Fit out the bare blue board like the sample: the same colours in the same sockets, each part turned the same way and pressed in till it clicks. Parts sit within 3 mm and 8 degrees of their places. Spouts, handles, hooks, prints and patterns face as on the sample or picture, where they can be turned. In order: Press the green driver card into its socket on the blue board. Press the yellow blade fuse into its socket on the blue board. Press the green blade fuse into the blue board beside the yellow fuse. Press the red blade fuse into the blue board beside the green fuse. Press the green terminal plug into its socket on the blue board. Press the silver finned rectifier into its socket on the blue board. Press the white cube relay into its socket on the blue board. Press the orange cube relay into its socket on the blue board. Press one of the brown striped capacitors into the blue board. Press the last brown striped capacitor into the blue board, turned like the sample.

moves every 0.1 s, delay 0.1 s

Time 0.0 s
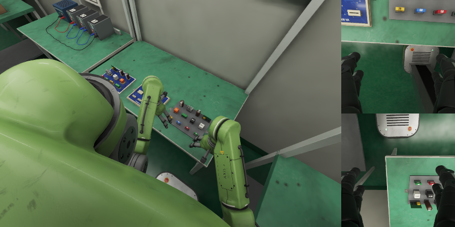C560 R542659291500600500418500558126t518426647i518574647m482574647r482426647e547614217 L482664341500600500581500442126t518574647i518426647m482426647r482574647e466624269

R500500499 L500499499
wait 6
B500501500
B500505500
B501511500
B502518499
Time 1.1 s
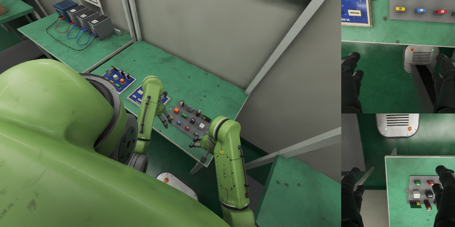C560 R541659292500600500418500558126t518426647i518574647m482574647r482426647e547614217 L481664341500600500582500442126t518574647i518426647m482426647r482574647e466624269

B502524499
B502530499
B503535499
B504541498
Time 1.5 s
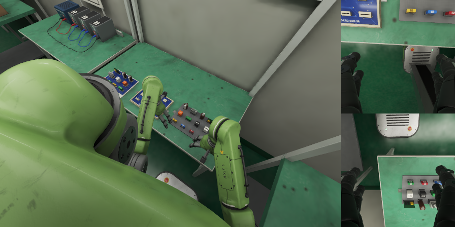C560 R541659292500600500418500558126t518426647i518574647m482574647r482426647e548614216 L481664341500600500582500442126t518574647i518426647m482426647r482574647e467624268

B504546498
B504550498
B504553498
B505557497
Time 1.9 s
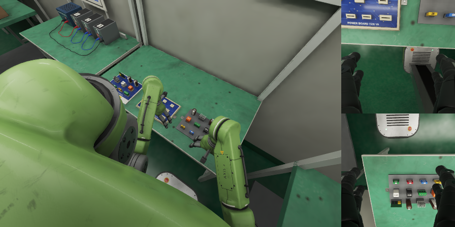C560 R541659292500600500418500558126t518426647i518574647m482574647r482426647e549614215 L481664341500600500582500442126t518574647i518426647m482426647r482574647e468624267

B505561497
B505563497
B505564498
B505565498
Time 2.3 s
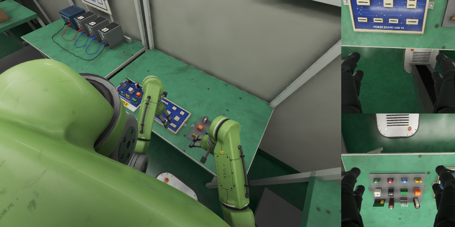C560 R542659292500600500418500558126t518426647i518574647m482574647r482426647e549614215 L481664341500600500582500442126t518574647i518426647m482426647r482574647e468624267

B505565497
B505565497
L500500499 B506564497
B506563498
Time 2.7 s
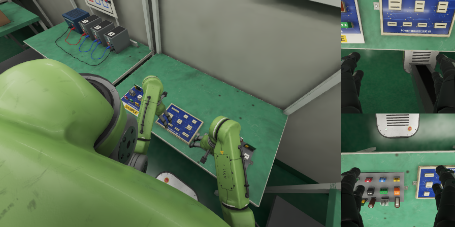C560 R542659291500600500418500558126t518426647i518574647m482574647r482426647e550614215 L482664341500600500581500442126t518574647i518426647m482426647r482574647e469624267

B505561498
B504559498
B504555497
B505552498
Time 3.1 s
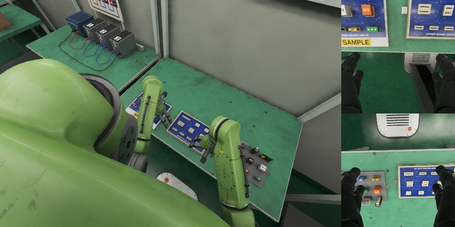C560 R542659291500600500418500558126t518426647i518574647m482574647r482426647e550614214 L482664341500600500582500442126t518574647i518426647m482426647r482574647e469624266

B504548498
B504543498
B503537498
B503532499
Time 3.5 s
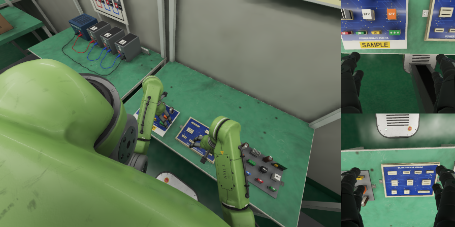C560 R542659291500600500418500558126t518426647i518574647m482574647r482426647e549614215 L482664341500600500582500442126t518574647i518426647m482426647r482574647e468624267

B502527499
B501521499
B501514499
B501508500
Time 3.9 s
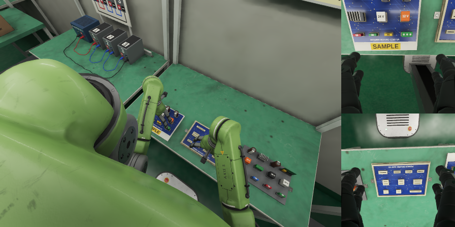C560 R542659291500600500418500558126t518426647i518574647m482574647r482426647e548614215 L482664340500600500581500442126t518574647i518426647m482426647r482574647e467624268

hold
hold
hold
hold
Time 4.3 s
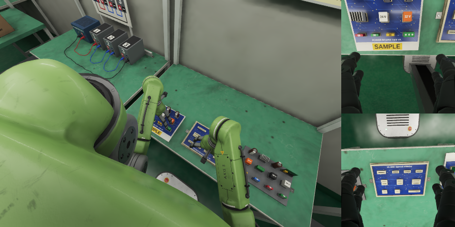C560 R542659291500600500418500558126t518426647i518574647m482574647r482426647e547614217 L482664341500600500581500442126t518574647i518426647m482426647r482574647e466624269

hold
hold
R506502499500497500500t500505500i500495500m500495500r500505500 L499500502
R516504497500494500500t500510500i500490500m500490500r500510500e501505498 L500499504
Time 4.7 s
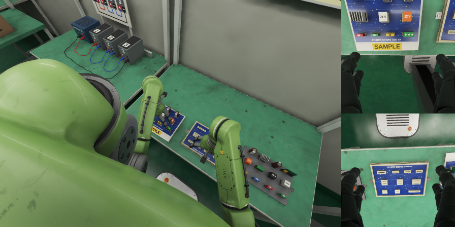C560 R542659291500600500418500557126t518426647i518573647m482573647r482427647e547614217 L482664341500600500582500442126t518574647i518426647m482426647r482574647e466624269

R525506496500490500500t500511500i500489500m500489500r500511500e501506496 L502499506e501496505
R532508495500486500500t500509500i500489500m500489500r500511500 L502499507e501495507
R541510495500483500500t500507500i500489500m500489500r500511500 L502499509e502497509
R547513493500482500500t500506500i500489500m500489500r500511500 L502500511
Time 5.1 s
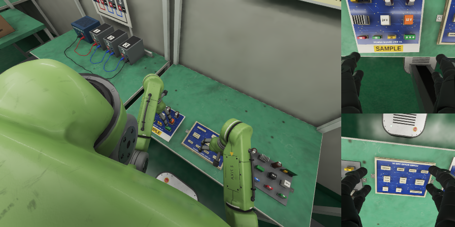C560 R553662290499600500410500543104t518440647i518559647m482559647r482441647e547616216 L482665344500600500582500442126t518574647i518426647m482426647r482574647e466623271

R549513494500482499500t500505500i500489500m500489500r500511500 L502499513
R549514494500481499500t500506500i500489500m500489500r500511500 L501499513
R549513494500481499500t500507500i500489500m500489500r500511500 L501499513
R549513493501481499500t500508500i500489500m500489500r500511500 L502499513
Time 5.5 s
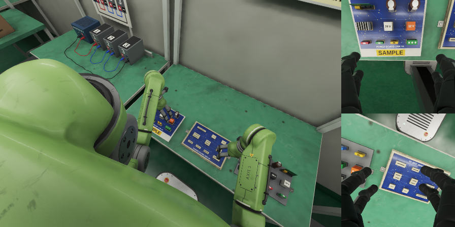C560 R574668288499600500401499517083t518447647i518546647m482546647r482454647e548616216 L483665350500600500582500442126t518574647i518426647m482426647r482574647e468623277

R550513493501481499500t500509500i500489500m500489500r500511500 L502498513
R550513493500481499500t500509500i500488500m500488500r500512500 L502499512
R550512494500481498500t500509500i500488500m500488500r500512500 L502499512
R549512494500481498500t500510500i500487500m500487500r500513500 L501499512
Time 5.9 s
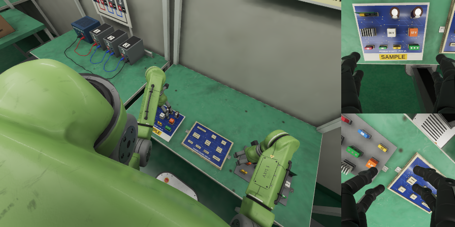C560 R595674285499600500401499489058t518458647i518532647m482532647r482468647e551616221 L484665355500600500582500442126t518574647i518426647m482426647r482574647e469623282

R549512494500481499500t500512499i500487499m500487499r500513499 L501499512
R549513494500481499500t500512499i500487499m500487499r500513499 L501499512
R550512494501481499500t500512500i500494500m500494500r500506500 L502499512
R550512494501481499500t500512500i500495500m500495500r500505500 L502499512
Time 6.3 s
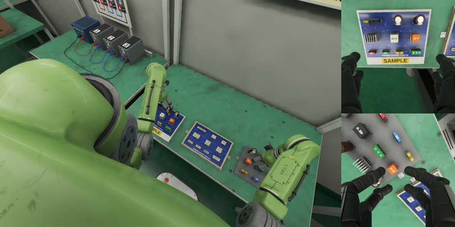C560 R616680283499600500408499462028t518473646i518517646m482517646r482483646e560616228 L484665361500600500582500442126t518574647i518426647m482426647r482574647e470622287

R550512494500481499500t500511500 L502499512
R550513494500481499500t500508497i500485495m500485495r500515495 L501499513
R549512494501481499500t500501500i500499500m500499500r500501500 L501499513
R549512494501482498500t500503500i500496499m500496499r500504499 L501499513
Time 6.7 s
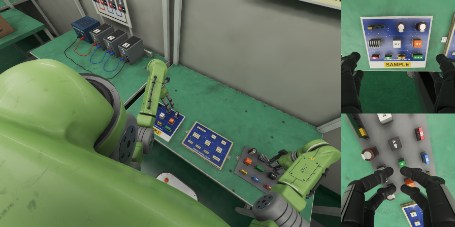C560 R637686280499600500422499438007t518486645i518509645m482509645r482491645e574615235 L485665367500600500581500442126t518574647i518426647m482426647r482574647e470621293

R549512494500483498500t500512496i500487494m500487494r500513494 L501499512
R548513494500485499500t500499501i500503501m500503501r500497501 L501499511
R542513495500488499500t500497502i500508503m500507503r500493503 L501499510
R534514497501491499500e532493509 L501499509e501498506
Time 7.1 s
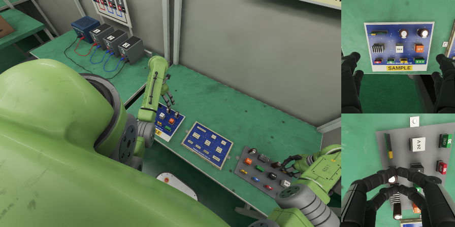C560 R657692278499600500439499421002t518488645i518507644m482508645r482492645e591611240 L486664372500600500581500442126t518574647i518426647m482426647r482574647e471620298

R523514498m500504501r500496501 L500499507
R513514498i500502500 L499499505
R506510499500500498500 L499498503
R500508500 L499500501
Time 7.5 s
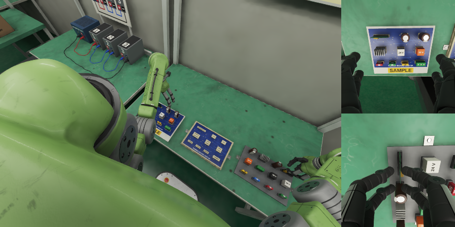C560 R666697277499600500443500418012t518486647i518514647m482514647r482486647e601607243 L486663375500600500582500442126t518574647i518426647m482426647r482574647e471618301

R498504500 L499500501
hold
hold
R499499500
hold
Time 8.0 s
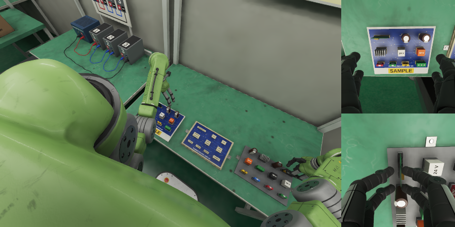C560 R666699277500600500443500418012t518486647i518514646m482514647r482486647e602608243 L486663376500600500581500442126t518574647i518426647m482426647r482574647e472618302

hold
R498498499e501498501 L499499498e501505502
Re501499501 Le501504502
hold
hold
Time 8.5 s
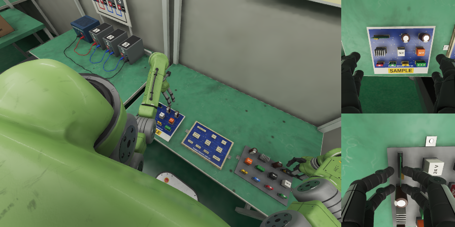C560 R666698277500600500443500418012t518486647i518514646m482514647r482486647e602607243 L486663375500600500582500442126t518574647i518426647m482426647r482574647e472619302

hold
R502501494
R505503490500501500500 L499499499
R504502492
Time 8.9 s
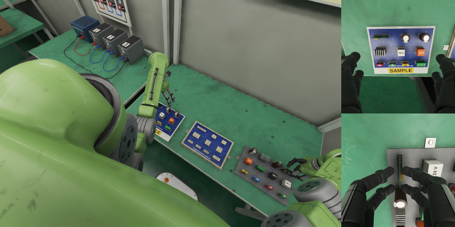C560 R667699276500600500443500418012t518486647i518514646m482514647r482486647e602608243 L486663375500600500581500442126t518574647i518426647m482426647r482574647e472619302

hold
hold
R499499499
Rt500503500i500498500m500497500r500503500
R499501499t500506500i500495500m500495500r500505500
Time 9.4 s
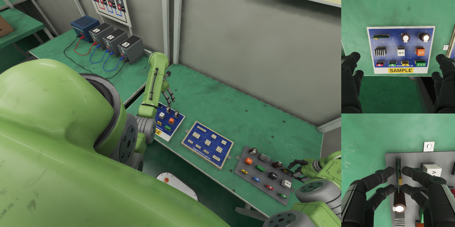C560 R668699274500600500443500418012t518486647i518514646m482514647r482486647e604607242 L486663375500600500582500442126t518574647i518426647m482426647r482574647e472619302

R499503499m500495500r500505500
R499503499t500506500i500495500m500495500r500505500
Rt500505500i500495500m500495500r500505500
R498500499i500495500m500495500r500505500
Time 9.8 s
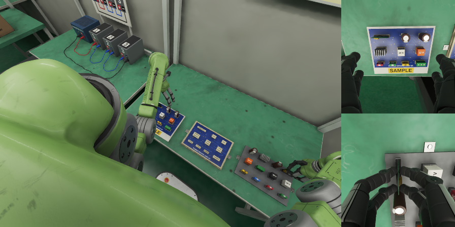C560 R668701274500600500443500418001t518492647i518509647m482509647r482491647e604607243 L486663375500600500582500442126t518574647i518426647m482426647r482574647e472619302

Rt500507496i500490495m500489495r500510495
Rt500521487i500470481m500470480r500529481
Rt500533476i500457464m500456463r500544463
Rt500535473i500454459m500454458r500546458
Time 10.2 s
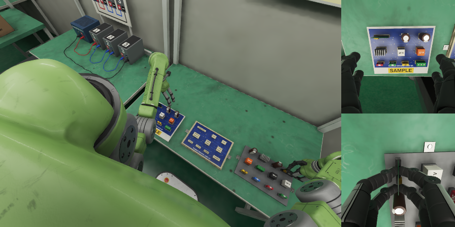C560 R668701274500600500443500418000t518495646i518507646m482506646r482494646e604608243 L486663375500600500582500442126t518574647i518426647m482426647r482574647e472619302

R499499500
Rm500455459r500545459
hold
R499497499
R499490499
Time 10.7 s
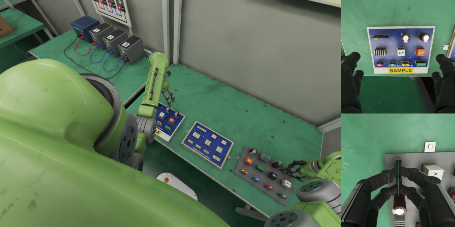C560 R668701274500600500443500418000t518496645i518506646m482505646r482495645e604607243 L486663375500600500582500442126t518574647i518426647m482426647r482574647e472619302

R498482499
R496472501
R491467504
R478469512
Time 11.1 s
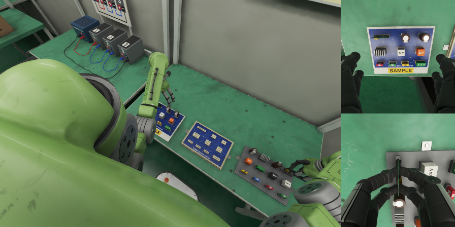C560 R667694275500600500443500418000t518496645i518506646m482505646r482495645e601607241 L486663375500600500582500442126t518574647i518426647m482426647r482574647e471619302

R463476520
R454486526499500501500
R452494528
R451499529
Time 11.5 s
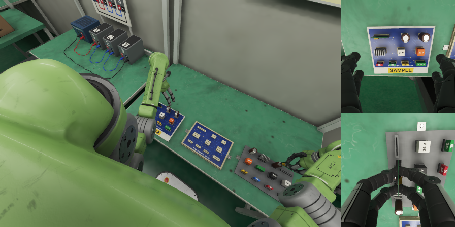C560 R655684282501600500443500418000t518496645i518506646m482505646r482495645e590609242 L486663375500600500582500442126t518574647i518426647m482426647r482574647e472619302

R451500528
R451500528
R452500528500500501500
R452500527
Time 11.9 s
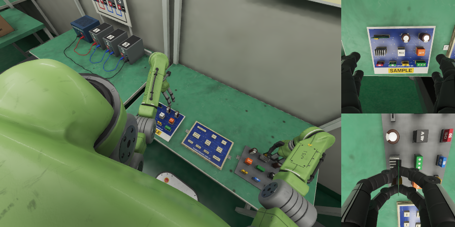C560 R635684294501600499443500418000t518496645i518506646m482505646r482495645e578612243 L486663375500600500581500442126t518574647i518426647m482426647r482574647e472619302

R452500527
R452500527500500501500
R453499528
R452500527
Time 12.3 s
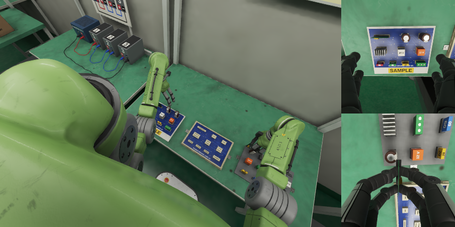C560 R614684307500600499443499418000t518496645i518506646m482505646r482495645e569614245 L486663375500600500582500442126t518574647i518426647m482426647r482574647e472619302

R452499527500500501500
R452499527t500533475i500454459r500545460
R453499527500499501500
R453499527
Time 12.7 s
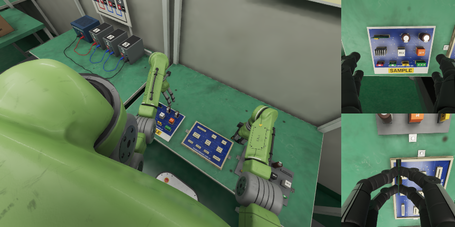C560 R594684318500600498442498418000t519496645i518507646m482505646r482495645e563615249 L486663375500600500581500442126t518574647i518426647m482426647r482574647e472619302

R453500527500500501500
R453499527
R453499528
R453501527
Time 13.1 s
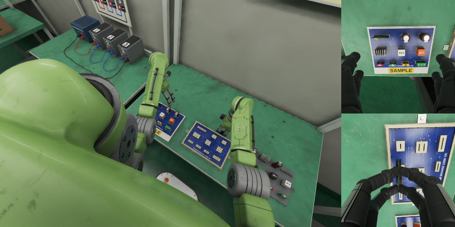C560 R574684330499600497443497418000t519496645i518507646m482505646r482495645e557614257 L486663375500600500581500442126t518574647i518426647m482426647r482574647e472619302

R455504525500500501500
R464511520
R475518514
R488521506
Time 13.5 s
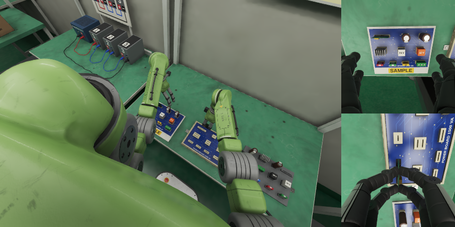C560 R556687341499600496443496418000t519496645i518507646m482505646r482495645e551612267 L486663375500600500581500442126t518574647i518426647m482426647r482574647e472619301

R497520501
R501517498
R502511498 L500499498
R501505498
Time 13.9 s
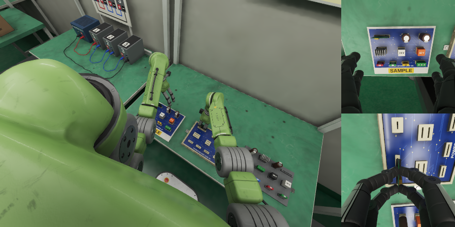C560 R552695343499600497443496418000t519496645i518507646m482505646r482495645e550613270 L486663375500600500582500442126t518574647i518426647m482426647r482574647e472619301

hold
hold
hold
hold
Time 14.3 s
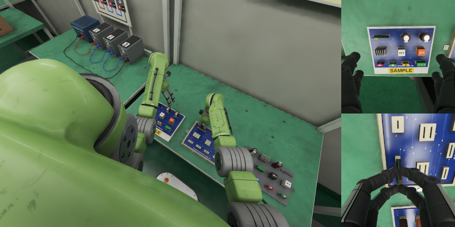C560 R552697343498600497443497418000t519496645i518507646m482505646r482495645e550614270 L486663375500600500581500442126t518574647i518426647m482426647r482574647e472619301

hold
R501499498
R502499497
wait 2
Rt499532476i500454458r500545461
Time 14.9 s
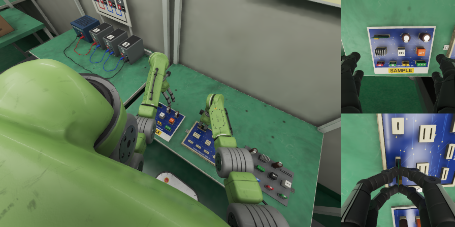C560 R553697343498600497443497418000t519496645i518507646m482505646r482495645e550614270 L486663375500600500581500442126t518574647i518426647m482426647r482574647e472619301

hold
R500500498501499500500
R499501498502497499500
R499502498502496499500
R499503498
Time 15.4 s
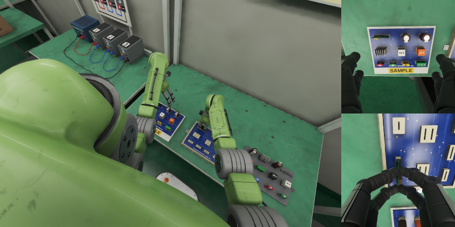C560 R553697343499600499445498416000t518496645i518506645m482505646r482495645e550615269 L486663375500600500582500442126t518574647i518426647m482426647r482574647e472619301

R500506498
R501508497
R501511496
R501515495
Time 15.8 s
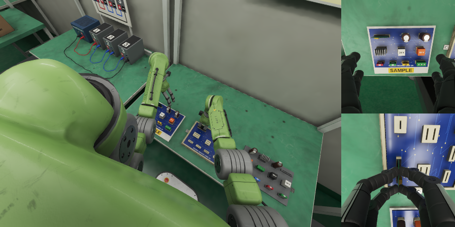C560 R553698344499600500446499416000t518496645i518506645m482505645r482495645e550615270 L486663376500600500581500442126t518574647i518426647m482426647r482574647e472619302

R501517494
R500517493t500533474i500455460r500545460
R500519492
hold
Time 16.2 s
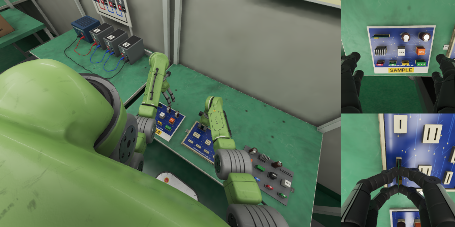C560 R553700344500600501446501416000t519496645i518506645m482505645r482495645e550616270 L486663376500600500581500442126t518574647i518426647m482426647r482574647e473619303

hold
R501509495t500527481i500461471m500461470r500539471
R501501498t500511494i500483491m500483491r500517491
R501500499t500499500i500500501m500500501r500501500
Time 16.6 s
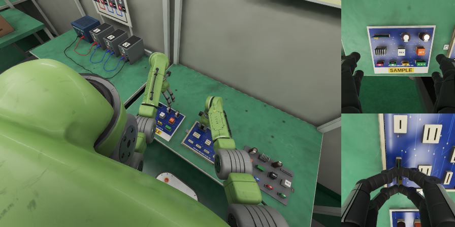C560 R553699344499600500446500416000t519496645i518507645m482505645r482495645e550616270 L486663376500600500581500442126t518574647i518426647m482426647r482574647e473619303

R500500498i500501500m500501500r500499500
Rt500498500r500499500
Ri500501499m500501499r500499499
R500499498t500495500i500504500m500504500r500495500
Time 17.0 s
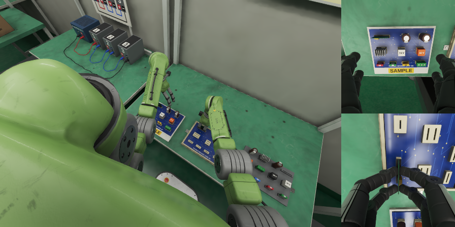C560 R553699343499600499446499416000t519493645i518509646m482508646r482493646e550615269 L486663375500600500582500442126t518574647i518426647m482426647r482574647e472619302

R501496499t500493500i500506500m500507500r500493500
R501490499t500493501i500505501m500506501r500493501
R502484496r500496501
R508482487
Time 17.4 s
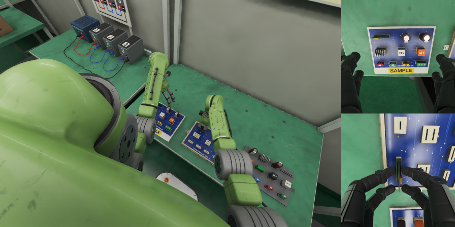C560 R553697343499600499446499416012t519486646i518514646m482514646r482486646e550615268 L486663375500600500582500442126t518574647i518426647m482426647r482574647e472619301

R516483477
R524489466
R530495459500501500500
R532499456
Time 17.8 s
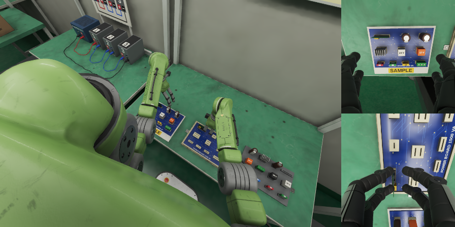C560 R560691333499600500446499416013t519485646i518515646m482515646r482485646e552618258 L486663375500600500582500442126t518574647i518426647m482426647r482574647e472619301

R533500456
R532500456
R532500456499501499500
R532500456
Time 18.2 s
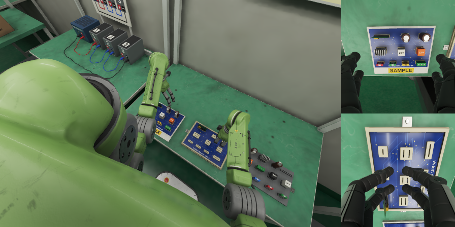C560 R574690315499600500445500416013t519485646i518515646m482515646r482485646e554622242 L486663375500600500581500442126t518574647i518426647m482426647r482574647e472619302

R532501456
R532501456500501500500
R533501456
R533502456
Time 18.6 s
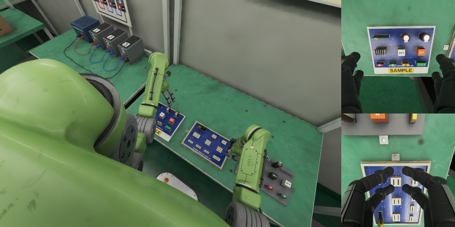C560 R587691297499600501444500417013t519485646i518515646m482515646r482485646e554624229 L486663376500600500582500442126t518574647i518426647m482426647r482574647e472619302

R531505458
R525511465499501499500
R519517473
R512521482
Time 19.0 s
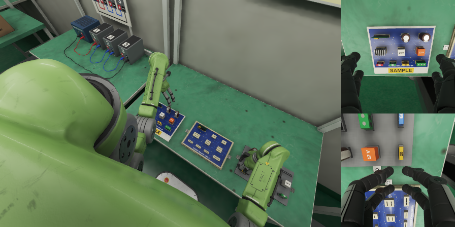C560 R599694281500600500443500418013t519485646i518515646m482515646r482485646e552624221 L486663376500600500582500442126t518574647i518426647m482426647r482574647e472619302

R506520491
R502515496
R501510499
hold
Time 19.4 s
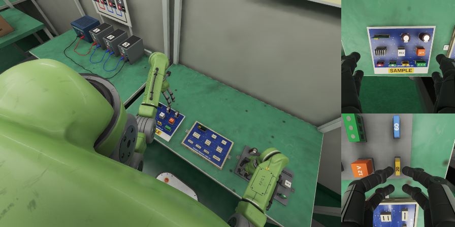C560 R602701278500600500443500418013t519485646i518515646m482515646r482485646e552626220 L486663376500600500581500442126t518574647i518426647m482426647r482574647e472619302

R499501499
hold
hold
hold
hold
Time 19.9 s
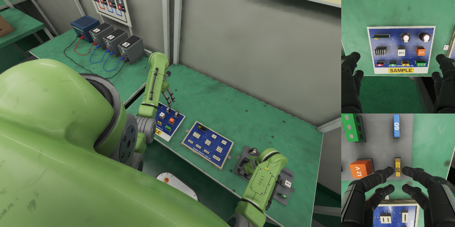C560 R602702278500600500443500418013t519485646i518515646m482515646r482485646e552627220 L486663376500600500582500442126t518574647i518426647m482426647r482574647e472619302

R499500500
hold
hold
R500500499
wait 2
R500505499t500504500i500496500m500495500r500504500
R500510499
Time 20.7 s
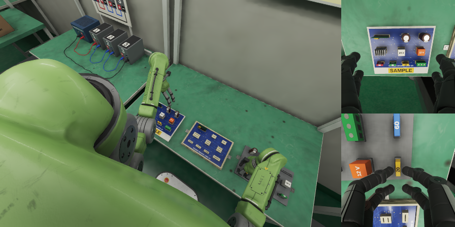C560 R602702278500600500443500418013t519485646i518515646m482515646r482485646e552627220 L486663376500600500582500442126t518574647i518426647m482426647r482574647e472619302

R500508499t500504500i500495500m500495500r500504500
R500504500t500504500i500495500m500495500r500504500
Rt500499500i500501500m500495500r500504500
Ri500501500m500495500r500504500
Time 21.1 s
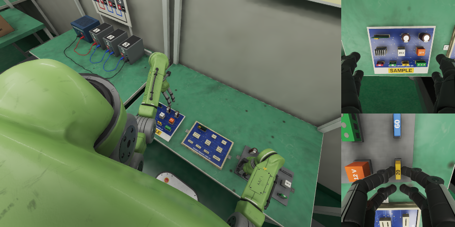C560 R602705278500600500443500418006t519489646i518511647m482509647r482489646e552628221 L486663376500600500582500442126t518574647i518426647m482426647r482574647e472619302

Rr500505500
Rt500506498i500491497m500492497r500507497
Rt500519491i500472485m500474484r500525485
Rt500530482i500459471m500460468r500539470
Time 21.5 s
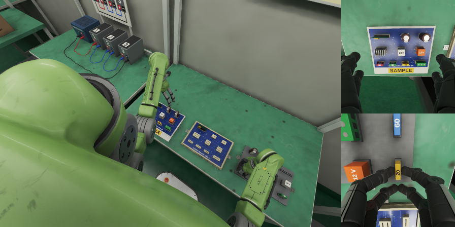C560 R602706278500600500443500418007t519489646i518511647m482506647r482493647e552628221 L486663376500600500582500442126t518574647i518426647m482426647r482574647e472619302

Rt500532479i500456465m500457463r500542465
hold
R500498499
R499492499
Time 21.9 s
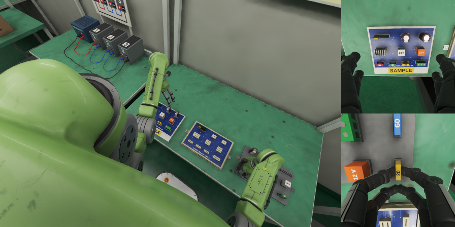C560 R602706278500600500443500418002t519492645i518510646m482504645r482495645e552628221 L486663376500600500582500442126t518574647i518426647m482426647r482574647e472619302

R498485500
R492479503
R483477509
R471483516
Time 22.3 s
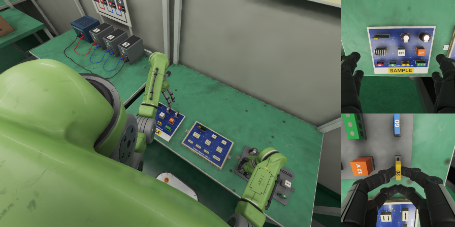C560 R600700279500600500443500418002t519492645i518510646m482504645r482495645e551627220 L486663376500600500582500442126t518574647i518426647m482426647r482574647e472619302

R461490521
R457495524
R456498525500500501500
R456499526
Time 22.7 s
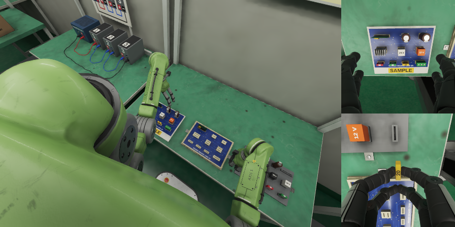C560 R586695287501600499443500418002t519492645i518510646m482504645r482495645e550626219 L486663376500600500582500442126t518574647i518426647m482426647r482574647e472619302

R455500525
R455501525500500501500
R457501524
R462503521500500502500
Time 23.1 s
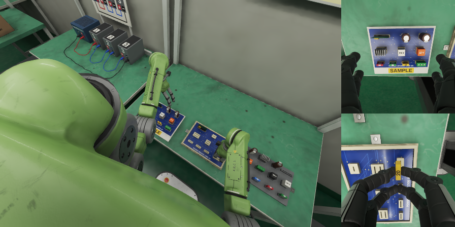C560 R567695298501600499443499418002t519492645i518510646m482504645r482495645e549627224 L486663376500600500581500442126t518574647i518426647m482426647r482574647e472619302

R468505518
R478510512
R486512507
R493511502
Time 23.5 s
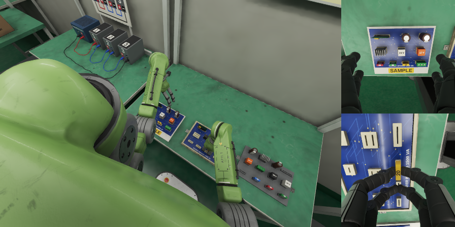C560 R553698306499600498443498418002t519492645i518510646m482504645r482495645e548628230 L486663376500600500581500442126t518574647i518426647m482426647r482574647e472619302

R498508500
hold
R501501499
hold
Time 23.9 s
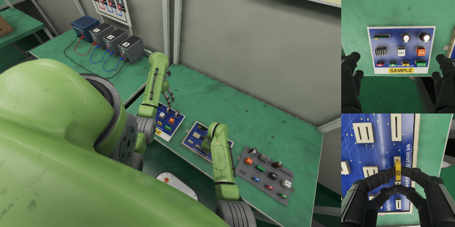C560 R551701307499600499443498418002t519492645i518510646m482504645r482495645e548629231 L486663376500600500582500442126t518574647i518426647m482426647r482574647e472619302

hold
R500501499501499499500
R500503499501498499500
R500504498
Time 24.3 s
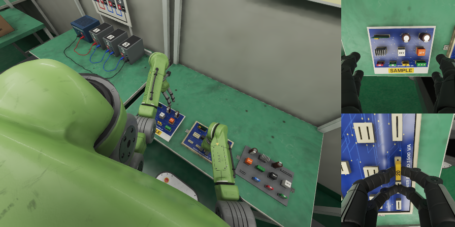C560 R552702307500600499444499417002t519492645i518510646m482504645r482495645e548629231 L486663376500600500582500442126t518574647i518426647m482426647r482574647e472619302

R501504498
R501506498
R501509497
R500511496
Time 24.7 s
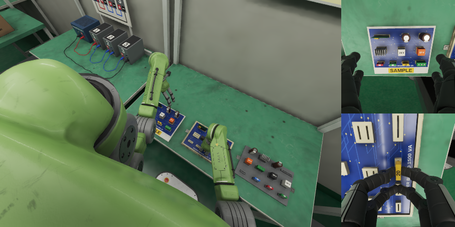C560 R552704307500600500445500417002t519492645i518510645m482504645r482495645e548629231 L486663376500600500582500442126t518574647i518426647m482426647r482574647e472619302

R500514495
R500517494
R501518493
R501517493
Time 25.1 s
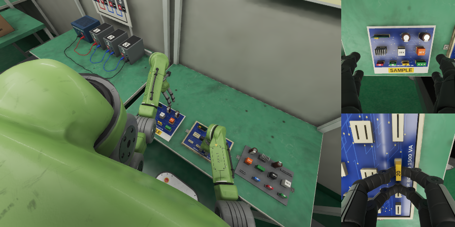C560 R552706308501600500445501417001t519492644i518510645m482504645r482495645e548630232 L486663376500600500581500442126t518574647i518426647m482426647r482574647e473619303

hold
hold
R500507496t500523487i500465479m500466476r500534477
R500501499t500508497i500486495m500487494r500513494
R500501499t500500499i500500501m500501500r500500501
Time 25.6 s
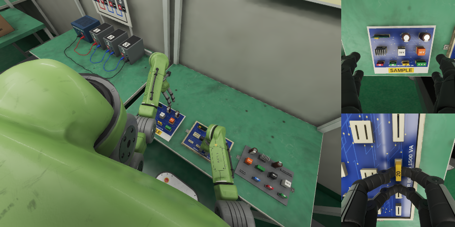C560 R552706308501600500445500417002t519492644i518510645m482504645r482495645e549630232 L486663376500600500581500442126t518574647i518426647m482426647r482574647e473619303

R500501499t500499500i500501500r500499500
Rt500499499m500501499r500499499
Rt500498500i500501499m500501499r500498499
R500499498i500500499
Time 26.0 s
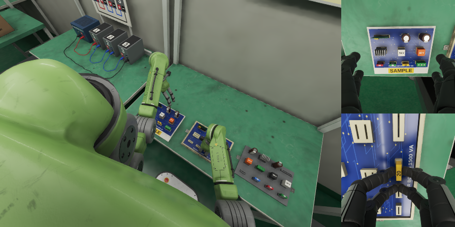C560 R552706307500600499445499417007t519490644i518513646m482507646r482492646e548630232 L486663376500600500582500442126t518574647i518426647m482426647r482574647e472619302

R500496499
R501489499
R502483498
R510480492t500502500
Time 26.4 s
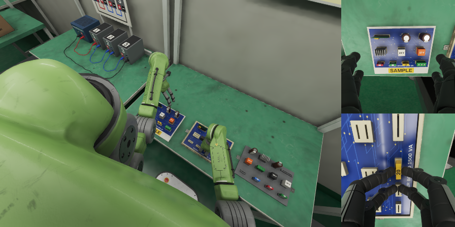C560 R552704307500600499445499417009t519488644i518513645m482507645r482491645e548629231 L486663376500600500582500442126t518574647i518426647m482426647r482574647e472619302

R521480486t500500501i500500501m500505501r500496501
R533487477t500498501i500501501m500507501r500495501
R542493472t499497502r500495501
R546498469t499497502i500501501
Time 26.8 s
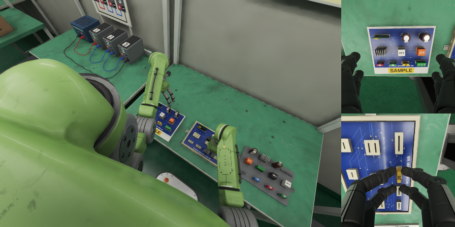C560 R560696302500600500445500417009t519489645i518513646m482511646r482488646e549628226 L486663375500600500582500442126t518574647i518426647m482426647r482574647e472619302

R547499470t500498501i500501501m500502500
R547500470t500499500
R547500470
R547500469e501495495
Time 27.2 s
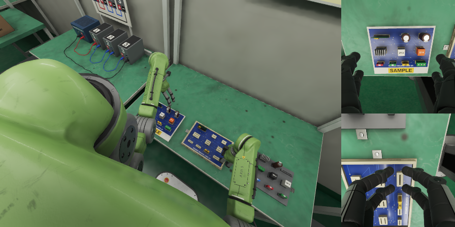C560 R579696290499600500445499417013t519486647i518515647m482514646r482486646e549627219 L486663376500600500582500442126t518574647i518426647m482426647r482574647e472619302

R547501469500501499500e503495498
R547501469
R547501470
R547499470
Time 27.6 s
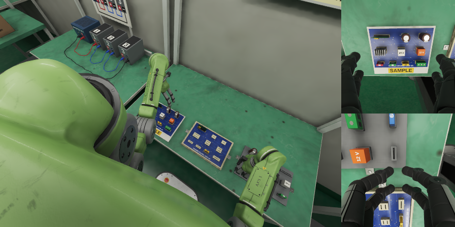C560 R599697277499600500444500417013t518485646i518515647m482515646r482486646e550627218 L486664376500600500582500442126t518574647i518426647m482426647r482574647e472619302

R547500470
R547500470
R547500470
R547500470499501499500
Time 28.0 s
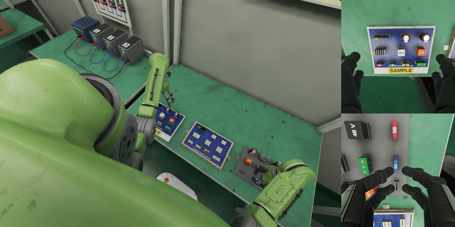C560 R619697265499600501444500417013t518485646i518515647m482515646r482486646e556626221 L486664376500600500582500442126t518574647i518426647m482426647r482574647e472619302

R546500470
R540502473
R533505478
R524509484
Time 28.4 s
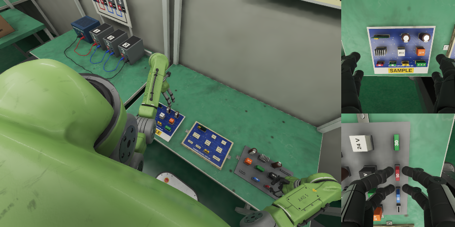C560 R637697253499600500443500418013t518485646i518515647m482515646r482486646e567625223 L486664376500600500581500442126t518574647i518426647m482426647r482574647e472619302

R515512489
R506512495
R502508498
R500504499
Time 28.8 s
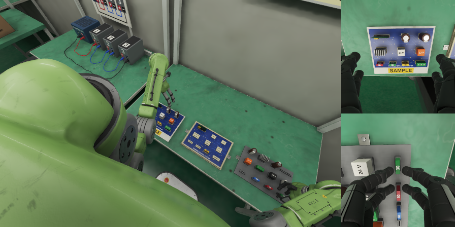C560 R644702248499600500443499418013t518485646i518515647m482515646r482486646e573625223 L486664376500600500582500442126t518574647i518426647m482426647r482574647e472619302

hold
hold
hold
R499505500500501500500t500505500i500495500m500496500r500505500
R499510500500502500500
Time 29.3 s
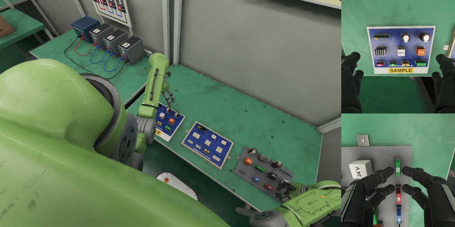C560 R645703248500600500443500418013t518485646i518515647m482515646r482486646e573626223 L486664376500600500582500442126t518574647i518426647m482426647r482574647e472619302

R499509500t500505500i500495500m500495500r500505500
R500504500t500499500i500499500m500495500r500505500
Rt500499500m500495500r500505500
Rm500495500r500505500
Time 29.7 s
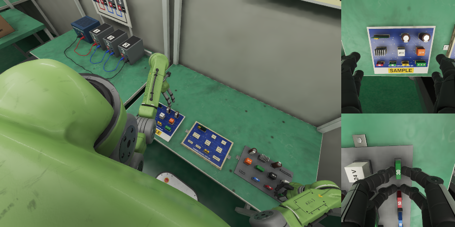C560 R645706248500600499442499419007t518489647i518512647m482510647r482491647e574626224 L486664376500600500582500442126t518574647i518426647m482426647r482574647e472619302

Rt500507497i500490496m500493496r500508496
Rt500520490i500472485m500475485r500525484
Rt500530481i500459470m500461470r500539469
Rt500533478i500455464m500458465r500541464
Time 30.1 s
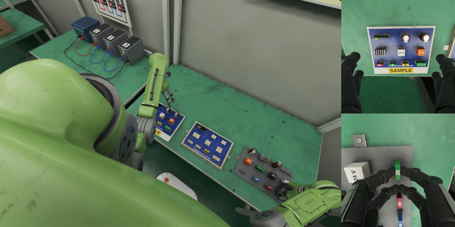C560 R645707248500600499442499419003t518490646i518509646m482506645r482496645e574627224 L486664376500600500581500442126t518574647i518426647m482426647r482574647e472619302

Rm500459466r500541466
Rt500531479i500456465
R499498499
R499491499
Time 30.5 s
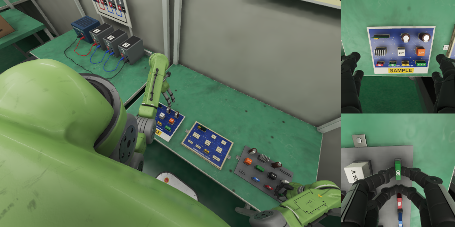C560 R645707248500600500442499419002t518491645i518509646m482505645r482496645e574627224 L486664376500600500581500442126t518574647i518426647m482426647r482574647e472619302

R498483501
R490477506
R479477512
R467483520
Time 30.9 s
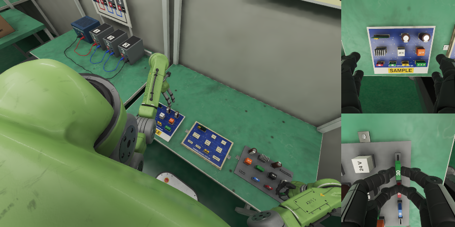C560 R642700250500600500442500419002t518491645i518509646m482505645r482496645e571626223 L486664376500600500582500442126t518574647i518426647m482426647r482574647e472619302

R457491527
R452497530
R452499530
R452500529e478499494
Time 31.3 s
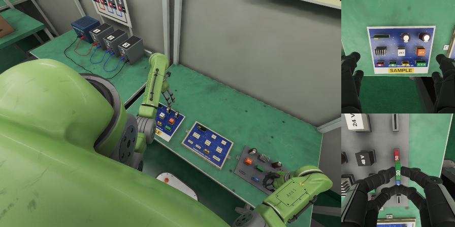C560 R625696261500600499442500419002t518491645i518509646m482505645r482496645e560626222 L486664376500600500582500442126t518574647i518426647m482426647r482574647e472619302

R453500529
R452500530
R452501530
R452501529500499501500
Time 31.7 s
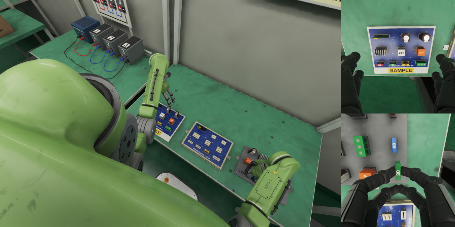C560 R604696274501600499442499419002t518491645i518509646m482505645r482496645e552627219 L486664376500600500582500442126t518574647i518426647m482426647r482574647e472620302

R452500530
R452500530
R452500530
R452500530
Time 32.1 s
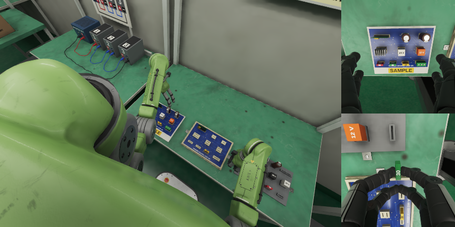C560 R584697287500600498443499418002t518491645i518509646m482505645r482496645e550628219 L486664376500600500582500442126t518574647i518426647m482426647r482574647e472620302

R452500530
R452500530
R452500530
R453500530
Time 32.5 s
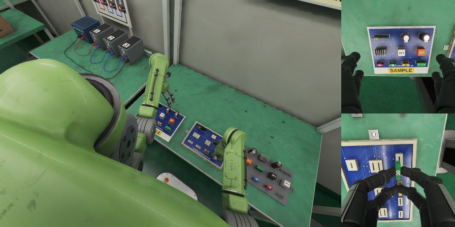C560 R564697300501600498443499418002t518491645i518509646m482505645r482496645e549629224 L486664376500600500582500442126t518574647i518426647m482426647r482574647e472620302

R453500530
R459502527
R466505522500499502500
R475509515
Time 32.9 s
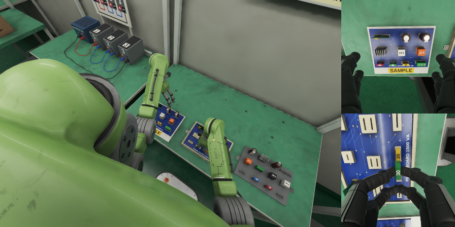C560 R546698311500600498443499418002t518491645i518509646m482505645r482496645e547629234 L486664375500600500582500442126t518574647i518426647m482426647r482574647e472620302

R484512510
R492512504
R498509500
hold
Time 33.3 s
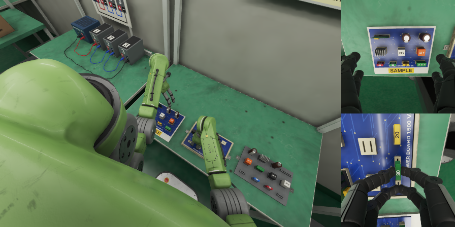C560 R540702315499600498443498418002t518491645i518509646m482505645r482496645e546629240 L486664375500600500582500442126t518574647i518426647m482426647r482574647e472620301

R500501499
hold
hold
R501500499500501500500
R501502499499502500500
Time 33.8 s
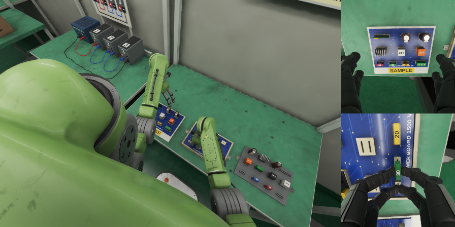C560 R540703315499600498443498418002t518491645i518509646m482505645r482496645e545629240 L486664375500600500582500442126t518574647i518426647m482426647r482574647e472620302

R501503499
R501504499
R501507497
R501508497
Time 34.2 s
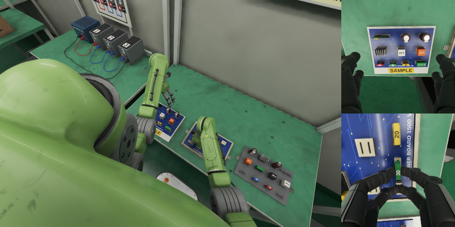C560 R540705315499600497442497419002t518492645i518509646m482505645r482496645e546629241 L486664375500600500582500442126t518574647i518426647m482426647r482574647e472620301

R501511496t500530481
R501514495
R501516494
R501518493t500531479i500456466
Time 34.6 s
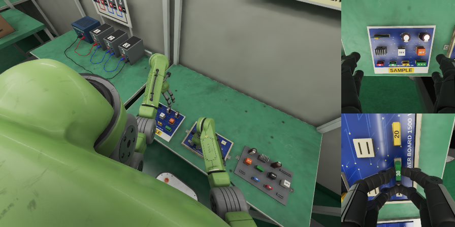C560 R540706316499600498442498419001t518492645i518509645m482505645r482496645e546630242 L486664376500600500582500442126t518574647i518426647m482426647r482574647e473620302

R501515493
hold
hold
R500507496t500516492i500474487m500476486r500523486
R500501499t500500501i500499500m500499500r500501500
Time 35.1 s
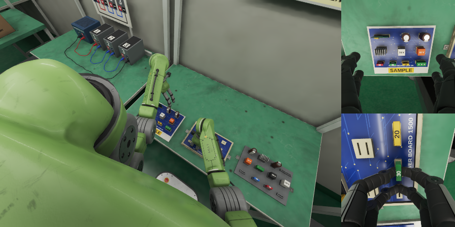C560 R541707316500600498442498419001t518492644i518510645m482505645r482496645e546630242 L486664376500600500582500442126t518574647i518426647m482426647r482574647e473620303

R500500499t500499500i500501500m500501500r500499500
R500501499m500501500r500499500
Rt500499499i500500499m500501499r500499499
Rt500498499i500500499m500501499
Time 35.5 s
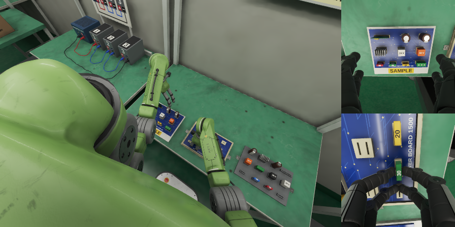C560 R540707316499600497442497419007t518490645i518513646m482508646r482493646e545630242 L486664375500600500581500442126t518574647i518426647m482426647r482574647e472620302

R500498498
R500495499t500499500
R501489499
R503484498t500501500
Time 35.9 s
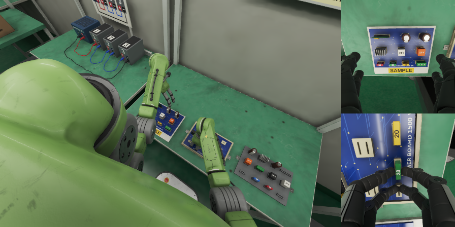C560 R540706316499600497442497419009t518488644i518513645m482509645r482493645e546630241 L486664375500600500582500442126t518574647i518426647m482426647r482574647e472620302

R510481492t500502500i500500501m500501500r500499500
R520481485t500499501i500501501m500505501r500494501
R532486478t500497502i500501501r500493501e508496479
R541492473i500501501m500504501r500494501e508497476
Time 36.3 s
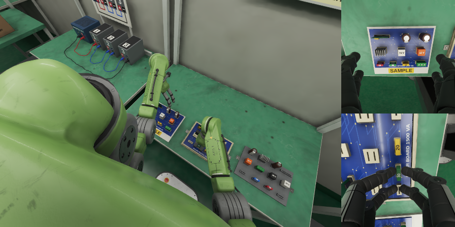C560 R546698312499600498442497419009t518489645i518513646m482511645r482490645e547629237 L486664375500600500582500442126t518574647i518426647m482426647r482574647e472620301

R545497470500500500500t500498501i500501501m500503501e507499476
R545500471r500498501
R545501471500500499500t500499501
R545500470
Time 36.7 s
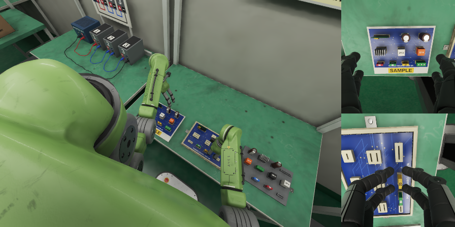C560 R565697300498600498442497419012t518486646i518515647m482514646r482485646e549628227 L486664376500600500582500442126t518574647i518426647m482426647r482574647e472620302

R545500470
R545500470500499499500
R545500471
R546500471
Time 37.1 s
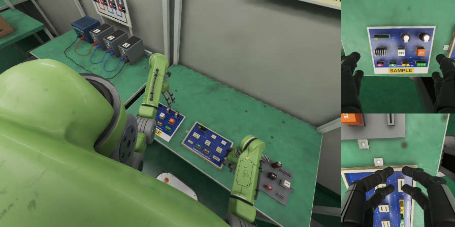C560 R583697288498600499443498418013t518485647i518515647m482515646r482485647e550628220 L486664376500600500582500442126t518574647i518426647m482426647r482574647e472620302

R546501470500500499500
R545501470
R545500470500500498500
R545499471
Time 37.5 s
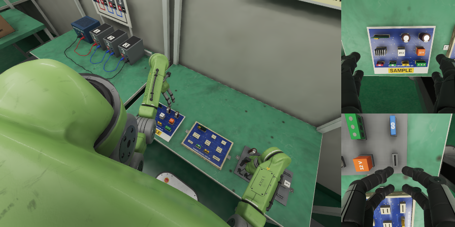C560 R603697276498600499443499418013t518485647i518515647m482515646r482485647e551628219 L486664376500600500582500442126t518574647i518426647m482426647r482574647e472620302

R546500471
R544501472500499499500
R539503474
R533506478
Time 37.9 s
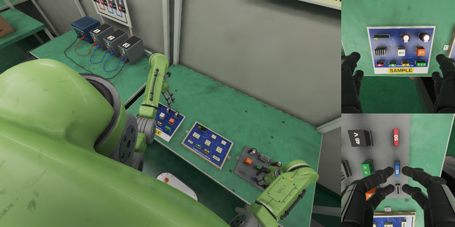C560 R621698264499600500443500418013t518485647i518515647m482515646r482485647e557627221 L486664376500600500582500442126t518574647i518426647m482426647r482574647e472620302

R523509485
R515512490
R507511495
R501509498
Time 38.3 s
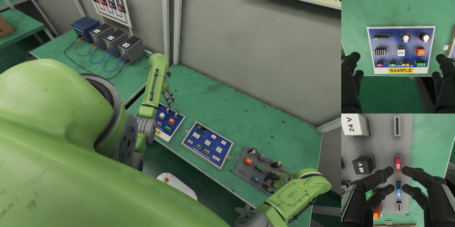C560 R630702258499600500443499418013t518485647i518515647m482515646r482485647e562628223 L486664376500600500582500442126t518574647i518426647m482426647r482574647e472620302

R499504500
hold
hold
R500500499
R500501499t500504500i500497500m500498500r500503500
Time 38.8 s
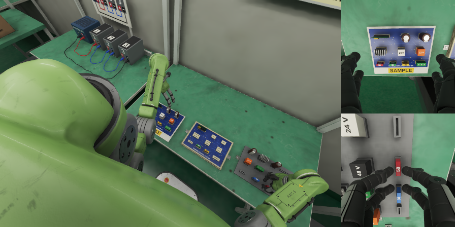C560 R630704258500600500443500418013t518485647i518515647m482515646r482485647e563628223 L486664376500600500582500442126t518574647i518426647m482426647r482574647e472620302

R500505499500501500500t500506500i500495500m500496500r500505500
R499509500500502500500t500506500i500495500m500496500r500505500
R499508500t500506500i500495500m500495500r500506500
R499505499t500501500i500499500m500495501r500506500
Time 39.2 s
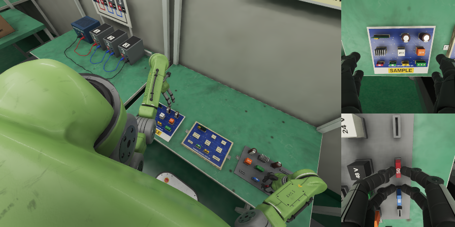C560 R630706258500600499442500418005t518490647i518512647m482512646r482489647e563629223 L486664376500600500582500442126t518574647i518426647m482426647r482574647e472620302

Rm500495500r500506500
Rt500500499m500495500
Rt500516492i500479490m500482490r500518490
Rt500529484i500463477m500466477r500534476
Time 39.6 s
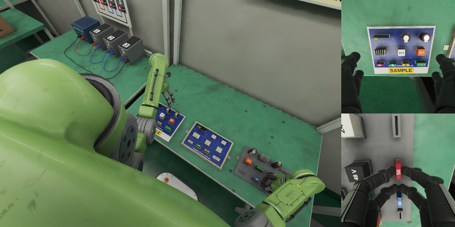C560 R630707258500600499442500419006t518490648i518512647m482508647r482494648e564629223 L486664376500600500582500442126t518574647i518426647m482426647r482574647e472620302

Rt500536475i500453463m500457463r500543462
Rt500534476
Rt500533477m500459465r500541464
hold
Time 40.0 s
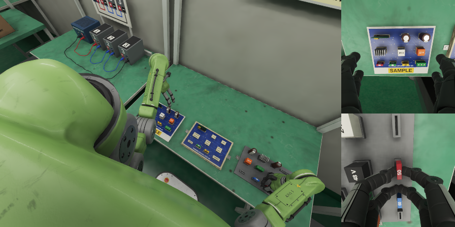C560 R630707258500600499442500419002t518493646i518511647m482505645r482496645e563629223 L486664376500600500582500442126t518574647i518426647m482426647r482574647e472620302

R500498499
R499492499
R498484500
R490478505e493492498
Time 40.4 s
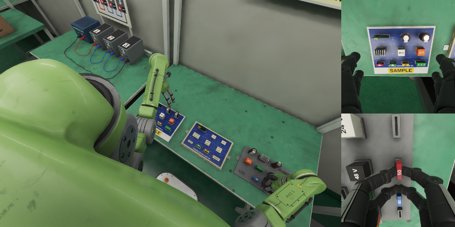C560 R630705258500600500442500419002t518493646i518511647m482505645r482496645e563629223 L486664376500600500582500442126t518574647i518426647m482426647r482574647e472620302

R481477512
R468483520
R459490526
R454496528
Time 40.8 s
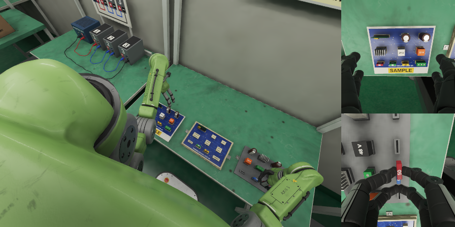C560 R620697265500600499442500419002t518493646i518511647m482505645r482496645e558626222 L486664376500600500582500442126t518574647i518426647m482426647r482574647e472620302

R454498529
R453500529
R453501529
R453501529
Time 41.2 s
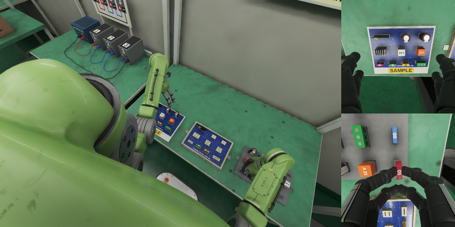C560 R601697277501600499442499419002t518493646i518511647m482505645r482496645e552627219 L486664376500600500582500442126t518574647i518426647m482426647r482574647e472620302

R454500529501499501500
R454500529
R453499530
R453499530500500501500t500532478i500452462
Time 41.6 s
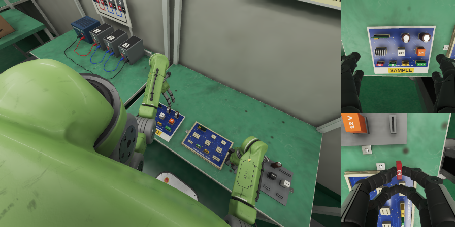C560 R582697290501600499443500418002t518493646i518511647m482505645r482496645e550628220 L486664376500600500582500442126t518574647i518426647m482426647r482574647e472620302

R454500529
R454500530
R453500530
R453500529
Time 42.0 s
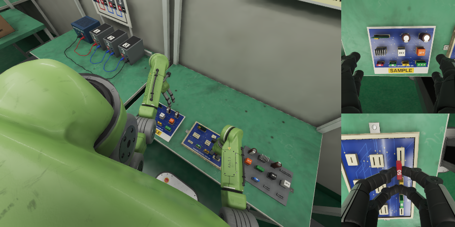C560 R562697302501600498443499418002t518493646i518511647m482505645r482496645e549629226 L486664376500600500582500442126t518574647i518426647m482426647r482574647e472620302

R453500529
R454499530
R455500529
R460502526500499502500
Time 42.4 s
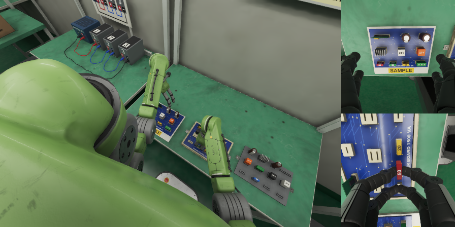C560 R542697315500600498443499418002t518493646i518511647m482505645r482496645e547628237 L486664376500600500582500442126t518574647i518426647m482426647r482574647e472620302

R466505521
R476508515
R485512509
R493511504
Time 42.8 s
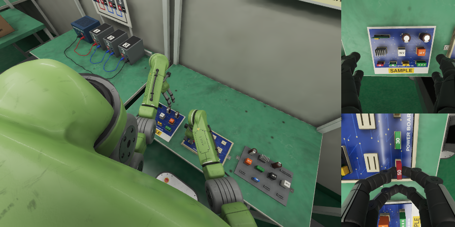C560 R530700323499600498443498418002t518493646i518511647m482505645r482496645e542627248 L486664375500600500582500442126t518574647i518426647m482426647r482574647e472620301

R498509500
hold
R501501499
hold
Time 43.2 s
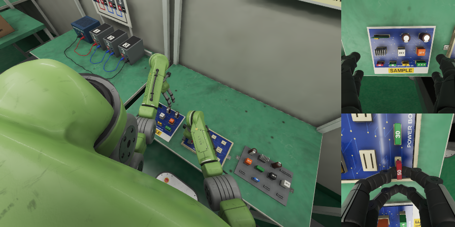C560 R528703324499600498443498418002t518493646i518511647m482505645r482496645e541627250 L486664375500600500581500442126t518574647i518426647m482426647r482574647e472620301

hold
R501500499499502500500
R501501500498503501500
R501502500
R501504499
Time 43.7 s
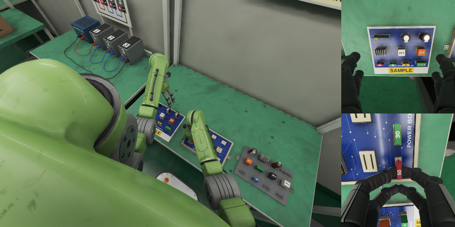C560 R529704324498600497442496419002t518493646i518511647m482505645r482496645e541627251 L486664375500600500582500442126t518574647i518426647m482426647r482574647e472620301

R501506498
R501508496
R501511495
R501514495
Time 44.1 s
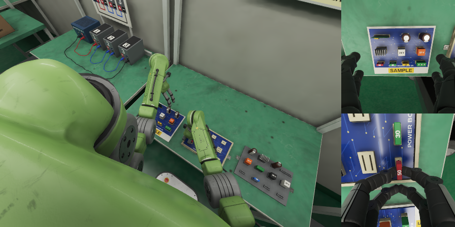C560 R529705324498600497441496419002t518494646i518511647m482505645r482496645e542627252 L486664376500600500582500442126t518574647i518426647m482426647r482574647e472620302

R502517494t500533477i500453464
R502518493
R502517493
hold
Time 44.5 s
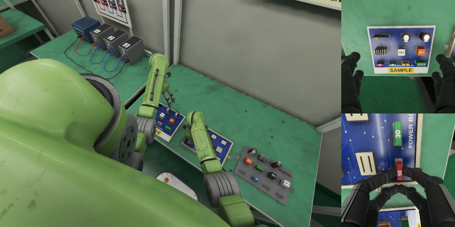C560 R529707325498600497441497419001t518494645i518512646m482505645r482496645e542627253 L486664376500600500582500442126t518574647i518426647m482426647r482574647e473620303

hold
R501507496t500517491i500472486m500476486r500524485
R500501498t500500501i500499500m500499500r500501500
R500501499t500499500i500501500m500501500r500499500
R500501499m500501500r500499500
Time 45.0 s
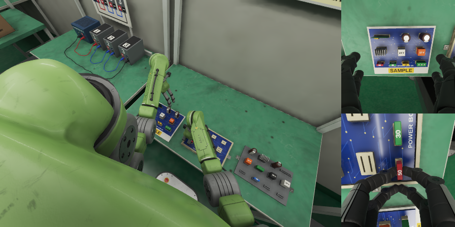C560 R529706324499600496441496419005t518493646i518513647m482507646r482494646e541627253 L486664376500600500581500442126t518574647i518426647m482426647r482574647e473620302

Rt500499499i500500499m500501499r500499499
Rt500498499i500501499m500502499r500499499
R500498498t500490500i500507500m500509500r500490500
R500496498t500485501i500511500m500512501r500486501
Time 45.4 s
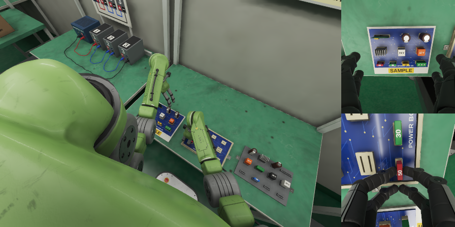C560 R529707324498600496441496419009t518490645i518515646m482509645r482493646e541627252 L486664375500600500581500442126t518574647i518426647m482426647r482574647e472620301

R501489499t500490501i500507500m500511501
R503483498i500502500
R512480494i500498500r500497500e505495493
R524482488e509496487
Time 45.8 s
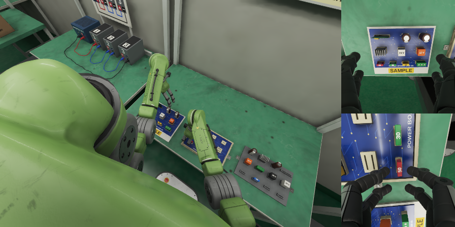C560 R530702324498600497441496419029t518478646i518523646m482521647r482480647e542627250 L486664375500600500582500442126t518574647i518426647m482426647r482574647e472620301

R537488482
R546494479
R550498477
R550499477500499499500
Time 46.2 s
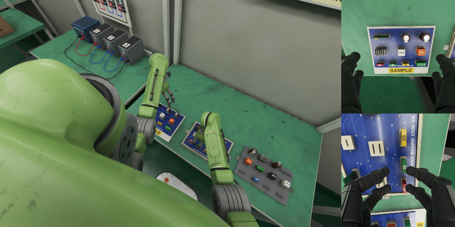C560 R546697317498600497441496419027t518478646i518521646m482521647r482479647e547627243 L486664375500600500581500442126t518574647i518426647m482426647r482574647e472620302

R549500477501499499500
R550500477
R550500477
R550500477
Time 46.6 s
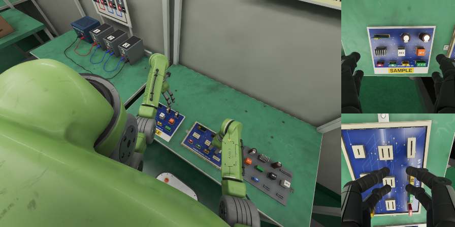C560 R567697307498600498442497419027t518478646i518521646m482521647r482479647e551628234 L486664376500600500582500442126t518574647i518426647m482426647r482574647e472620302

R550500478500500498500
R550500477
R550500477500499499500
R550500477501499499500
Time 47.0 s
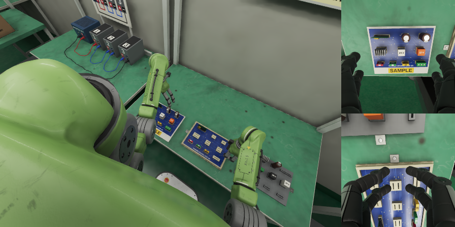C560 R588697298498600498442498419027t518478646i518521646m482521647r482479647e554628230 L486664376500600500582500442126t518574647i518426647m482426647r482574647e472620302

R550499478
R550499478
R550500477
R549501478
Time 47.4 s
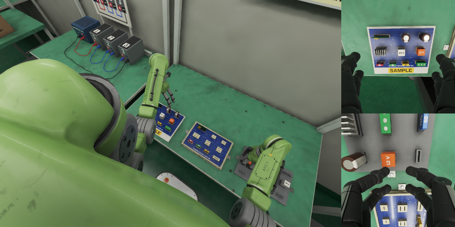C560 R609697289498600499443499418027t518478646i518521646m482521647r482479647e560627230 L486664376500600500582500442126t518574647i518426647m482426647r482574647e472620302

R543503480500499498500e519494505
R535505484
R525509488
R516511492
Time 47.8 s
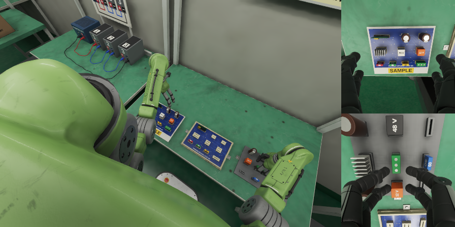C560 R626699281500600500443499418027t518478646i518521646m482521647r482479647e567625232 L486664375500600500582500442126t518574647i518426647m482426647r482574647e472620302

R508511496
R502509498
R499505499
R499501500501500500500
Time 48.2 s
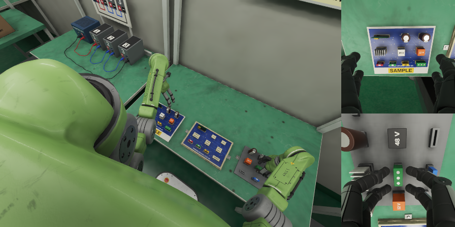C560 R629704280500600499443499418027t518478646i518521646m482521647r482479647e570626233 L486664375500600500582500442126t518574647i518426647m482426647r482574647e472620302

hold
hold
R499506499t500502500i500498500m500497500r500503500
R499512499500499500500t500508500i500492500m500492500r500508500
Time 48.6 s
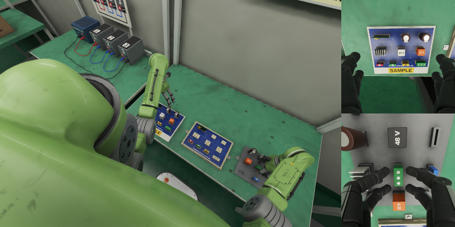C560 R630704280500600500443500418027t518479646i518521646m482521647r482479647e570626233 L486664375500600500582500442126t518574647i518426647m482426647r482574647e472620302

R499511499t500503500i500496499m500496499r500504499
R500505499t500513495i500480492m500480492r500520492
Rt500503500i500497500m500499500r500501500
Rt500505499i500494499m500493498r500508498
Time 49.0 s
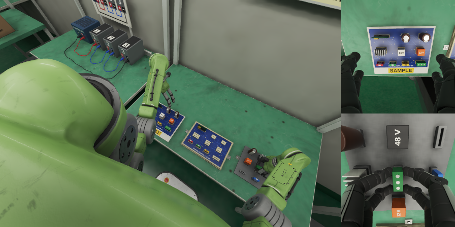C560 R629708280500600500444500417013t518485645i518514645m482514645r482485645e571627233 L486664375500600500582500442126t518574647i518426647m482426647r482574647e472620302

Rt500518492i500476488m500474487r500526487
Rt500529483i500460474m500459473r500541473
Rt500531481i500457470m500456469r500543469
Ri500458470
R499498500
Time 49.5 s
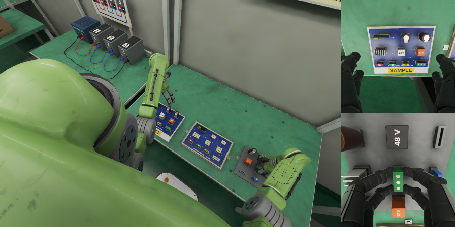C560 R629708280500600500444500417011t518487645i518514645m482513645r482486645e571627233 L486664376500600500582500442126t518574647i518426647m482426647r482574647e472620302

R499491499r500542470
R498482499
R492473501
R482469504
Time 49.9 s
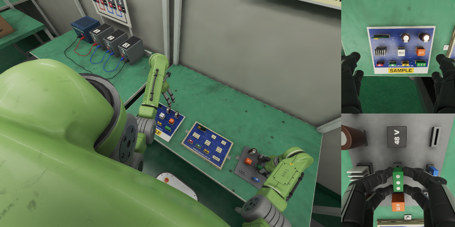C560 R629703280500600500444500417011t518487645i518514645m482513645r482486645e570626232 L486664375500600500582500442126t518574647i518426647m482426647r482574647e472620302

R466476508
R452485511
R445493513
R444497513499500501500
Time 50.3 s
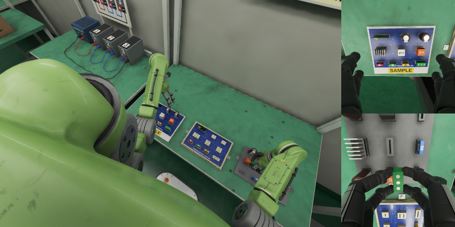C560 R613694284500600500444500417011t518487645i518514645m482513645r482486645e561626229 L486664375500600500582500442126t518574647i518426647m482426647r482574647e472620302

R443500513
R443501514
R443501514500501501500
R445502513
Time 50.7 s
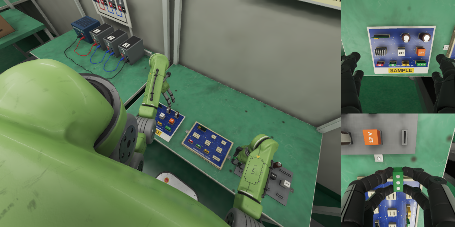C560 R590694290500600499444499417011t518487645i518514645m482513645r482486645e553627224 L486664376500600500582500442126t518574647i518426647m482426647r482574647e472620302

R451506511
R460511508
R476516505
R489519502
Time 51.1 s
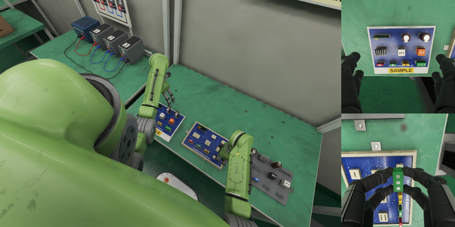C560 R571697295500600499443499418011t518487645i518514645m482513645r482486645e549629222 L486664376500600500582500442126t518574647i518426647m482426647r482574647e472620302

R497516500500500501500
R500512499
hold
R500501499
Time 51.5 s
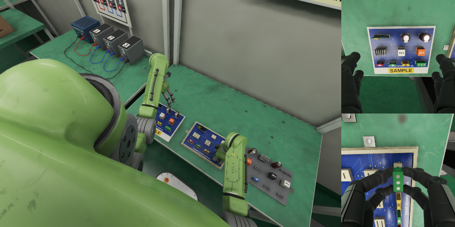C560 R569704295499600498443498418011t518487645i518514645m482513645r482486645e549630222 L486664376500600500582500442126t518574647i518426647m482426647r482574647e472620302

hold
hold
R500501499
R500502498
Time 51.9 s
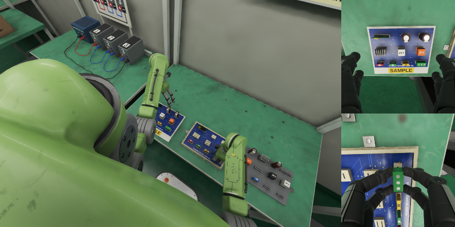C560 R569704295499600498443498418011t518487645i518514645m482513645r482486645e549631222 L486664376500600500582500442126t518574647i518426647m482426647r482574647e472620302

R500503498
R500504498
R500506498
R500508498
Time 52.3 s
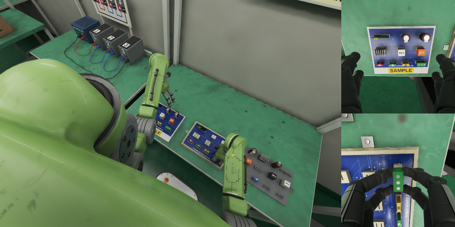C560 R569705295499600498443498418011t518487645i518514645m482513645r482486645e549631222 L486664376500600500582500442126t518574647i518426647m482426647r482574647e472620302

R500510497
R499513495
R499515494500500500500
R499517494
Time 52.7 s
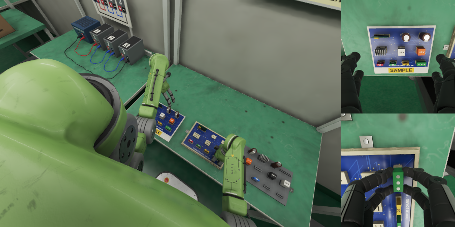C560 R570707295500600499443499418011t518487645i518514645m482513645r482486645e550631223 L486664376500600500582500442126t518574647i518426647m482426647r482574647e473620302

R499515494
hold
hold
hold
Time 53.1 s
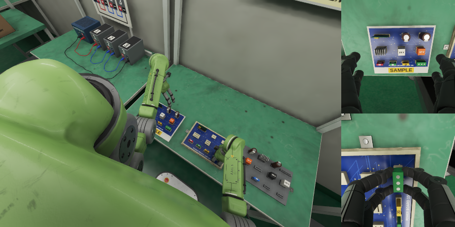C560 R570708296500600500443500418011t518487645i518514644m482513645r482487644e550632223 L487664376500600500582500442126t518574647i518426647m482426647r482574647e473620303

R500507496t500523488i500467481m500466481r500534481
R500501499t500508496i500487495m500487495r500513495
R500501499t500499500i500500501m500500501r500501500
R500501499t500499500i500501500m500501500r500499500
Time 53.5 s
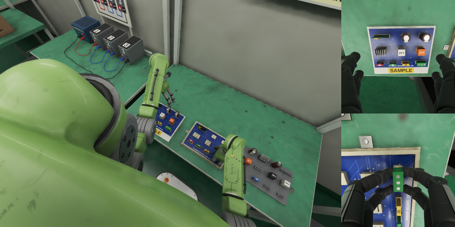C560 R570707295500600499443499418013t518486645i518515645m482514645r482486645e549632222 L486664376500600500581500442126t518574647i518426647m482426647r482574647e472620302

Rt500499500r500499500
R499501499t500498500i500501499m500501499r500499500
R499499499t500494500i500505500m500506500r500494500
R500497499t500490501i500509501m500509501r500491501
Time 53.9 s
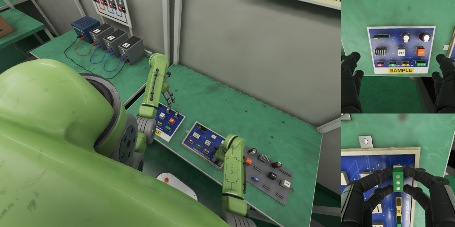C560 R569707295499600499443499418017t518483645i518517645m482517645r482483645e549632222 L486664376500600500581500442126t518574647i518426647m482426647r482574647e472620302

R500490499t500493501r500491501
R501484499r500495501
R507477499i500502501
R516474499e503489504
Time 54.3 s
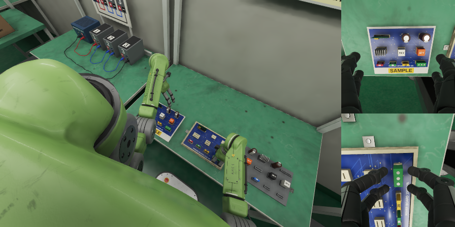C560 R570703295499600499443499418033t518475646i518525646m482525646r482475646e549631221 L486664376500600500582500442126t518574647i518426647m482426647r482574647e472620302

R530479500
R542486500
R549493501
R550498501
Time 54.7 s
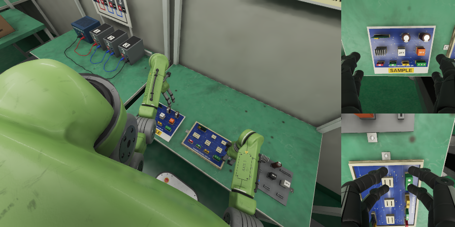C560 R584694295499600499443499418034t518475646i518525647m482525646r482475646e552627225 L486664376500600500582500442126t518574647i518426647m482426647r482574647e472620302

R550500501
R550499501
R550499500501500499500
R550499500
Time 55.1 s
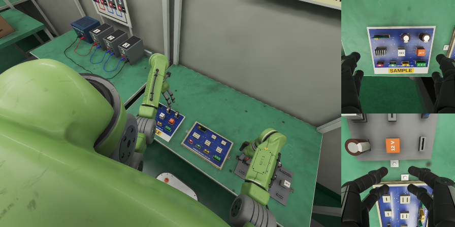C560 R605695296499600499443498418034t518475646i518525647m482525646r482475646e560625233 L486664375500600500582500442126t518574647i518426647m482426647r482574647e472620302

R550500500
R548500501
R543502501
R535505500
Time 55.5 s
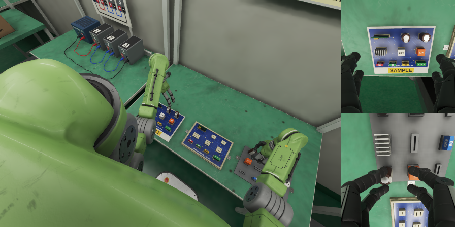C560 R626695297499600500443499418034t518475646i518525647m482525646r482475646e572622241 L486664375500600500582500442126t518574647i518426647m482426647r482574647e472620302

R524509500
R515512499
R507511499
R501508499
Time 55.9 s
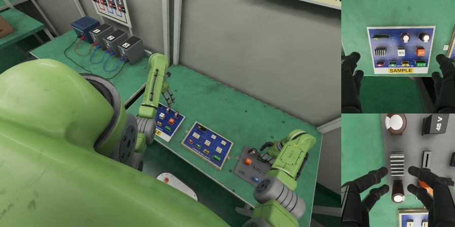C560 R635699297499600499443499418034t518475646i518525647m482525646r482475646e580620245 L486664375500600500582500442126t518574647i518426647m482426647r482574647e472620301

R499504499
hold
hold
hold
R500507499t500504500i500494500m500495500r500505500
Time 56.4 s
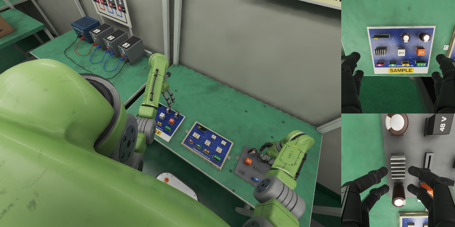C560 R636701297499600500443499418034t518475646i518525647m482525646r482475646e581620246 L486664375500600500582500442126t518574647i518426647m482426647r482574647e472620301

R500514499t500510500i500489500m500490500r500511500
R499512499t500511500i500488500m500489500r500512500
R499504499t500505500i500499499m500495500r500505500
Rt500510495i500480491m500485493r500515493
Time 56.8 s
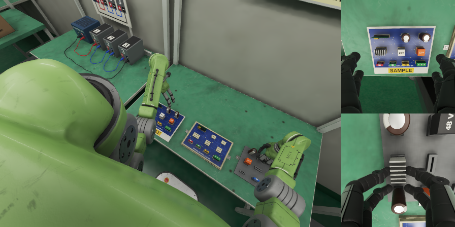C560 R636705297499600500443499418022t518482647i518520648m482517646r482483647e582621246 L486664375500600500582500442126t518574647i518426647m482426647r482574647e472620301

R499502498t500522488i500462478m500470482r500530481
Rt500531481i500453468m500462472r500538472
Ri500455470m500470479r500530479
Rt500533481i500453469m500469478r500531478
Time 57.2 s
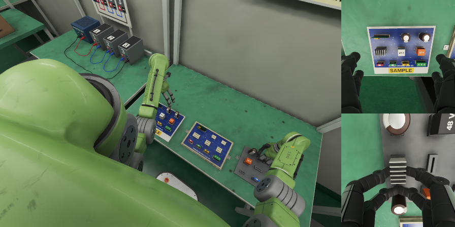C560 R636705297500600500443500418018t518484645i518518645m482505640r482495640e582621246 L486664375500600500582500442126t518574647i518426647m482426647r482574647e472620301

Rm500469479
Rt500532482
hold
R499498499
R499491499
R499482500
R495472501
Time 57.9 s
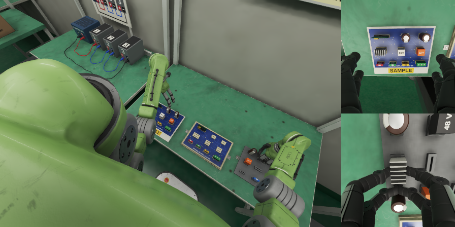C560 R636703297500600500443500418018t518484645i518518646m482504641r482495641e581621246 L486664375500600500582500442126t518574647i518426647m482426647r482574647e472620301

R488467503
R474468509
R459475516500500500500
R449486519
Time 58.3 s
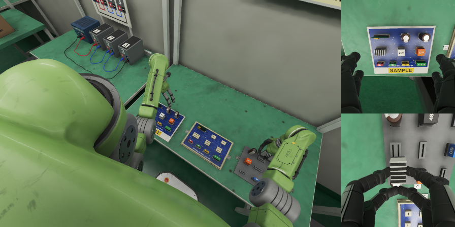C560 R628691300500600500443500418018t518484645i518518646m482504641r482495641e576620244 L486664375500600500582500442126t518574647i518426647m482426647r482574647e472620302

R446494520
R446499520
R447500520
R447500520
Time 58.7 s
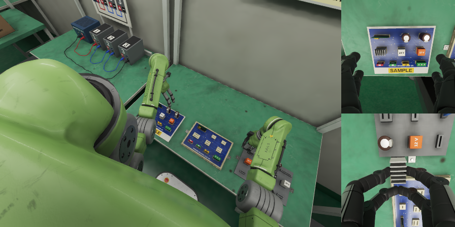C560 R606688308500600500443500418018t518484645i518518646m482504641r482495641e566622243 L486664375500600500582500442126t518574647i518426647m482426647r482574647e472620301

R447499520
R446500519e485498507
R446500520
R447499520
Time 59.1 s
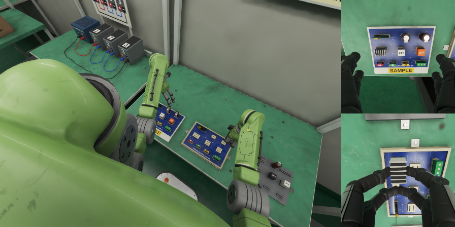C560 R583689317500600500443500418018t518484645i518518646m482504641r482495641e558623244 L486664375500600500582500442126t518574647i518426647m482426647r482574647e472620301

R447499520
R447499520500500501500
R447500519
R447501520
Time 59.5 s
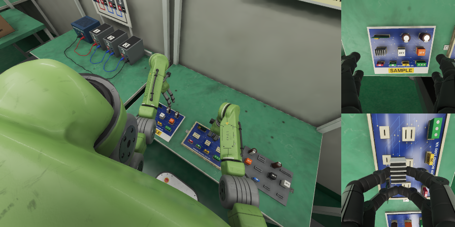C560 R561689326500600499443499418018t518484645i518518646m482504641r482495641e552622249 L486664375500600500582500442126t518574647i518426647m482426647r482574647e472620301

R449503519
R459510515
R471518509
R486522504
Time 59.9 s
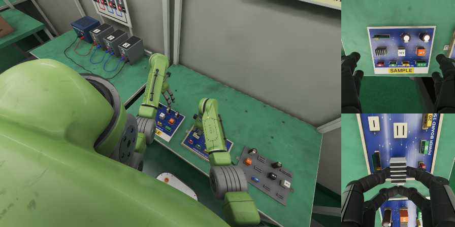C560 R541692333500600499443499418018t518484645i518518646m482504641r482495641e546621257 L486664375500600500582500442126t518574647i518426647m482426647r482574647e472620301

R496521501
R501516498
R501510498
R501505499
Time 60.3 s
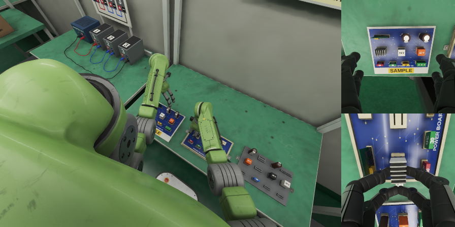C560 R539700334500600499443499418018t518484645i518518646m482504641r482495641e544622259 L486664375500600500581500442126t518574647i518426647m482426647r482574647e472620301

hold
hold
hold
hold
hold
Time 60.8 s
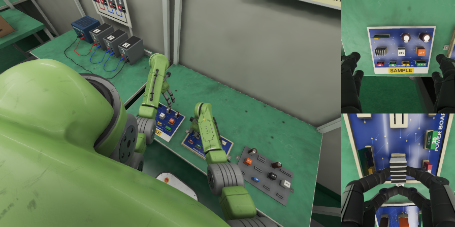C560 R539701334499600499443499418018t518484645i518518646m482504641r482495641e544623259 L486664375500600500582500442126t518574647i518426647m482426647r482574647e472620301

hold
R501498498
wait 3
R500501499
R500502498499500500500
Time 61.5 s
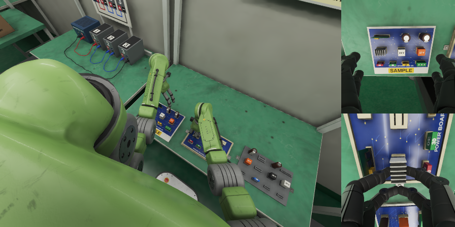C560 R539701334500600499443499418018t518484645i518518646m482504641r482495641e544623259 L486664375500600500582500442126t518574647i518426647m482426647r482574647e472620301

R500503498
R500504499
R500506498
R500507497
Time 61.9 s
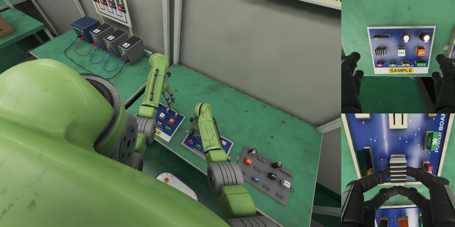C560 R539703334500600498443498418018t518484645i518518646m482504641r482495641e544623260 L486664375500600500582500442126t518574647i518426647m482426647r482574647e472620301

R501509496
R501510496
R501513495
R501516494
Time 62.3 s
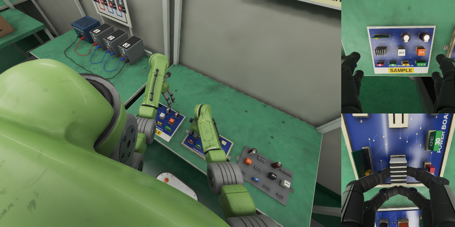C560 R539705335500600499443499418018t518484645i518518646m482504641r482495641e544623261 L486664376500600500582500442126t518574647i518426647m482426647r482574647e473620302

R501516493
hold
hold
hold
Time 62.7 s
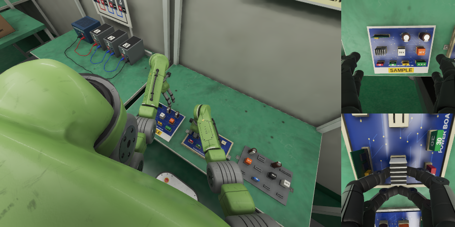C560 R540705335501600499443500418018t518484645i518518645m482504641r482495641e545623262 L486664376500600500582500442126t518574647i518426647m482426647r482574647e473620303

R501507496t500525488i500462480m500476485r500525485
R501501498t500509497i500485496m500491496r500509496
R501500499t500499500i500500501m500500501r500500499
Ri500500499m500501500r500499500
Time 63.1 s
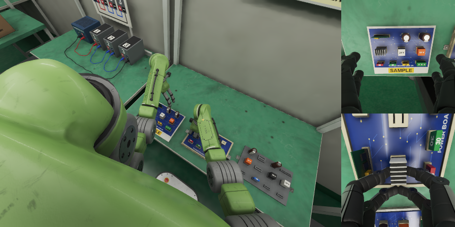C560 R539705335500600498443499418019t518484645i518518646m482505641r482495642e544623262 L486664376500600500582500442126t518574647i518426647m482426647r482574647e473620302

Rt500498499i500500499m500501499r500499499
Rt500498500i500500499m500502499r500499500
R500499498t500494500i500504500m500508501r500493501
R500496498t500492501i500506500m500514503r500487503
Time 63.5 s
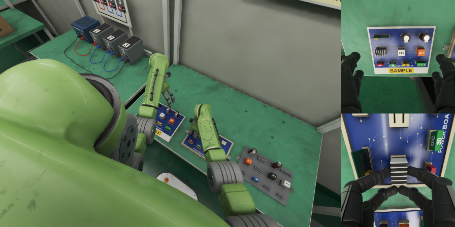C560 R539705334500600498443498418024t518481645i518521646m482507642r482492642e544623261 L486664375500600500581500442126t518574647i518426647m482426647r482574647e472620301

R501489498i500506501m500515504r500486504
R503483497t500497501i500502500m500512503r500489503
R512480492m500507502r500493502
R523483484t500500501m500504501r500496501
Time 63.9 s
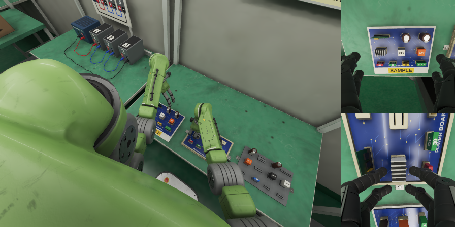C560 R540701334500600499443499418037t518474646i518527646m482522645r482478645e544623259 L486664375500600500582500442126t518574647i518426647m482426647r482574647e472620301

R536489476i500500501r500497501
R544494471
R547498469
R547500470
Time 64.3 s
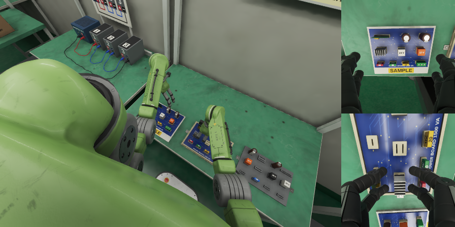C560 R553696326499600499443499418037t518474647i518527647m482526646r482474647e549625249 L486664375500600500582500442126t518574647i518426647m482426647r482574647e472620301

R547500470
R547500470500500499500
R548500469e509498482
R548500469
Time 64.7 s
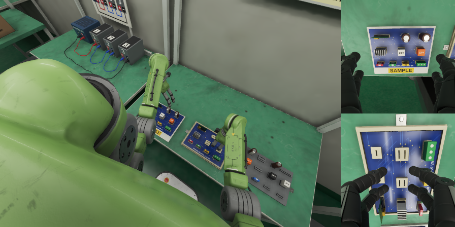C560 R573696313499600499443499418037t518474647i518527647m482526646r482474647e554627239 L486664375500600500582500442126t518574647i518426647m482426647r482574647e472620302

R547500469
R547500470
R547500470
R547500470
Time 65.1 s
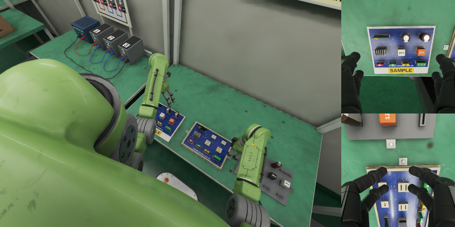C560 R593696301499600499443499418037t518474647i518527647m482526646r482474647e557627233 L486664376500600500582500442126t518574647i518426647m482426647r482574647e472620302

R547500470
R547499470500500499500
R547499470
R547500470
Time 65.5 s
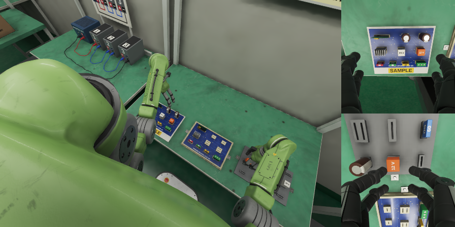C560 R613696288499600500443499418037t518474647i518527647m482526646r482474647e562626231 L486664376500600500582500442126t518574647i518426647m482426647r482574647e472620302

R547500470
R547499470
R547499470
R546500471500500499500
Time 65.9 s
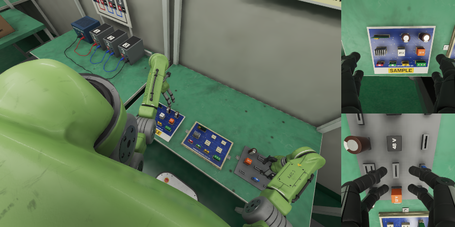C560 R633696276499600500443499418037t518474647i518527647m482526646r482474647e571624231 L486664376500600500582500442126t518574647i518426647m482426647r482574647e472620302

R540502474
R533505478
R523509484
R515511490
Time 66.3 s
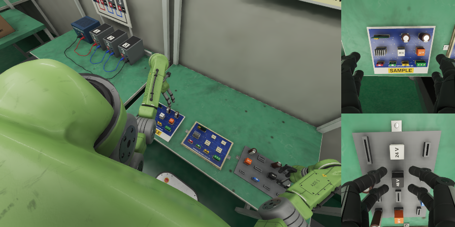C560 R650697265499600500443500418037t518474647i518527647m482526646r482474647e582622232 L486664376500600500582500442126t518574647i518426647m482426647r482574647e472620302

R507511495
R502508498
R499505499
hold
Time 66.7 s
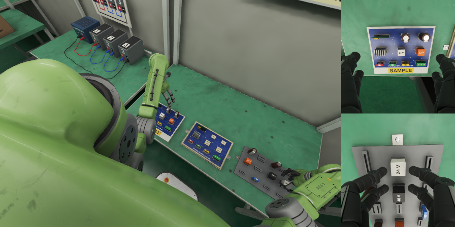C560 R655702262499600500443499418037t518474647i518527647m482526646r482474647e586622232 L486664375500600500582500442126t518574647i518426647m482426647r482574647e472620302

hold
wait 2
R499499500
R498499501
hold
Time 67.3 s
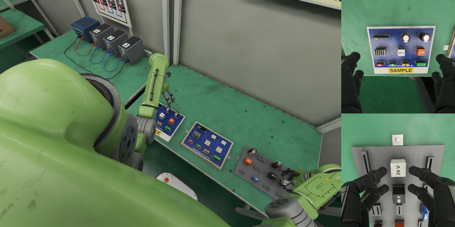C560 R655703262500600500443500418037t518474647i518527647m482526646r482474647e586622232 L486664375500600500582500442126t518574647i518426647m482426647r482574647e472620302

hold
R499499499
hold
R499500499t500503500i500496500m500498501r500503500
R499506499t500508500i500491500m500492501r500509500
R499511499t500512500i500487500m500488500r500512500
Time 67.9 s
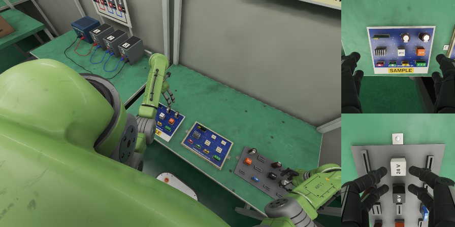C560 R654703263500600500443500418035t518474647i518526647m482526646r482474647e586622232 L486664375500600500582500442126t518574647i518426647m482426647r482574647e472620302

R499510499t500512500i500488500m500487500r500512500
R499505499t500508497i500485494m500487495r500512495
R498504499t500520489i500466481m500473484r500527484
Rt500531481i500452467m500464473r500536473
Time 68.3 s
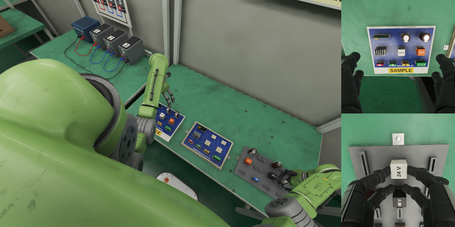C560 R655705263501600500443500418023t518482648i518521648m482512646r482488646e587622232 L486664376500600500582500442126t518574647i518426647m482426647r482574647e472620302

Rt500532481m500470478r500530478
Rt500535480i500451467m500469478r500532478
hold
Rt500534481r500531478
hold
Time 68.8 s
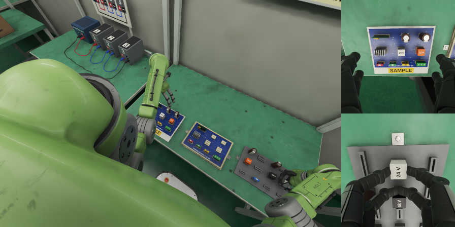C560 R655706263500600499443500418021t518483646i518519646m482505641r482496641e587623232 L486664376500600500582500442126t518574647i518426647m482426647r482574647e472620302

hold
R499494499
R498485500
R494474503
R485470507
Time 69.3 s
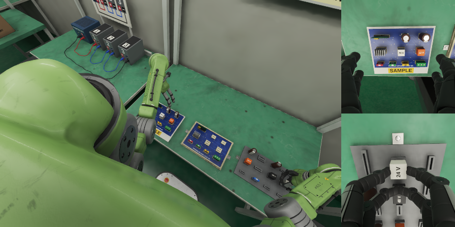C560 R654702263500600500443500418021t518482646i518519646m482505641r482496641e585622232 L486664376500600500581500442126t518574647i518426647m482426647r482574647e471620302

R472474515
R460482522
R454491527e472501501
R453497528
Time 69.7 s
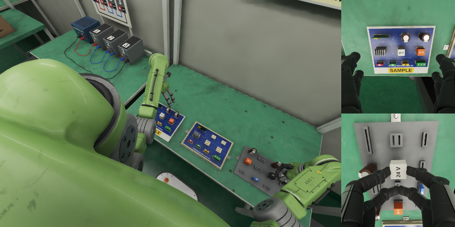C560 R642693270501600500443500418021t518482646i518519646m482505641r482496641e577623231 L486664376500600500582500442126t518574647i518426647m482426647r482574647e472620302

R452500528
R453500528500500501500
R453500527
R452500527
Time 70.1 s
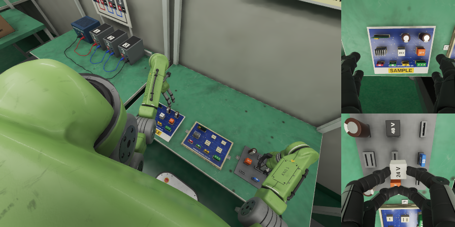C560 R622692283501600499443500418021t518482646i518519646m482505641r482496641e566624231 L486664375500600500582500442126t518574647i518426647m482426647r482574647e472620302

R453500527
R454500527
R454500527500500501500
R453500527
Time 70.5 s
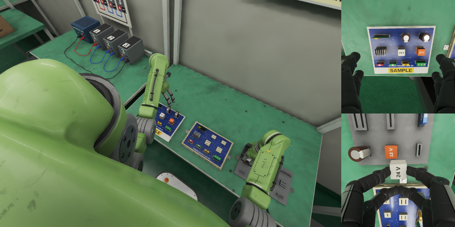C560 R602693294500600499443499418021t518482646i518519646m482505641r482496641e559626231 L486664376500600500582500442126t518574647i518426647m482426647r482574647e472620302

R453499528
R453499527
R454499528
R453500527
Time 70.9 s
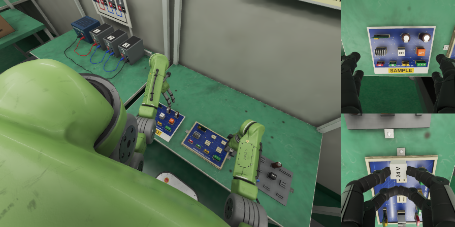C560 R582692306500600499443499418021t518482646i518519646m482505641r482496641e555626234 L486664376500600500582500442126t518574647i518426647m482426647r482574647e472620302

R453500527
R455502526
R461505523500500501500
R469510518
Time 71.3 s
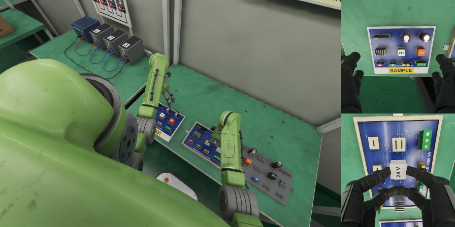C560 R563693318500600498443499418021t518482646i518519646m482505641r482496641e552626241 L486664375500600500582500442126t518574647i518426647m482426647r482574647e472620301

R482515511
R493518504
R499515499501500501500
R500510498
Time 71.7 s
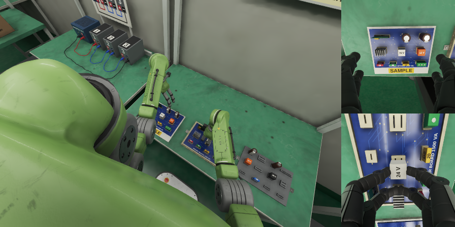C560 R556700322500600498443498418021t518482646i518519646m482505641r482496641e550627247 L486664375500600500582500442126t518574647i518426647m482426647r482574647e472620301

R501505498
hold
hold
R500499499
hold
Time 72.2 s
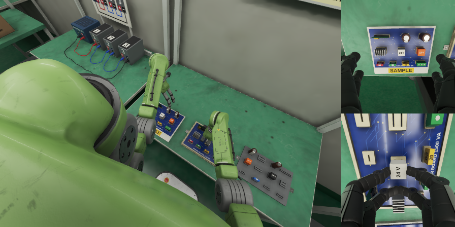C560 R556702322499600498443498418021t518482646i518519646m482505641r482496641e550627247 L486664375500600500582500442126t518574647i518426647m482426647r482574647e472620301

hold
R501499498
hold
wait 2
R500499498501500499500
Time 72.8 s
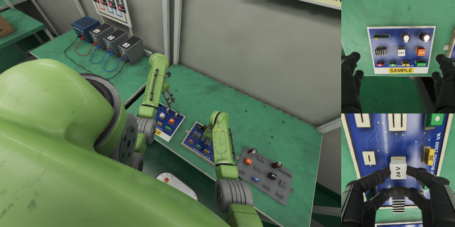C560 R556702322499600498443498418021t518482646i518519646m482505641r482496641e550627247 L486664375500600500582500442126t518574647i518426647m482426647r482574647e472620301

R500500498
R500502498501501499500
R500503498
R500506497
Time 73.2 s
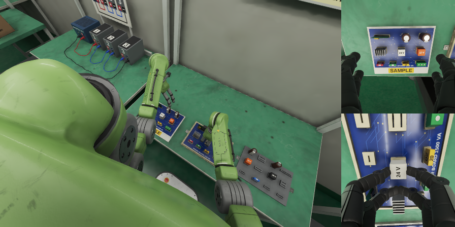C560 R556703322500600500442500418021t518483646i518519646m482505641r482496641e550628246 L486664375500600500582500442126t518574647i518426647m482426647r482574647e472620301

R501508497
R501511496
R500514495
R500516494
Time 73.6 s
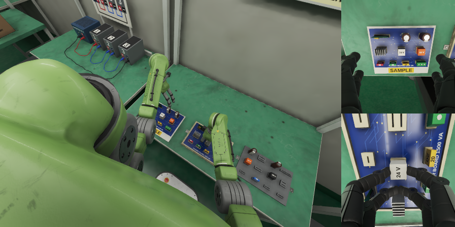C560 R557704322501600500442501418021t518483646i518519646m482505641r482496641e550628247 L486664376500600500582500442126t518574647i518426647m482426647r482574647e473620302

R501518493
R501515493499500501500
hold
hold
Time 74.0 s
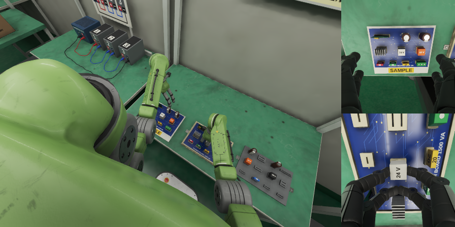C560 R557706323502600500443501418020t518483645i518519646m482505641r482496641e550629247 L486664376500600500582500442126t518574647i518426647m482426647r482574647e473620303

hold
R500507496t500519492i500472488m500482490r500517490
R500501498t500499500i500499500m500499500r500501500
R501500499i500501500m500501500r500499500
Rt500499500i500501500m500501500r500499500
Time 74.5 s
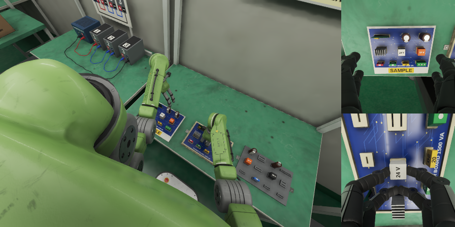C560 R556705322502600499443500418022t518481646i518520646m482506642r482495642e550628247 L486664376500600500581500442126t518574647i518426647m482426647r482574647e473620302

Rt500499500i500501500m500501500r500499500
Rt500498500m500502500r500498500
R500498498t500492500i500505500m500512502r500487502
R500495499t500491500i500505500m500515503r500485503
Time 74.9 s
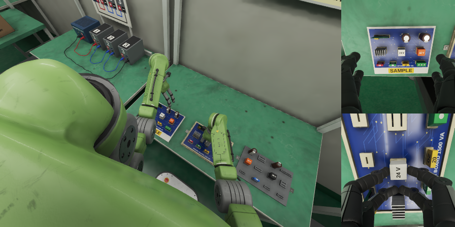C560 R556705322501600499443500418027t518479646i518522647m482508642r482492642e550628246 L486664375500600500581500442126t518574647i518426647m482426647r482574647e472620301

R501489499t500494500i500503500m500514503r500486503
R503484498t500500501m500509502r500491502
R512482493r500495502
R523483486m500503501r500497501
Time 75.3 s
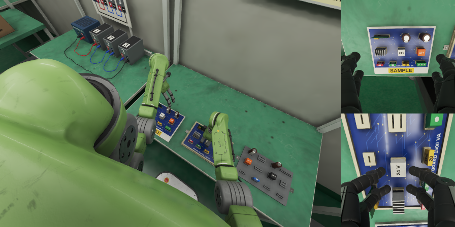C560 R557701322501600500443500418039t518472646i518526647m482523645r482477645e550628245 L486664375500600500582500442126t518574647i518426647m482426647r482574647e472620301

R535488479t500501500e508496486
R543494475
R547498474
R547499474
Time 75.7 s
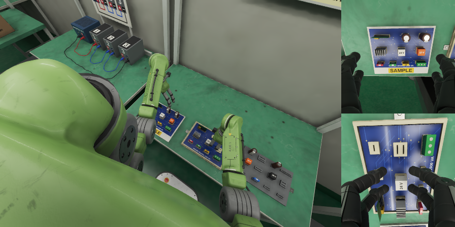C560 R570696314500600500443500418037t518473647i518526647m482526646r482474646e553627239 L486664375500600500582500442126t518574647i518426647m482426647r482574647e472620301

R547500475
R547501474
R547500474
R546500474500499500500
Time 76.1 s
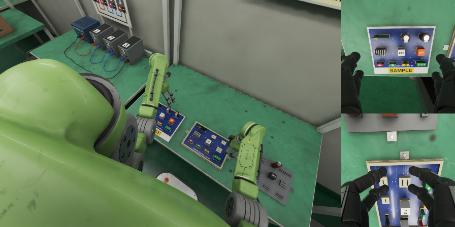C560 R590696304500600500443500418037t518473647i518526647m482526646r482474646e557627234 L486664376500600500582500442126t518574647i518426647m482426647r482574647e472620302

R541502477
R534505481
R524510486
R516512491
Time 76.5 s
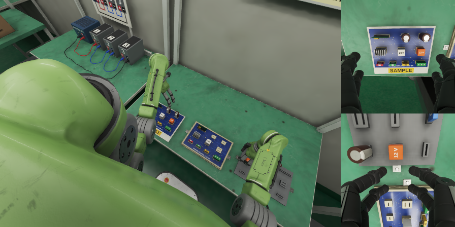C560 R607697295499600500443499418037t518473647i518526647m482526646r482474646e561627233 L486664376500600500582500442126t518574647i518426647m482426647r482574647e472620302

R507512495
R502508498
R499505499
hold
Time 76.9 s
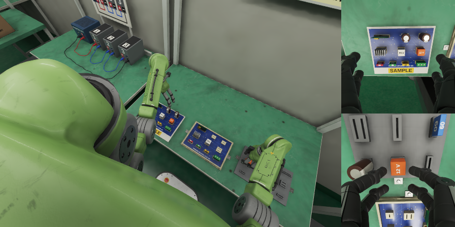C560 R612702292500600500443499418037t518473647i518526647m482526646r482474646e563628233 L486664375500600500582500442126t518574647i518426647m482426647r482574647e472620302

hold
hold
R500506499t500506500i500494500m500495500r500505500
R500512499t500511500i500489500m500489500r500511500
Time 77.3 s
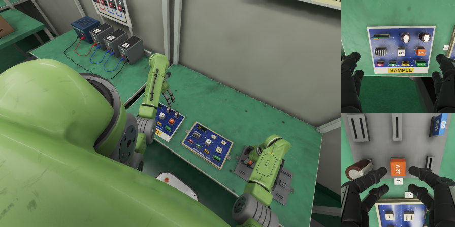C560 R612703292500600500443500418037t518474647i518526647m482526646r482474646e563628234 L486664375500600500582500442126t518574647i518426647m482426647r482574647e472620302

R499511499t500512500i500488500m500488500r500511500
R500505500r500508500
Rt500511494i500480491m500485493r500515493
Rt500523487i500462478m500470482r500530482
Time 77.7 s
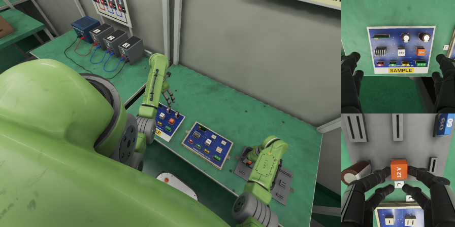C560 R612706293500600500443500418023t518482648i518522648m482514646r482486646e564629234 L486664376500600500582500442126t518574647i518426647m482426647r482574647e472620302

Rt500532480i500451466m500463472r500537472
Ri500454469m500471479r500529479
Rt500534480i500452468m500470478r500530479
Rt500534481m500470479
hold
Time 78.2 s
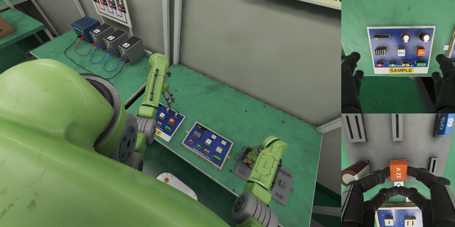C560 R612706293500600500443500418021t518483646i518520646m482505640r482495640e564629234 L486664376500600500582500442126t518574647i518426647m482426647r482574647e472620302

hold
R499493499
R498486499
R493479502
R485476506
R473480512
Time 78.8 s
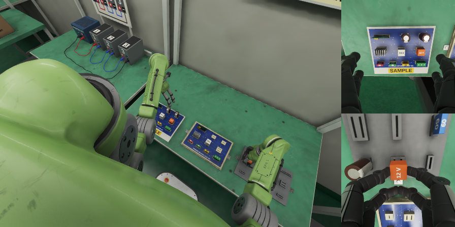C560 R610702293500600500443500418021t518483646i518520646m482505641r482495640e562628233 L486664375500600500581500442126t518574647i518426647m482426647r482574647e472620302

R463487516
R458494519
R457498520
R457500520499500501500
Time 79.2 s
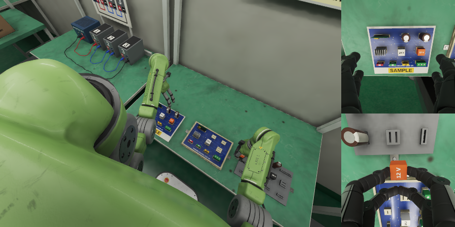C560 R597696300500600500443500418021t518483646i518520646m482505641r482495640e558627233 L486664376500600500582500442126t518574647i518426647m482426647r482574647e472620302

R458501519
R463503516
R470506512
R479509509
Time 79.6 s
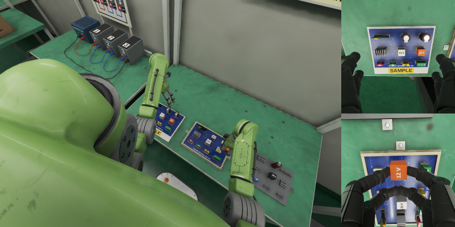C560 R579696307500600498443499418021t518483646i518519646m482505641r482495640e554628235 L486664375500600500582500442126t518574647i518426647m482426647r482574647e472620301

R487512505500501501500
R493511502
R498508500
hold
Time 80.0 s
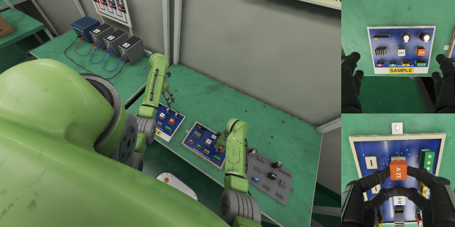C560 R573701311500600498443498418021t518483646i518519646m482505641r482495640e553629238 L486664375500600500582500442126t518574647i518426647m482426647r482574647e472620302

hold
hold
hold
R500500498
R501501498
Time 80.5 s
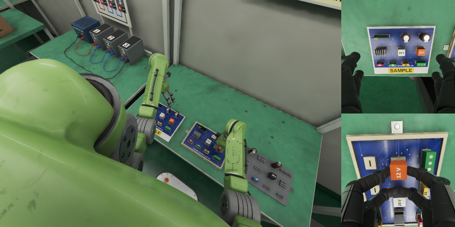C560 R573702311499600498443498418021t518483646i518519646m482505641r482495640e553629238 L486664375500600500582500442126t518574647i518426647m482426647r482574647e472620302

R501503498
R500504499
R500506498
R500508497
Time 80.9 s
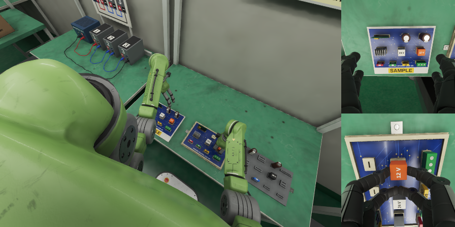C560 R573703310499600498443498418021t518483646i518520646m482505641r482495640e553629238 L486664375500600500582500442126t518574647i518426647m482426647r482574647e472620302

R499510496
R499513495
R499516494
R499518493
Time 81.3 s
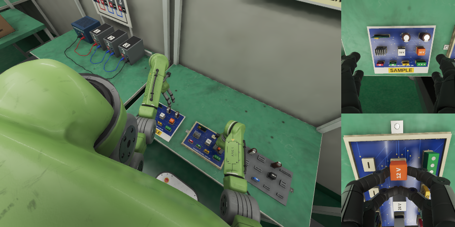C560 R573705311500600499443499418021t518483645i518520646m482505641r482495640e554630238 L486664376500600500582500442126t518574647i518426647m482426647r482574647e473620302

R499517493
hold
hold
R500507496t500518492i500472489m500483491r500517491
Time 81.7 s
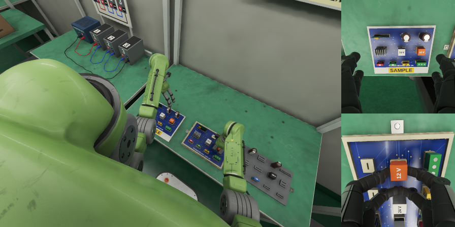C560 R574706311501600499443500418020t518483645i518520645m482505641r482495640e554630239 L486664376500600500582500442126t518574647i518426647m482426647r482574647e473620303

R500501498t500501500i500499500m500499500r500501500
R501500499t500499500i500501500m500501500r500499500
Rt500499500i500501500
Rt500498500i500500499m500501499r500499499
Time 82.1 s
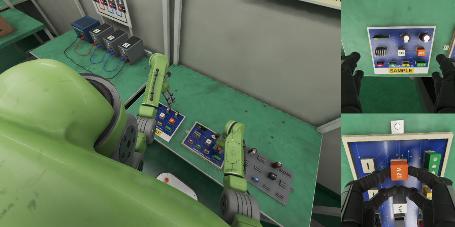C560 R573706311500600498443498418025t518482645i518523646m482507642r482493642e553630238 L486664376500600500581500442126t518574647i518426647m482426647r482574647e472620302

Rt500497500i500501500m500502500r500498500
R499498498t500491501i500506501m500513503r500487503
R500495499i500506501m500516504r500484504
R500489499t500495501i500503500m500515504r500485504
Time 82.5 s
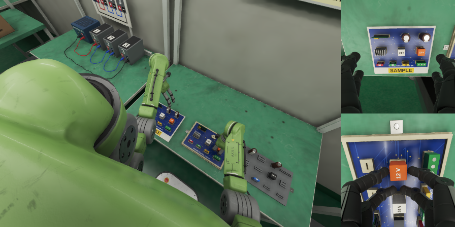C560 R573705310499600498443498418035t518475646i518526647m482514643r482486643e553630238 L486664375500600500582500442126t518574647i518426647m482426647r482574647e472620302

R501483499m500509503r500491503e500492499
R507476498m500505502r500495502
R517472497m500503501r500497501
R532476497m500502500
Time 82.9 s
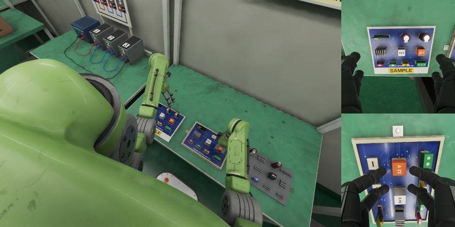C560 R575697310499600498443498418039t518472647i518527646m482526647r482474647e554627237 L486664375500600500582500442126t518574647i518426647m482426647r482574647e472620301

R545484496500500500500
R553492495
R554498495500500499500
R554500495501500499500
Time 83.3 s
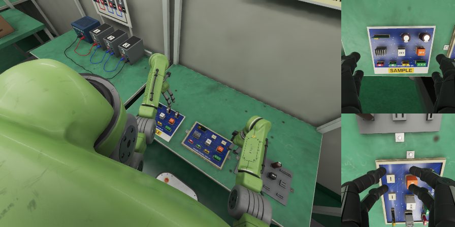C560 R594692309499600499443498418039t518472647i518527646m482527647r482473647e559624240 L486664376500600500582500442126t518574647i518426647m482426647r482574647e472620302

R553500495
R546502495
R538505495
R527509496
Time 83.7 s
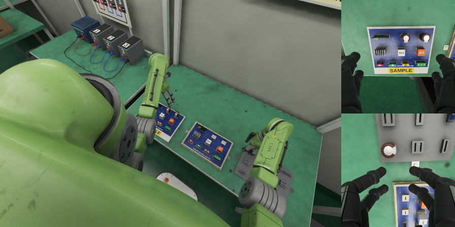C560 R615693307499600499443499418039t518472647i518527646m482527647r482473647e569622245 L486664375500600500582500442126t518574647i518426647m482426647r482574647e472620301

R518512498501499499500
R508511499
R502509499
hold
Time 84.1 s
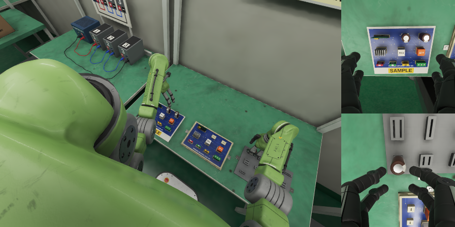C560 R621697307499600500443500418039t518472647i518527646m482527647r482473647e574621247 L486664375500600500582500442126t518574647i518426647m482426647r482574647e472620301

R499501499
hold
hold
hold
R500507499t500503500i500498500m500497500r500503500
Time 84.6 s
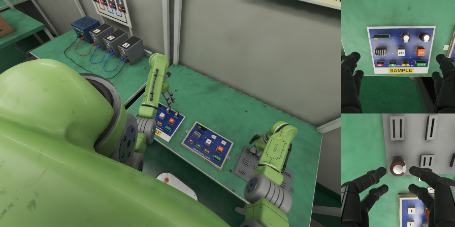C560 R621698307500600500443500418039t518472647i518527646m482527647r482473647e574622247 L486664375500600500582500442126t518574647i518426647m482426647r482574647e472620301

R500513499t500509500i500492500m500492500r500509500
R499511499t500512500i500489500m500488500r500512500
R500505499t500512500i500489500m500488500r500512500
Rt500506498i500492498m500492498r500508498
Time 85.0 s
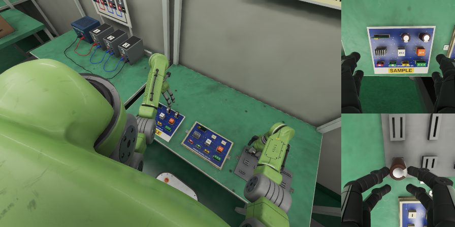C560 R621702307500600500443500418027t518480647i518522647m482521647r482480647e574622248 L486664375500600500582500442126t518574647i518426647m482426647r482574647e472620301

Rt500518491i500472487m500477488r500523488
R499502498t500529483i500456473m500465476r500536475
Rt500534480i500453469m500466475r500534474
Rt500535480i500452469m500468478r500532477
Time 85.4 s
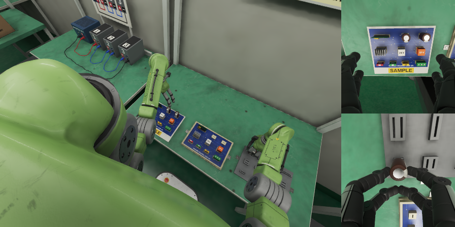C560 R622702307500600500443500418023t518482646i518521646m482505641r482495641e574623248 L486664375500600500582500442126t518574647i518426647m482426647r482574647e472620302

Rr500531478
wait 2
R499492499
R498484499
R491477503t500532482i500454472m500472480r500529480
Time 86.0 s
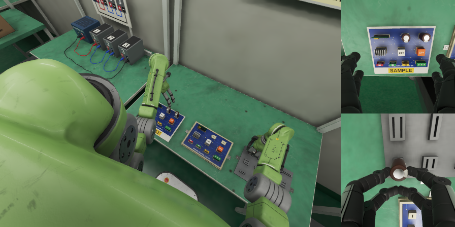C560 R621702307500600500443500418022t518482646i518521646m482505641r482495641e574622248 L486664375500600500582500442126t518574647i518426647m482426647r482574647e472620301

R482475508t500527487i500461480m500478487r500522487
R469481514t500521491i500469486m500486493r500514493
R458488519t500522490i500467484m500484491r500517491
R453495521t500526488i500462481m500480488r500521488
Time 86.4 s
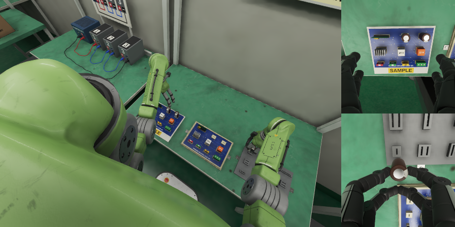C560 R614693310500600500443500418023t518482646i518521646m482505642r482495642e570622247 L486664375500600500582500442126t518574647i518426647m482426647r482574647e472620302

R453498522t500529485i500458476m500475484r500526483
R453500522t500528486i500459478m500476485r500524485
R453499521t500522490i500467485m500484491r500517491
R453499521t500521491i500469486m500486492r500515492
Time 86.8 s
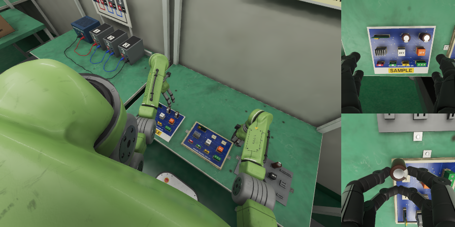C560 R594692320500600500443500418023t518482646i518521646m482505642r482495642e563622249 L486664375500600500582500442126t518574647i518426647m482426647r482574647e472620301

R454500520t500517493i500474489m500490495r500510495
R459503518t501521491i500469486m500486492r500515492
R466506515t501520492i500470487m500486493r500514493
R476509511t500521491i500469486m500485492r500515492
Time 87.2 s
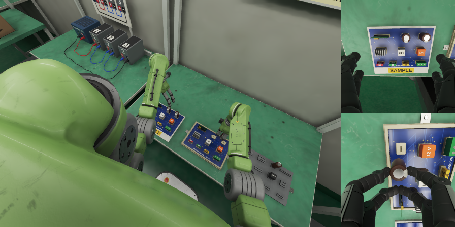C560 R575692328500600500443500418023t518482646i518521646m482506642r482495642e557622254 L486664375500600500582500442126t518574647i518426647m482426647r482574647e472620301

R485511506t500525489i500464483m500481489r500519489
R493511501t500528486i500460478m500477485r500524485
R498508500t500527487i500461480m500478487r500522486
R500504498t500521491i500469486m500486492r500514492
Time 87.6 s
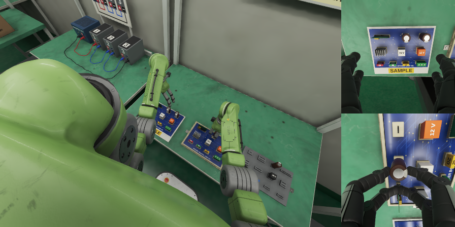C560 R568697332500600500443500418023t519482646i518521646m482505642r482495642e555623256 L486664375500600500582500442126t518574647i518426647m482426647r482574647e472620301

Rt500517493i500474489m500490495r500510495
hold
hold
R500501499500499500500
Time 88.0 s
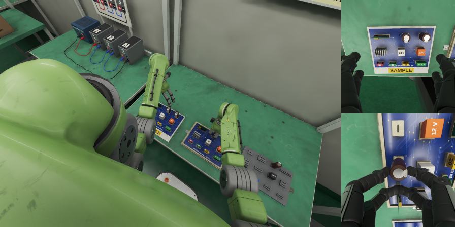C560 R568698332500600500443500418024t519481647i518521646m482506642r482495642e555623257 L486664375500600500582500442126t518574647i518426647m482426647r482574647e472620301

R500502498500498501500
R500502498500498501500
R501503498
R501504498
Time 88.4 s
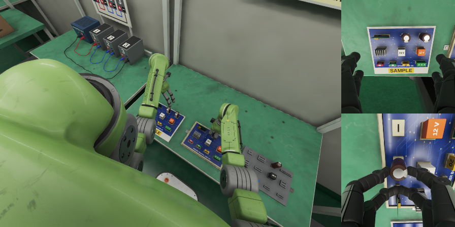C560 R568699332499600500445499416024t519481647i518521646m482506642r482495642e555623257 L486664375500600500582500442126t518574647i518426647m482426647r482574647e472620301

R500504498
R500503498t499520492i501471488m500487494r500513493
Rt499523490i501467484m500483491r500517490
Rt500526487i501462480m500478487r500521487
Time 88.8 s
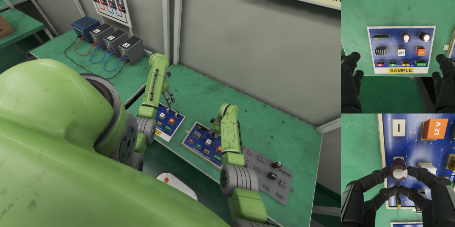C560 R568700332499600500445500416023t518482647i518521646m482506642r482495642e555623257 L486664375500600500582500442126t518574647i518426647m482426647r482574647e472620302

Rt500529485i501458477m500475484r500525484
R500503497t500534481i501453470m500470478r500531478
R500506497t500535480i500451468m500468476r500532476
R500509496
R499511495i501452469
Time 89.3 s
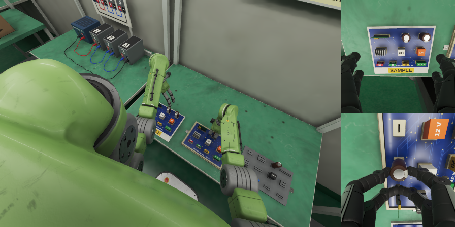C560 R568700332499600500445500416022t518482646i518521646m482505642r482496642e555623257 L486664376500600500582500442126t518574647i518426647m482426647r482574647e472620302

R499513494
R499515494
R500515494
R499514493
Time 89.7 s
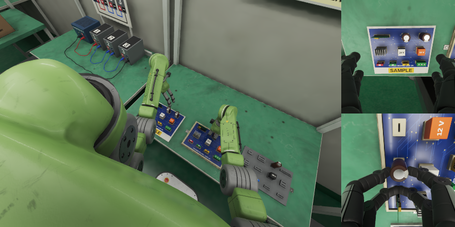C560 R568702333500600501445501416022t518483646i518521646m482505642r482496642e555624258 L486664376500600500582500442126t518574647i518426647m482426647r482574647e473620302

R499514493
hold
hold
R500507496t500519492i500472489m500482490r500518490
R500501498t500499500i500499500m500499500r500501500
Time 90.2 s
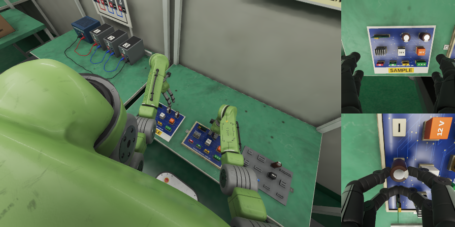C560 R569702333500600501445501416022t518483646i518521645m482505642r482496642e555624258 L486664376500600500582500442126t518574647i518426647m482426647r482574647e473620302

R501500499i500500501m500501500r500499500
Rt500499500i500501500m500501500r500499500
R500500498t500498500m500501500r500499500
Rt500497500i500500499m500502499r500498499
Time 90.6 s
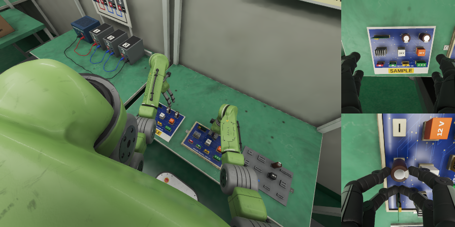C560 R568702332499600499445499416027t518481646i518524647m482507643r482493643e555623257 L486664375500600500581500442126t518574647i518426647m482426647r482574647e472619301

R500498498t500491500i500507500m500514502r500486502
R500496499i500508500m500516503r500483503
R500490499t500496500i500505500m500515503r500485503
R502484497i500500501m500509502r500491502
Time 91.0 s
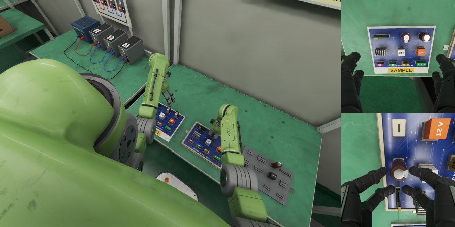C560 R568701332499600500445499416040t518473646i518529646m482518644r482483644e555624257 L486664375500600500582500442126t518574647i518426647m482426647r482574647e472620301

R510479493i500497500r500495501
R520479488t500500501i500497500r500497501e507494492
R532485481i500498500
R541492476
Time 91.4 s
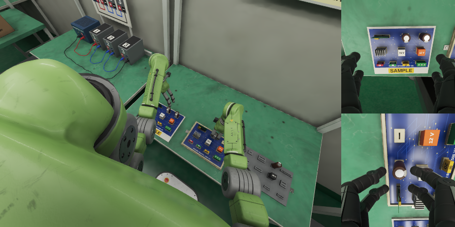C560 R572694330499600500445500416040t518473646i518528646m482526646r482474646e556622254 L486664375500600500582500442126t518574647i518426647m482426647r482574647e472620301

R546497474
R547499474m500501501
R546500473
R545500473500501499500
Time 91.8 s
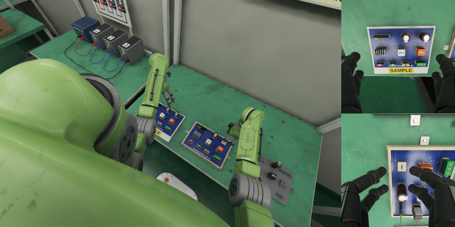C560 R590692320499600500445499416039t518472647i518528647m482527646r482473647e561623249 L486664375500600500582500442126t518574647i518426647m482426647r482574647e472620302

R545500473
R545499474
R546499474
R546500474499501499500
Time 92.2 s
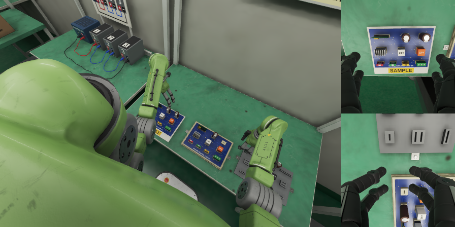C560 R610691309499600501445500417039t518472647i518528647m482528647r482473647e568622245 L486664375500600500582500442126t518574647i518426647m482426647r482574647e472620301

R546500474
R546499474
R545499474
R543501474
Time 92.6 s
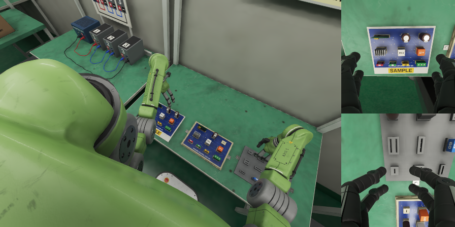C560 R630692298499600500444499417039t518472647i518528647m482527647r482473647e576621243 L486664375500600500582500442126t518574647i518426647m482426647r482574647e472620301

R539502477500501499500
R532505481
R523509487
R514512491
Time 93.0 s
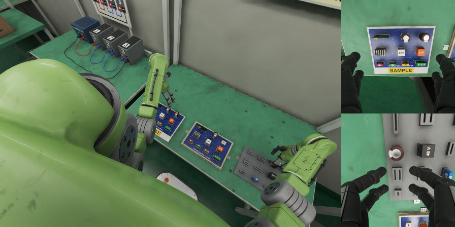C560 R646693289499600500443499418039t518472647i518528647m482527647r482473647e585618243 L486664375500600500582500442126t518574647i518426647m482426647r482574647e472620302

R506511495
R501508498
hold
R499500500
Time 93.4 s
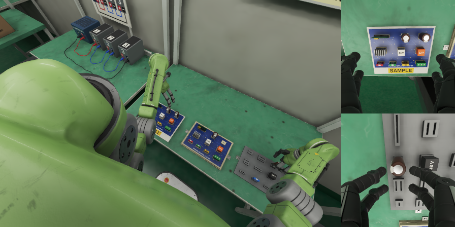C560 R650698287499600500443499418039t518472647i518528647m482527647r482473647e589618243 L486664375500600500582500442126t518574647i518426647m482426647r482574647e472620301

hold
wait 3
R498500499
hold
hold
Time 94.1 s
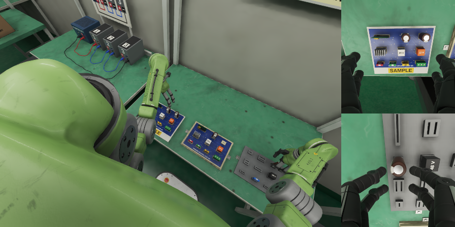C560 R650698287500600500443500418039t518472647i518528647m482527647r482473647e588618243 L486664375500600500582500442126t518574647i518426647m482426647r482574647e472620301

hold
R500506500t500506500i500495500m500494500r500505500
R500513499t500512500i500489500m500488500r500511500
R499512499t500513500i500488500m500487500r500512500
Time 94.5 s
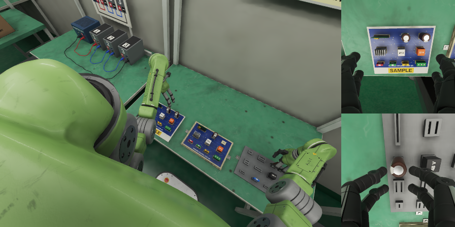C560 R650700287500600500443500418033t518476647i518525647m482525647r482475647e589618244 L486664375500600500582500442126t518574647i518426647m482426647r482574647e472620302

R499505499i500488500m500488500r500512500
Rt500512494i500481492m500484492r500515493
Rt500524487i500462479m500470481r500529482
Rt500533479i500452467m500464472r500535473
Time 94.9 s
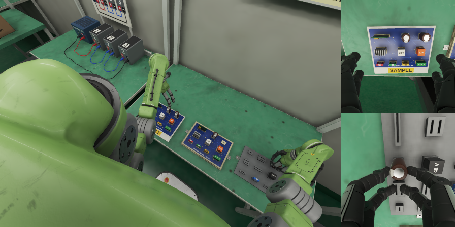C560 R650702287500600500443500418024t519481647i518521647m482506643r482493643e590618244 L486664375500600500582500442126t518574647i518426647m482426647r482574647e472620302

Rt500534480i500454469m500470478r500530478
Rt500536479i500452468m500469478r500531478
Rt500535480
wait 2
R499495499
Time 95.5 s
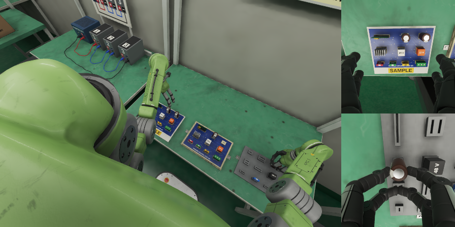C560 R650702287500600500443500418022t519482646i518521646m482504641r482495641e589619244 L486664375500600500581500442126t518574647i518426647m482426647r482574647e472620301

R499490499
R497483501t500533482i500454471m500471480r500529481
R493480502500501500500t500527487i500461479m500478487r500522488
R486480506500508500500t500521492i500469486m500486494r500514494
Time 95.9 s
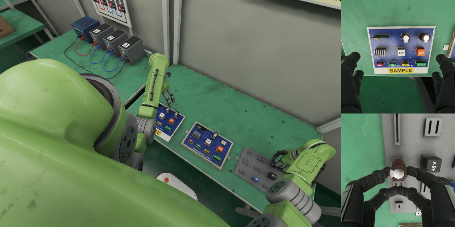C560 R649699287500600500443500418022t519482646i518521646m482504641r482495641e588618243 L486664375500600500582500442126t518574647i518426647m482426647r482574647e471620301

R478483509500517500500t500517494i500473489m500491496r500510496
R472488512500527500500t500522491i500469486m500485493r500515493e483502500
R470494514500536500500t500526488i500465482m500481489r500519489
R471497514500544500500t499530485i500461478m500477485r500524485
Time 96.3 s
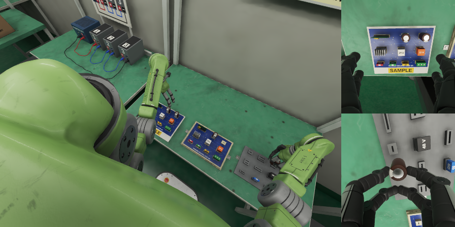C560 R641692291500600500426500433023t519481647i518520647m482505642r482494642e582620242 L486664375500600500582500442126t518574647i518426647m482426647r482574647e472620302

R471499514500549501500t499532483i500457474m500473481r500527482
R470500513500551501500t500535480i500453470m500470478r500531478
R470500513500552500500t500536479i500451467m500468476r500532476
R470499513500552500500
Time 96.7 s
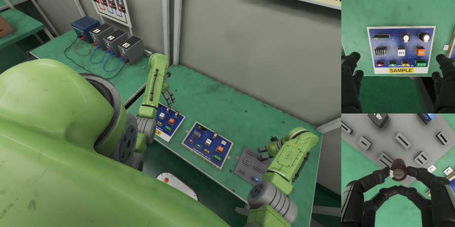C560 R629692297500600500400500495023t518482647i518520646m482504642r482495642e575623242 L486664375500600500582500442126t518574647i518426647m482426647r482574647e472620301

R470499513500552500500
R470499513500552500500
R470500513501552501500
R471500513501552501500
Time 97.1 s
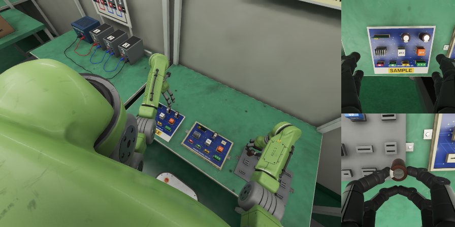C560 R617692303501600499424501565022t518482646i518520646m482504642r482495642e569627242 L486664375500600500582500442126t518574647i518426647m482426647r482574647e472620301

R471500513500552500500
R471499513500552500500
R470499514501551500500
R470501513501547501500
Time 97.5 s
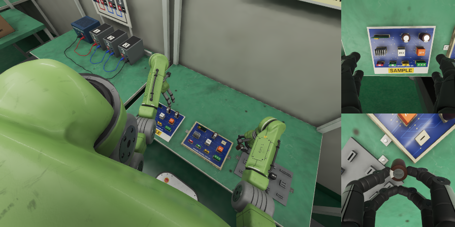C560 R604692309501600499489501599022t518482646i518520646m482504642r482495642e564629243 L486664375500600500582500442126t518574647i518426647m482426647r482574647e472620301

R471503513500542501500
R476505511500533500500
R481507509501523500500
R487510504501512501500
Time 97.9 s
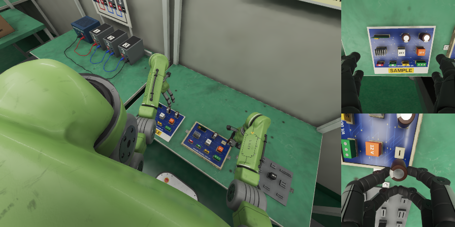C560 R593693315500600499548500588022t518482646i518520646m482504642r482495642e561631245 L486664375500600500582500442126t518574647i518426647m482426647r482574647e472620301

R493510501
R498508500t501530484i500457475m500474483r500526483
R500506499500500500500t501524489i500465482m500482489r500518489
Rt500518493i499473489m500490495r500510495
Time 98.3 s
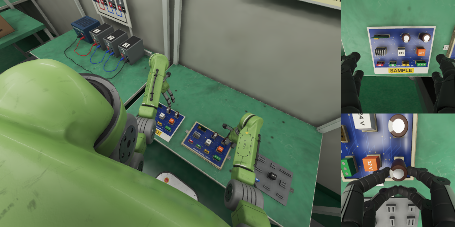C560 R589697316500600500557500582023t518482646i518520646m482504642r482495642e560632245 L486664375500600500582500442126t518574647i518426647m482426647r482574647e472620301

hold
R500499499
hold
hold
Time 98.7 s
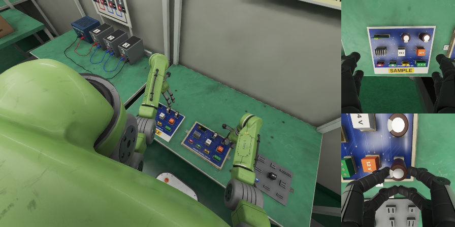C560 R589698316500600500557500582024t518481647i518521647m482505642r482494642e560632245 L486664375500600500582500442126t518574647i518426647m482426647r482574647e472620301

R500500499
R501501500499500500500
R501503500
R500503500
R500504498
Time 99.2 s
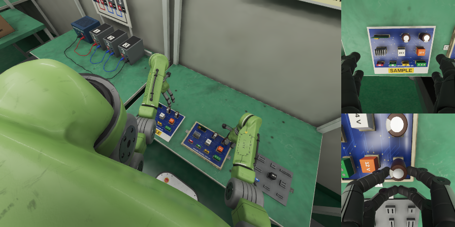C560 R589699317500600499557501582024t518481647i518521647m482505642r482494642e560632246 L486664375500600500582500442126t518574647i518426647m482426647r482574647e472620301

R500504498
Rt500521491i499471487m500487493r500513493
R499503498t500524489i499466483m500483490r500517490
Rt500527487i499462480m500479487r500522487
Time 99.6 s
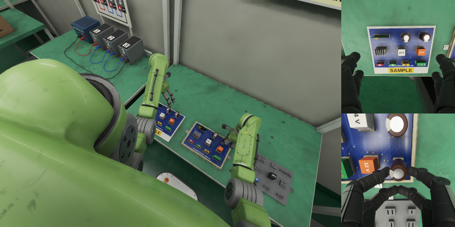C560 R589700317500600499557501582023t518481647i518521647m482505642r482494642e560632246 L486664376500600500582500442126t518574647i518426647m482426647r482574647e472620302

Rt500530485i499458476m500475484r500525484
Rt500535480i499453469m500470478r500530478
R500503497t500536479i499451467m500468476r500532476
Ri499451467
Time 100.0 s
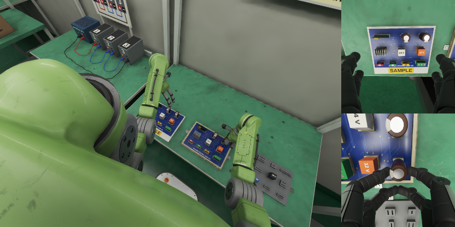C560 R589700317500600499557501582022t518482646i518520646m482504641r482495642e560632246 L486664376500600500582500442126t518574647i518426647m482426647r482574647e472620302

Ri499451467r500532477
R500503498
hold
hold
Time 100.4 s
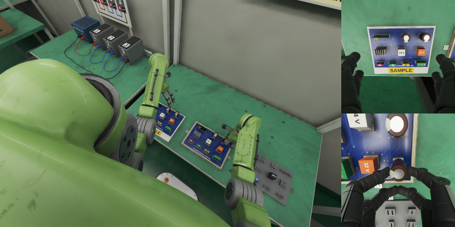C560 R589700317500600499557501582022t518482646i518521646m482504641r482495642e560632246 L486664376500600500582500442126t518574647i518426647m482426647r482574647e472620302

R499508497
R499512495
R499515494
R499518493t500534481i499451468
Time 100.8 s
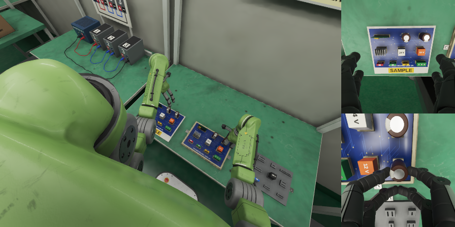C560 R589701317500600500557500582022t518483646i518521646m482504641r482495642e561632246 L486664376500600500582500442126t518574647i518426647m482426647r482574647e473620302

Rt500535480
R498514494
hold
hold
R499507497497500500500t500519492i500472489m500482490r500518490
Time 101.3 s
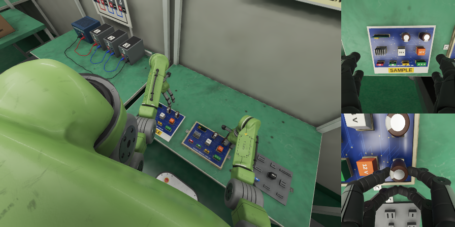C560 R590702318499600501557499582022t518483646i518521646m482504641r482495642e561633246 L486664376500600500582500442126t518574647i518426647m482426647r482574647e473620303

R499501499t500499500i500499500m500499500r500501500
R499500500i500500501m500501500r500499500
Rt500499500i500501500m500501500r500499500
Rt500499500i500501500m500501500r500499500
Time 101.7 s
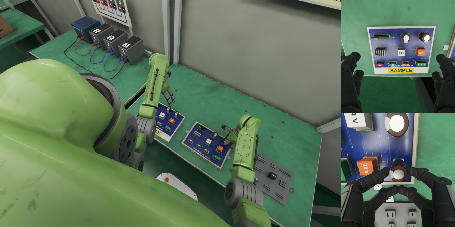C560 R589702317499600499557502582026t518480646i518522646m482506643r482493643e560632246 L486664376500600500581500442126t518574647i518426647m482426647r482574647e472620302

Rt500499500i500502500m500502500r500498500
R500498498t500492500i500508500m500515502r500486502
R500496498t500486500i500515499m500523503r500478503
R501490499t500484500i500516500m500526503r500475503
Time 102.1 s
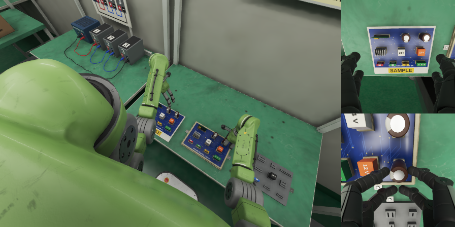C560 R589702317499600498557502582032t518477646i518525647m482510643r482489643e560632246 L486664375500600500581500442126t518574647i518426647m482426647r482574647e472620301

R501484499t500491500i500509500m500518502r500482502
R500477496i500502500m500511501
R500472491t500499500
R502469480r500498500
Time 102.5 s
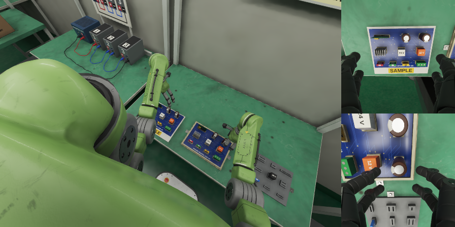C560 R589696316499600498557502582060t518463646i518539647m482535646r482464646e560632245 L486664375500600500582500442126t518574647i518426647m482426647r482574647e472620301

R504468469500500500500
R504468463
R504469463500500500500r500499500e493493475
R504472467
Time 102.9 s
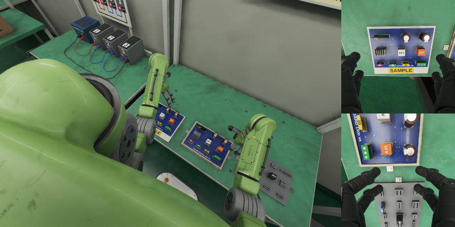C560 R590682305500600499557501582060t518462646i518538646m482537647r482463646e558631236 L486664375500600500582500442126t518574647i518426647m482426647r482574647e472620301

R503476472
R503482478500500500500
R502487483
R502490488
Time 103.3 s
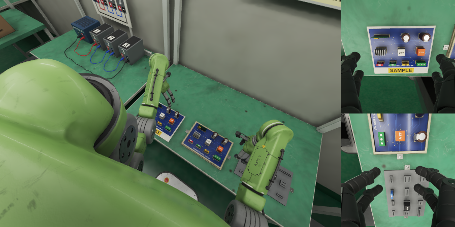C560 R591672294500600501557500582060t518462646i518538646m482538647r482462646e555628229 L486664376500600500582500442126t518574647i518426647m482426647r482574647e472620302

R501493492
hold
hold
hold
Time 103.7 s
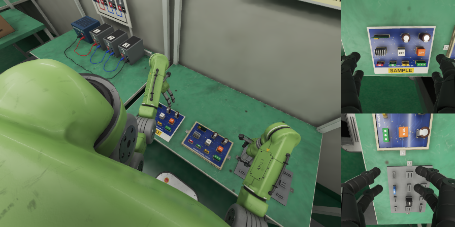C560 R592669291500600500557500582060t518462646i518538646m482538647r482462646e554627226 L486664376500600500582500442126t518574647i518426647m482426647r482574647e472620302

hold
hold
hold
hold
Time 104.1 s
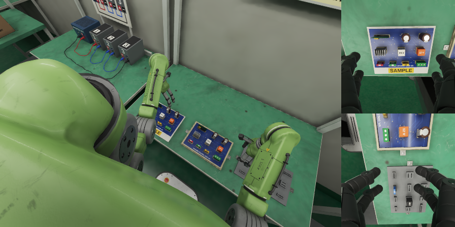C560 R592669291500600500557500582060t518462646i518538646m482538647r482462646e554627226 L486664376500600500582500442126t518574647i518426647m482426647r482574647e472620302

hold
hold
hold
hold
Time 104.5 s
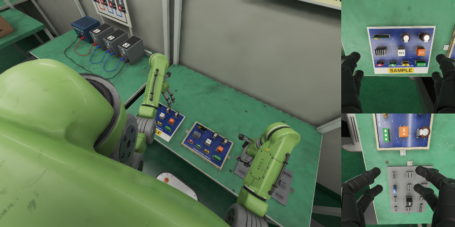C560 R592669291500600500557500582060t518462646i518538646m482538647r482462646e554627227 L486664376500600500582500442126t518574647i518426647m482426647r482574647e472620302

done
